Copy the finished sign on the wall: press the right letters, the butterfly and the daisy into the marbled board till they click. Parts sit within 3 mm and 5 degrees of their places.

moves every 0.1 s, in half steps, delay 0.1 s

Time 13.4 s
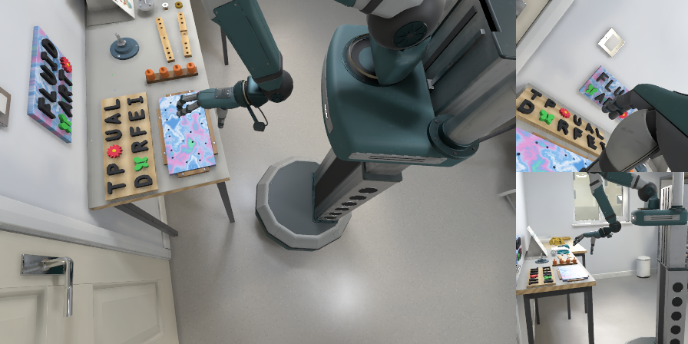C568 R466657352452588499412452505096t515488623i521606624m504606625e487541355

hold
B500500502
B500500506
B500500512
B500500518
B500500524
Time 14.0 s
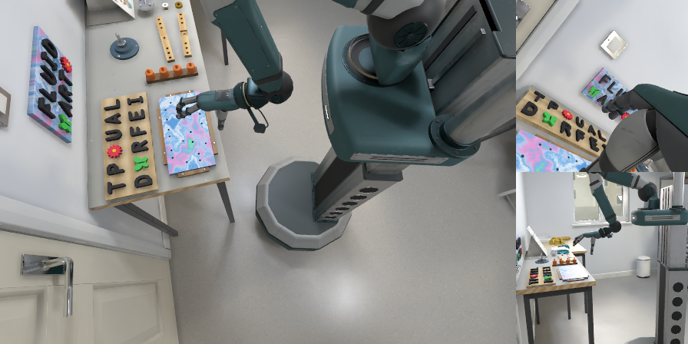C568 R466657349452588497412452503096t515488623i521606624m504606625e487541354

B500500530
B500500536
R500500498 B500500541
B500500547
B499500552
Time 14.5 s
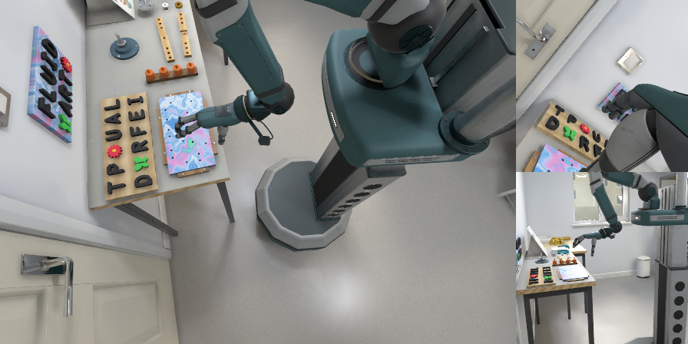C568 R468657335453588491413452492096t515488623i521606624m504606625e487541343

B499500556
B500500561
B500500565
B500500569
R502500500 B500500573
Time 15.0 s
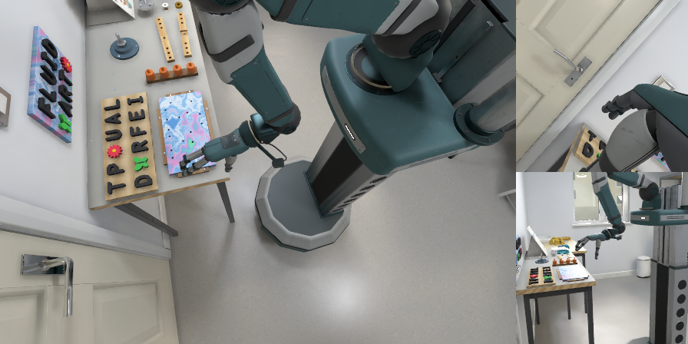C568 R473657313455588482416452475096t515488623i521606624m504606625e492541324

B500500576
B499500579
R500500500500500500500 B499500581
B499500584
B500500586
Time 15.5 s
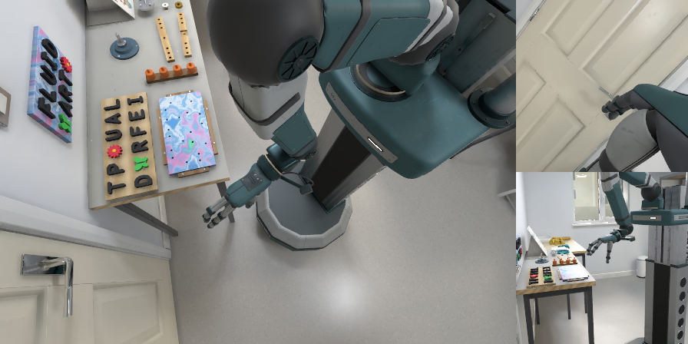C568 R491657283463588469428452450096t515488623i521606624m504606625e503541300

B500500587
B500500588
R502498500 B499500588
R502498500 B499500588
B500500588
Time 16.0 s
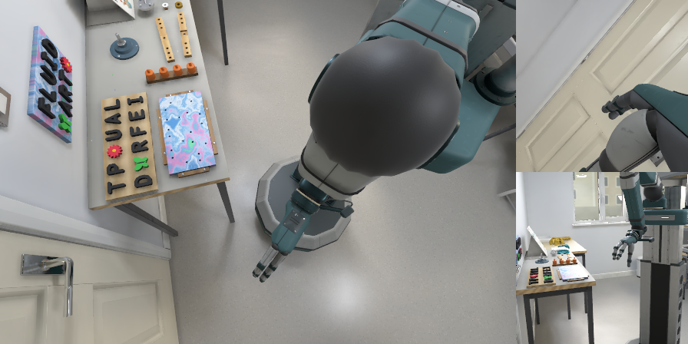C568 R518656258475588459447452430096t515488623i521606624m504606625e524541279

B500500588
B500500586
B499500585
B499500583
B499500580
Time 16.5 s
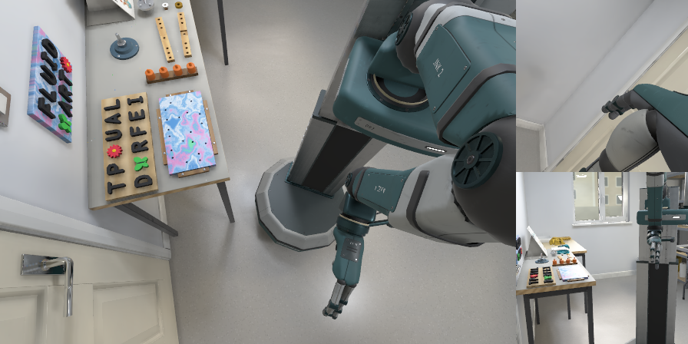C568 R551657244489588453472452417096t515488623i521606624m504606625e550541265

B500500577
B500500574
B500500570
B500500566
B500500562
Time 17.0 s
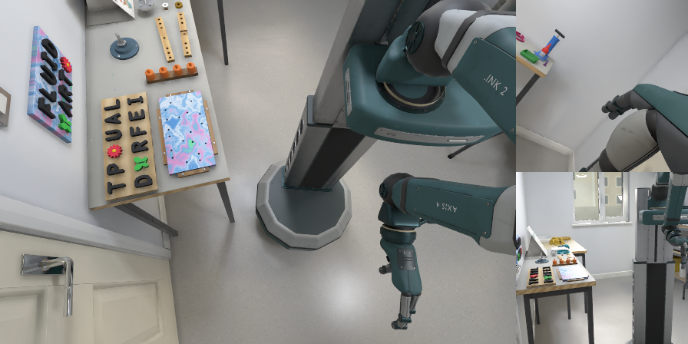C568 R582656240502588452495452412096t515488623i521606624m504606625e576541261

R498500500 B499500558
B499500553
B500500548
B500500542
B500500537
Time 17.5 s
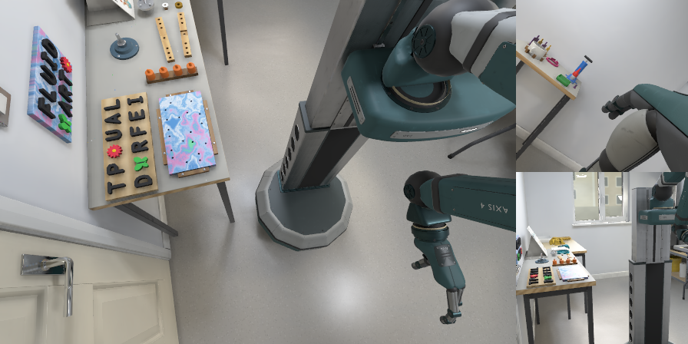C568 R604656243511588453513452413096t515488623i521606624m504606625e595541262

B500500531
R500500500 B500500526
B500500520
B500500514
R498500499 B500500507
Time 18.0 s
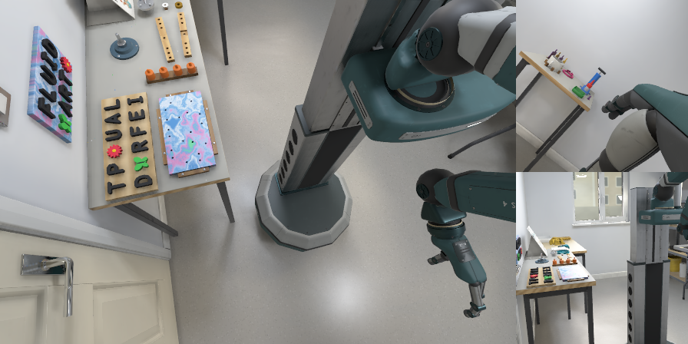C568 R615657246516588455521452415096t515488623i521606624m504606625e605541264

B498500502
B492500500
B482500500
R499498504 B472500500
B462500500
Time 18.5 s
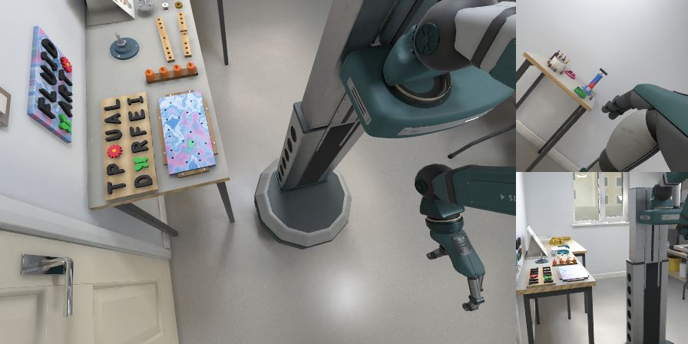C568 R615657249516588455522452415096t515488623i521606624m504606625e605541268

B454500500
B446500500
B440500501
B436500501
B432500501
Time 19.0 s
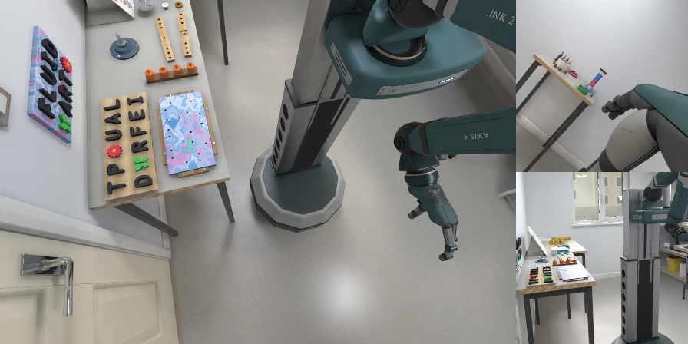C568 R608657277516588455522452415096t515488623i521606624m504606625e599541292

B430500501
B429500501
B431500501
B433500501
B438500501
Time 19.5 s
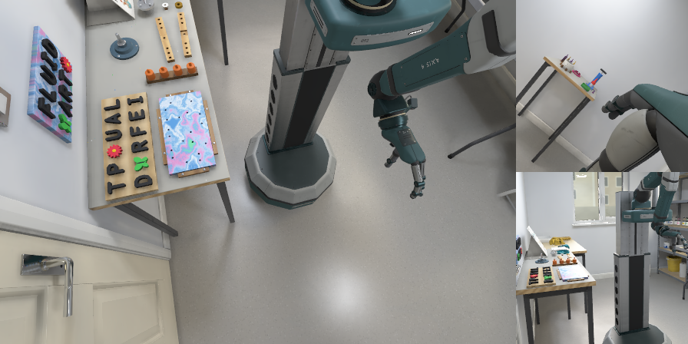C568 R599656313516588455522452415096t515488623i521606624m504606625e590541328

B443500500
B451500500
B458500500
B467500501
B477500500
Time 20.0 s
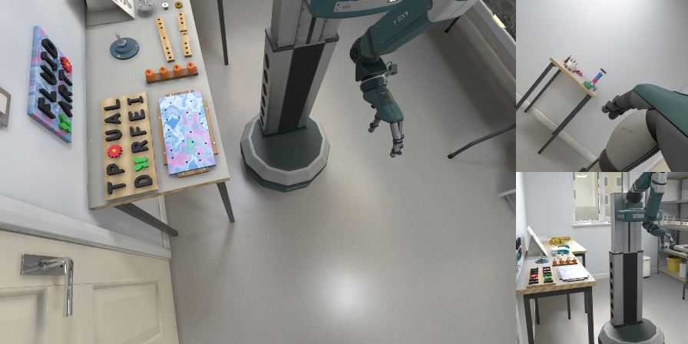C568 R592656339516588455522452415096t515488623i521606624m504606625e582541355

B487500500
hold
hold
hold
hold
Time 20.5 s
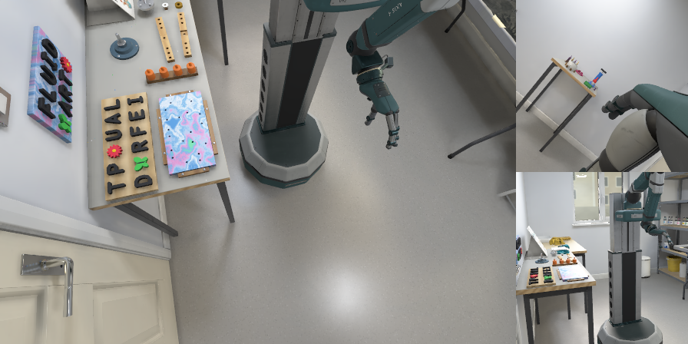C568 R591657343516588455522452415096t515488623i521606624m504606625e581541362

hold
R471496491502508501500
R439492480507518502500
R404488472509528502500
R389486470509532502500
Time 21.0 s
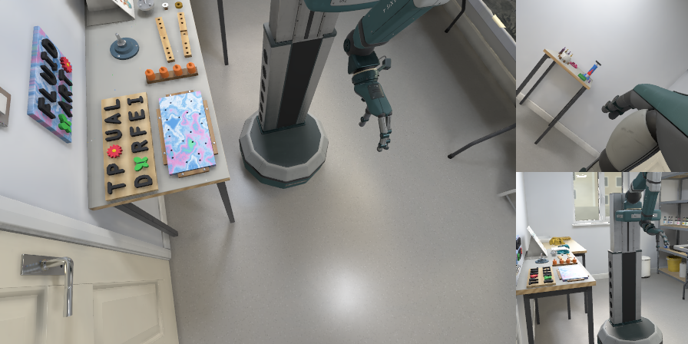C568 R583656341511589456515455412096t515488623i521606624m504606625e576538362

R422490478506524500500
R467496492
R493500498500502502500
R498500500
hold
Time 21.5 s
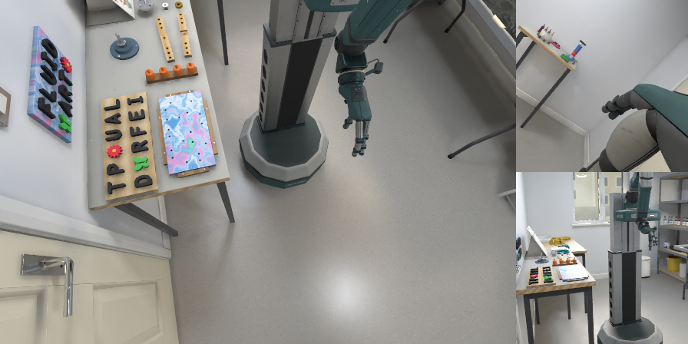C568 R570654337505591458503458409096t515488623i521606624m504606625e564533363

hold
R473498490502508500500
R439496480506518500500
R404494472508526500500
R380490473510532500500
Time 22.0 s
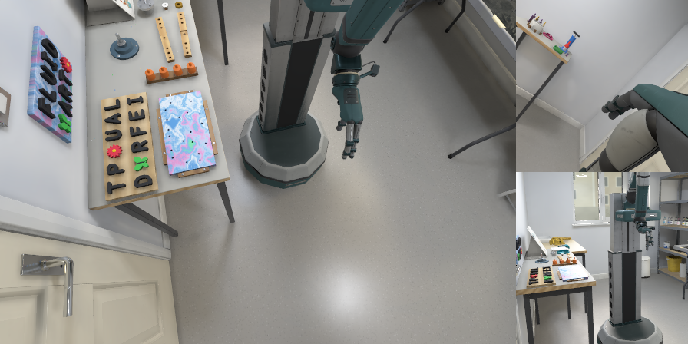C568 R561654334502592461496461408096t515488623i521606624m504606625e559531364

R366488482512536499500
R359486496512536499500
R356486511512536499500
R357484523512536499500
R361484537512536497500
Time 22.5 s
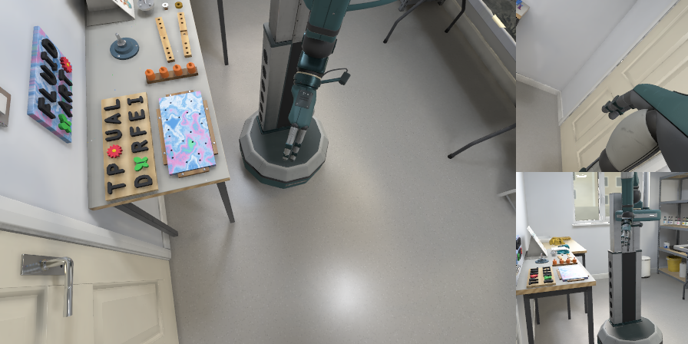C568 R526651332492596471466471411096t515488623i521606624m504606625e539522373

R364484549512536497500
R367484562512536497500
R372484573511536495500
R379482584511536493500
R387482592509536494500
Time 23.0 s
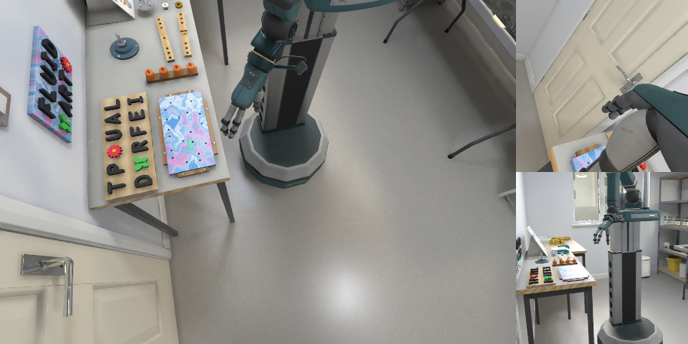C568 R496647345489598483440480422096t515488623i521606624m504606625e523514389

R396482602509536494500
R402482611509536494500
R410482619508536492500
R420482625508536492500
R433482626508536490500
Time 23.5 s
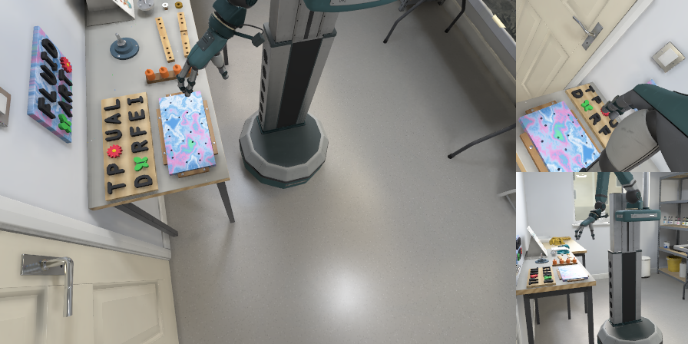C568 R468642373493600494415491447096t515488623i521606624m504606625e515508406

R442482624506534490500
R455484608506528492500
R466488587505522495500
R481494554503512497500
hold
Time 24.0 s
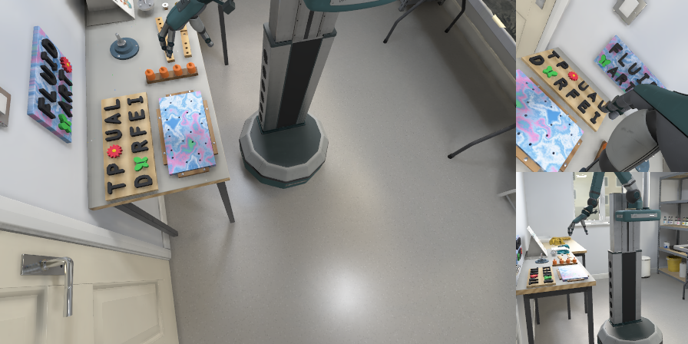C568 R457639398500600499405499469096t515488623i521606624m504606625e514504421

hold
hold
hold
hold
R500502500
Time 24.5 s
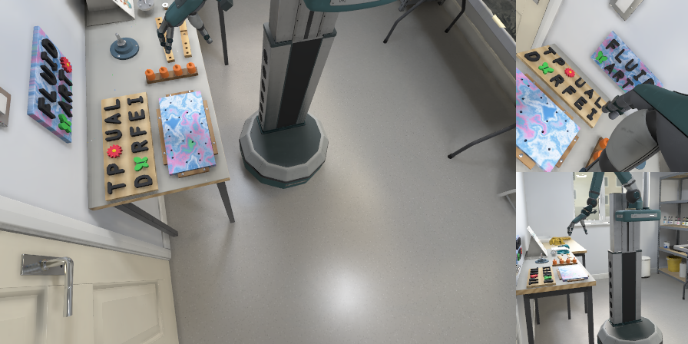C568 R456638401500600500404500470096t515488623i521606624m504606625e514504422

R500512500e500512500
R500524500e502526500
R500538500e502538500
R500548500e496546499
R500554500e491550498
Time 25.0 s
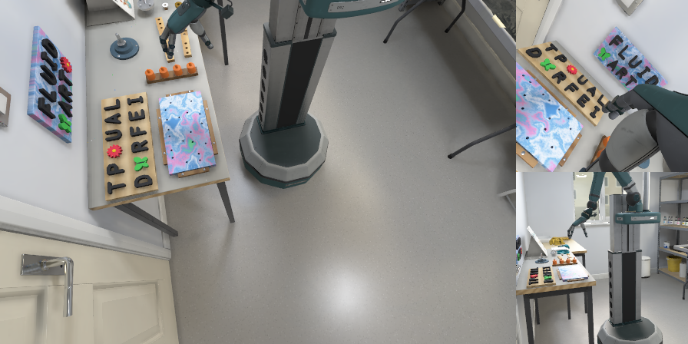C568 R456643401500600500404500470096t515488623i521606624m504606625e514509422

R500552500e493548498
R500546500e498544499
R502542500e500542500
R502538500e502540501
R500538500e502540501
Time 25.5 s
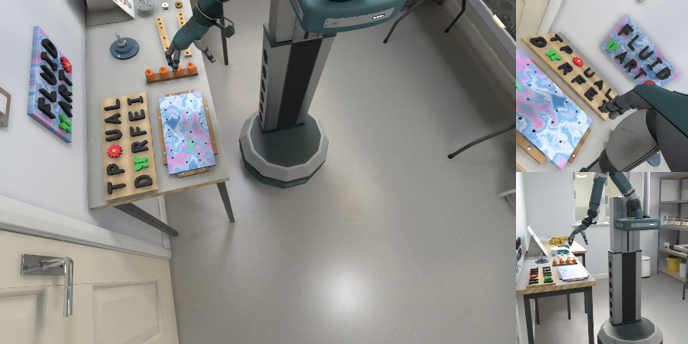C568 R456656401500600500404500470096t515488623i521606624m504606625e512521422

R500540500e502540501
R500544500e500544500
R500544500e500544500
R500542500e500542500
R500540500e500542500
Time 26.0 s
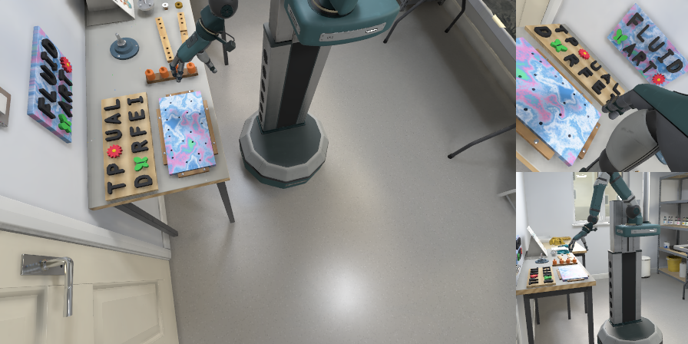C568 R456668401500600500405500470096t515488623i521606624m504606625e513533422

R500538500e502540501
R500530500e511534503
R500516500e511522503
hold
hold
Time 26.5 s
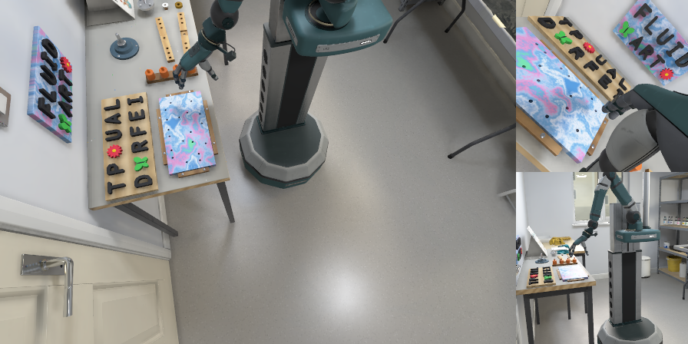C568 R456676401500600500405500470096t515488623i521606624m504606625e514542423

hold
hold
hold
R475504492t500511501i500489501m500488500
R449508484
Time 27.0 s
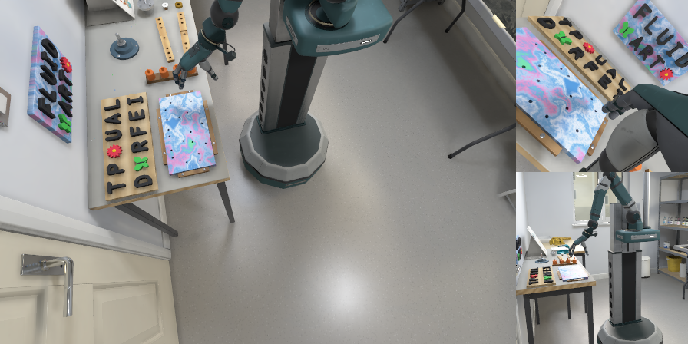C568 R456676400500600500405500470096t515488623i521605624m504606625e514542423

R425512473t500513501i500487500m500488500
R412512469t500512500i500489500m500488500
R405512466t500512500i500488500m500488500
R403512467t500511500i500488500m500488500
R403512467500498502500t500503500i500498500m500499500
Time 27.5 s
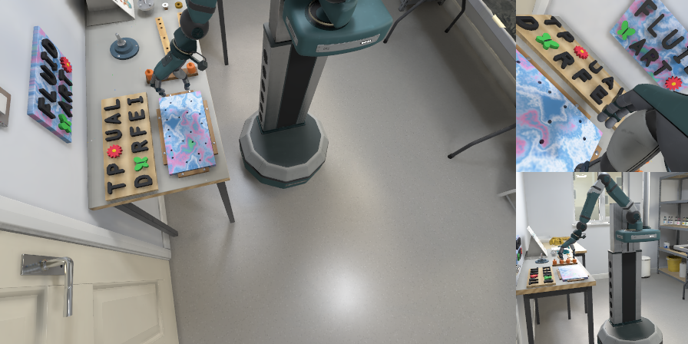C568 R434679393501600500405501470060t515509625i521583625m504584625e505549419

R403512467t501516498i500491499m500495499
R403512467t500503500i500497500m500495500
R403514467t500502500i500497500m500495500
R402514465t500508499i500494499m500497499
R402512465t500499500i500501500m500499500
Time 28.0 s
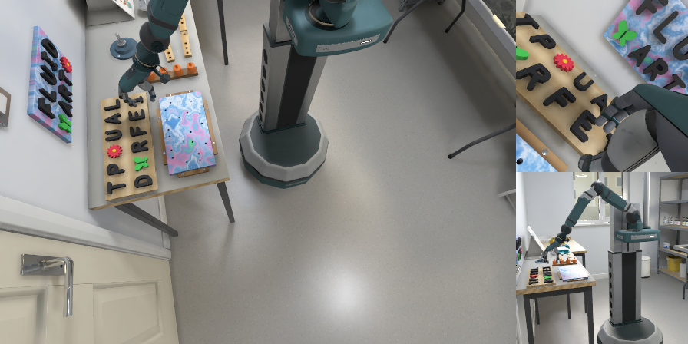C568 R409683384501600500405501469045t515517624i521576625m504577625e493563415

R403512467i500502500
R405512468
R418510471
R434508475
R461504485
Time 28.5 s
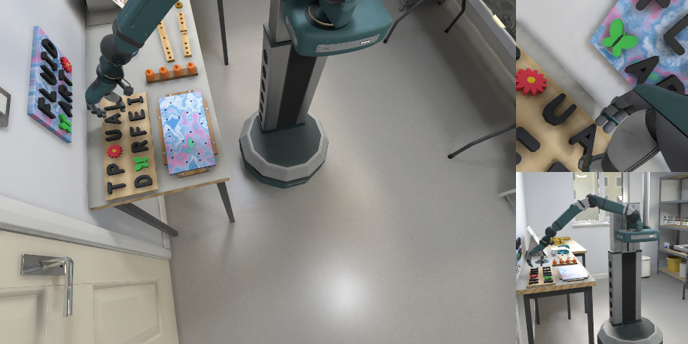C568 R387685376501600500405501469045t515517624i521577625m504577625e482584411

hold
hold
R500500500500500502500
R500500500
R500504500
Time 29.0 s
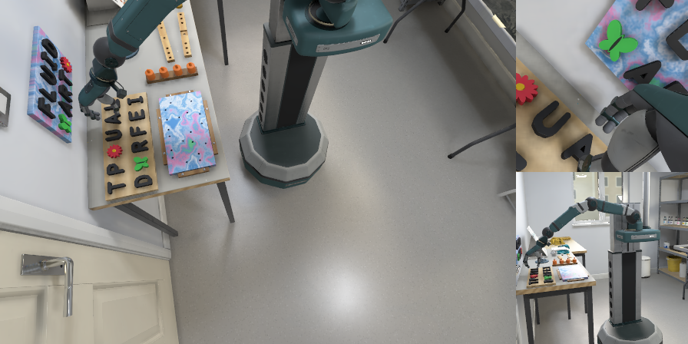C568 R382686374500600500405500469045t515517624i521577625m504576625e481589410

R500516498500500500500
R498532499
R498536499
R500530498
R500518500
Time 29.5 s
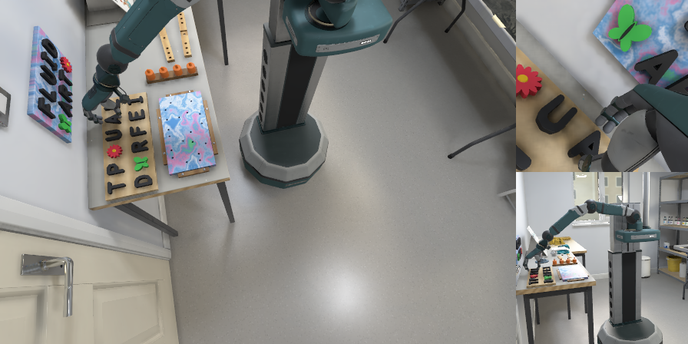C568 R381692374500600500405500469045t515517624i521577625m504576625e480593410

R500506500
hold
Rm500501500
Rt500506500i500495500m500494500
Rt500512500i500489500m500488500
Ri500489500
Rt500501500i500501500m500501500
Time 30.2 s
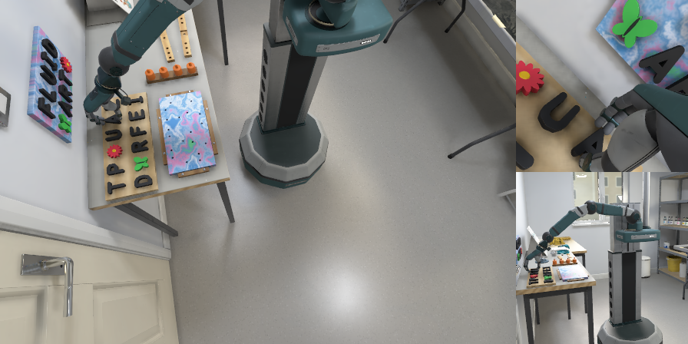C568 R381693373500600500405500469040t515519624i521574625m504573625e479595410

Rt500505498i500500499m500503499
Rt500509498i499497499m500501499
Ri499495499m500498499
Rt501510498i499493499m500496499
hold
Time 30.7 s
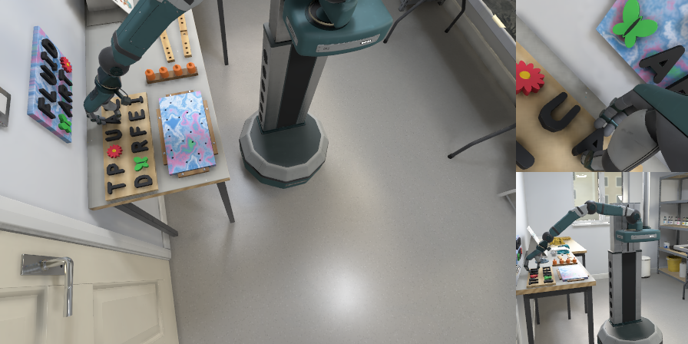C568 R382693373500600500405500469033t515523624i521571625m504571625e479595410

R500498500i500494499
R500490500
R505468503
R516450506
R551458516
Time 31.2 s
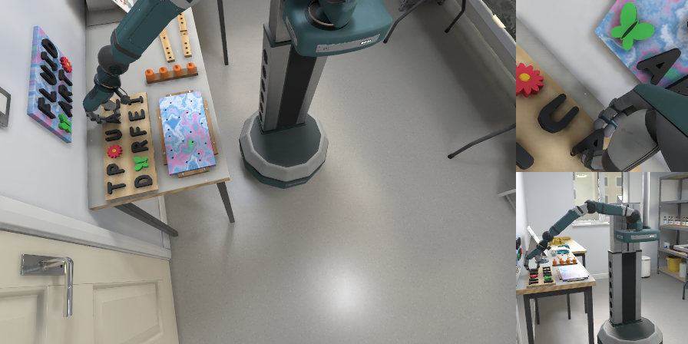C568 R382691374500600500405500469031t516524624i522569625m503570625e480592410

R586480524t500509498m501495499
R604494529
R607500531
R607502531501498498500
R609502530
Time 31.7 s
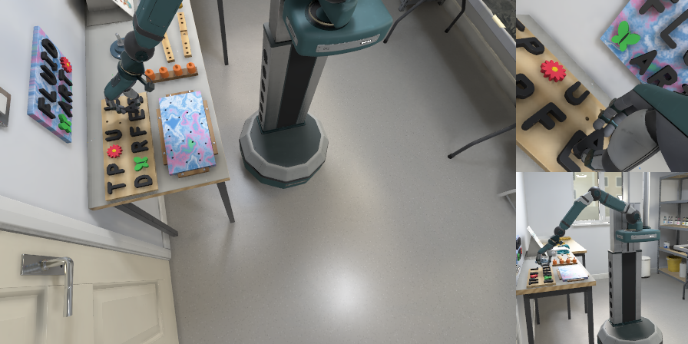C568 R403685380499600499405499469030t516525624i522569625m504570625e488571413

R609502530
R609502530
R606502529
R604502529
R593502526500498500500
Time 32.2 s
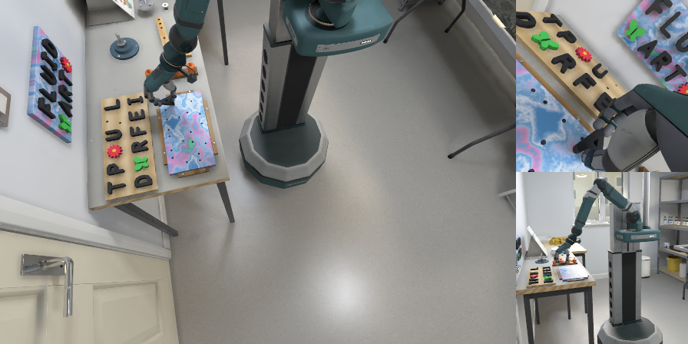C568 R428685388500600500405499468030t516525624i522569625m504570625e498556416

R575500520
R542502512
R514502505501500498500
hold
hold
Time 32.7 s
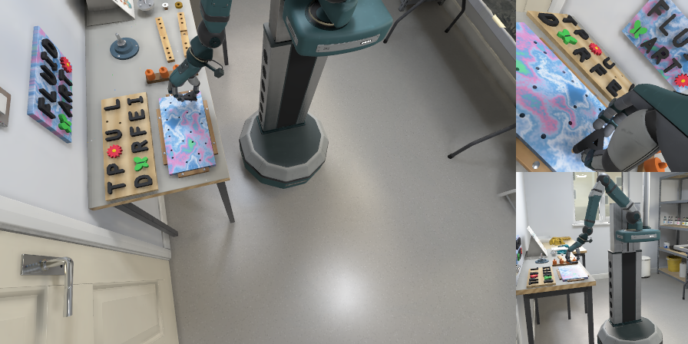C568 R447686393499600500406499467030t516525624i522569625m504570625e503551417

hold
B508500500
B521500499
B537500498
B549500497
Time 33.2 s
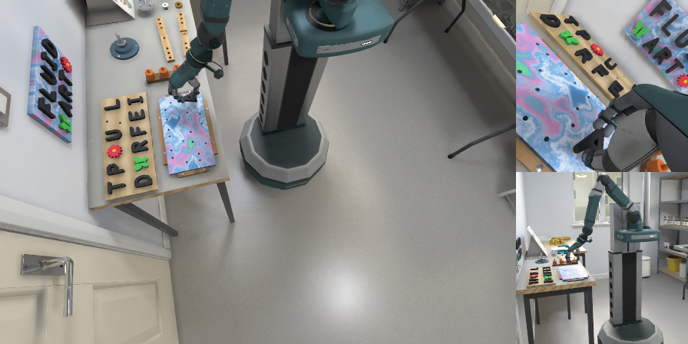C568 R447686390500600500406500467029t515525624i522569625m503570625e504551413

B557500497
B559500496
B558500496
B553500496
Rt500508499i499495499 B543500497
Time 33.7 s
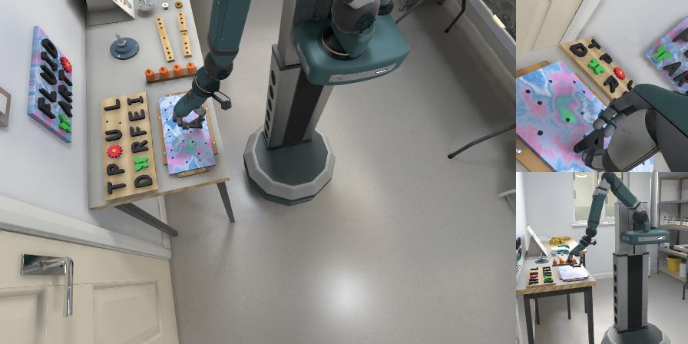C568 R454686363500600500405500468028t515526623i522569625m503570625e511551386

B530500498
B514500500
hold
Rt501509498i499494499m501495499
hold
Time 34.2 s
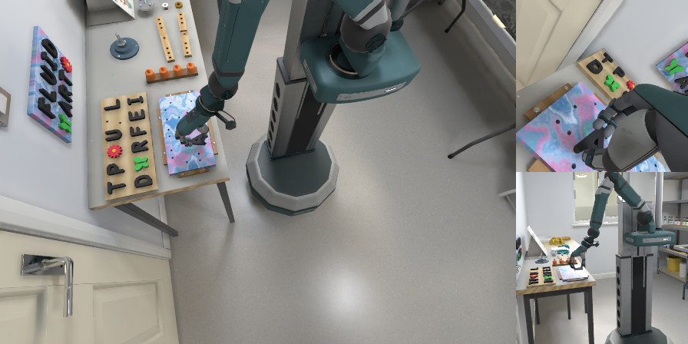C568 R457686350500600500405500469028t515526624i522568625m503570625e514551374

R501500496500500500500
hold
hold
hold
hold
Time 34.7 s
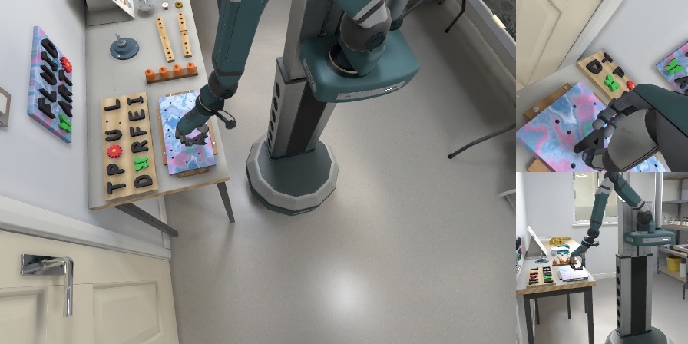C568 R457686351500600500405500469027t515526624i523568625m503569625e514551374

R501508514499502504500
R502514526498506507500
R502520524
R500522515501502504500
R500516506
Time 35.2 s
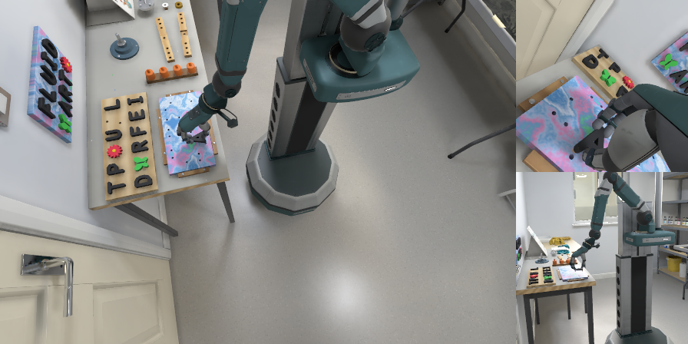C568 R457688354497600499404497471027t515526624i523568625m503569625e512553375

hold
R500500502
hold
hold
hold
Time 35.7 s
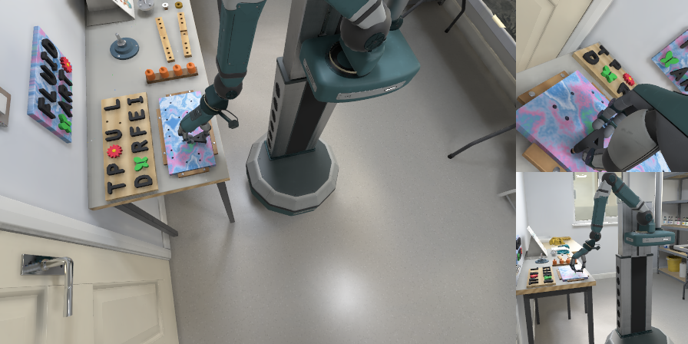C568 R457690355496600499404496471027t515526624i523568625m503569625e510555375

R500502500499502502500
R500506500
R500510502500500500500
R500510500
R500508500
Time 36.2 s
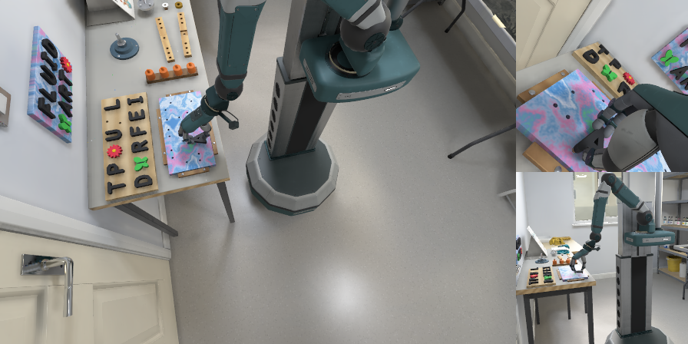C568 R457692355495600499404495472027t515526624i523568625m503569625e509556374

hold
R500502500
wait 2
Rm501495499
Rt500505499i498497499m501498499
Rt500498500i499503500m501502500
Rt500493500i499506500m501505499
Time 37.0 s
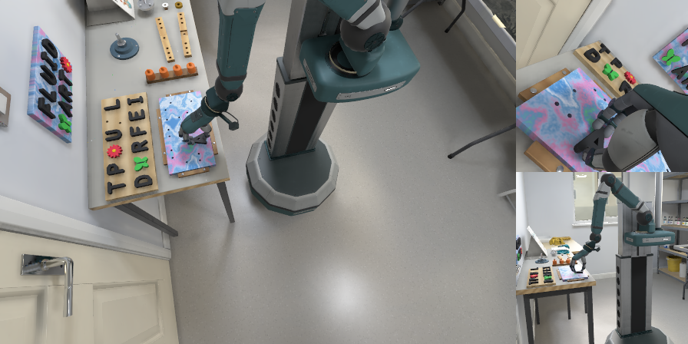C568 R457693355495600499404495472028t515526624i523569625m503569625e509557374

Rt500492501i499506500m501506500
Rt500492501i498504500m501505500
Ri498502500m501503500
Rt500495500i499500500m500501500
Rt500495500m500499500
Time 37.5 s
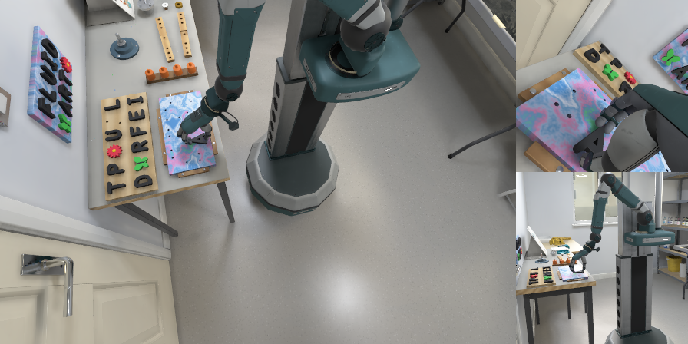C568 R457693355495600499404495472041t515520624i521576625m504576625e509556374

R500498500
R500494502
R500486502t500500501
R498478500t500503500
R489480497i501499500
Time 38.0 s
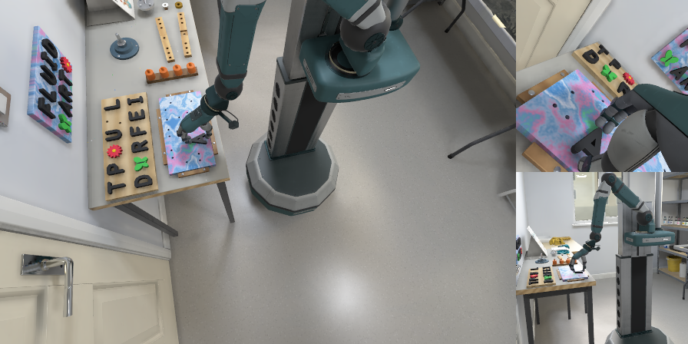C568 R457691355495600499404495472044t515516625i521575625m504575625e510555375

R480488495499502502500
R471496493497502505500
R469502493498500507500
R480510495
R493516498
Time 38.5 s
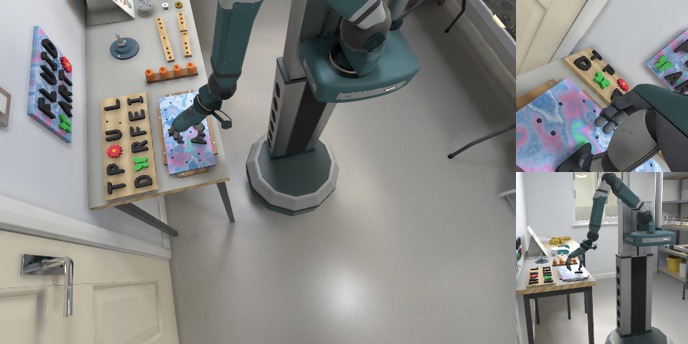C568 R452689354492600498404492472042t515518624i522575625m504575625e510555375

R500520500
R500524500
R500524500
hold
hold
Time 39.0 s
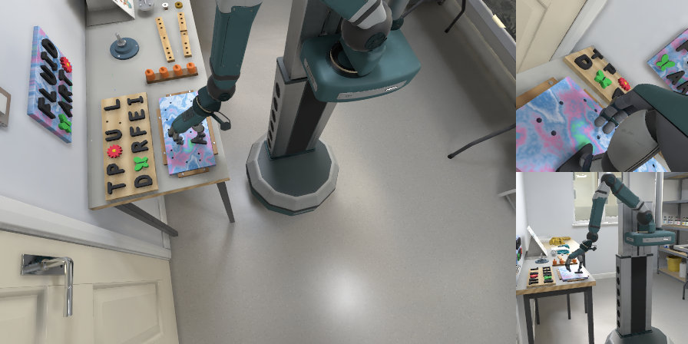C568 R451690354492600498404492472041t515519624i522575625m504575625e508557374

Rt500500501
R500518498t500504501i500494500m500494500
R496494501499500502500t500510501i500490500m500489500
R486470503500502502500t500501500i499499500m499500500
R453466518500506500500t500507499i499496499m500499499
R424476536500512500500t500510498i499493499m500497499
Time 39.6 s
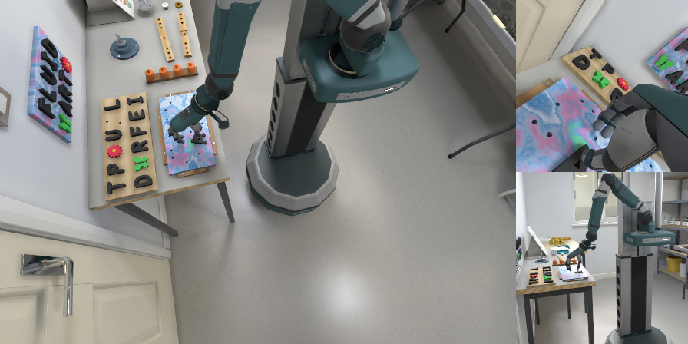C568 R449688354493600498404493473028t516525625i521568625m504568625e510555375

R404492545500514498500t500503500i500496500m500495500
R398500546501514498500t500501501m500496501
R398502546501512498500t500499500i501500500m500501500
R399500548501512498500t500505499i500496499m500499499
R399502548500512498500t500501500i500499500m500499500
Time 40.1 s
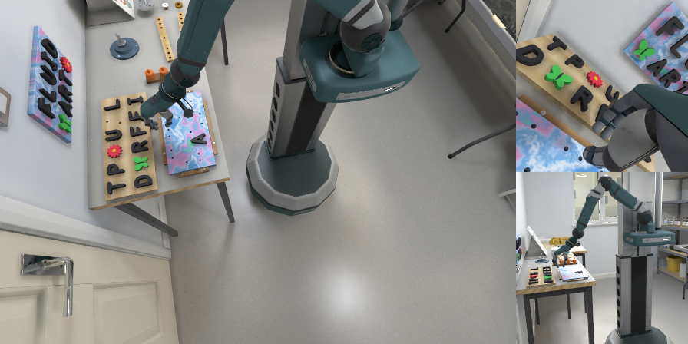C568 R426685364496600499401495484021t515529624i521564625m504565625e504560381

R399502548500510500500t500503500i500498500m500497500
R401502548502508500500t500506498i500497499m500496499
R401500548501508498500t500498501i500502501m500500501
R399502548500510498500i500503501m500501501
R401502548500508500500m500502501
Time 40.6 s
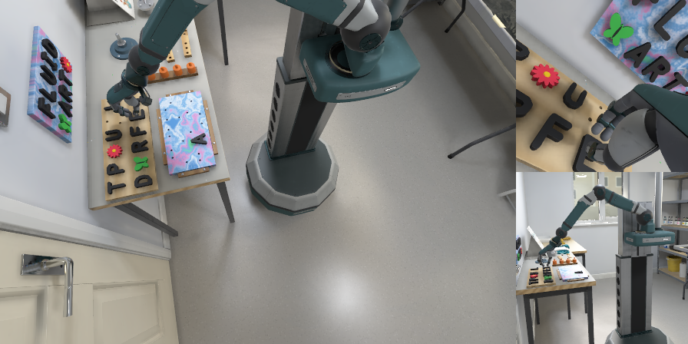C568 R402686375498600500400498492012t516535623i521560624m504562624e494575387

R414502542500506500500
R430500534500506500500
R460500520
R485500508
hold
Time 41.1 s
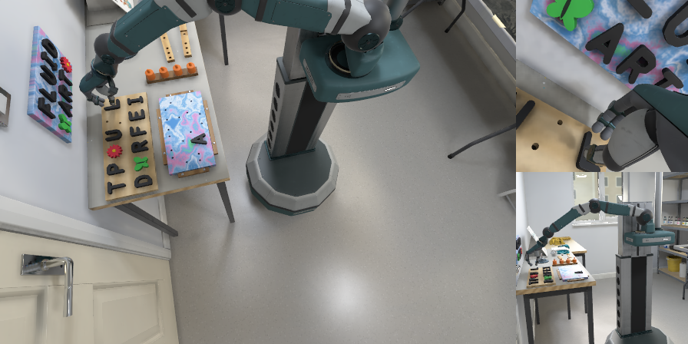C568 R379686385501600500400501499020t515530625i521564626m504564626e487594391

hold
R500500500
B506500500
B517500500
B529500500
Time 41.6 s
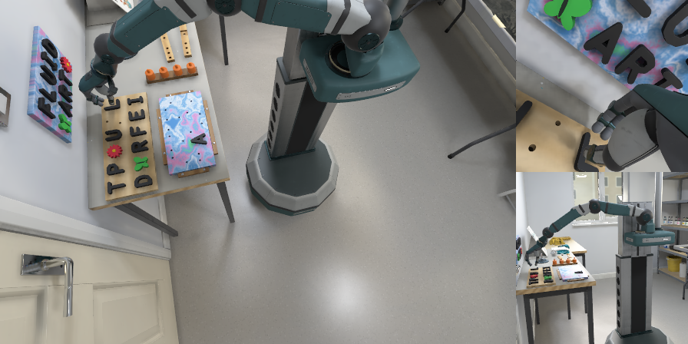C568 R379686385500600500400500499020t515530625i521564626m504564626e487594390

B540500499
B550500499
B557500499
B563500499
B566500499
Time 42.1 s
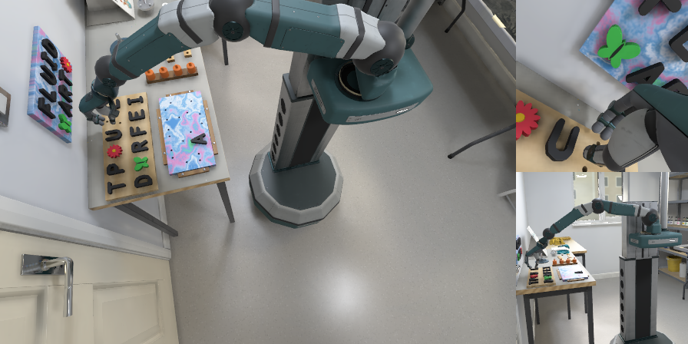C568 R384686364500600500400500499020t515530625i521564626m504564626e492594369

B567500500
B566500500
B563500499
B557500499
B548500500
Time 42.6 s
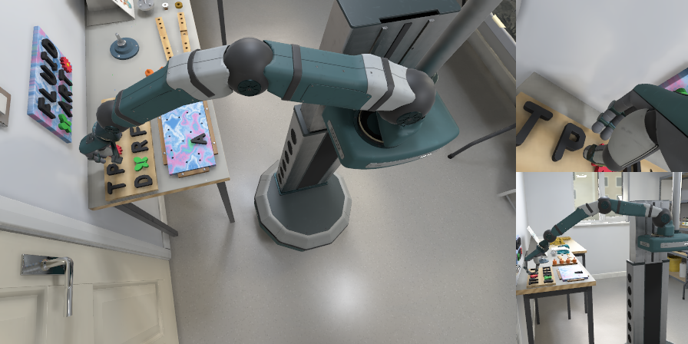C568 R392686333500600500400500499020t515530625i521564626m504564626e501594335

B538500500
B528500500
B516500500
hold
hold
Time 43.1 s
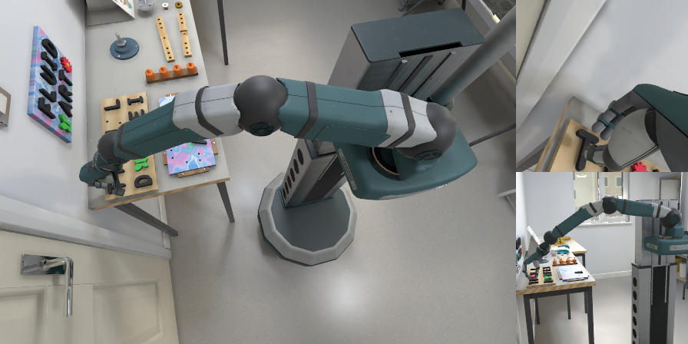C568 R397686312500600500400500499020t515530625i521564626m504564626e505594318

hold
hold
hold
hold
hold
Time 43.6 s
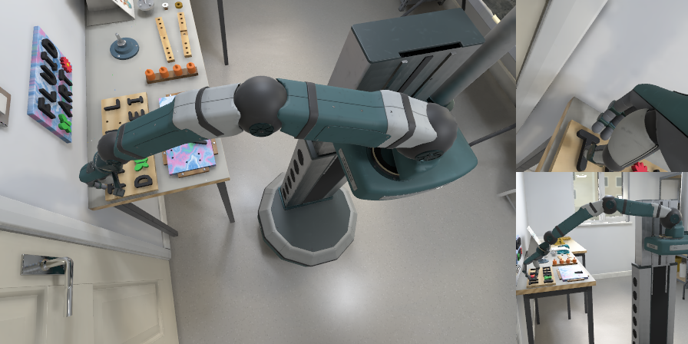C568 R397686312500600500400500499020t515530625i521564626m504564626e505594318

hold
R485514491
R472528486500498500500
R476538487
R488534493
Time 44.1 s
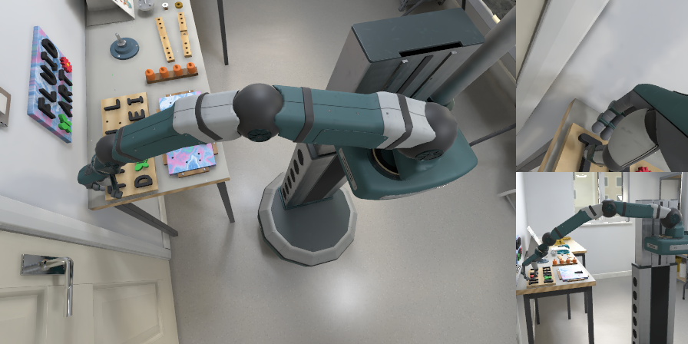C568 R395688312500600500400500499020t515530625i521564626m504564626e504600317

R498520499
hold
R500502500
hold
Rt499507500i500495500m500494500
hold
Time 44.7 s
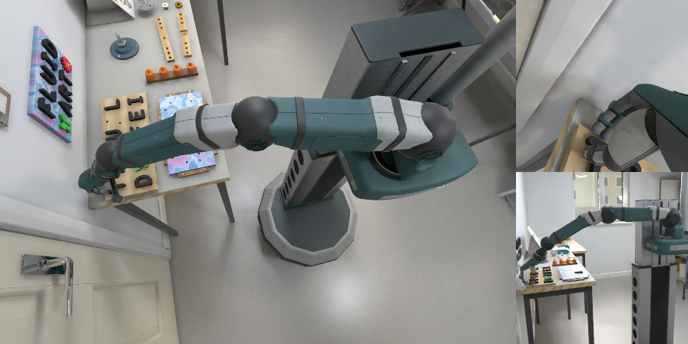C568 R393693310500600500400500498020t516529625i521564626m504564626e503606317

Rt500507500i500494500m500494500
Rt500507500i500494500m500494500
Rt500502499i500494500m500499499
Ri500494500
Rt501508498i500497499m500496499
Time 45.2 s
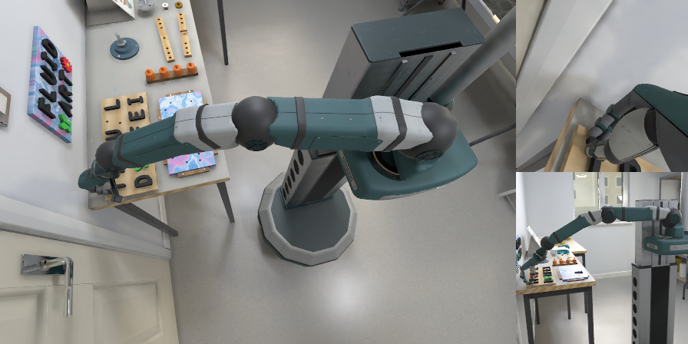C568 R393693310500600500400500498008t515534625i521555626m504559626e503606317

Rt501513497i499496498m500494499
Rt502517495i499494496m500493498
Ri499493496
Ri500493497
R500502500t502515496
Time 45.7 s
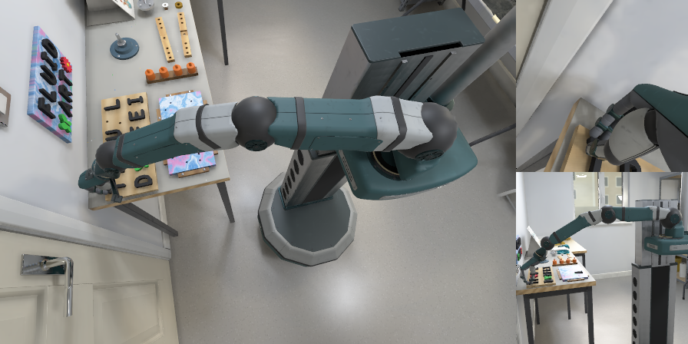C568 R393693310500600500400500498006t514536625i521555625m503558626e503606317

hold
R500498500
R502492500
R506470500
R517450504
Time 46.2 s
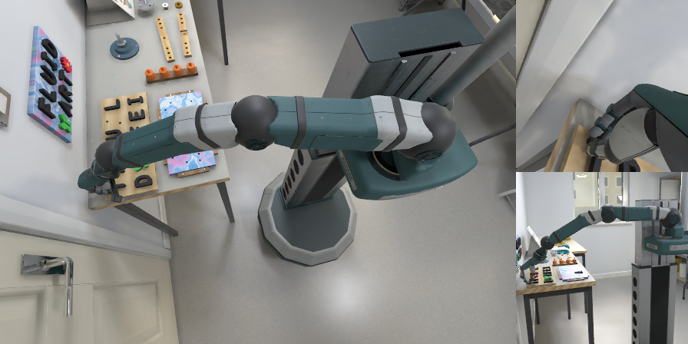C568 R393692310500600500400500498006t514536625i522555625m503558626e503605317

R550456510
R587480517500502498500t500508497m501492497
R608494520500504498500t499507497m501493497
R610498520t498507497
R608502520500504498500
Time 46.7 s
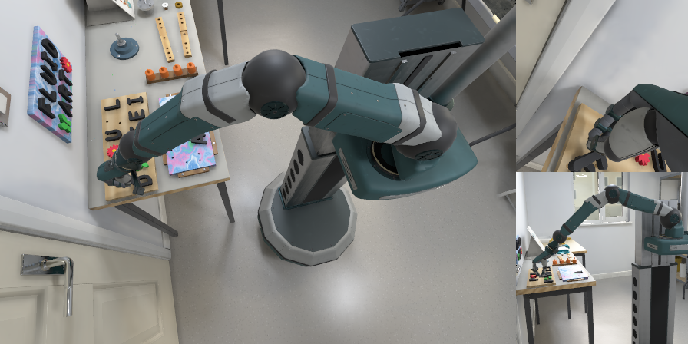C568 R412685314499600500400499500000t517541624i521551624m503556626e509581318

R609502522
R609502522500504498500
R610502520500504498500
R608502520500504498500
R606502521501504498500
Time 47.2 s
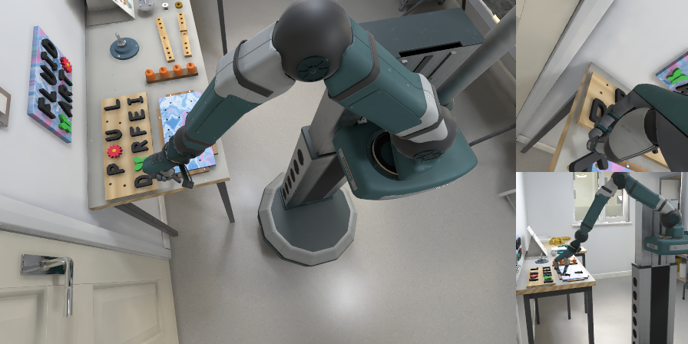C568 R440685319499600500400499503000t516540624i521551624m503556626e520562320

R594502520500504498500
R576500516500504498500
R544500510
hold
hold
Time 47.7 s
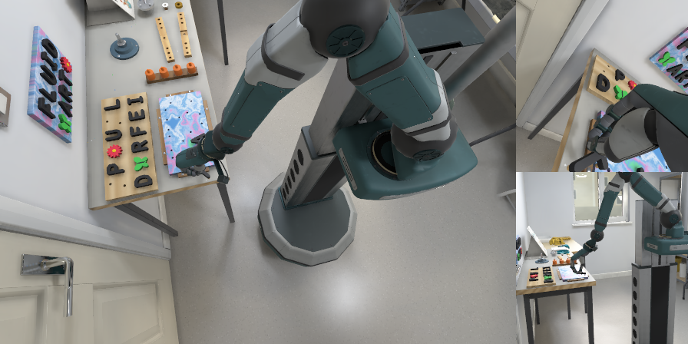C568 R459685323499600500400499506000t516540624i521551624m503556626e527554322

hold
Rt497508497m501493496
B494500500
B484500500
B471500500
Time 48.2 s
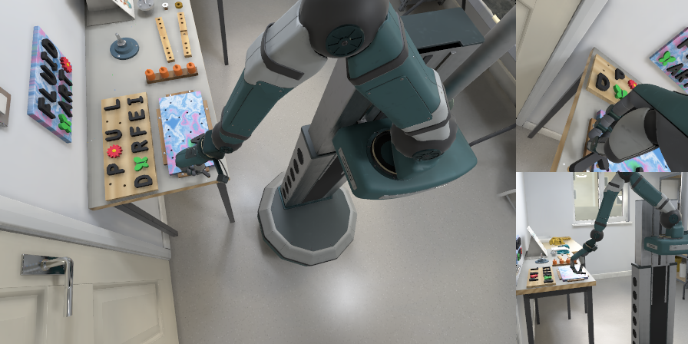C568 R459685324500600500400500506000t516540624i521551624m504556626e527554323

B460500500
B451500501
B444500501
B437500501
B434500500
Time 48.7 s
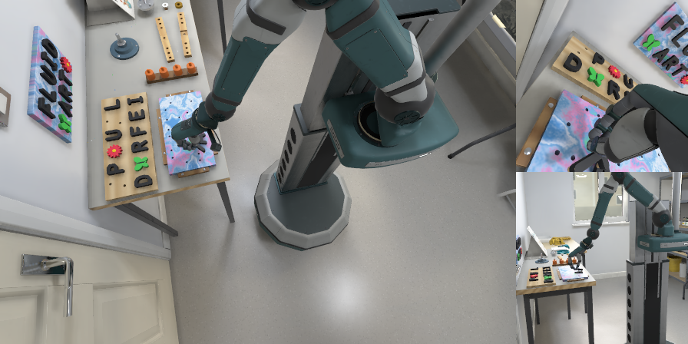C568 R453685348500600500400500506000t516540624i521551624m504556626e522554344

B432500500
B434500500
B437500501
B443500501
B450500500
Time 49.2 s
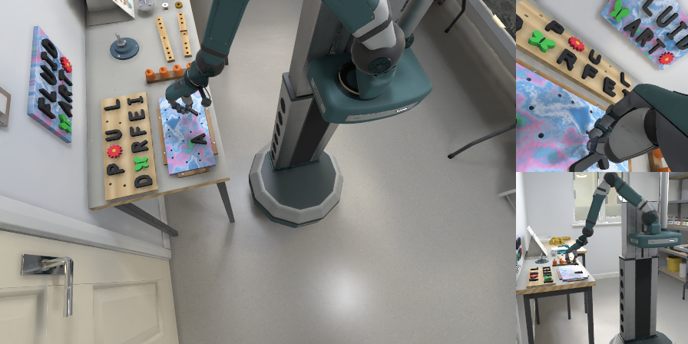C568 R444685381500600500400500506000t516540624i521551624m504556626e513554378

B460500500
B470500500
B482500500
hold
Rt496508497
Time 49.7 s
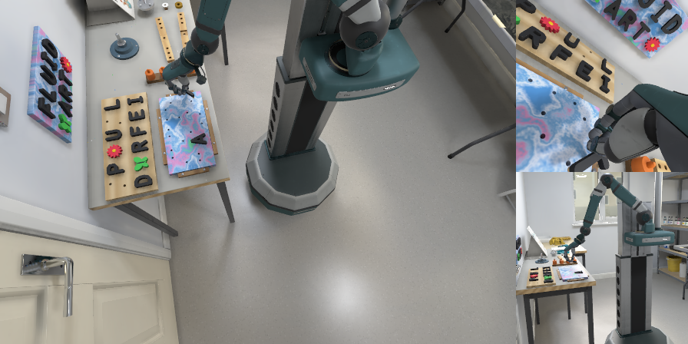C568 R440685397500600500400500506000t516540624i521551624m504556626e509554396

hold
R500500502500500500500
hold
hold
hold
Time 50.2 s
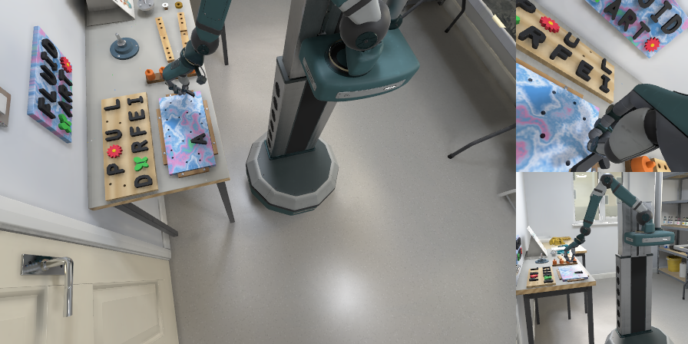C568 R440685397500600500400500506000t515540624i521550624m504557626e509554397

hold
R508500473502492500500
R515500445504482499500
R522500424506474500500
R524502416506472500500
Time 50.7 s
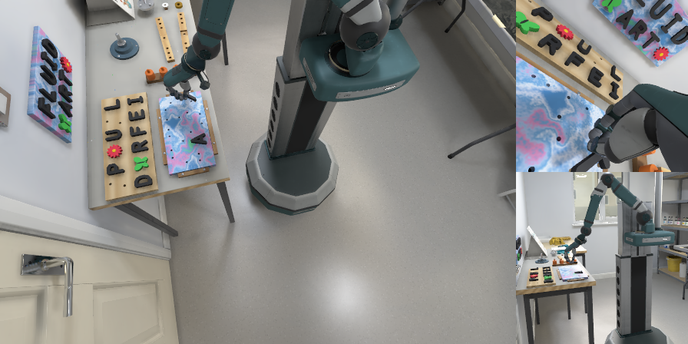C568 R443685390500600502400500498000t515540624i521550624m504557626e509553394

R525502409506470500500
R524502407506470500500
R524500405506470500500
R526500405506468500500
R528500406506468500500
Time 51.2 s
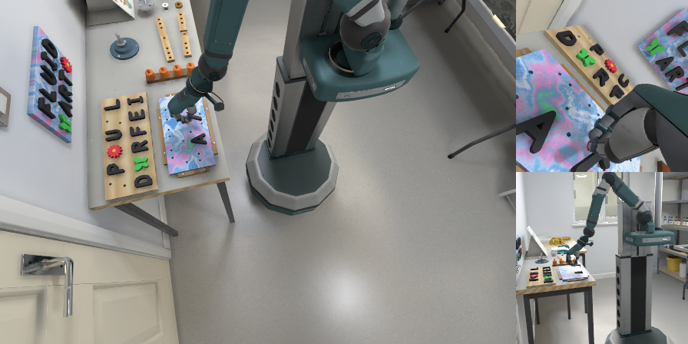C568 R449686367498600508405501470000t515540624i521550624m504557626e511552383

R526502407506470500500
R526502407504470501500
R527502409505470503500
R523500420505474503500
R519500435504480501500
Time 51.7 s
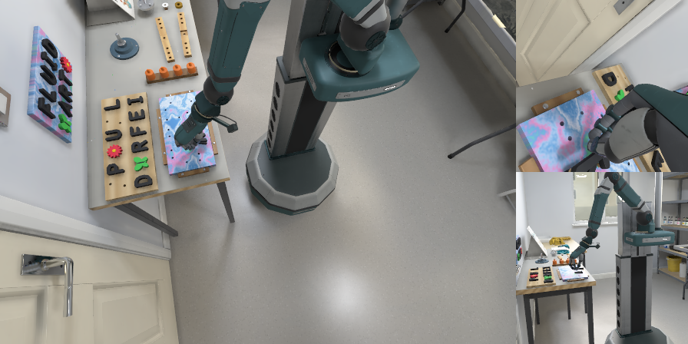C568 R456686345493599513417502445000t515540624i521550624m504557626e514552371

R511500462502488500500
R506500484
hold
hold
B499500500
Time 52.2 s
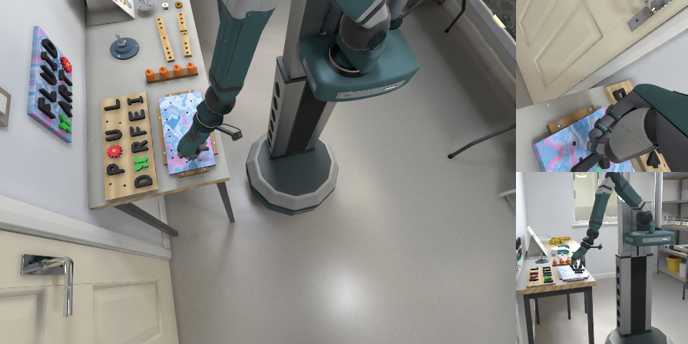C568 R458686338492599514421502439000t515540624i521550624m504557626e515553367

B493500500
B481500500
B466500500
B454500500
B445500500
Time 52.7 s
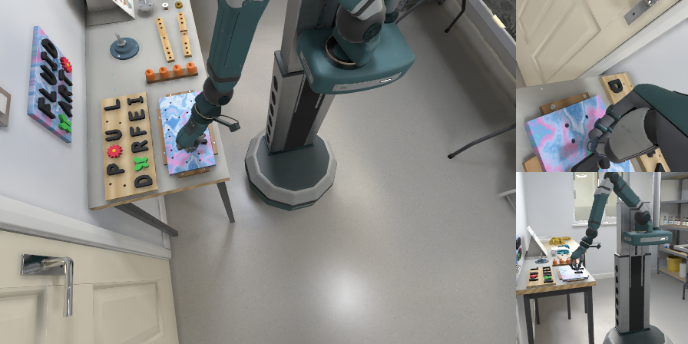C568 R455686348492599514421502439000t515540624i521550624m504557626e514553374

B440500500
B437500500
B438500499
B444500499
B452500500
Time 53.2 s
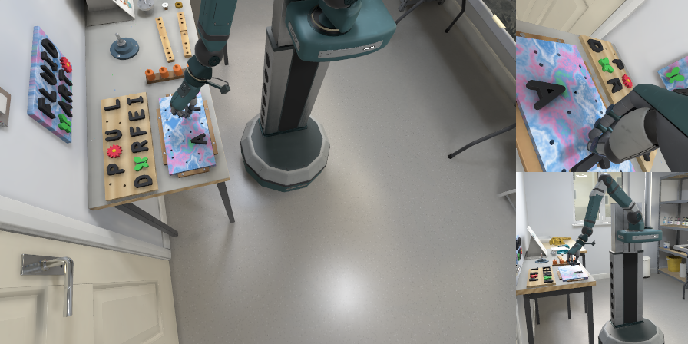C568 R447686379492599514421502439000t515540624i521550624m504557626e506553405

B463500500
B477500500
B491500500
hold
hold
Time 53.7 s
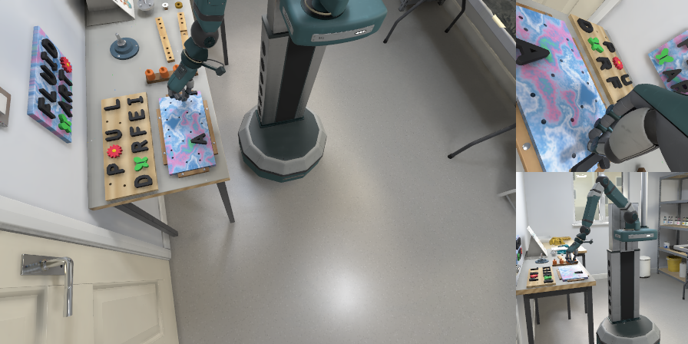C568 R444686392492599514421502439000t515540624i521550624m504557626e502553421

hold
hold
hold
R501500496
R506502476500494500500
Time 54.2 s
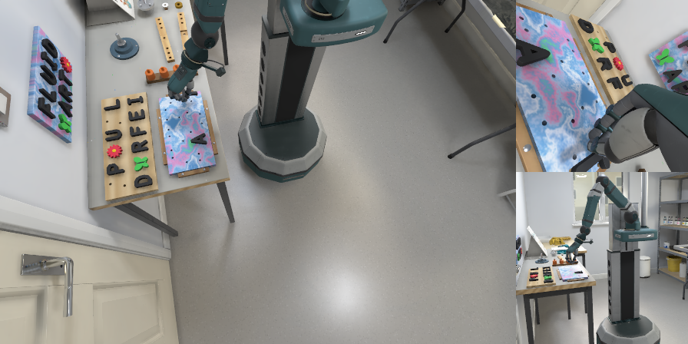C568 R444686392492599514421502439000t515540624i521550624m504557626e502553421

R511504454500488502500
R516508434500484502500
R517510428498484500500
R513516443498488500500
R508520465
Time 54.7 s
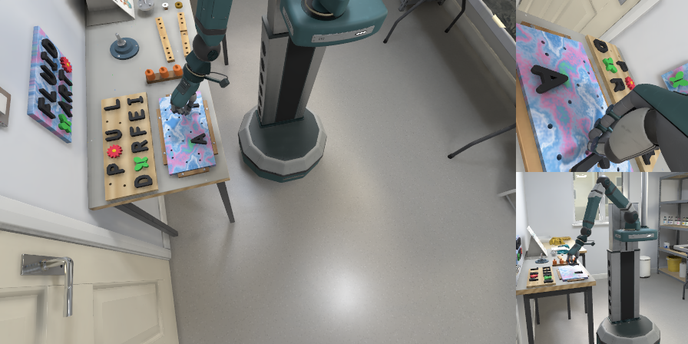C568 R447688378490599513428502431000t515540624i521550624m504557626e503555415

R504516484
hold
hold
hold
R501500498500498500500
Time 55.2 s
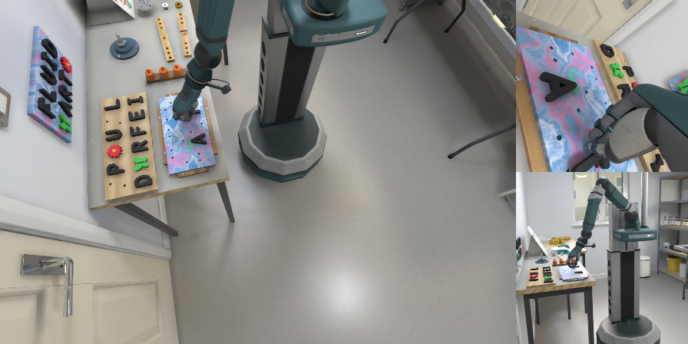C568 R448691375490599512429501430000t515540624i521550624m504557626e502557412

R501502498
R502506500
R500508502
R500508500
R500508500
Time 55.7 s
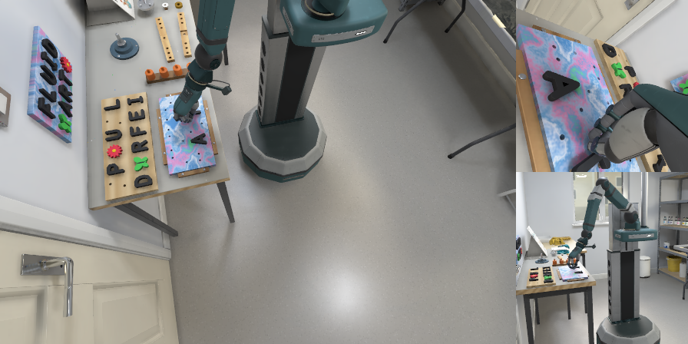C568 R448692375490599512429501429000t515540624i521550624m504557626e501558411

hold
Rt498508497m501492496
hold
hold
R502498501494502508500
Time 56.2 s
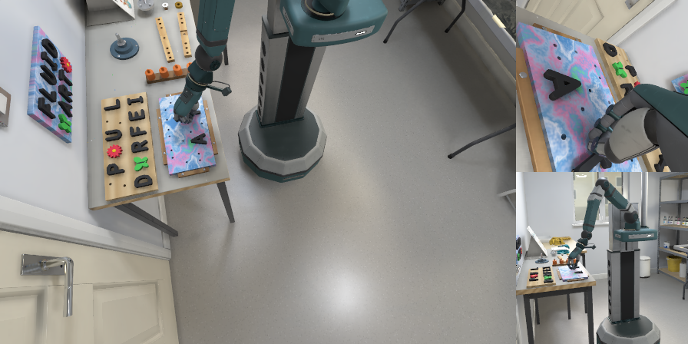C568 R448693375490599512429501429000t515540624i521550624m504557626e501559411

R503496503487504514500
R503498503488504511500
R500504502
R498506500
R500504500
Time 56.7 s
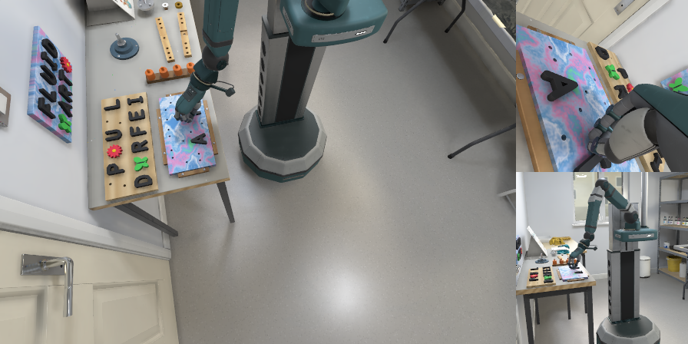C568 R448693375483598506428492431000t515540624i521550623m504557626e500559411

R500504500
hold
hold
Rt499504499i500499500m500496498
Rt500499500i500499500m500499500
Rt500498500i500502500m500502500
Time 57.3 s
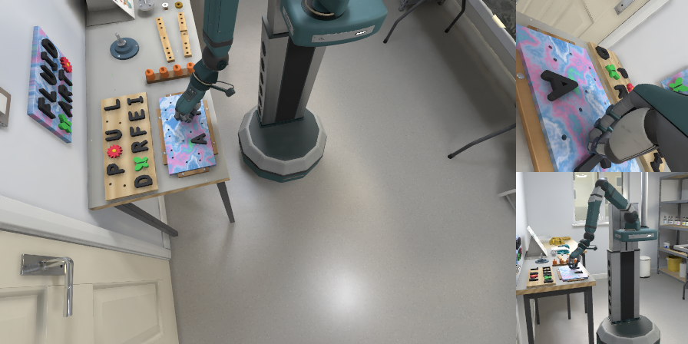C568 R448693375483598506428492431000t515540624i521550624m504557626e500560411

Rt500495500i500504500m500504500
Rt500495500i500506500m500504499
Ri500504500
Rt500494501m500501500
Rt500494501
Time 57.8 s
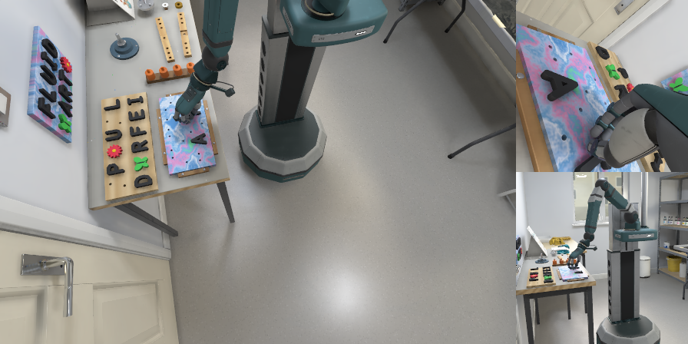C568 R448693375483598506428492431006t515538623i521555624m504562625e500560410

R500500500t500493501
R502494500t500493502
R502486500498502499500
R500478500493510496500
R498478507490516492500
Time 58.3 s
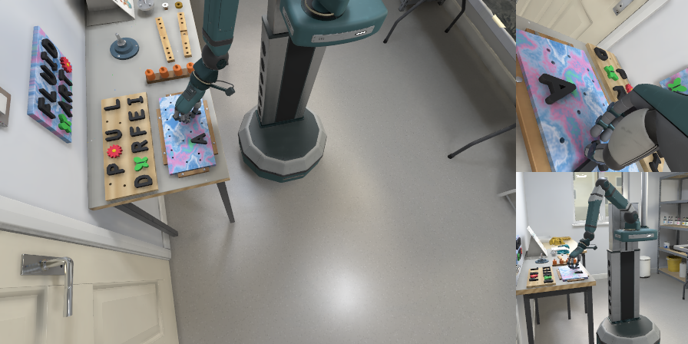C568 R449691375484599505427492432013t515531625i521556624m504562626e501559411

R495484514487522491500t500501500i500501501
R494494518487524491500i500503501
R492502518487522491500i500504501m501499500
R493508514492516494500
R498514509
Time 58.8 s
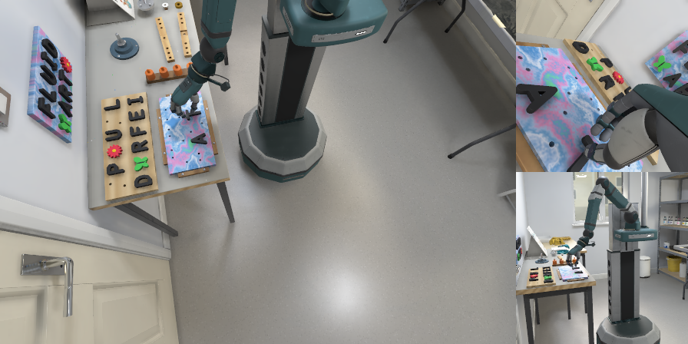C568 R448689378492600497416491447014t515532625i521559625m504562626e502556414

R500518502
R500522502500500500500
R500526500
Rt500499500i500501500
hold
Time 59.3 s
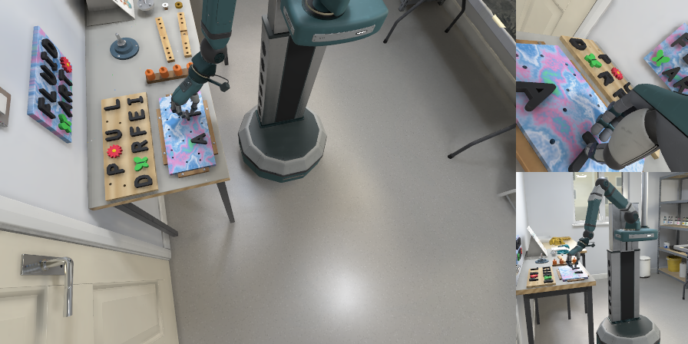C568 R448690379493600495414491450013t515533624i521560625m505561626e500558414

hold
Rt501498501
R496508501t501483501i500513500m500513499
R494484501500500500500t502469500i500523500m500519500
R475468508502504500500t502466499m500518500
R443466520502510500500t500482499m500512500
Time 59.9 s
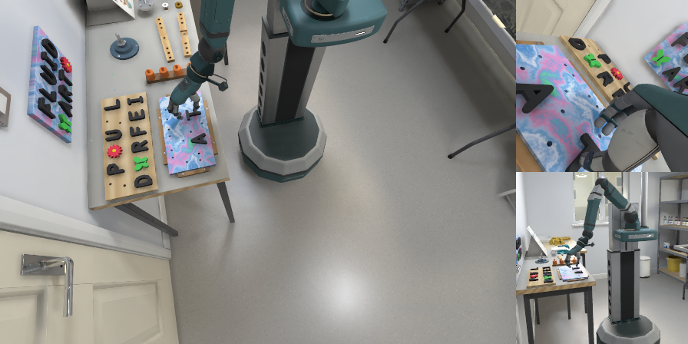C568 R447689379494600496414493450037t516521625i521573625m504572625e501557414

R414482528501514498500t499500500
R398498530503514495500t499507501
R397502532503514495500
R400500536501514498500
R400500536501512498500
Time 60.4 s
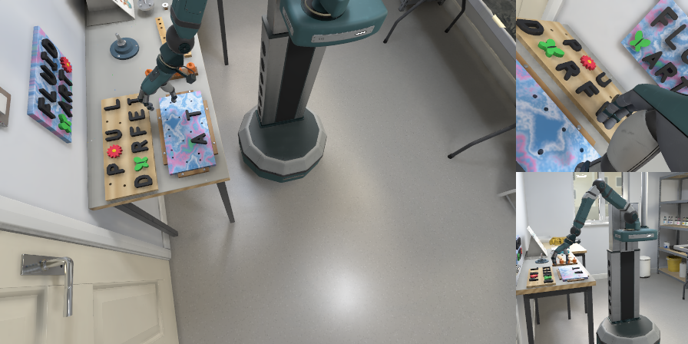C568 R426685385497600499408497460061t515508624i521584625m504584625e496559420

R399502534501512498500
R407504532501510498500
R419502529501508498500
R445500520500506500500
R474500513
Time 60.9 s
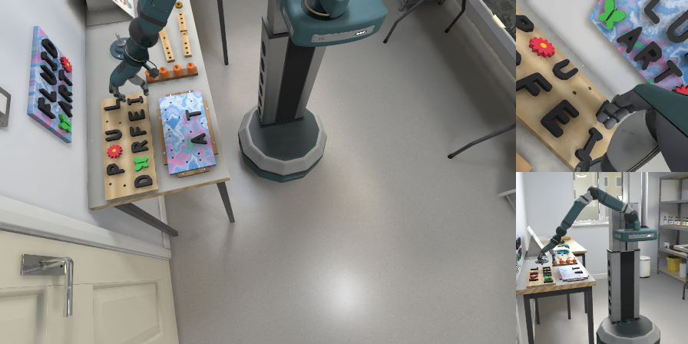C568 R400686393501600500405501470060t515509624i521584625m504584625e486570424

hold
hold
R500500500
R500508500
R500524498
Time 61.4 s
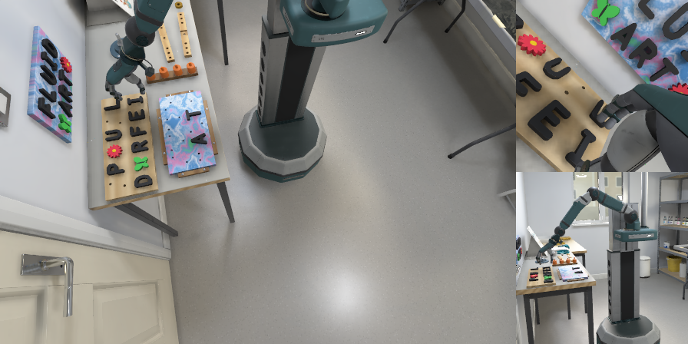C568 R398686394500600500404500471060t515509624i521584625m504584625e485572425

R500536498
R500536498
R500524500
hold
R502502501
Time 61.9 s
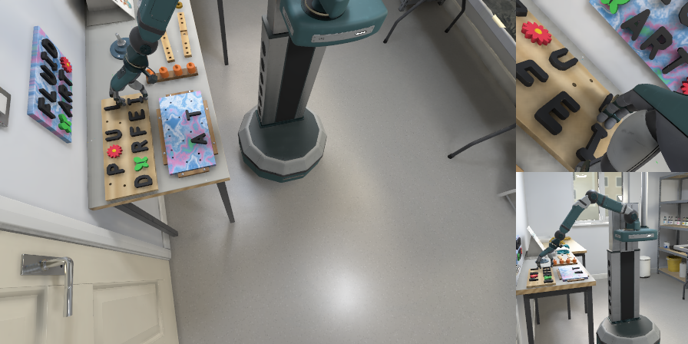C568 R398693394500600500404500471060t515509624i521584625m504584625e482577424

hold
hold
Rt500512500i500487500m500488500
hold
Rt500511500i500493500m500490500
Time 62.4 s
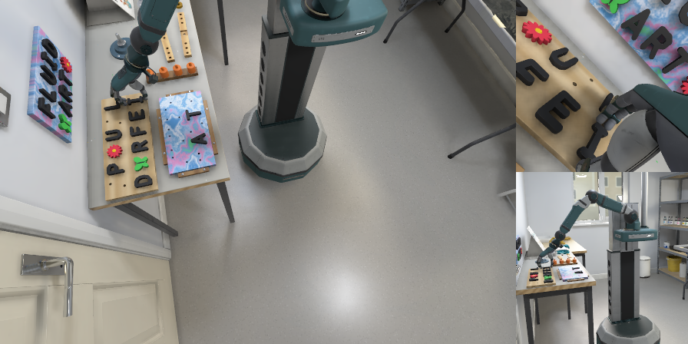C568 R398693394500600500404500471049t515514625i521578625m504578625e482577424

Rt500502500i500501500m500504500
Rt500507499i499499499m500503499
Rt501510498i499496499m500501499
Rt501508499m500498499
Rt501510499i500491499m500495499
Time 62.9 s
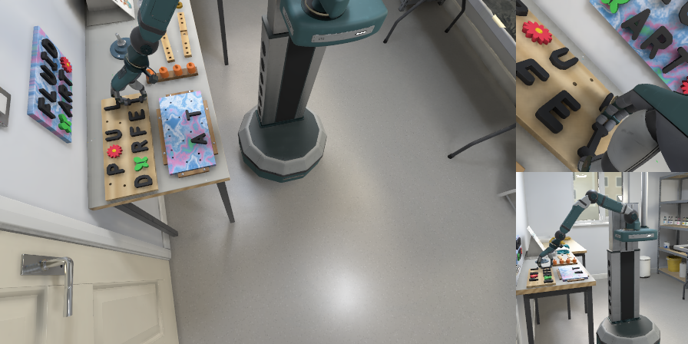C568 R398693394500600500404500471048t515516624i521579625m504579625e482577424

R500498498
R500494500
R502480500
R505460503
R527454508
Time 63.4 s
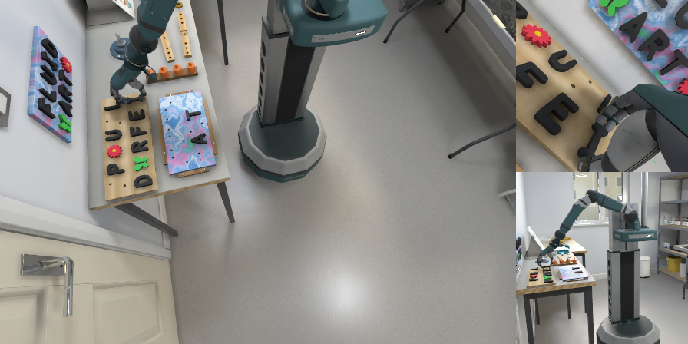C568 R398691394500600500404500471048t515515624i521578625m504578625e483575424

R562470517
R589488525
R598498529
R593502526
R580502521
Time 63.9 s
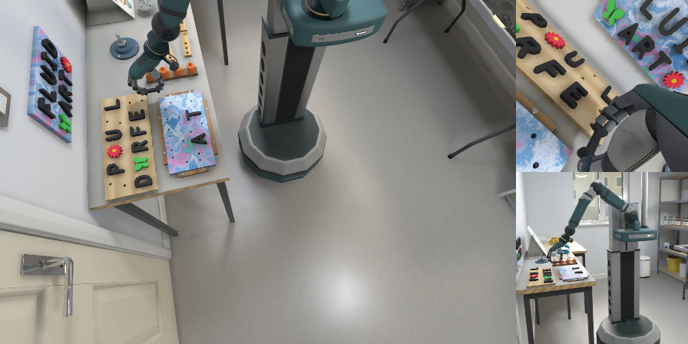C568 R415685399499600500404499471048t515515624i521578625m504578625e491562426

R555502515
R526500506
hold
hold
R498500500
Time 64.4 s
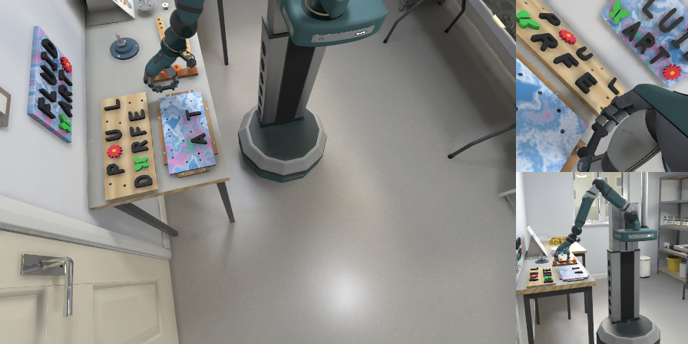C568 R427685402500600500404500471048t515515624i521578625m504578625e495556427

hold
hold
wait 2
B504500500
B516500500
B532500500
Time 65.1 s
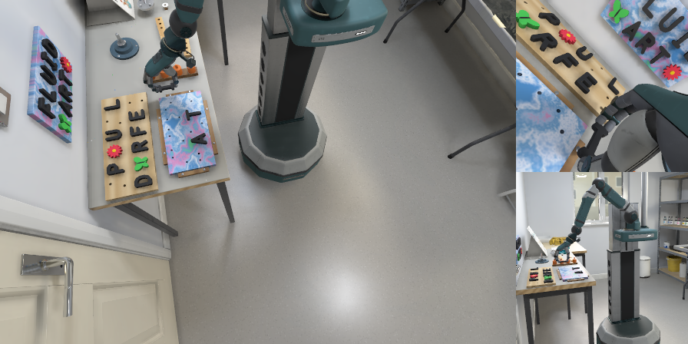C568 R427685402500600500404500471048t515515624i521578625m504578625e495557427

B545500500
B550500500
B545500500
R499500504 B533500500
B517500500
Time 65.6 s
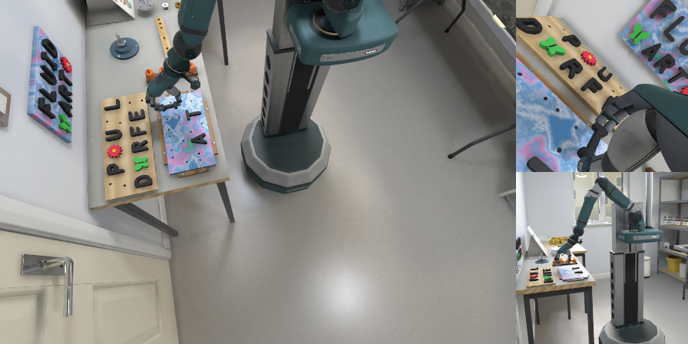C568 R432685381500600500404500471048t515515624i521578625m504578625e501557406

hold
hold
hold
hold
hold
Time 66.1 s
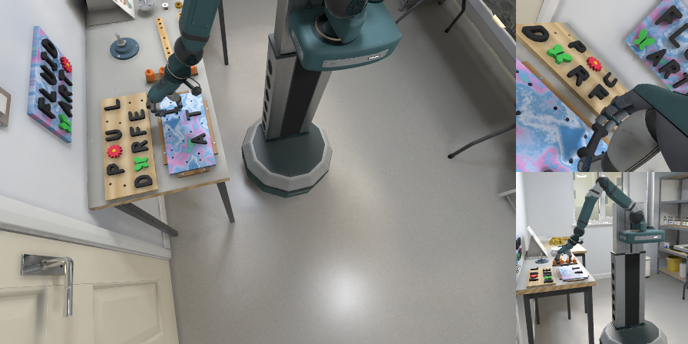C568 R433685378500600500404500471048t515515624i521578625m504578625e502557402

hold
hold
hold
R501510498498502500500
R503520497498504499500
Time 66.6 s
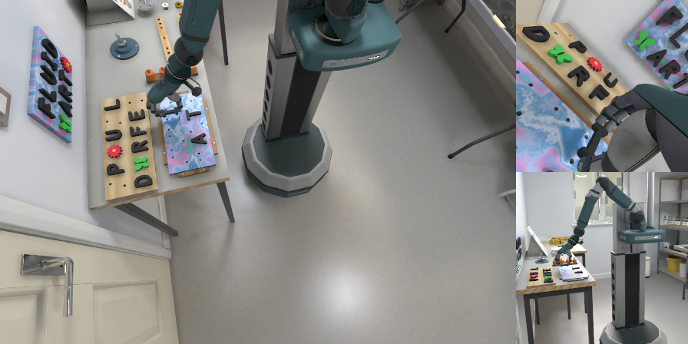C568 R433685377500600500404500471048t515515624i521578625m504578625e502557402

R501524498
R500520500
hold
R502504500
hold
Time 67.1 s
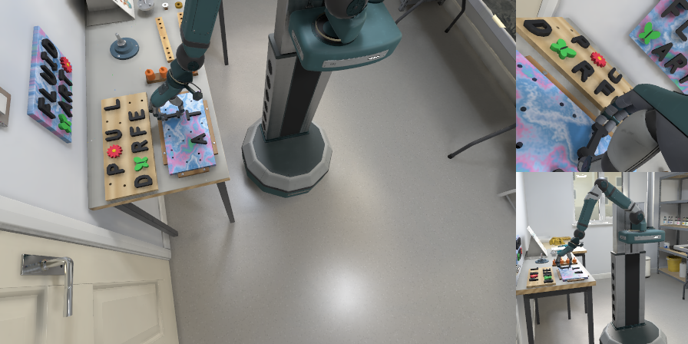C568 R433690377501600499404500472048t515515624i521578625m504578625e499560401

hold
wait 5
R500500500498502500500
R500502500
R500506500m500498500
R500508500
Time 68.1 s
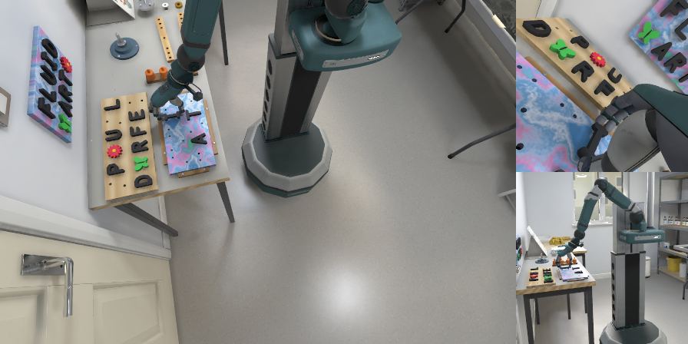C568 R433690377500600498404500473048t515515624i521578625m504578625e499560401

R500508500
R500508500
R500506500
hold
hold
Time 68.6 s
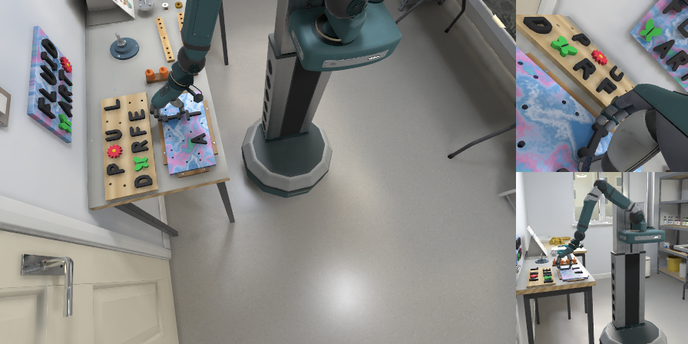C568 R433692377500600498404500473048t515515624i521578625m504578625e498561401

Rt501508499i500494500
Rt500503500i500498500m500499500
Rt500499500i500501500m500501500
Rt500497500i500503500m500503500
Rt500497500i500503500m500504500
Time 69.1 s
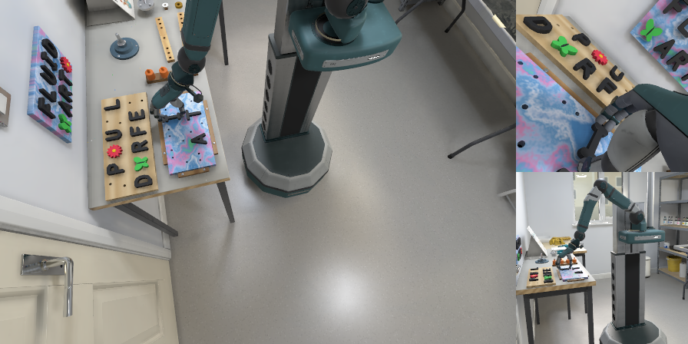C568 R433692377500600498404500473050t515514624i521579625m504579625e498561401

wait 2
Ri500501500
hold
R500498500
R500494500
R500486500502498500500
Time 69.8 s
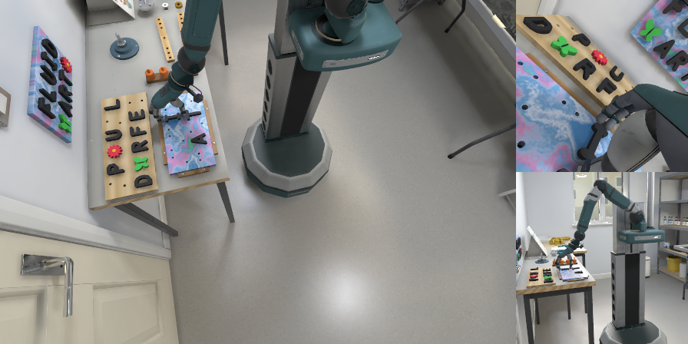C568 R433692377500600498404500473056t515511625i521582625m504582625e498561401

R498480499502496501500
R486480495501496504500
R471486493500496508500
R460496489
R458504488499500504500
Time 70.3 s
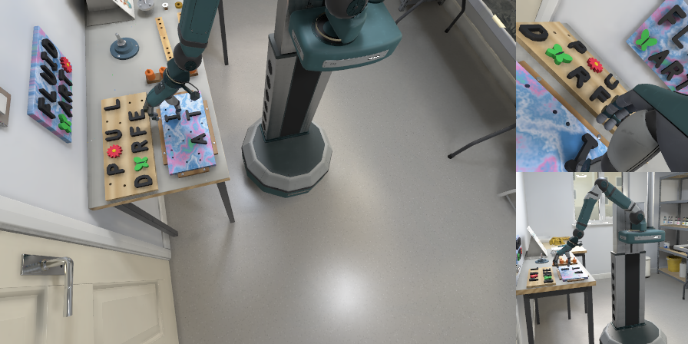C568 R430688376497600499405497470056t515511625i521582625m504582625e499560401

R473512492
R491518498
R500518500
R502524501
R500526500t500502500
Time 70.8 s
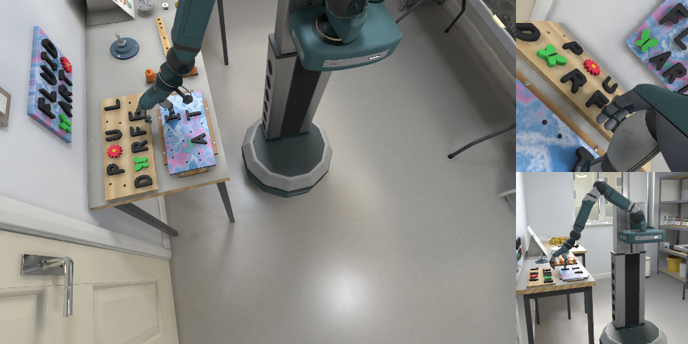C568 R424690374496600499405496470057t515510624i521582625m504582625e496564400

R502524501t501502500
Rt501503500
hold
R502518501t501507501i500495500m500495500
R500500502
R496482499t501506501i500495500m500495500
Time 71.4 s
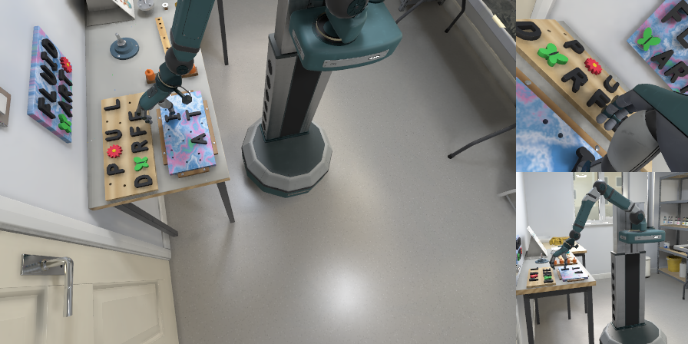C568 R424690374497600499405497470056t514510624i521581625m504581625e496564400

R470470487500498502500t501505500i500495500m500495500
R446468472501498498500t500504500
R429484462501498498500t500504500
R424500461501498498500i500497500
R432504466501498498500t500500499i500499500
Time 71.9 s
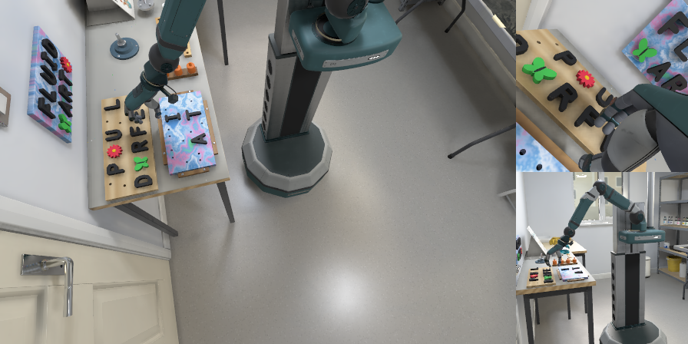C568 R415685369498600500405498469040t515519625i521574625m504574625e495565399

R446502472t500501500i500501500
R469500485500500500500
R490500494i500501500
hold
hold
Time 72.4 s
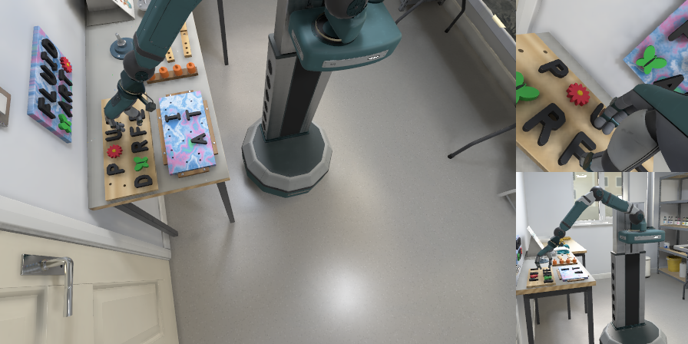C568 R403686363501600500405501468039t515520625i521574625m504574625e491574397

R498516500
R498534499
R500538498
R500530500
R500518500
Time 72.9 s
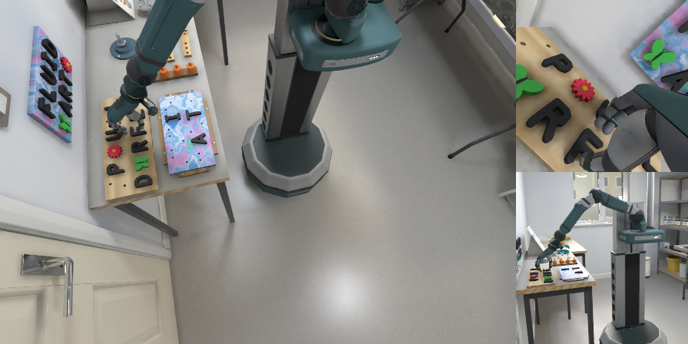C568 R403690363500600500405500468038t515520625i521574625m504574625e489577396

hold
hold
hold
Rt500512500i500488500m500488500
hold
Rt500506500i500494500m500495500
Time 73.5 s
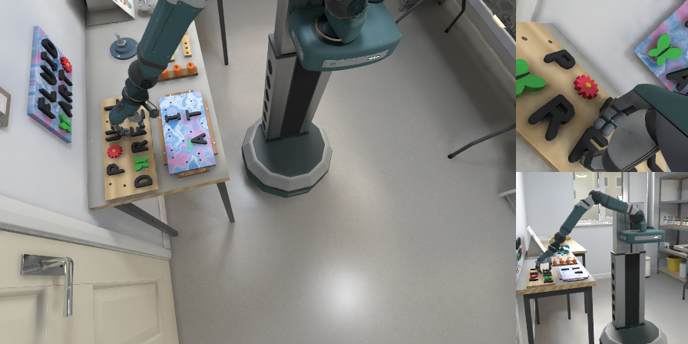C568 R403693363500600500405500468029t515525625i522568626m504568626e488579396

Rt501505498i499499499m500502499
Rt501510497i499496498m500500498
Rt501512497i499494498
Rt501510497m500497499
R500500502t501511497i500492498m500496499
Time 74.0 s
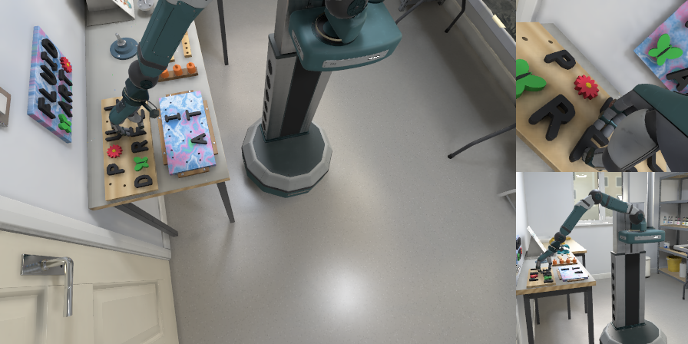C568 R403693363500600500405500468027t515526624i521568626m504568625e488579396

R500498502
R500496500
R502480500
R504458501
R527454510
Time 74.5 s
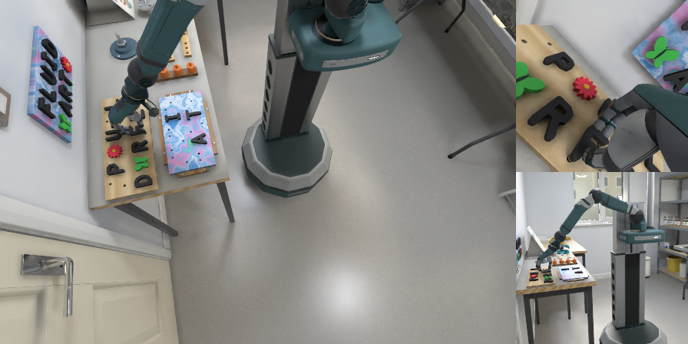C568 R403690363500600500405500468027t515526624i521568625m504568625e489577396

R563470521
R588488529
R597498533
R592502530
R579502526
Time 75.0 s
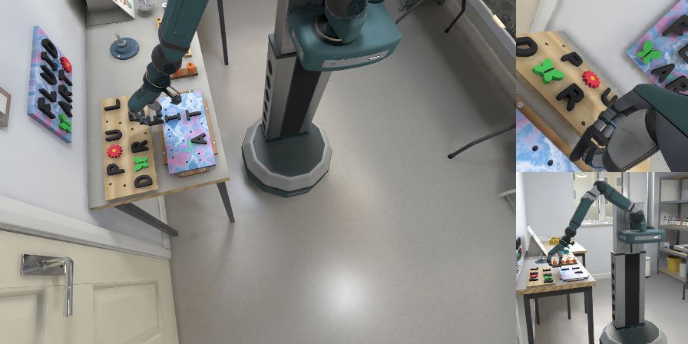C568 R422685370499600500405499468027t515526624i521568625m504568625e497563399

R554502519
R525502510
hold
hold
hold
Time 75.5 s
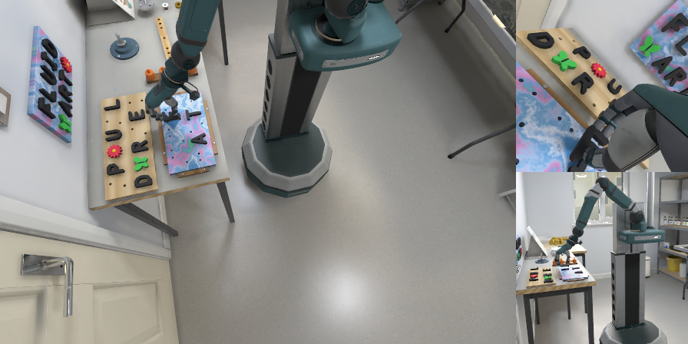C568 R431685373500600500405500468027t515526624i521568625m504568625e501558401

B504500500
B515500500
Rt500510498 B531500500
B545500500
B553500499
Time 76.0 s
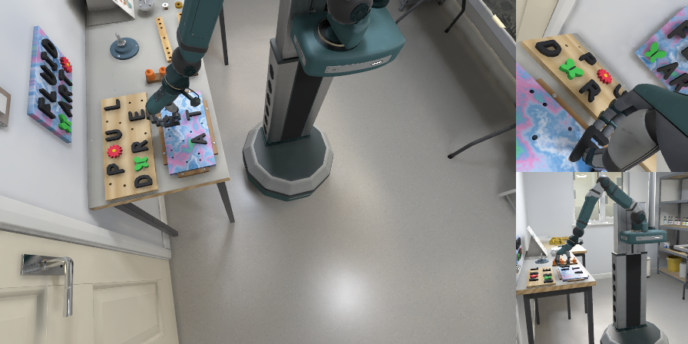C568 R433685365500600500405500468027t515526624i521568625m504568625e503558394

B556500499
B553500499
B545500500
B532500500
B516500500
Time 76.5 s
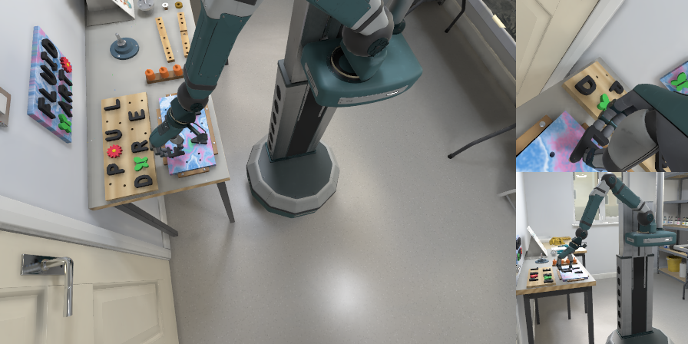C568 R440686339500600500405500468027t514526624i521568625m504568625e509558368

hold
hold
hold
hold
hold
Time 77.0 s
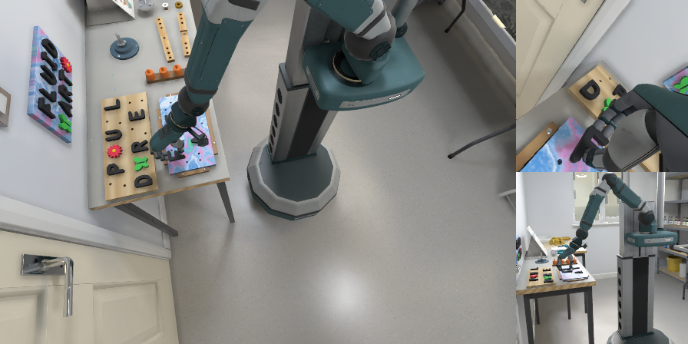C568 R440685337500600500405500468027t514526624i521568625m504568625e510558364

hold
R502510500498504500500
R504520499496506501500
R504522499496504501500
R502518501
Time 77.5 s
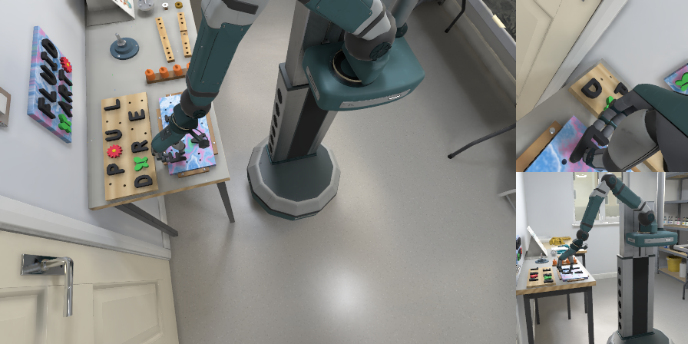C568 R441688337500600498404499471027t514526624i521568625m504568625e509559364

R500512500498502500500
R500504500
hold
hold
R500502500
R500504498
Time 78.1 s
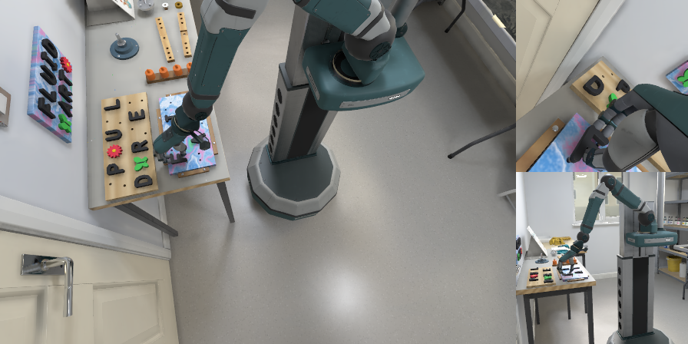C568 R441690337500600497404499472027t514526624i521568625m504568625e508561364

R500506500
R500508500
R500510500
R500510500
Rt502511497
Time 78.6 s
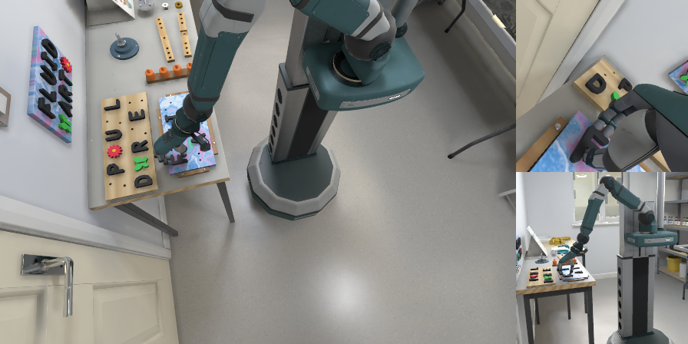C568 R441692337500600497404499472027t514526624i521568625m504568625e507562363

hold
hold
Rt501508499i500494499m500498500
Rt500503500i500498500m500499500
Rt500499500i500501500m500501500
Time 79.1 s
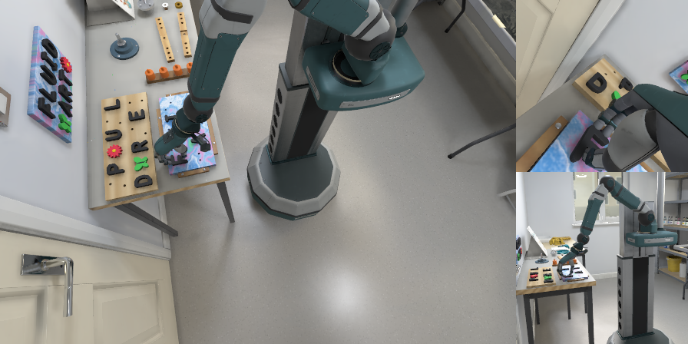C568 R441693337500600497404499472027t515526624i521568625m504568625e506562363

Rt500497500i500503500m500503500
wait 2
Rm500501500
Rt500499500
Rm500501500
R500496500
R500492500
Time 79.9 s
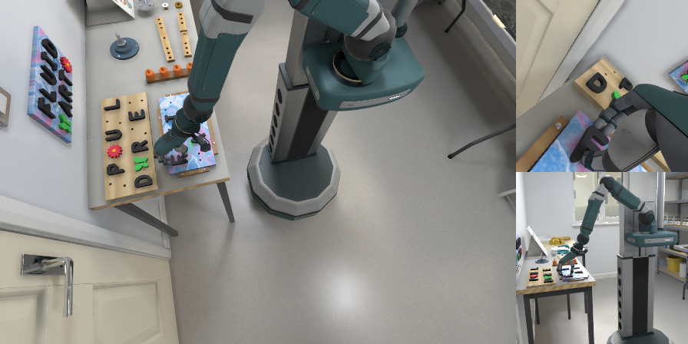C568 R441693337500600497404499472034t515523624i522571626m504571625e506562363

R500486500502498500500
R500480498502496501500
R495482497503494503500
R489488497501496506500
R484496496500498506500
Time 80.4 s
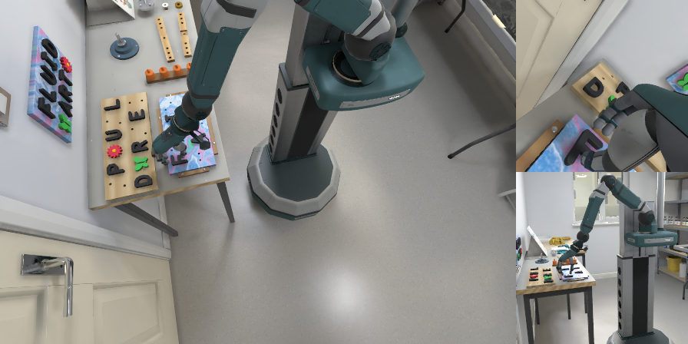C568 R440689337498600499405498469034t515522624i522571626m504572625e508560364

R482504494
R489512497
R496516499500500502500
R500520500
R502524500
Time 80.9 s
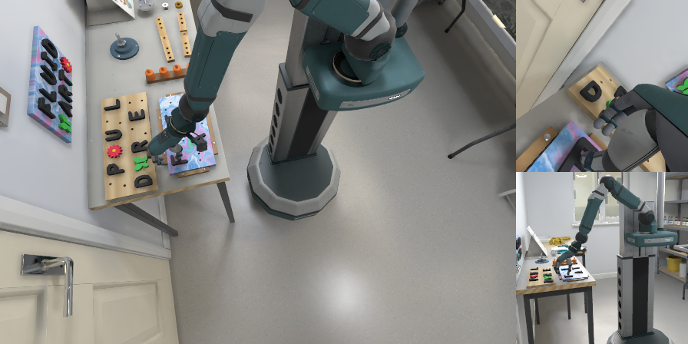C568 R437690336495600498405495468035t515522624i522571626m504572625e507562363

R500526500500500500500
R500524500
hold
Rt501500501
R500520502t502494501i500507500m500506500
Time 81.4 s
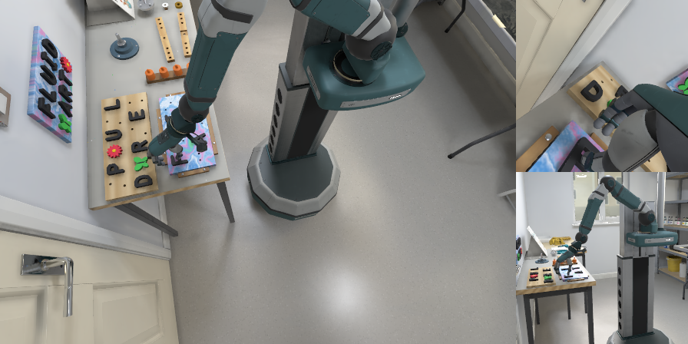C568 R437690335496600498405496468035t514522624i522571626m504572625e506563363

R499500502t502491501i500508500m500507500
R493478504500502500500t502490501
R463468507498504500500t501491501
R431470513498508500500t500499500
R411488516500508498500t499502500
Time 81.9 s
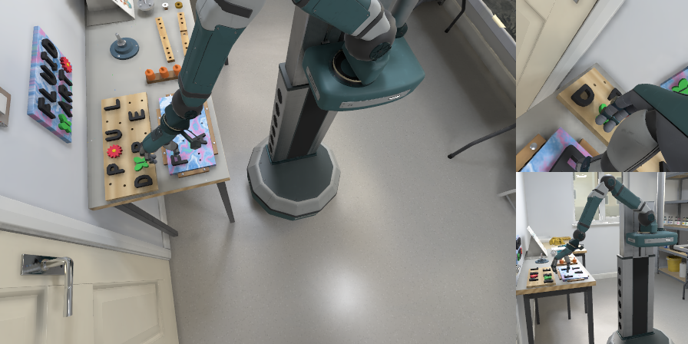C568 R432686336496600498405496470052t516512625i522579626m504579625e507561364

R403498516500508498500
R403502518500508498500
R403502518500508498500
R403502518500508498500
R405502518500508498500
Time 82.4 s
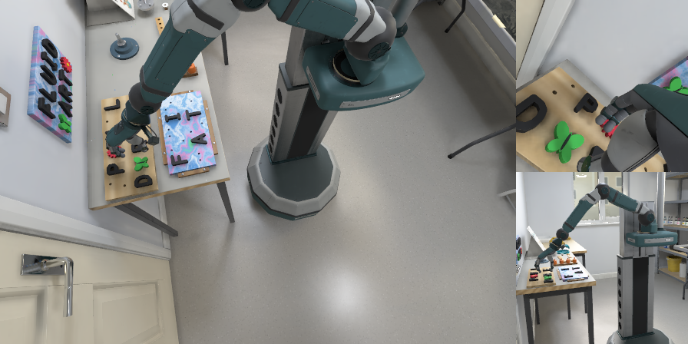C568 R407686340500600499403499478049t515515625i522579626m504579625e499572367

R418502517500506500500
R436502514500506500500
R463502509
hold
hold
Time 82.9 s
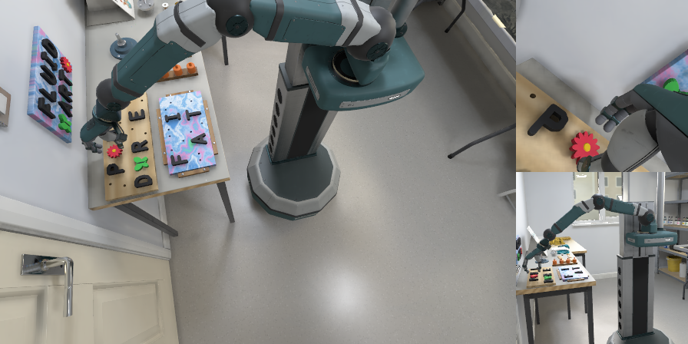C568 R390686343501600498402501482049t515515625i522579626m504579625e492588368

hold
R500516498
R498532499498502500500
R498536499
R500530498
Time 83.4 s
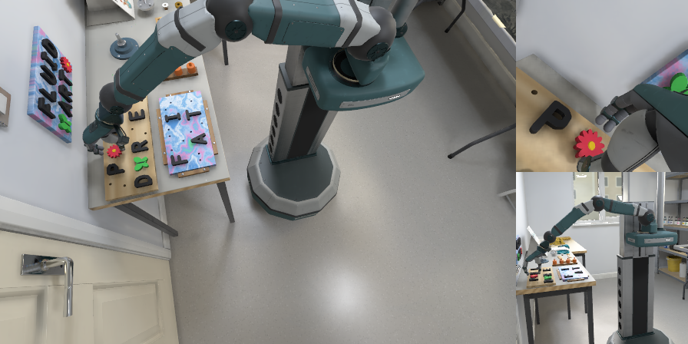C568 R390689343501600498401500483049t515515625i522579626m504579625e491590368

R500518500
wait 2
Rt500500499
Rt500506499i500494499m500494500
Rt500512500i500488500m500488500
Rt500511500i500488500
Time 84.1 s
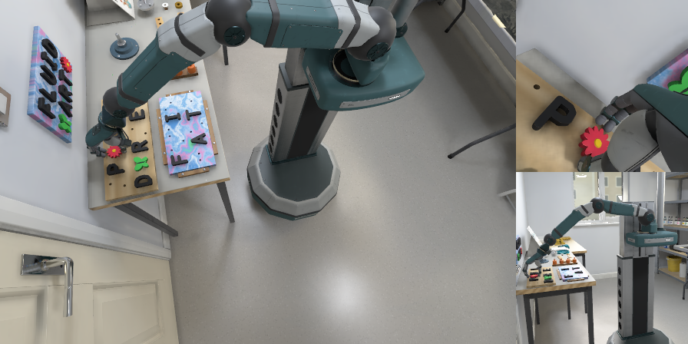C568 R390693343500600497401500483049t515515624i522579626m504578625e490593368

Rt500501500i499500500m500501500
Rt500506498i499500499m500502499
Rt500510498i499498499m500500499
Ri500496499m500499499
Rt500510498i500493498m500495499
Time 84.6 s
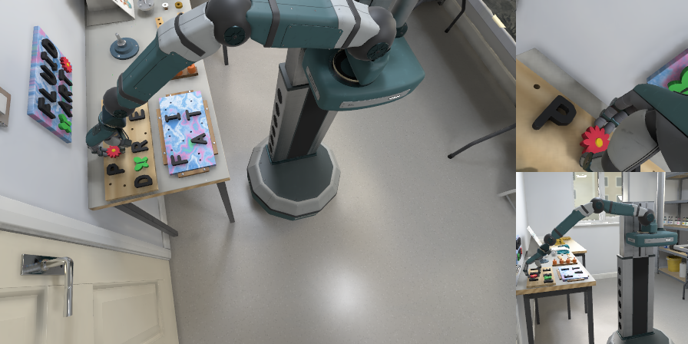C568 R390693343500600497401500483038t515521624i521573625m504574625e490593368

R500500498
R500496498i500493499
R502488500
R506468500
R517452504
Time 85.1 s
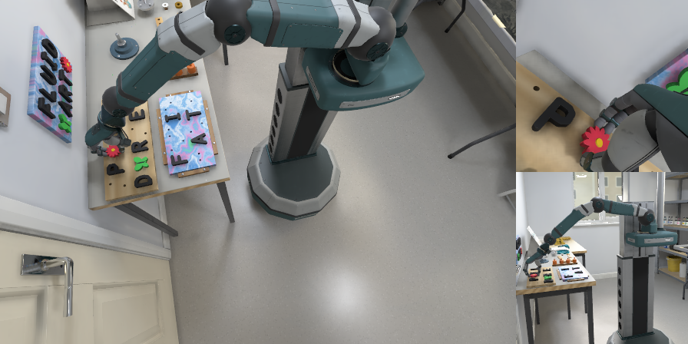C568 R390692343501600497401500483037t515521624i521572625m504573625e490592368

R552458510
R588480515
R606494519
R610500520
R610502520
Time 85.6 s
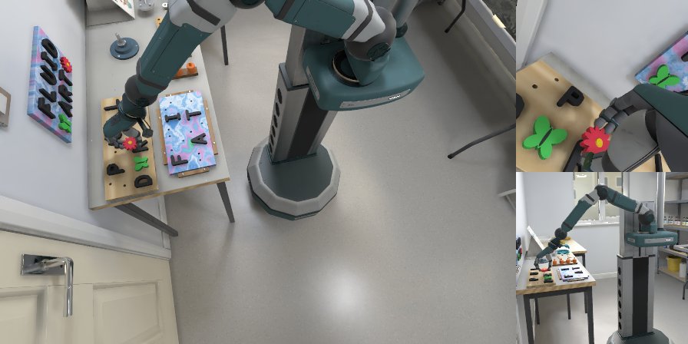C568 R409685347500600497401499483037t515521624i521572625m504573625e498573369

R610502518
R610500518
R608502520501498498500
R608502520
R606502519
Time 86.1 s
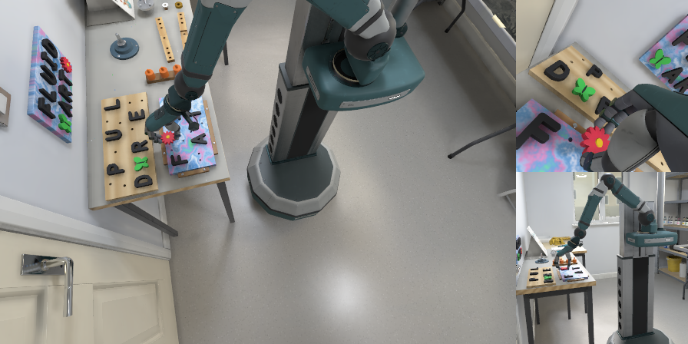C568 R438685352500600498402499482037t515521624i521572625m504573625e508558371

R595502515
R575502512
R543500508
R515500502
hold
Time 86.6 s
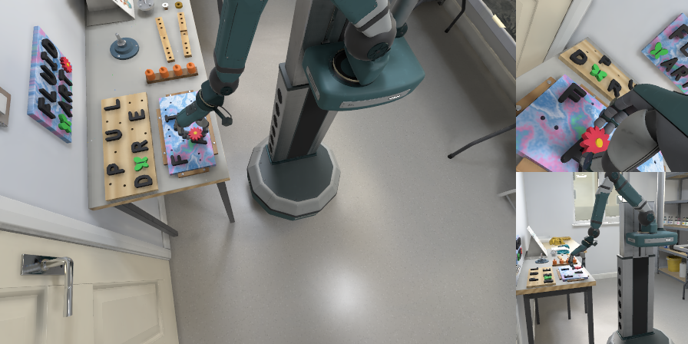C568 R456685356500600497402500482037t515521624i521572625m504573625e515551373

hold
hold
B499500500
B492500500
B478500500
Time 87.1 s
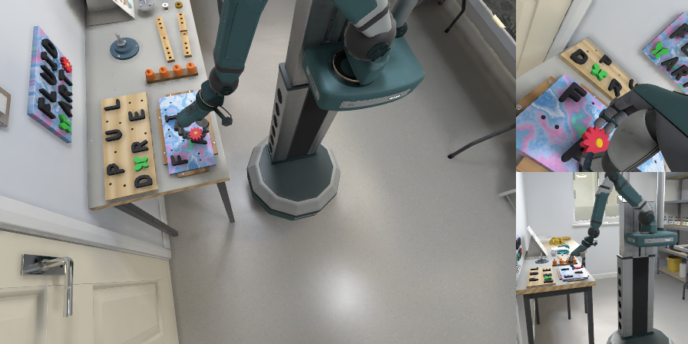C568 R456685356501600498402500482037t515521624i521572625m504573625e515551373

B463500500
B451500500
B444500500
B442500500
B446500501
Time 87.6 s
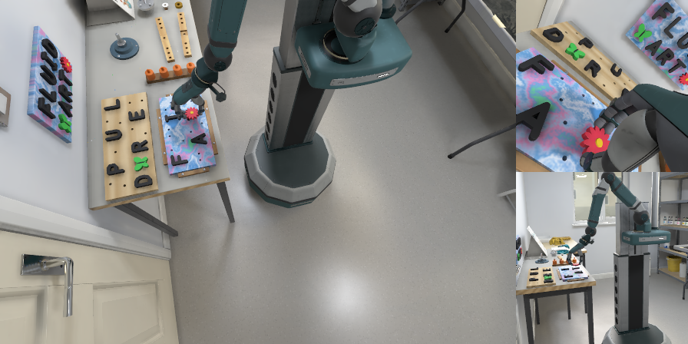C568 R451685378501600498402500482037t515521624i521572625m504573625e510551392

B454500501
B467500500
B482500500
hold
hold
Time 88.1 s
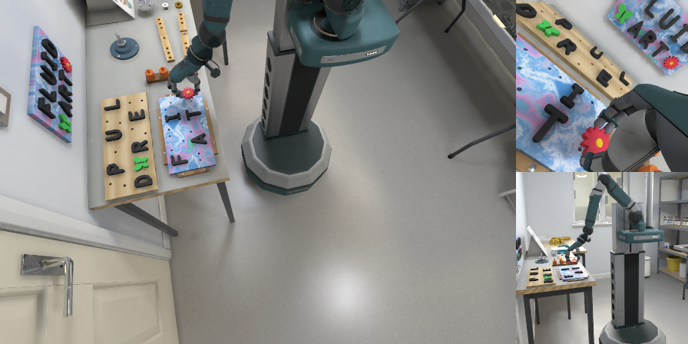C568 R446685396501600497402500482037t515521624i521572625m504573625e505551412

hold
hold
hold
hold
hold
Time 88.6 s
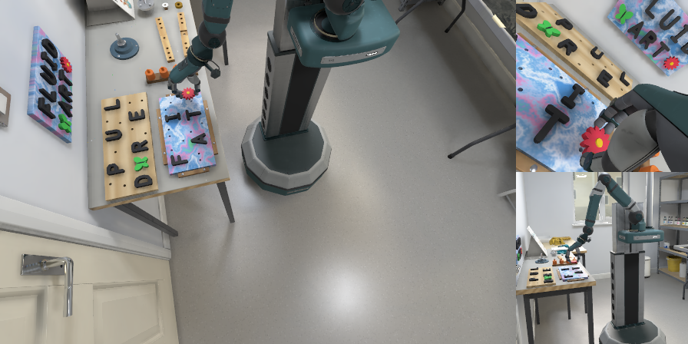C568 R447685395501600498402500482037t515521624i521572625m504573625e505551412

hold
R503510497
R504520493
R505524495500500500500
R501520498
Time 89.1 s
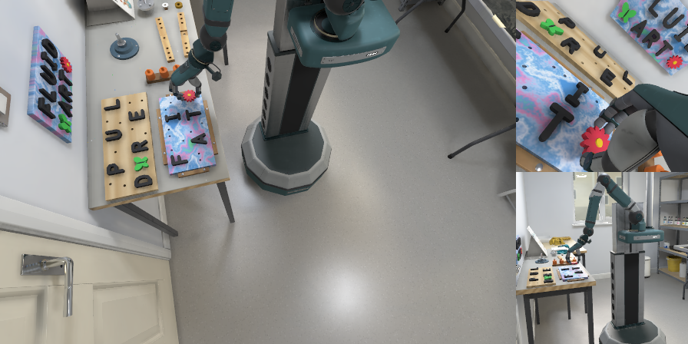C568 R447688394501600497402500482037t515521624i521572625m504573625e504552412

R502512500
hold
hold
hold
R500502500499500502500
R500504500
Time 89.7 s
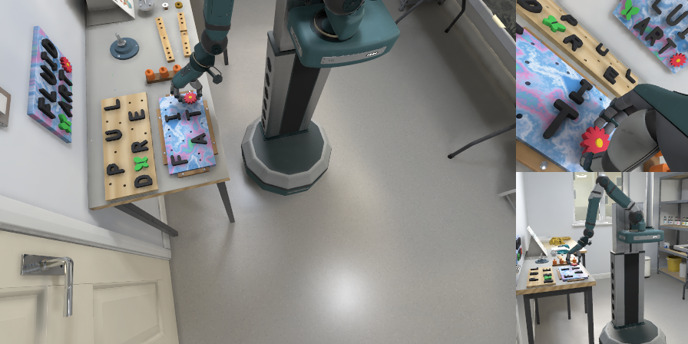C568 R447690394501600497402500482037t515521624i521572625m504573625e502554411

R500506500
R498508500
R500510500
R500508500
R500504500
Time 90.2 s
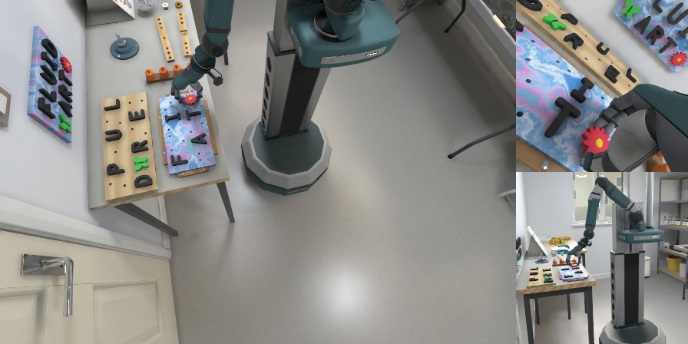C568 R447692394500600497402499482037t515520624i521572625m504573625e500556411

hold
R500500500
hold
Rt500508499i500496499m500497500
Rt500503500i500499500m500499500
Rt500499500i500501500m500501500
Rt500497500i500503500m500503500
hold
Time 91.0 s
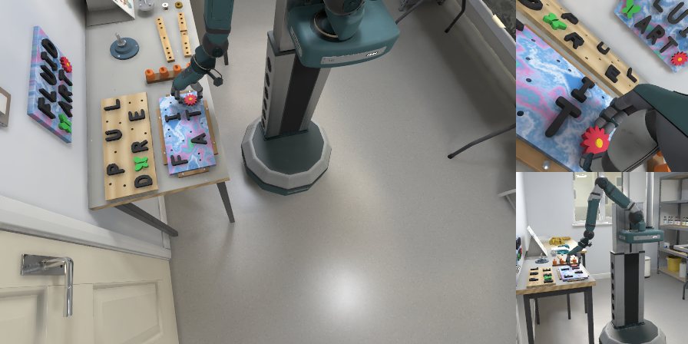C568 R447693394500600497402499482040t515519624i521573625m504574625e500556410

Ri500502500
Ri500502500
hold
Rm500501500
R500498500
R500494500
R500486500502498500500
R498480500502496501500
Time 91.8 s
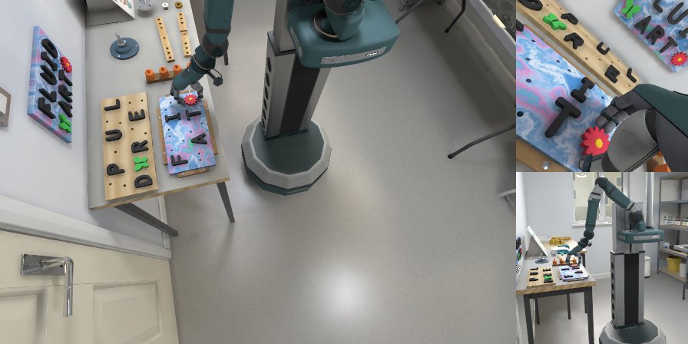C568 R447692394500600497402499482045t515517624i521576625m504577625e500556411

R487482499504494507500
R475488498503494512500
R467496498500498510500
R465502499498500509500
R475508500
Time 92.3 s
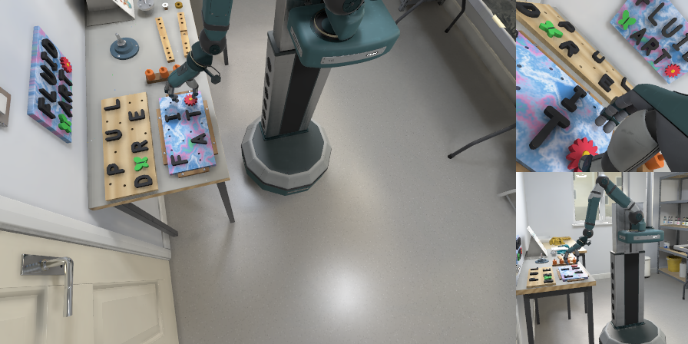C568 R443689394494600499403494478045t515517624i521576625m504577625e501555411

R492516500
R500522500500500500500
R500528500
R500528500
hold
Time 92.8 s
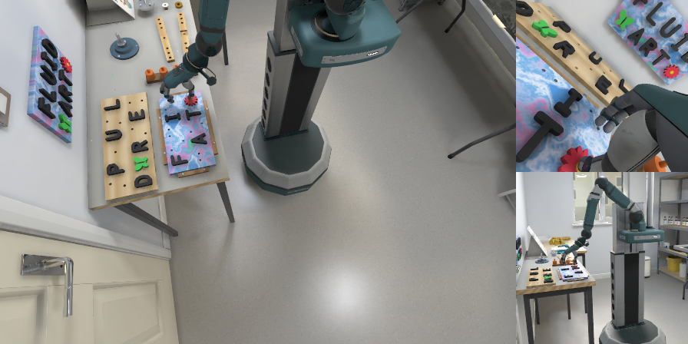C568 R439690394492600498403492479047t515515624i521576625m504577625e499557411

Rt501502501
hold
R499522502t501501501
R496498499t501504501i500497500m500498500
R491474490499498502500t501508499i500495499m500497499
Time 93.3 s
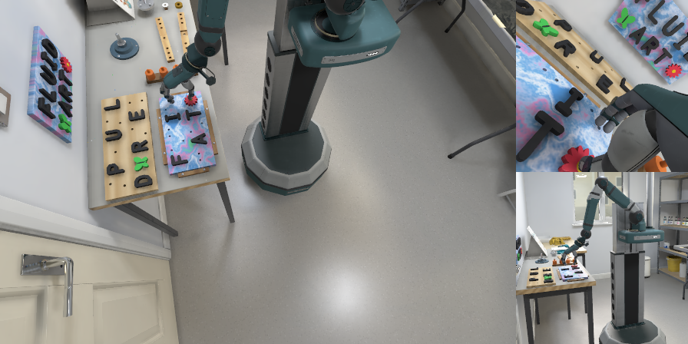C568 R440690394494600499403494478045t515516624i521576625m504577625e499557411

R469468458500494502500t501500500i500501500m500499500
R451476430500488500500t500497500m500501500
R438492410501486498500
R435502405501486496500i500501500
R437502405501486496500
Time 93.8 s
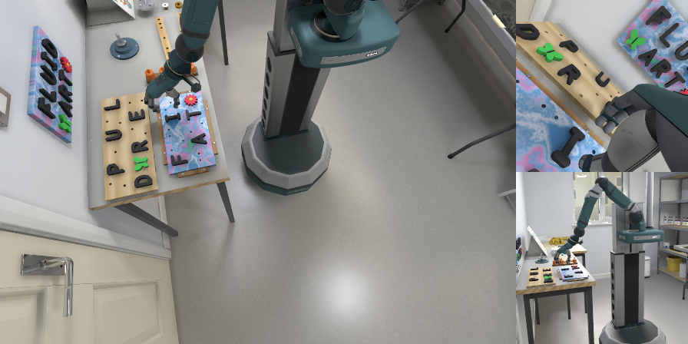C568 R428685378496600498405495470044t515517624i521576625m504576625e500557406

R437500406501488498500
R437502405500488498500
R437504406500490498500
R446502417500492498500
R456500433500494498500
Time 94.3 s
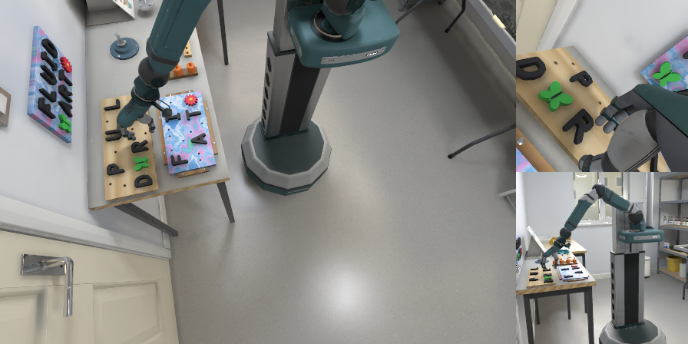C568 R412686354500600499408499460044t515517624i521577625m504576625e494569396

R476500461500496500500
R492500485
hold
hold
R500516500500500500500
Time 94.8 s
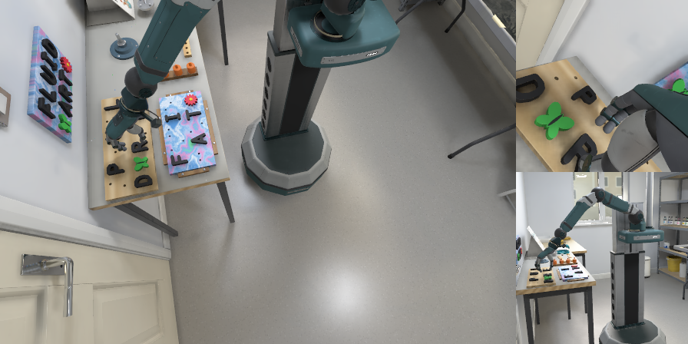C568 R408686347500600499409500458045t515517624i521577625m504576625e492576392

R500532500
R500538500
R500532500
R500518500
hold
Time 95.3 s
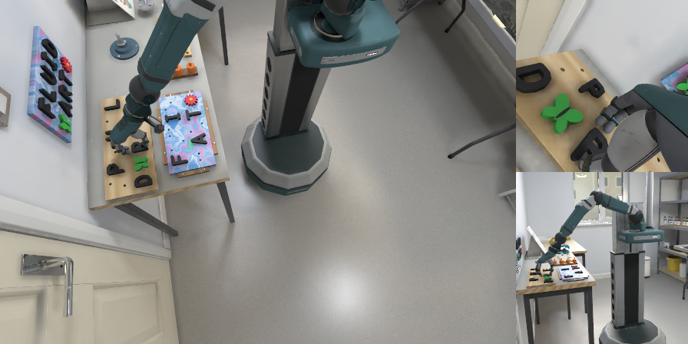C568 R408693347500600500409500458045t515517624i521577625m504576625e491580391

hold
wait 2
Rt500512500i500489500m500488500
hold
Rt500511500i500489500m500489500
Rt500501499i500501499m500503499
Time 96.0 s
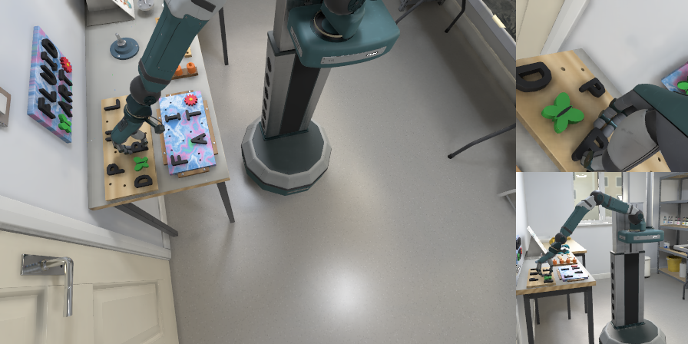C568 R408693347500600499409500458033t515522625i521571626m504569626e490581391

R500502498t501505499i499499499m500503499
Rt501509498i499497499m500502499
Rt501508498i500496499
R500500500t501511498i500492499m500496500
R500498500t501510498m500496499
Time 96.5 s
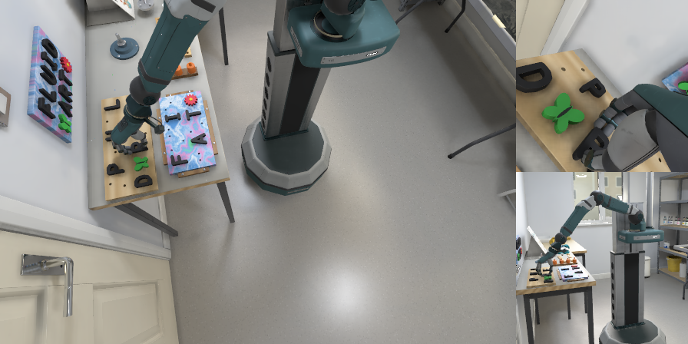C568 R408693347500600499409500458032t515524624i521571625m504570625e490581391

R500494500
R502482501
R504462501
R523458509
R555468523
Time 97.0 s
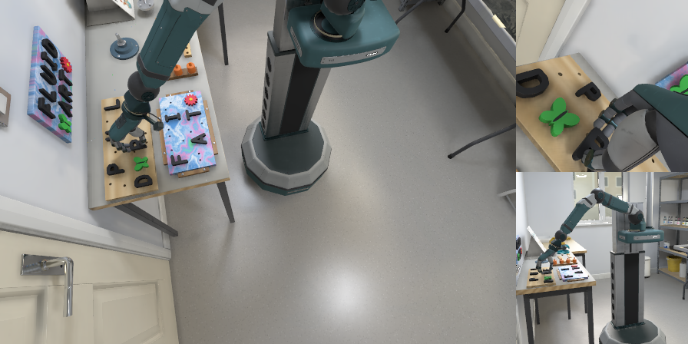C568 R408689347500600499409500458031t515524624i521570626m504569625e492578391

R581484533
R590494537
R590500537502498500500
R590502537
R592502537
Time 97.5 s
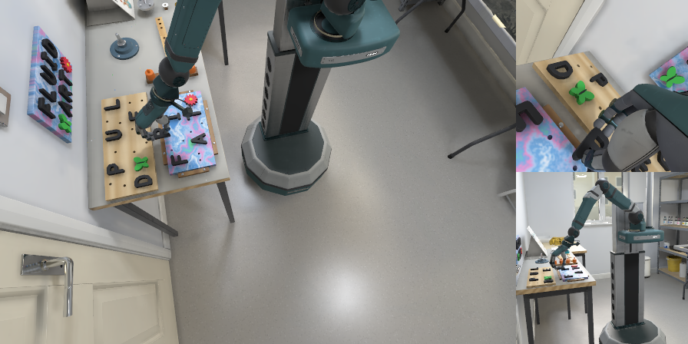C568 R430685356499600499410499457031t515524624i521570626m504569625e500562395

R592502537
R583502535
R571502528
R550502518501498498500
R523502509
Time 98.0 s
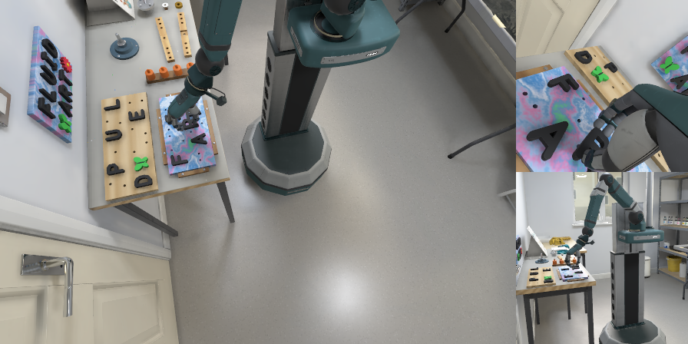C568 R451685365500600499410499456031t515524624i521570626m504569625e507553398

hold
hold
hold
R502510501498504500500
R502520501494506501500
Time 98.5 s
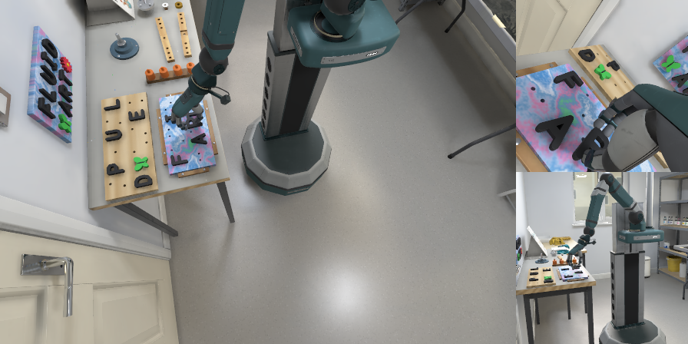C568 R452686366500600500410500456031t515524624i521570626m504569625e508552398

R502522501
R500518502498502500500
R500510500
R500504500
hold
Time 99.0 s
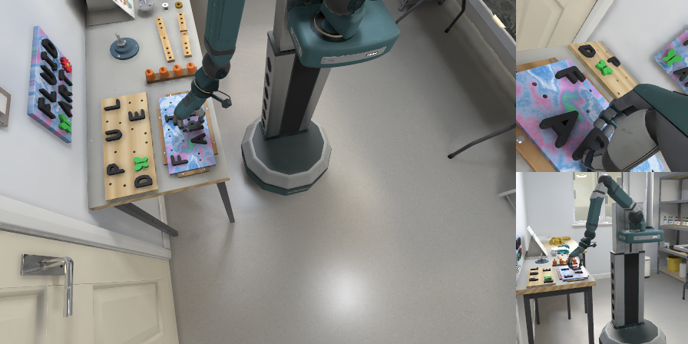C568 R453690366500600497409499459031t515524624i521570626m504569625e505555397

hold
R500504502
R500506502500500502500
R500508500
R500508500
R500508500500500500500
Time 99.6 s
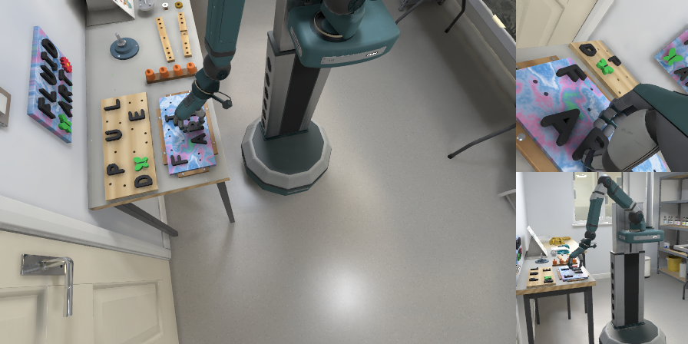C568 R453691366499600497409498459031t515524624i521570626m504569625e505556397

R500508500
R500506500
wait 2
Rt501508498i500494498
Rt500503499i500498499m500501500
Rt500497500i500502499m500504500
Rt500496500i500504500m500505500
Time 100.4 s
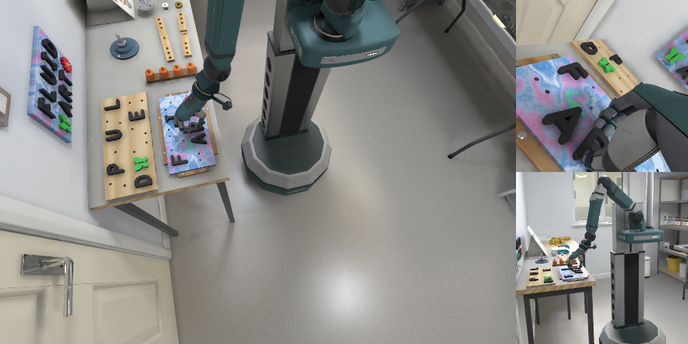C568 R453693366499600497409498459031t515524624i521571625m504569625e504558396

Rt500495500
Rt500495501
R500498500
R500496500
R500490500
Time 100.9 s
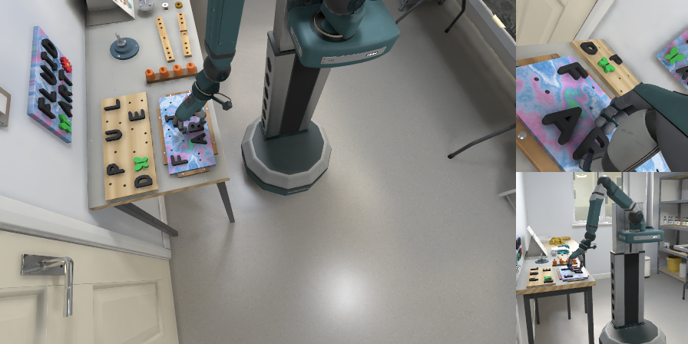C568 R453693366499600497409498459041t515518625i521574625m504574625e504558396

R500482500502498501500t501500500
R498480499501496504500
R489484497500496508500t500501499
R483492496498498509500t500502499
R478498495498500507500t500501500
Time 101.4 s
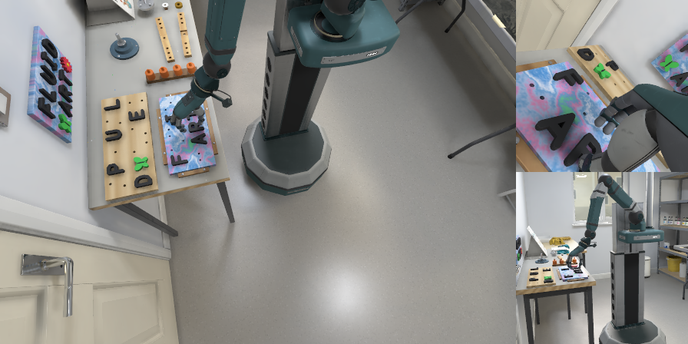C568 R451689366495600497410494456041t515518624i521574625m504574625e506555397

R483506496497500505500t500501500
R491514498
R498518500
R500522502500500500500
R500526500
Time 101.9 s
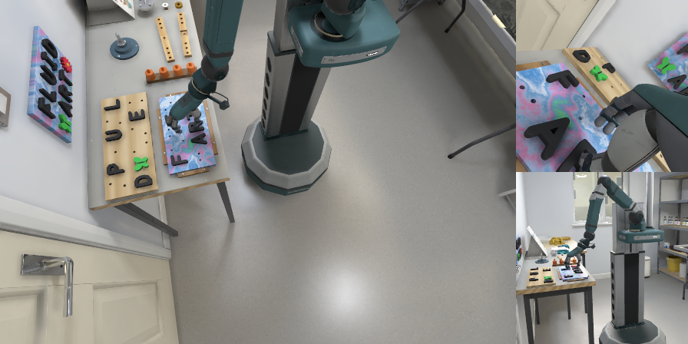C568 R448690365492600496410491457040t516519624i521575625m504574625e504557396

Rt499500501
hold
hold
R496498501t500489501i500509500m500509500
R488476501500502500500t500487501
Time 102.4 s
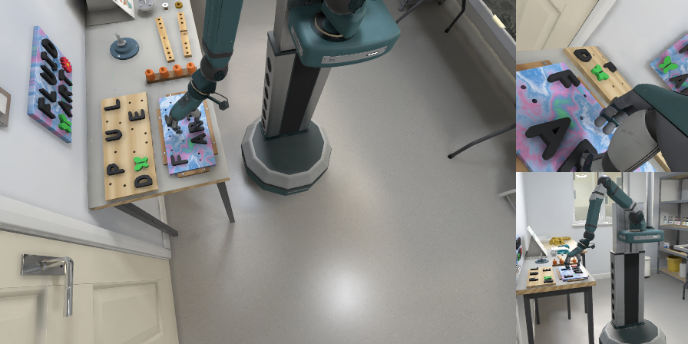C568 R448690365494600497410493457040t515520624i521575625m504575625e504558396

R456468499500504500500
R425472496500506500500t500497500
R403488491500508498500t501501500
R394498489499510496500
R395502491499508496500t500502500
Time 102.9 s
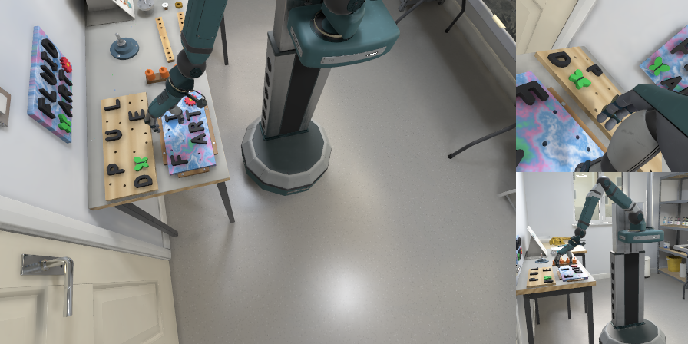C568 R434685364495600497408494460060t515508625i522583625m504583625e502558398

R397500493500508498500
R397500493500506498500
R395502493500506498500
R395502493500506498500
R399502492500506498500
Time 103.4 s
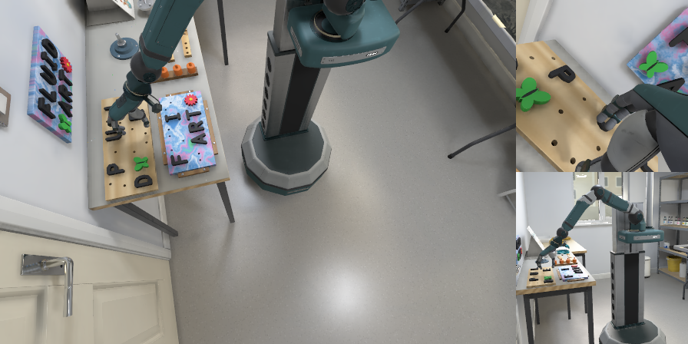C568 R404686361499600497405498467058t515510625i522583625m504583625e492572398

R411502491500506498500
R428502493
R460500498500502500500
R486498501
R498498500
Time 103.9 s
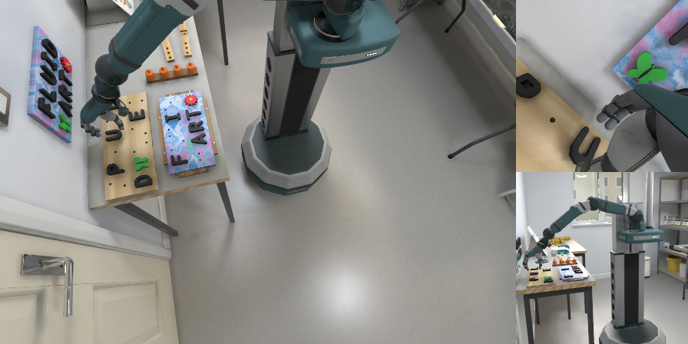C568 R387686359502600497404501471058t515510625i522583625m504583625e484589398

hold
hold
hold
R500516498
R500532498
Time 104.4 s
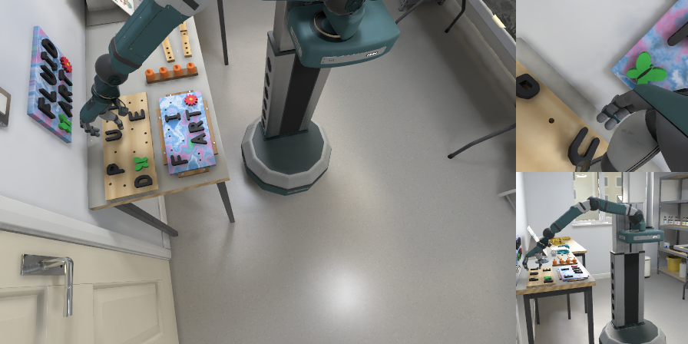C568 R386686359501600497404500471058t515510625i522583625m504583625e484589398

R500538498
R500530498
R500518500
R500506500
hold
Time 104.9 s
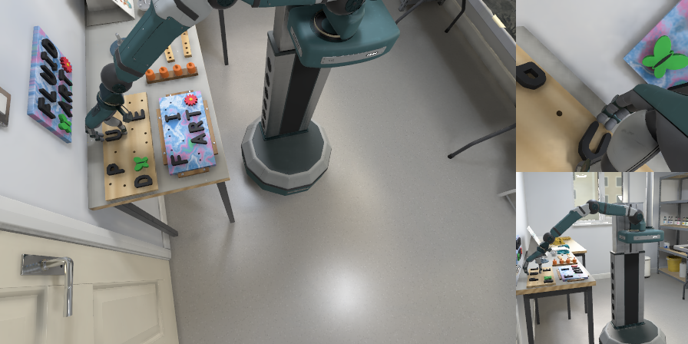C568 R386693359501600497404500471058t515510625i522583625m504583625e483594397

Rm501501501
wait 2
Rt500511500i500488500m500489500
Rm500488500
Rt500511500i500493500
Rt500502500i500499500m500500499
Rt501504499i500499499
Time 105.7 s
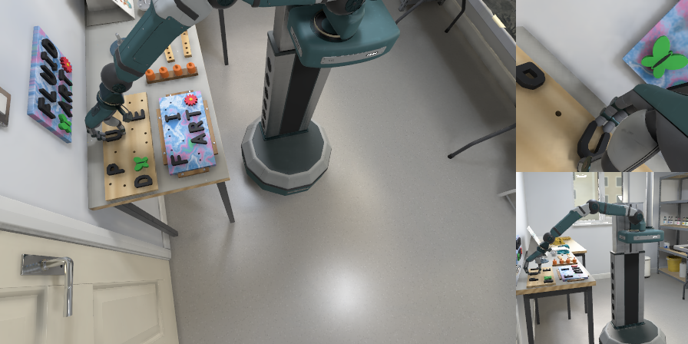C568 R386693359501600497404500471047t515514625i522576626m504576626e483594397

hold
Rm500499500
hold
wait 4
R500498498
R500494498
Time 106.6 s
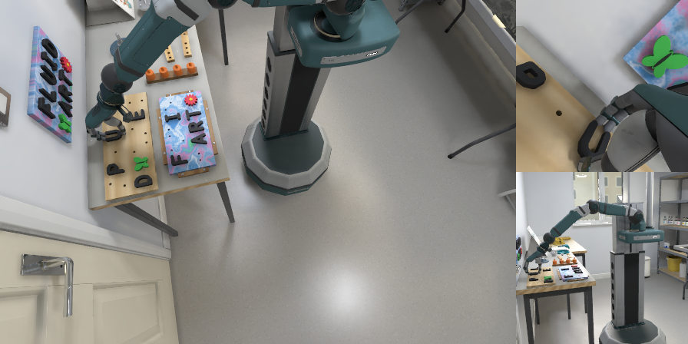C568 R386693359501600497404500471048t515514624i522577625m504577625e483594397

R502480500
R506460500
R527456508
R559470520
R583486529
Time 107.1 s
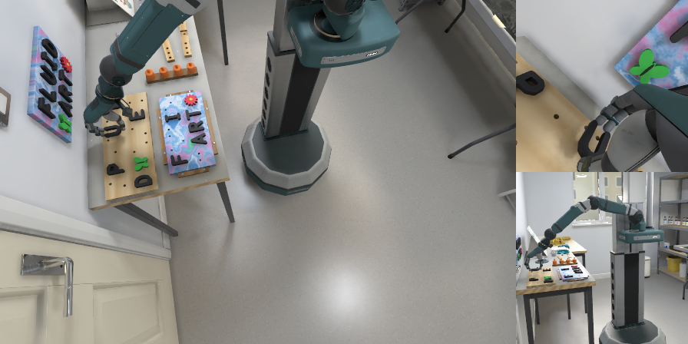C568 R388687359501600497404500471048t515514624i522577625m504578625e485587398

R595494532
R597500531
R597502533
R597502533t499504500i500497500
R595502532
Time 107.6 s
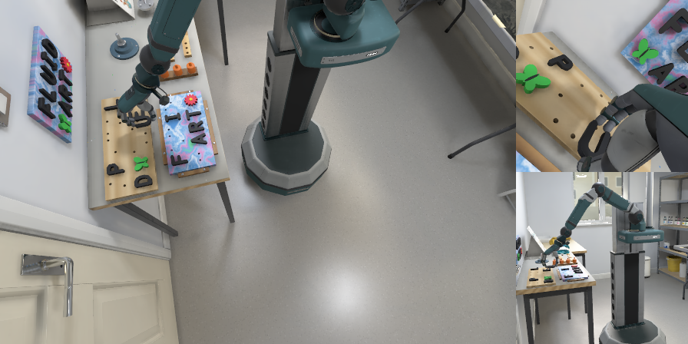C568 R415685369500600497404499471048t515514624i522577625m504578625e494567401

R588502529
R574502525
R552500518
R525500508
hold
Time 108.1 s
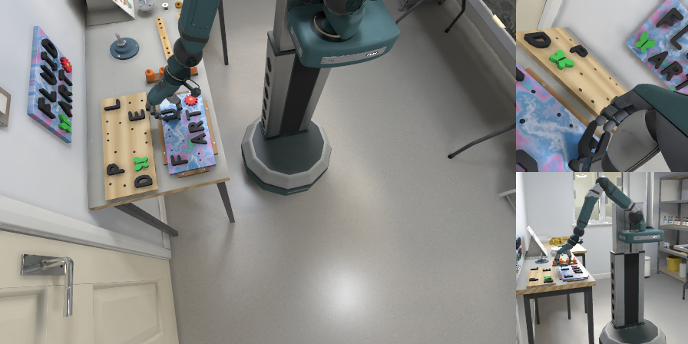C568 R433685375500600497404499471048t514514625i522577625m504578625e501557403

hold
hold
B504500500
B517500500
B532500500
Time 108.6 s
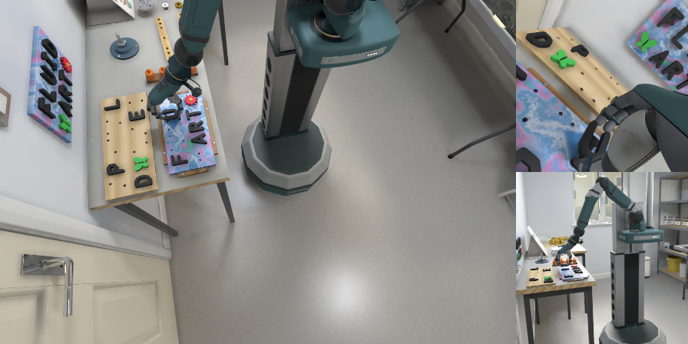C568 R434685374501600497404500471048t514514625i522577625m504578625e501557403

B541500500
B540500500
Rt501504500 B528500500
R499500504 B512500500
hold
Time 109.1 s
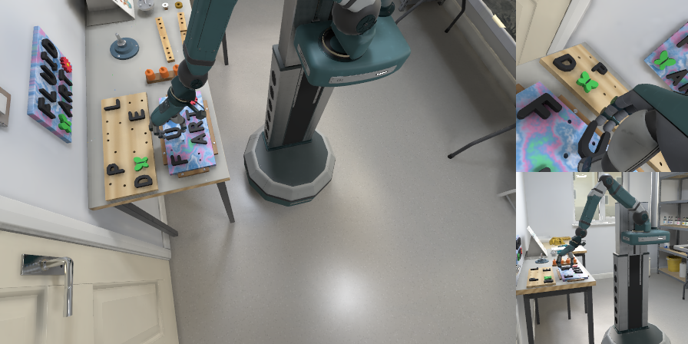C568 R438686357501600498404500471048t514514625i522577625m504578625e506557386

hold
hold
hold
hold
hold
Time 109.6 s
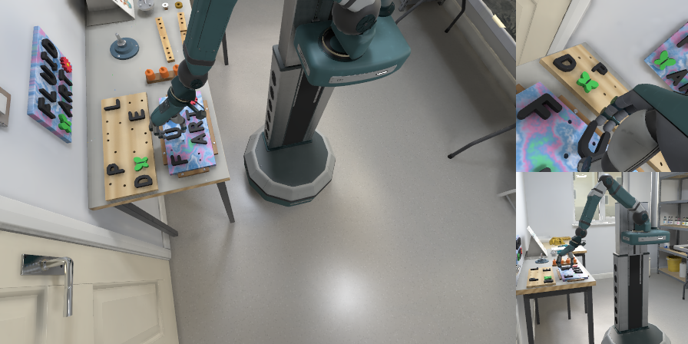C568 R438686357501600497404500471048t515514625i522577625m504578625e506557385

hold
R496506517500504500500
R494514534500506500500
R494522533502506500500
R495522522
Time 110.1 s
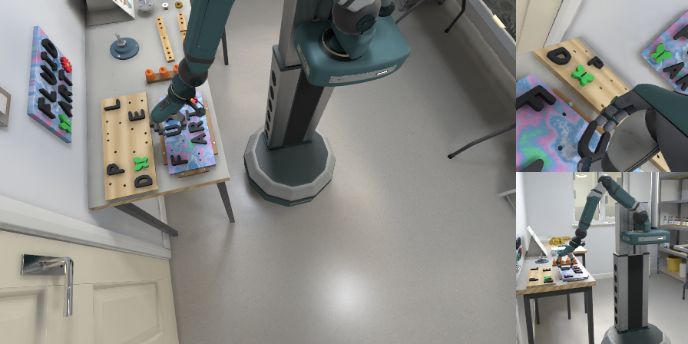C568 R437688362501600497404500474048t515514625i522577625m504578625e505558387

R497514511
hold
hold
R500500500
hold
R500502500
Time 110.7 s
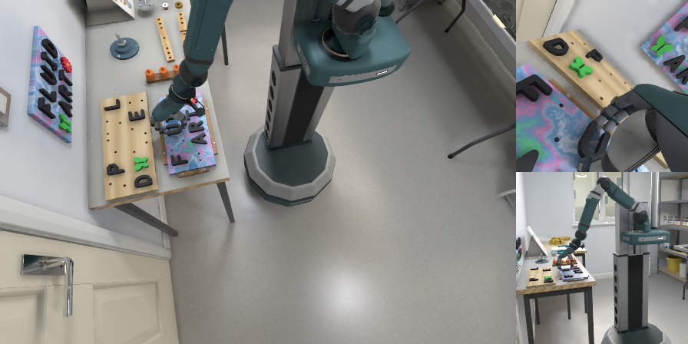C568 R436690364501600498403501474048t515514625i522577625m504578625e503560388

R500504500
R500506500
R500508500
R500508500
R500508500
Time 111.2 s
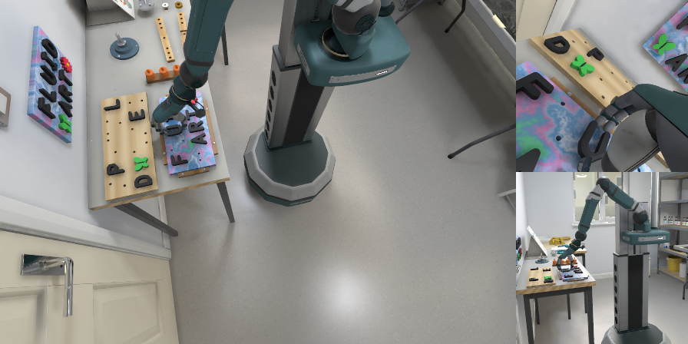C568 R437692364501600498403501474048t515514625i522577625m504578625e502561387

R500506500
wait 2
Rt501503500i500498500
Rt500501500i500499500m500499500
Rt500499500i500501500m500501500
Rt500497500i500503500m500504500
Rt500497500i500503500
Rm500502500
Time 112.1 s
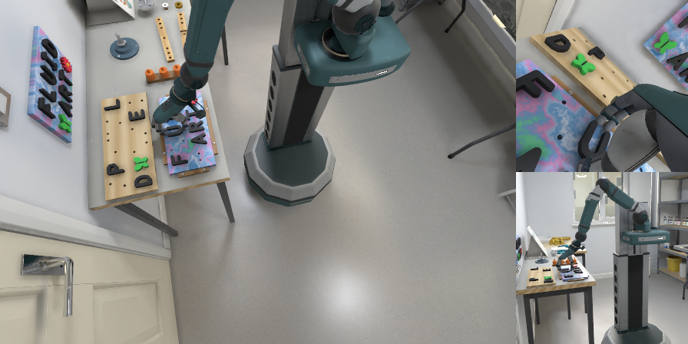C568 R436693364501600498403501474051t515513625i522578625m504579625e501561387

Rt500499500i500502500m500501500
R500496500t500501500
R500492500
R500486500500500502500
R502480501502496501500
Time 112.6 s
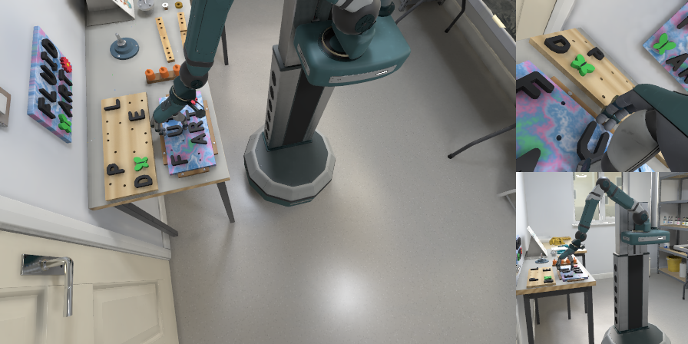C568 R436692364501600498403501474055t515512625i522581625m504581625e502561387

R513482503505494495500
R526488506505496488500
R535496508505498488500
R537502509504498491500
R526510506
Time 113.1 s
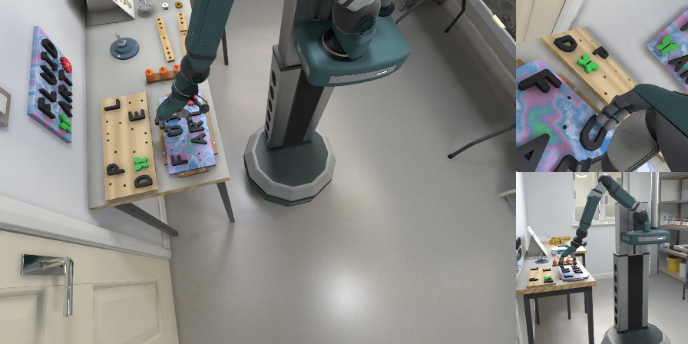C568 R442689365507600502405507471055t515512625i522581625m504582625e505557388

R509514502
R500520500
R502526500
Ri499502501
R504524501i500504501m500503501
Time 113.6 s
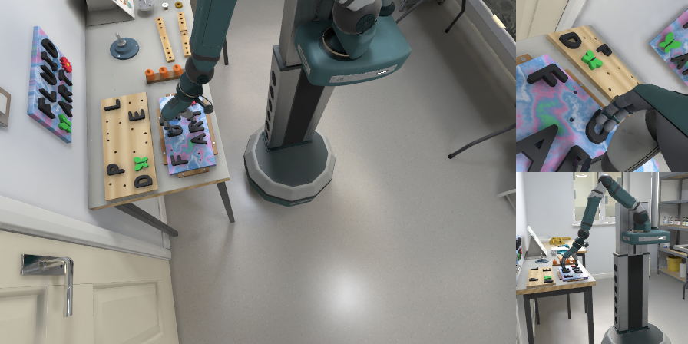C568 R444690366506600502404506471052t515512625i521579624m504579624e505557388

hold
Ri500506501m500504501
R503518503t500506499i500496501m500496501
R501494504502500493500t500512500i500489501m500489501
R492472508503502495500t500512500
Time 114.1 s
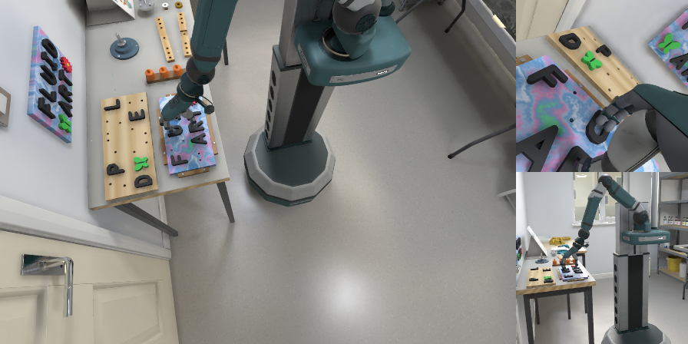C568 R444690365506600502404506471048t515515624i521578625m504578625e505557388

R458466521502506500500t500511500i500488500m500488500
R422474536500512502500t500504500m500494500
R404492545499514502500t500504500m500495500
R398500546499514502500t501500500m500499500
R401502548501512504500t501504499i500497499m500498499
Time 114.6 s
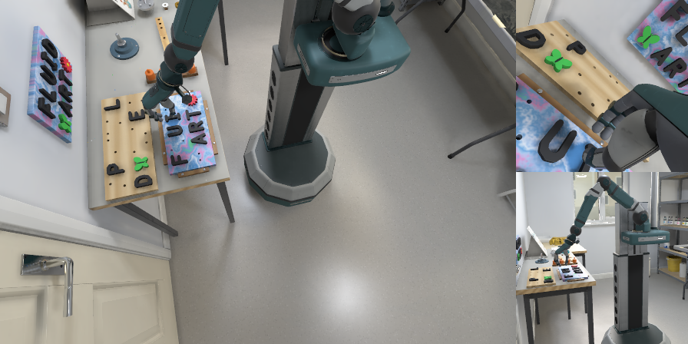C568 R428685373506600501402506479022t515527625i521564626m504564626e503558392

R401502548499510504500t500503500i500499500m500499500
R399502548500510506500t500504499i500498499
R399502548500510506500m500499500
R401502548499510504500t499500500i500501500m500501500
R404502545499510504500t500499501m500501500
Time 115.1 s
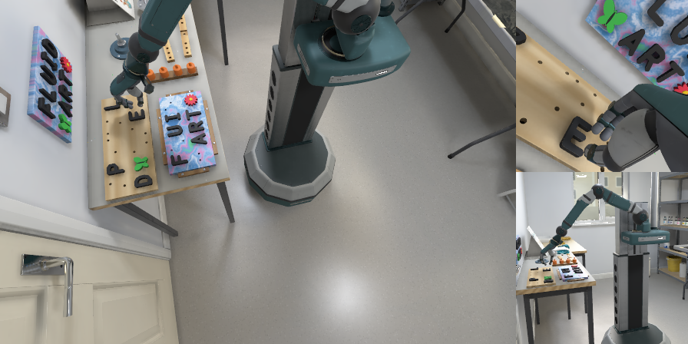C568 R401685384503600500401503489016t516531624i521561625m504563625e493570398

R413502540500508506500
R430502534
R460500520501502504500
R485500508
hold
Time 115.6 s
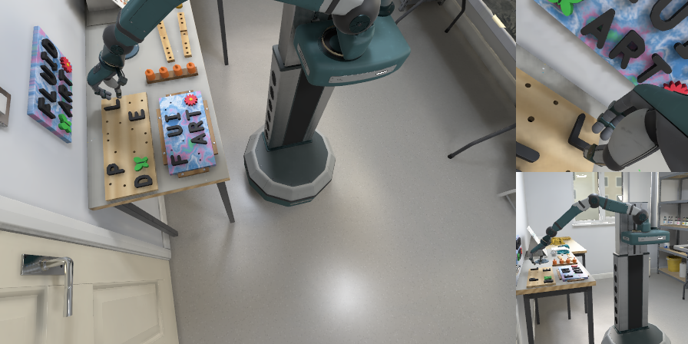C568 R384686392501600500400501494018t515530625i521563625m504564625e486585402

hold
R500518498
R499534496
R499538496
R500530498
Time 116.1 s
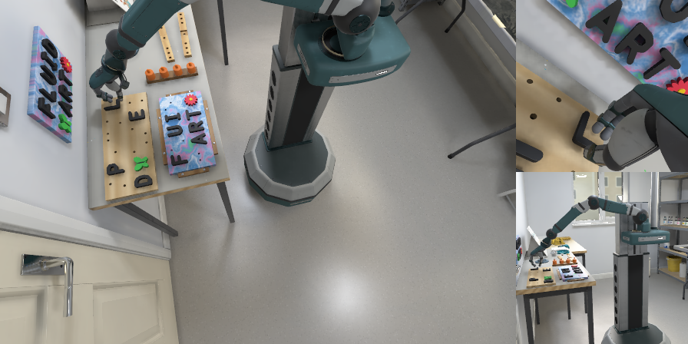C568 R383690392500600500400500494018t515530625i521563625m504564625e485587402

R502518500
R502506500
hold
Rt500499500
Rt500506500i500496500m500495500
hold
Ri500495500m500495500
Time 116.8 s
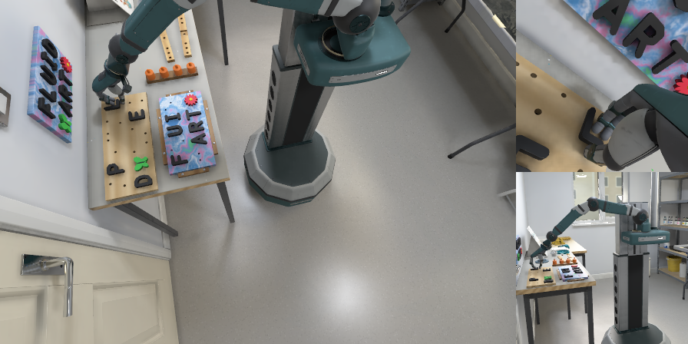C568 R383693391500600500400500494018t515531625i521563625m504564625e484590401

Rt500506500i500495500m500495500
Rt500503499i500495500m500499499
Rt500501499i500495500m500500499
Rt500506498i500498499m500497499
Rt501511497i500497498m500496499
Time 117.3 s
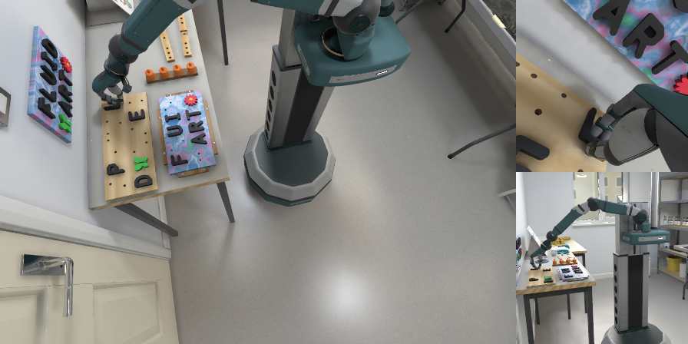C568 R384693391500600500400500494008t515535625i521556626m504559625e484590401

R500502500t501515496i500495497m500495499
hold
Rt501512496i499494498
Rm501495498
hold
R500498500
R500490500
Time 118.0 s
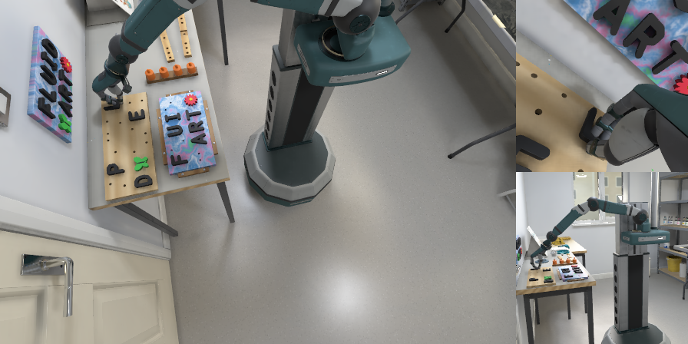C568 R384693391500600500400500494006t515537625i521556625m504558626e484590401

R502470500
R511454501
R544460503
R580478505
R598492506
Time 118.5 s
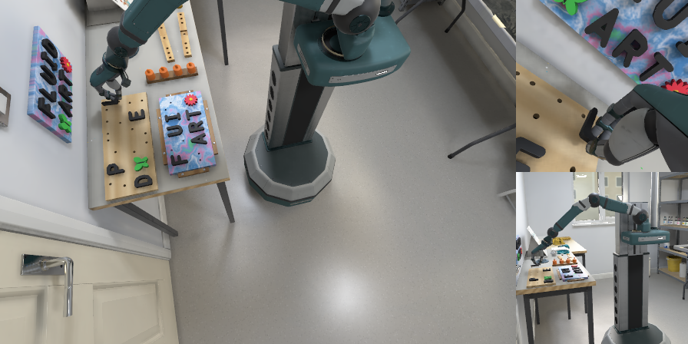C568 R387686392500600500400500494006t515537624i521557625m505558626e487581402

R601498508
R601500508
R601502508
R603502507
R598502506
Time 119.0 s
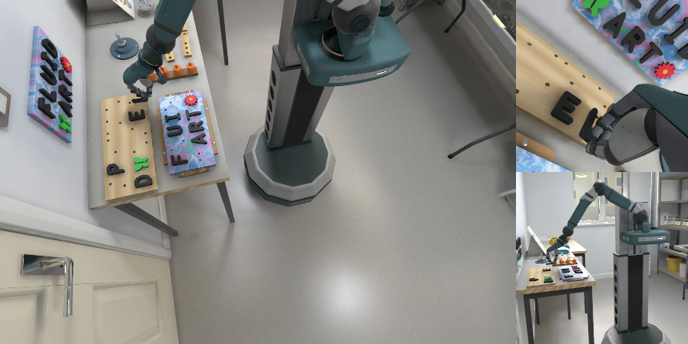C568 R414685394499600500400499494006t515537624i521557625m505558626e497564403

R586502505t501511497i500493497m500494497
R569502503
R540500502
R515500500
hold
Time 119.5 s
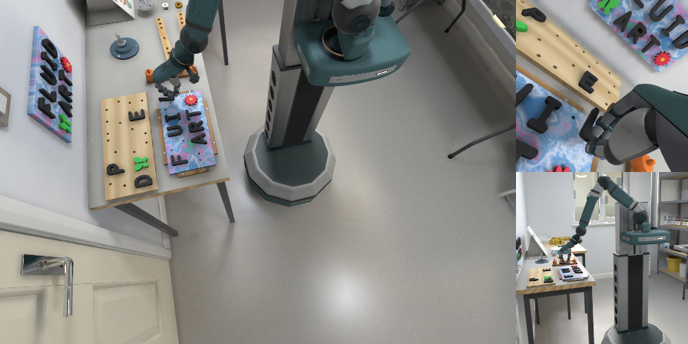C568 R433685395499600500400499494005t516536625i521556625m504557625e504555403

hold
B501500500
B510500500
B525500500
B540500500
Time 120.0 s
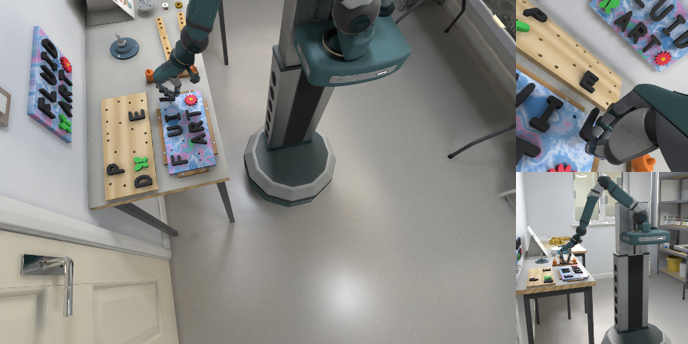C568 R434685394500600500400500494005t516536625i521557625m504557625e504555402

B548500501
B550500501
B543500501
B529500500
B513500500
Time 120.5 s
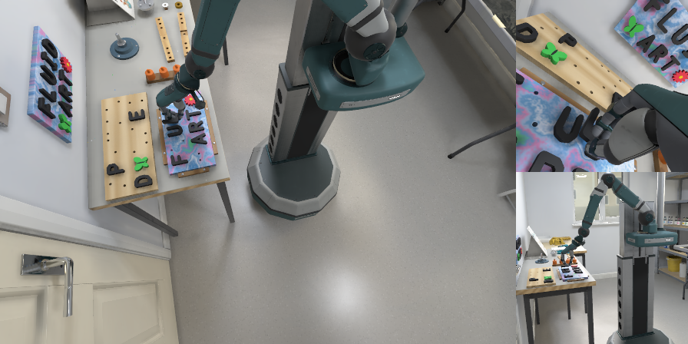C568 R439685373500600500400500494005t516536625i521557625m504557625e510555379

hold
hold
hold
hold
Rt499512496i500494498
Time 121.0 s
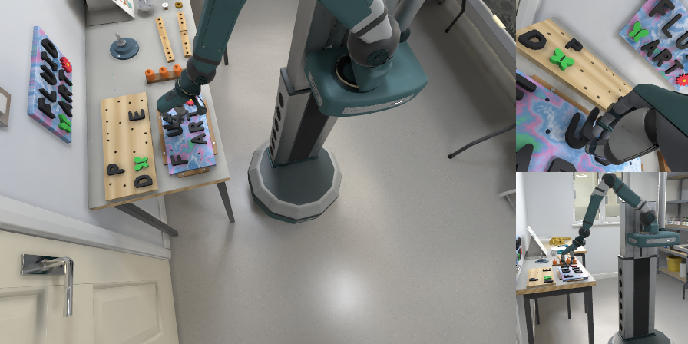C568 R440685368500600500400500494005t516536625i521557625m504557625e510555376

hold
hold
R501500496
R505504480500494500500
R512506458502488500500
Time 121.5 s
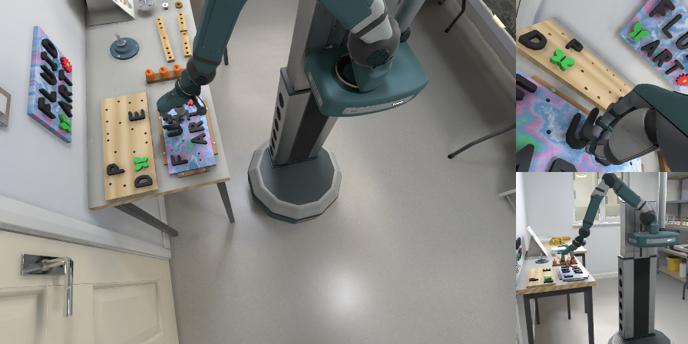C568 R440685368500600500400500494005t516537625i521557625m504557625e510555376

R518510440502484500500
R518512434502482500500
R514516447502486500500
R506518467500492500500
R502514485
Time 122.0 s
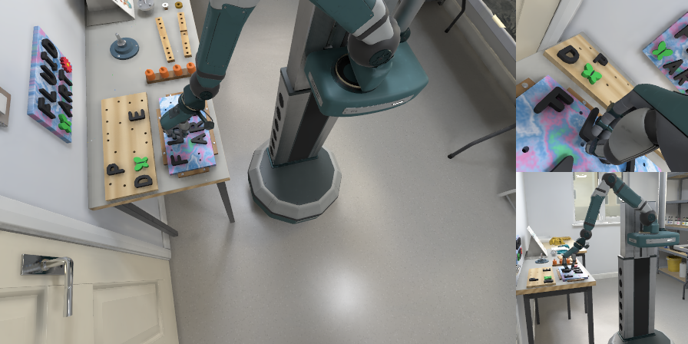C568 R444688356500600502402501482005t516537625i521557625m504557625e510557370

hold
R501500498
hold
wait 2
R502502500500500498500
R502506500
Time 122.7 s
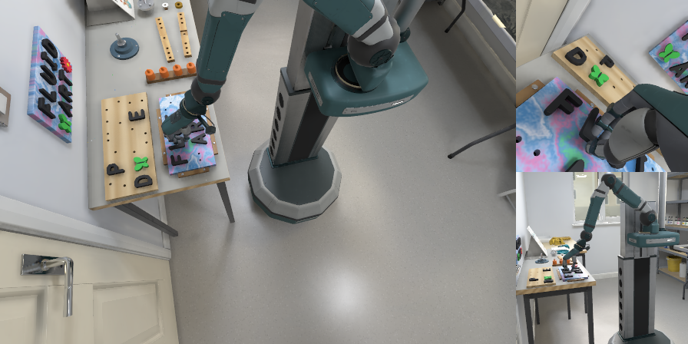C568 R445690353500600502402501480005t516537625i521557625m504557625e509558368

R500508500
R500508500
R500508500
R500506500
hold
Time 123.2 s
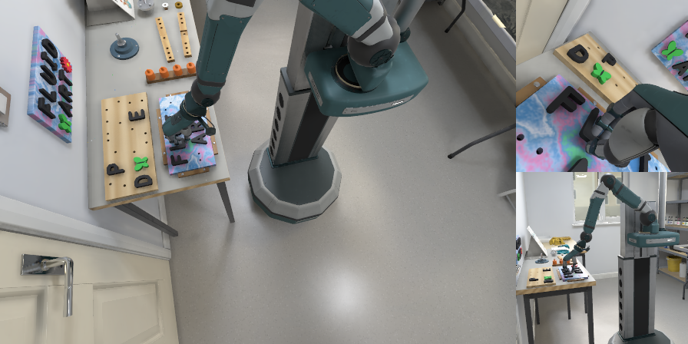C568 R445692353501600502402501480005t516537625i521557625m504557625e508559368

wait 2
Rt500506498i500497499m500497498
Rt500499500i500499500m500499500
Rt500498500i500502500m500502500
Rt500496500i500504500m500504500
Ri500504500m500504500
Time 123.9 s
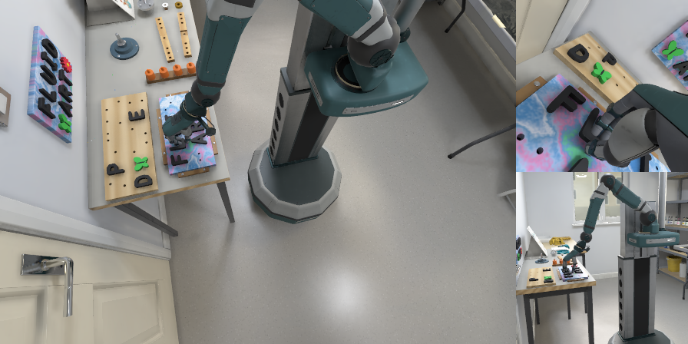C568 R445692353501600502402501480008t516535625i522558625m504558625e508559368

Rm500502500
hold
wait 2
R500496500
R500490500
R500482500498502500500
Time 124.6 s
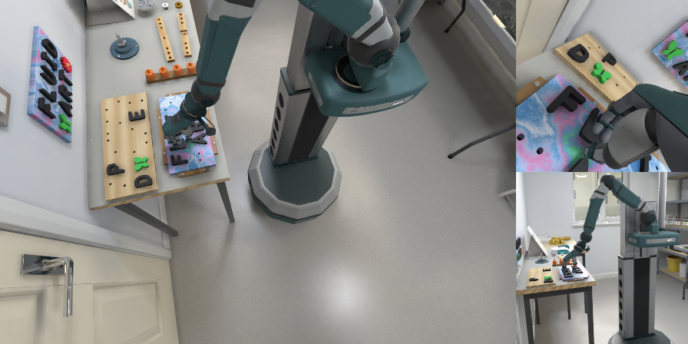C568 R445692353501600502402501480015t516532625i522561625m504561625e508559368

R493480496497502503500i500499500
R480484486496502507500
R468494479496500509500t499500500
R461502475498498507500i500501500
R466508480499496504500i500501500
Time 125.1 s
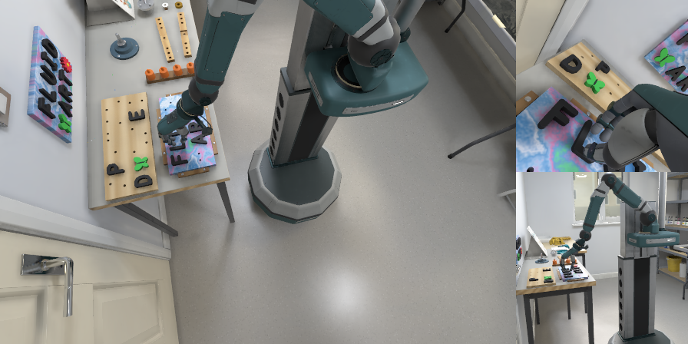C568 R442688351498600500402498481014t516532625i522561625m504561625e509558368

R483514490
R495524497
R500538500t500501499
R502546500
R500546500t501502500
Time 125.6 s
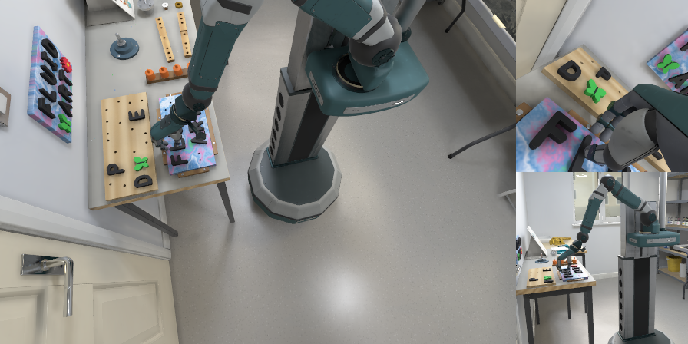C568 R436690348495600499402495480016t515531625i522562625m504561625e506562366

hold
R493504498500500500500t502500501i500501500m500502500
Rt503499501
Rt503498501
Rt501499501
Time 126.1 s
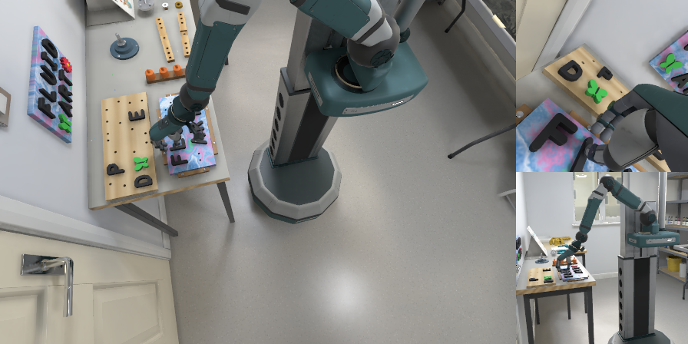C568 R436690347497600499402497480015t515532624i522562625m504562625e507561366

hold
R498498500t501485501i500511500m500511500
R498478499t501480500i500513500m500513500
R481466490500498498500t501480500
R452472473501496496500t499494499
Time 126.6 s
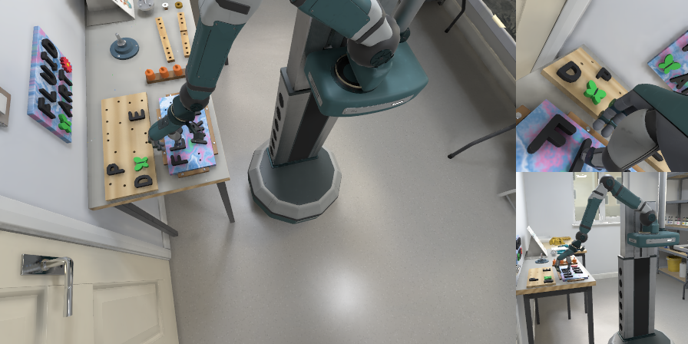C568 R435690347496600499402496480028t516526625i522568625m504569625e507560366

R428490458501494496500t499502500
R420502454501494498500
R425504457500496498500t500503500
R437502464500496498500
R454502472
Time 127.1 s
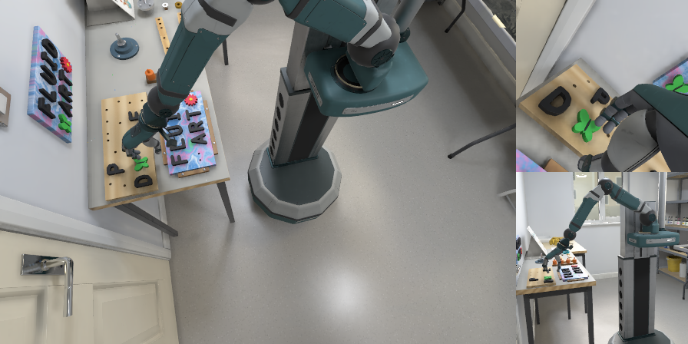C568 R419686337499600500403499476044t515517624i522575625m504576625e503567362

hold
hold
hold
R500498500500500500500
R498502500
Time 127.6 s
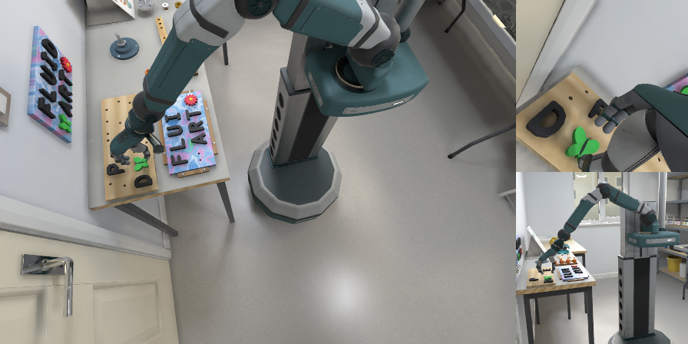C568 R413686334500600500403500475043t516518624i522575625m504576625e501572361

R498516500
R498530499
R498536499
R500532500
R502520501
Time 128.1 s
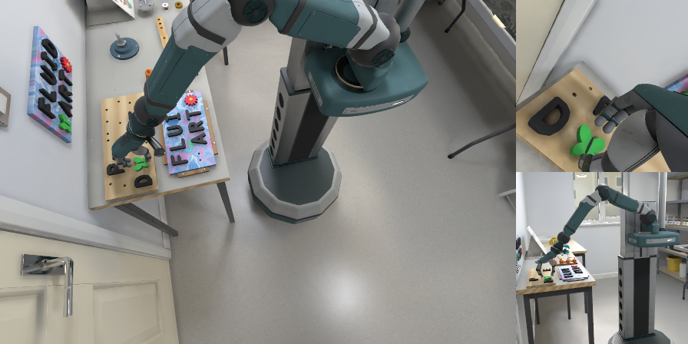C568 R412690334500600500403500475043t516518624i522575625m504576625e499575360

R500506500
hold
Ri499501500
Rt500504500i499496500m500495500
Rt500512500i500488500m500488500
Rm500488500
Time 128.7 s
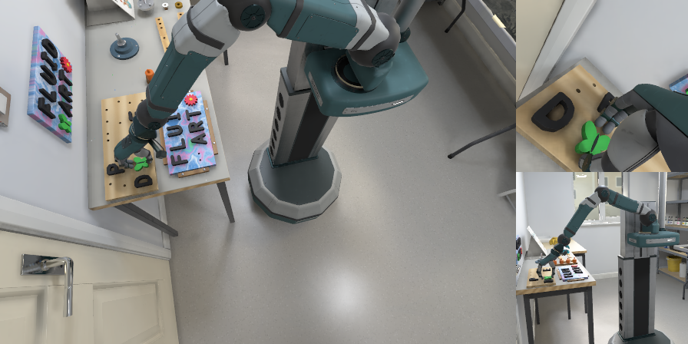C568 R412693334500600500403500475039t516519624i521574625m504573625e498577360

Rt499500500i500500499m500501500
Rt500504499i500501499m500501499
Rt500509498i500498499m500500499
Rt501510498i500495499m500497499
Rt501511498i500493499m500495499
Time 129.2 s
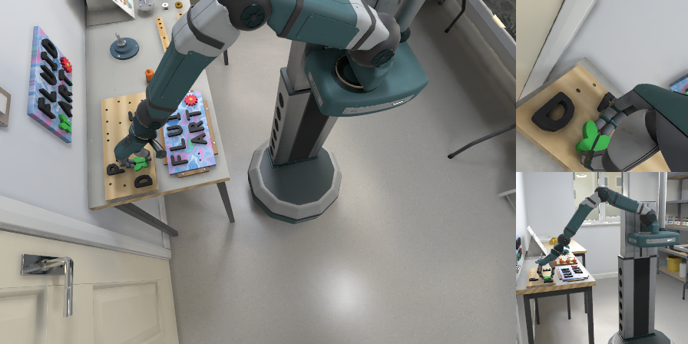C568 R413693334500600500403500475032t515523624i521570625m504571625e498577360

hold
R500498500m500495499
R500492500
R502474500
R507456502
R535460510
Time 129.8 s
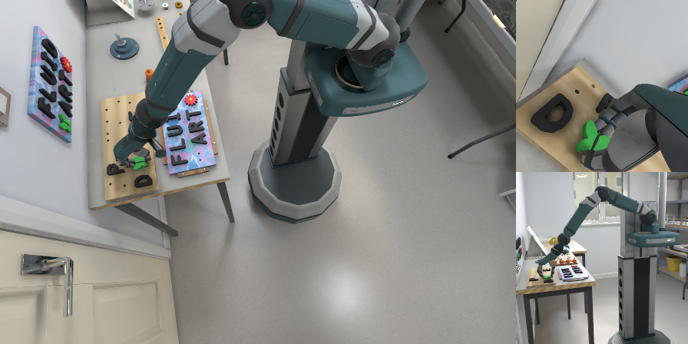C568 R413691334500600500403500475031t516523624i521569625m504570625e499575360

R568476518
R588490523
R595496524
R595500524
R595502524
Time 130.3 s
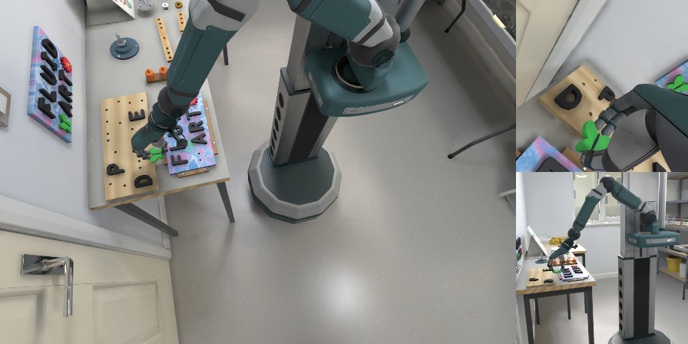C568 R430685338499600500403499475031t516523624i521569625m504570625e507562363

R593502524
R591502525
R580502521
R566500516
R539500509
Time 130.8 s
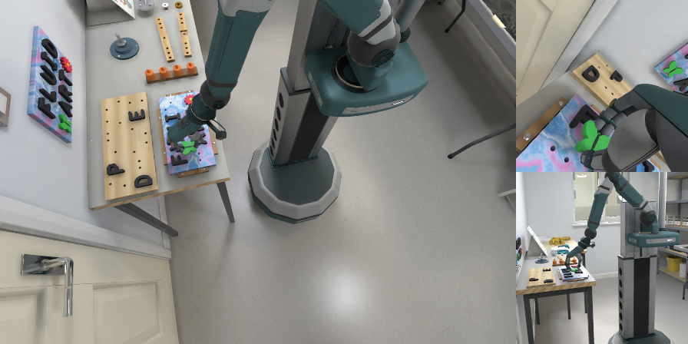C568 R453685345499600500403499475031t516523624i521569625m504570625e515552365

hold
R502502501
hold
R500500498
R504506484500498500500
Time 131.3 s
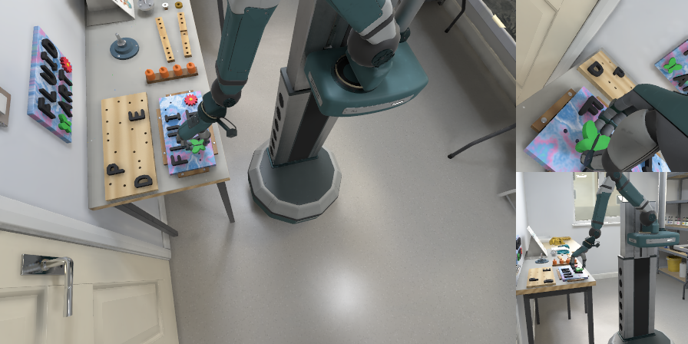C568 R459686346500600500403500475031t516523624i521569625m504570625e517551365

R510514473498496500500
R510522473498496500500
R506524482500496500500
R502516491
hold
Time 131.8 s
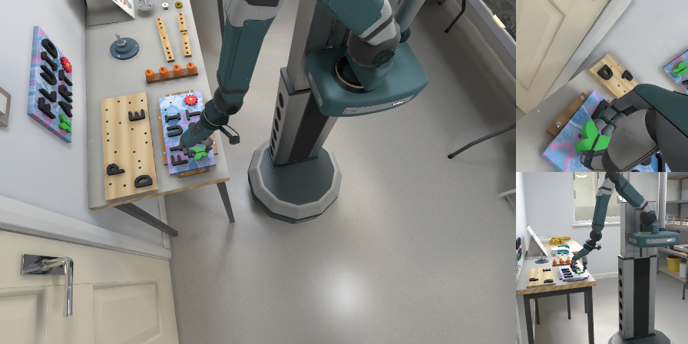C568 R460689342500600499404499472031t516523624i521569625m504570625e514554362

hold
hold
R501500498499500502500
R501502498
R501506498
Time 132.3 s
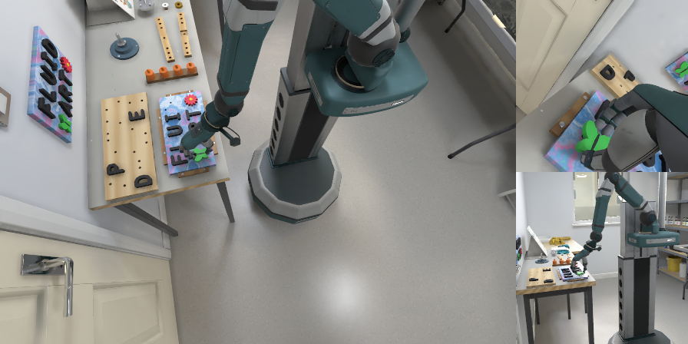C568 R460690341499600499404499471031t516523624i521569625m504570625e514554362

R502508500
R500510500
R500510500
hold
hold
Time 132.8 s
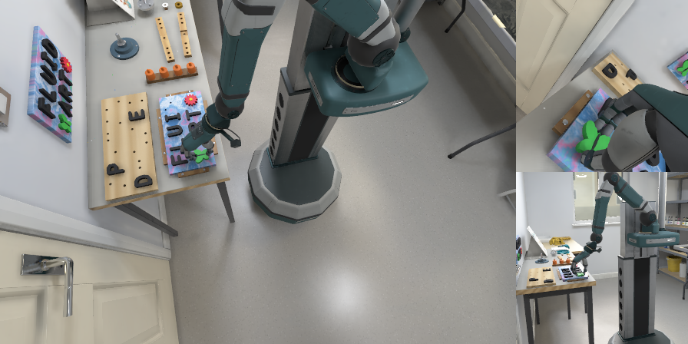C568 R460693341499600499404499471031t516523624i521569625m504570625e512556361

hold
Rt500505499i500497499m500498499
Rt500499500i500499500m500499500
Rt500498500i500502500m500502500
Rt500497500i500504500m500504500
hold
Rm500503500
Ri500501500m500501500
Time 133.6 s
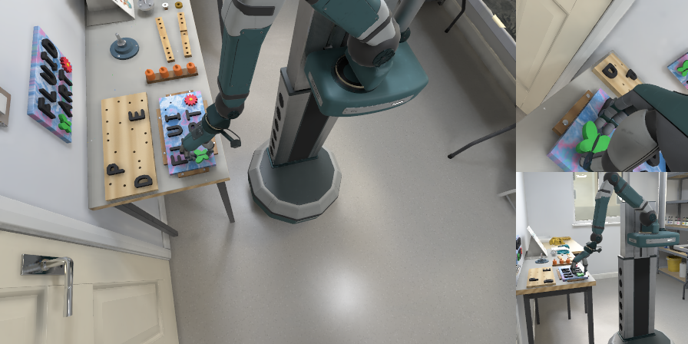C568 R460692341499600499404499471038t515520624i521572625m504573625e512556361

Ri500501500
hold
R500496500
R500490500
R500482500502498500500
R496480499501498504500
R486484495498498509500
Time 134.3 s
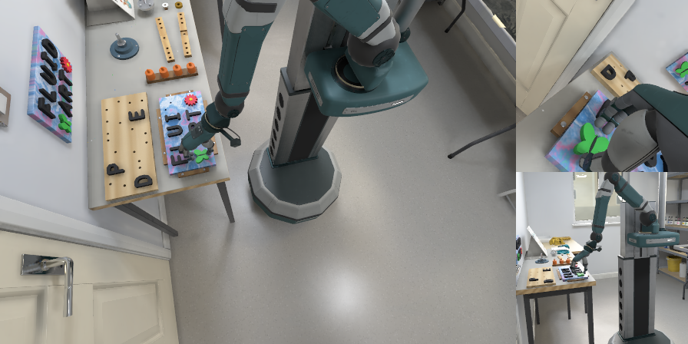C568 R460690341499600499404499471040t515519624i521574625m504574626e514555361

R476492494498500509500
R469500493498500509500
R476508494
R489514497
R498518499
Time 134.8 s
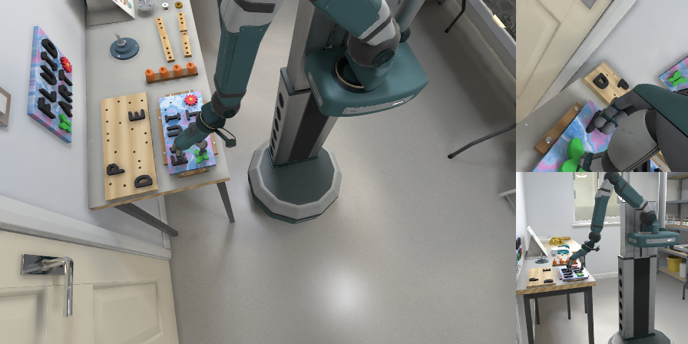C568 R455689339492600498405492470040t515519624i521574625m504574626e513556361

R500524500t500501500
R500528500t500502500
hold
hold
Rt501502501
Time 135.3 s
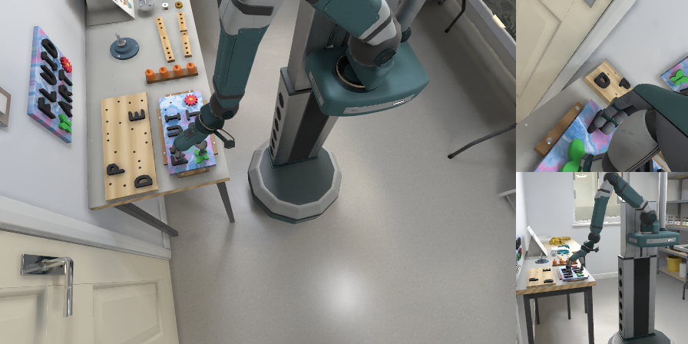C568 R454690339493600498405493470040t515519624i521574625m504574626e512557361

R500526500499500504500
hold
hold
R496498499500500502500t502491501i500510500m500510500
R488476495t502489501
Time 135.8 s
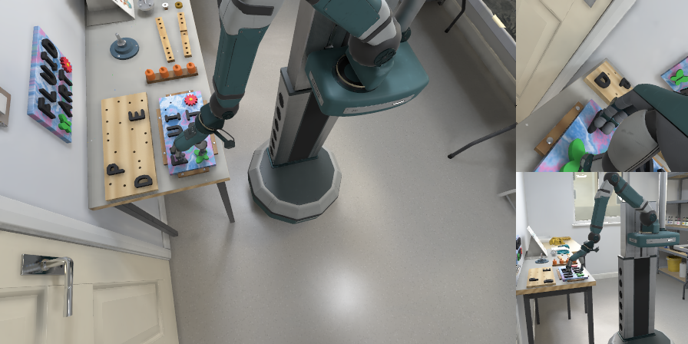C568 R454690339493600498405493470040t514519624i521574625m504574626e512557361

R457468476500498502500t501489501i500508500
R430476460501496498500t499496500
R409490449501496496500
R402500446501496496500
R404502446501496496500
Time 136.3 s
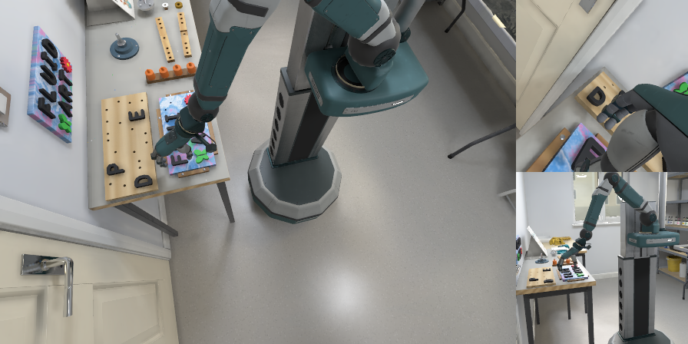C568 R441685331496600499405496468060t515509625i521584625m504584626e512558359

R409502449501496498500
R420502452501496498500
R434502461
R462500479500500500500
hold
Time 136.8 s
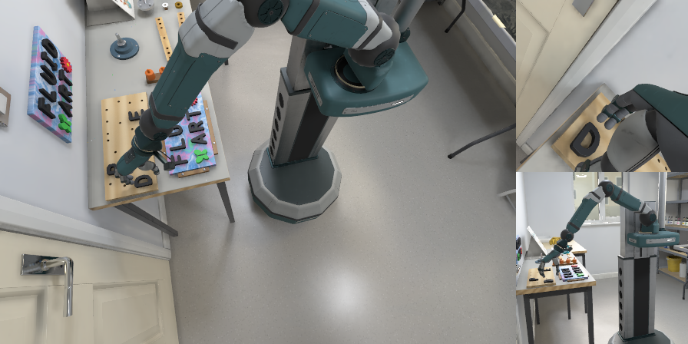C568 R419686319500600500406500465060t515509625i521584625m504584626e503571354

hold
hold
R500518498500500500500
R500534498
R500538500
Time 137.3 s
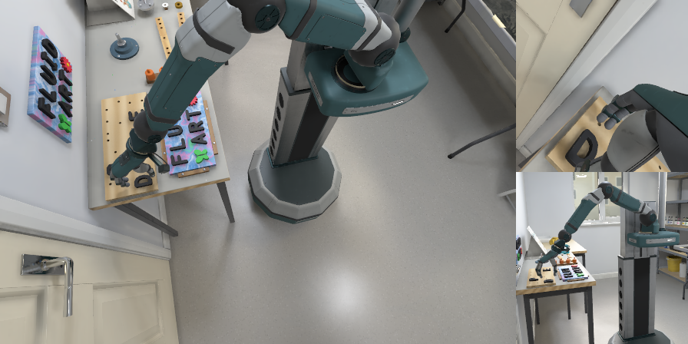C568 R417687318500600500406500465060t515509625i521584625m504584626e502573354

R500530500
R500518500
hold
hold
hold
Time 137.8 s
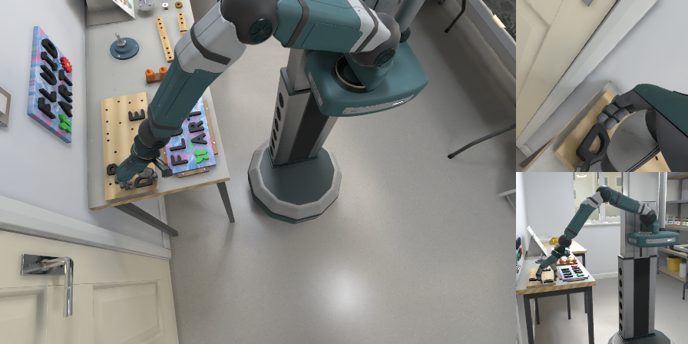C568 R417693318500600500406500465060t515509625i521584625m504584625e500577353

hold
Rt500511500i500488500m500488500
hold
R502502500t500511500i500493500
Rt500500499i500499499m500500499
Rt501505499i500497499m500499499
Rt501509498i499493499m500498499
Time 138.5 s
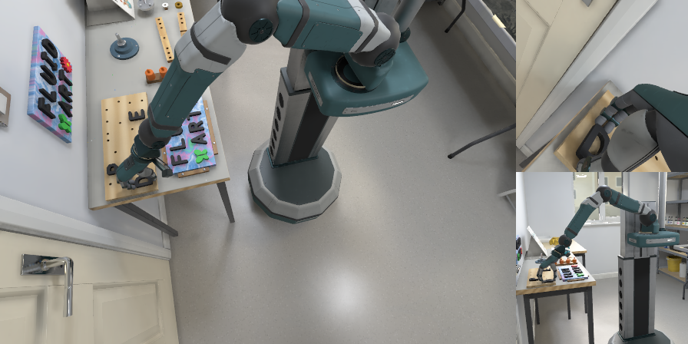C568 R417693318500600500406500465049t515513625i521577626m504576626e500577353

Rt501512499m500497500
Rt501511499i499492499
Rm500496499
hold
R500498500
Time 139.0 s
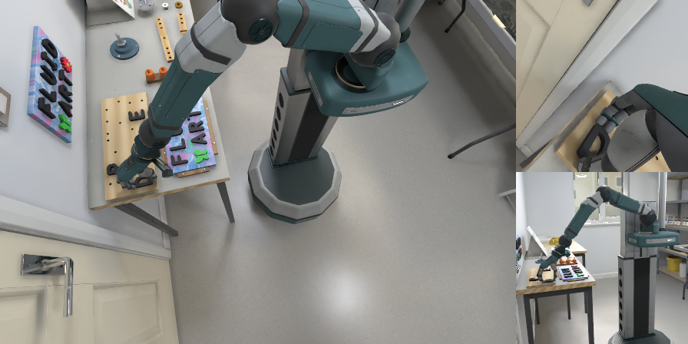C568 R417693317500600500406500465048t515514624i521577625m504576625e500577353

R500496500
R500480502
R505458503
R527454510
R563472521
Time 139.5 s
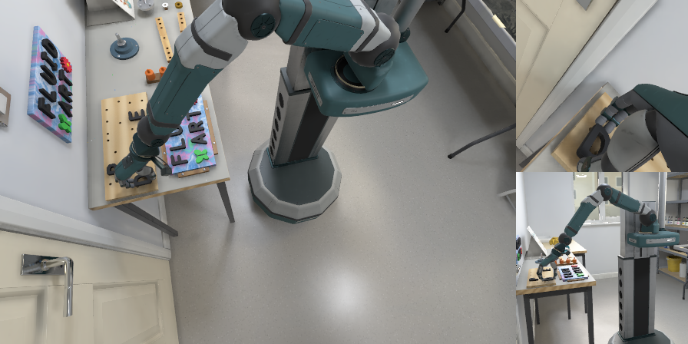C568 R417691318500600500406500465047t515514624i521577625m504576625e502574353

R588488531
R596496536
R589500533t499511499i500492499
R577502528
R554502519
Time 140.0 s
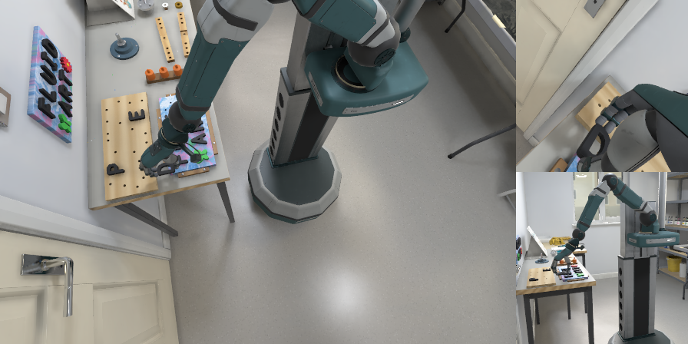C568 R438685325499600500406499465047t515514624i521577625m504576625e510560357

R525502508
hold
R500502500
hold
B497500500
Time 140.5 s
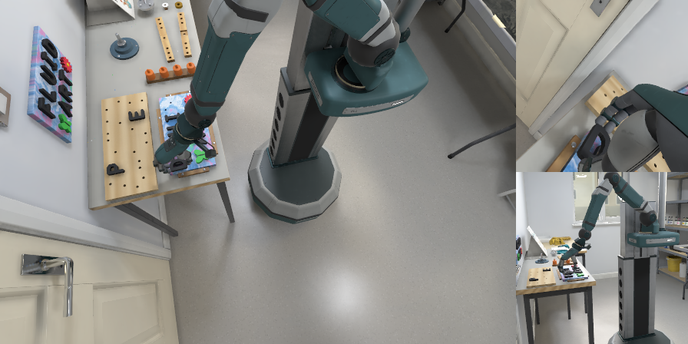C568 R445686328500600500406500465047t514514624i521576625m504576625e513557357

Rt502511499 B487500500
B474500500
B461500500
B450500500
B442500501
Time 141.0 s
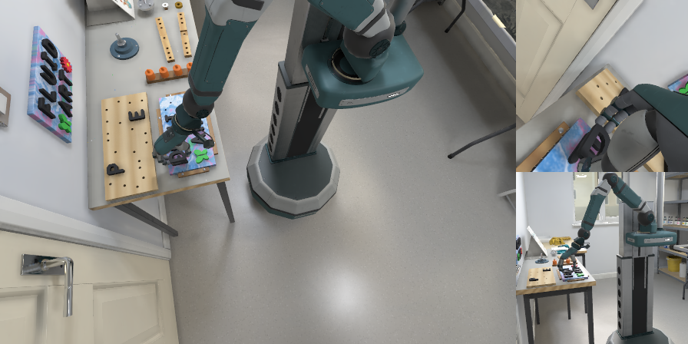C568 R443686337500600500406500465047t515514624i521576625m504576625e510557367

B437500501
B436500500
B438500500
B443500500
B452500501
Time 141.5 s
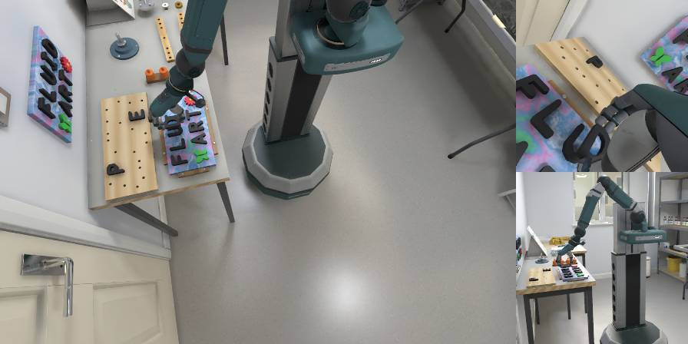C568 R435686369500600500406500465047t515514624i521576625m504576625e503557398

B463500500
B476500500
hold
hold
hold
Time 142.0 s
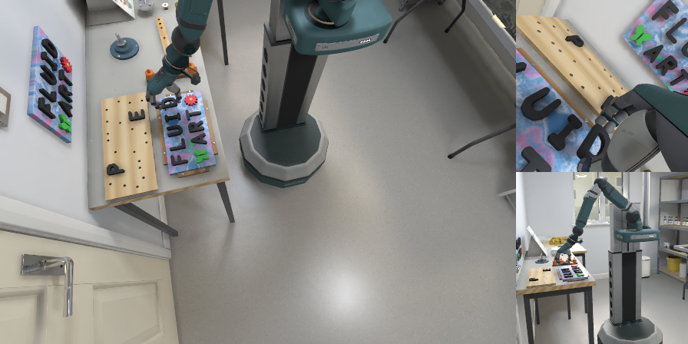C568 R431686385500600500406500465047t515514624i521576625m504576625e498557414

R496508509500502500500 B499500500
R493518522500504500500
R494524518500504500500
R498522507
R500514502
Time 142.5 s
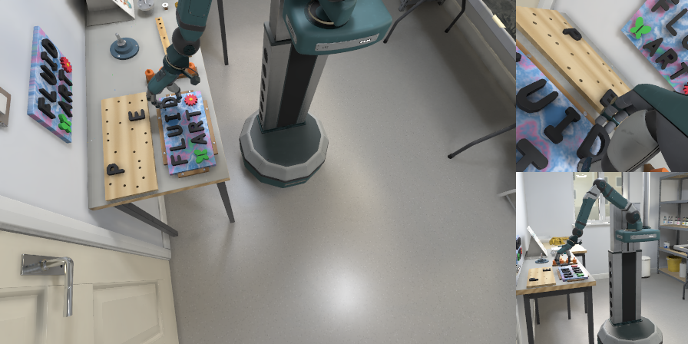C568 R430688388500600500406500466047t515514624i521576625m504576625e496559415

hold
hold
hold
R500500500499500502500
R499502502
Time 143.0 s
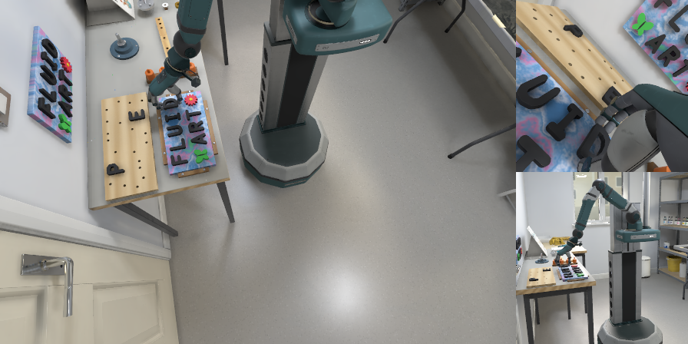C568 R430691388500600500406500467047t515514624i521576625m504576625e495560415

R499504502
R500506500500500500500
R500508500
R500510500
hold
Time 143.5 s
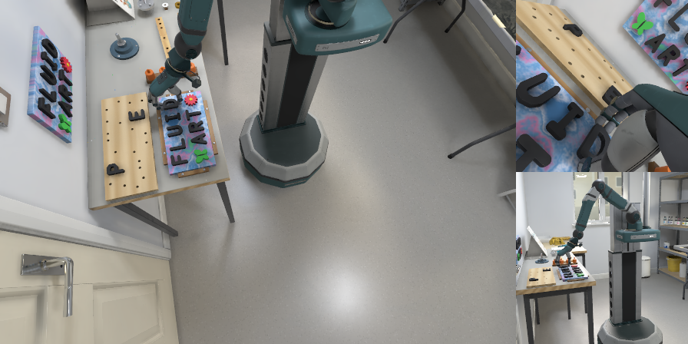C568 R430692388499600500406499467047t515514624i521576625m504576625e495561415

hold
hold
Rt500508499i500494499m501497500
Rt500503500i500498500m500499500
Rt500499500i500501500m500501500
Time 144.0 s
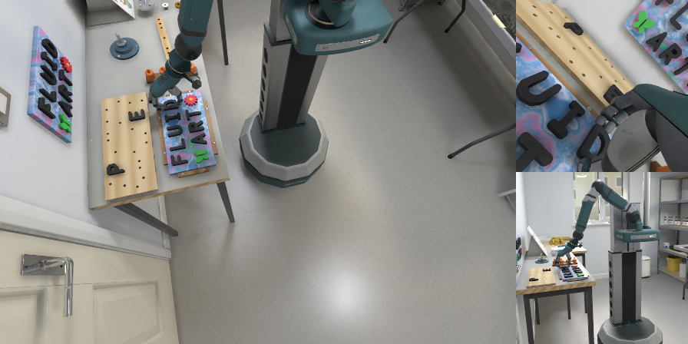C568 R430693388499600500406499467048t515514624i521576625m504576625e494562415

Rt500497500i500504500m500503500
Rt500496500i500504500m500504500
hold
Rt501500500i500503500m500504500
hold
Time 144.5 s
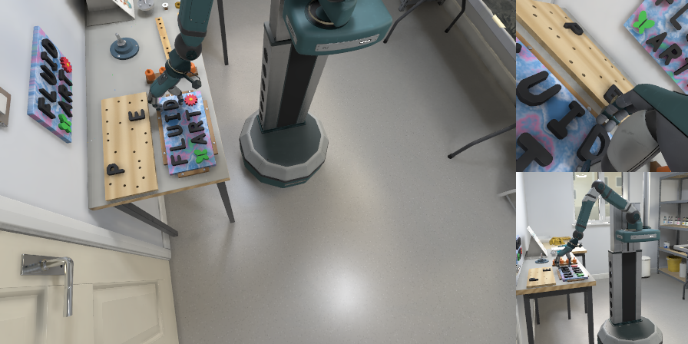C568 R430693388499600500406499467056t514509624i521580625m504579625e494562415

hold
R500498500t500501500
R500494500t500501500
R500484500
R502478501
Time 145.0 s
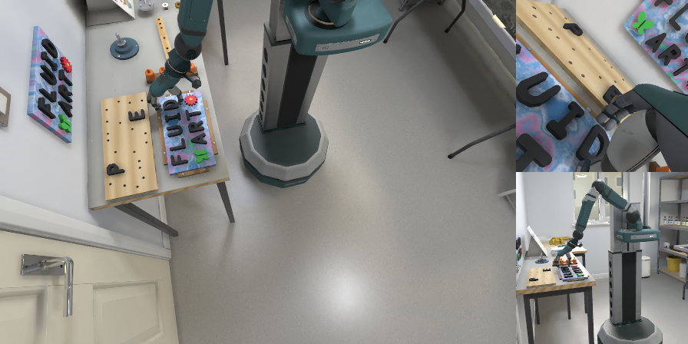C568 R430692388499600500406499467057t515511624i521582625m504582625e494561415

R514480507502500493500
R526488512505500486500
R535496518505500486500
R537502517504500491500
R526510512
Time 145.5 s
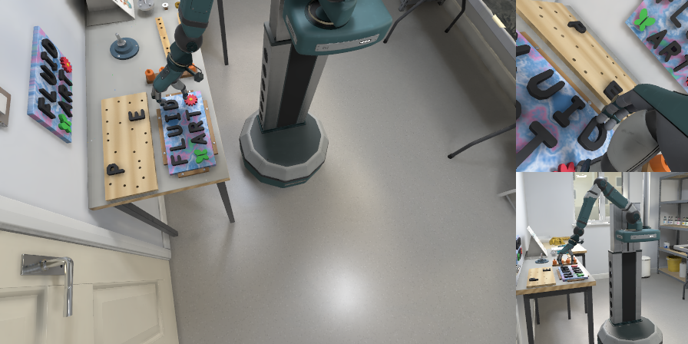C568 R436688391506600503406507467057t515511624i521582625m504582625e498557416

R509516504
R500520502500502498500
R500524502
R502524501m500502501
hold
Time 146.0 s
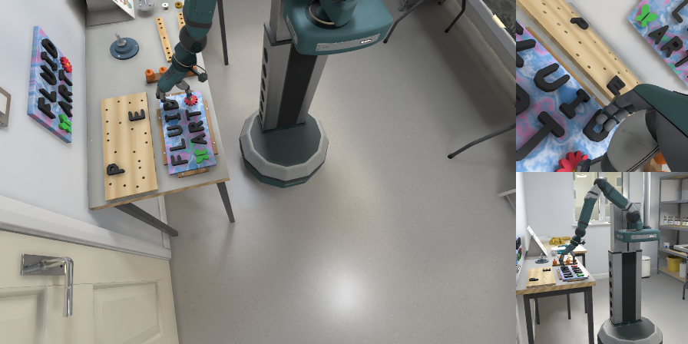C568 R438690392506600502405506468054t515511624i521580625m504580624e498557416

Ri500503501m500504501
Ri500504501
R502518501t500495500i499510501m501510501
R502496501503498495500t500483500i499525500m501525501
R505466503501498498500t500478498i500534495m501530499
R514434505500500500500t500483498i500524494m500525497
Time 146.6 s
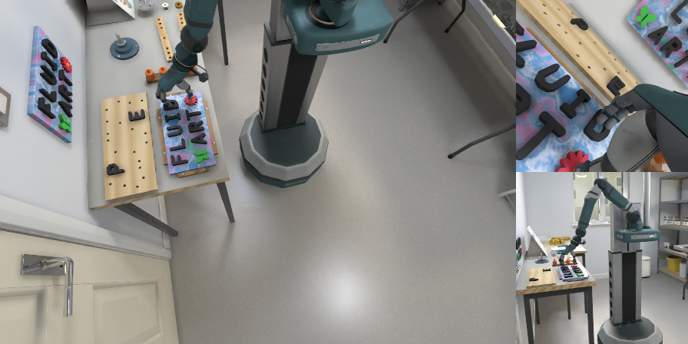C568 R438690392506600502405506468060t515508625i521581625m504584625e498557417

R533412510499500504500i501504498m500506499
R560422516500498506500i500496502m499497501
R577444520500498506500i500495503
R575464518499498504500m500497501
R563476513499498502500
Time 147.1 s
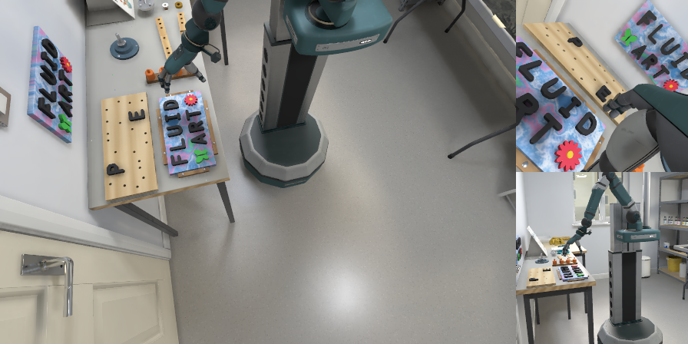C568 R447673395502600501406502467096t515487623i521608623m504609625e515542422

R537488507
R511496501
hold
hold
hold
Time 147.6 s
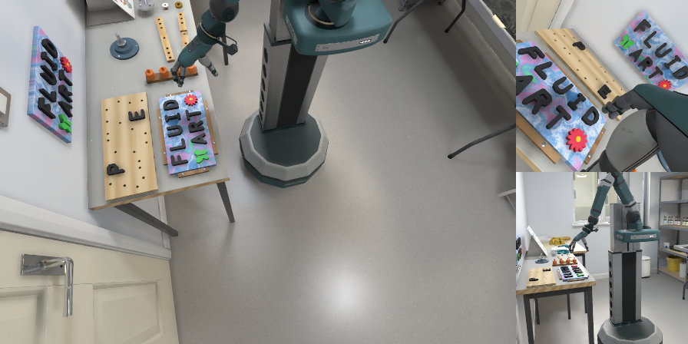C568 R457669397500600500406500466096t515488623i521605624m504607625e522538424

hold
hold
hold
hold
hold
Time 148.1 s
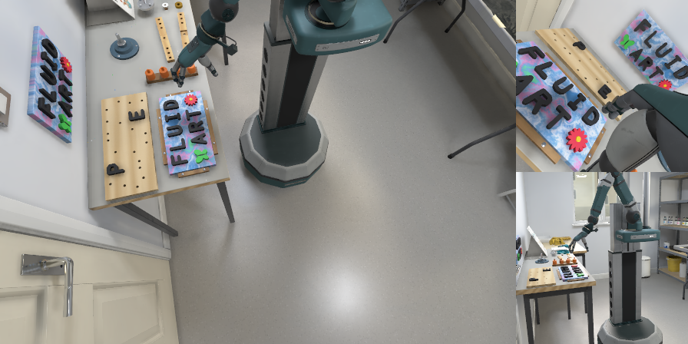C568 R457669397500600500406500466096t515488623i521605624m504607625e521538424

hold
hold
hold
hold
hold
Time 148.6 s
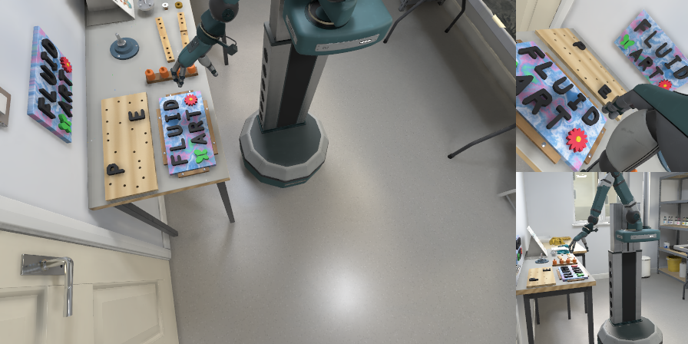C568 R457669397500600500406500466096t515488623i521605624m504607625e521538424

done
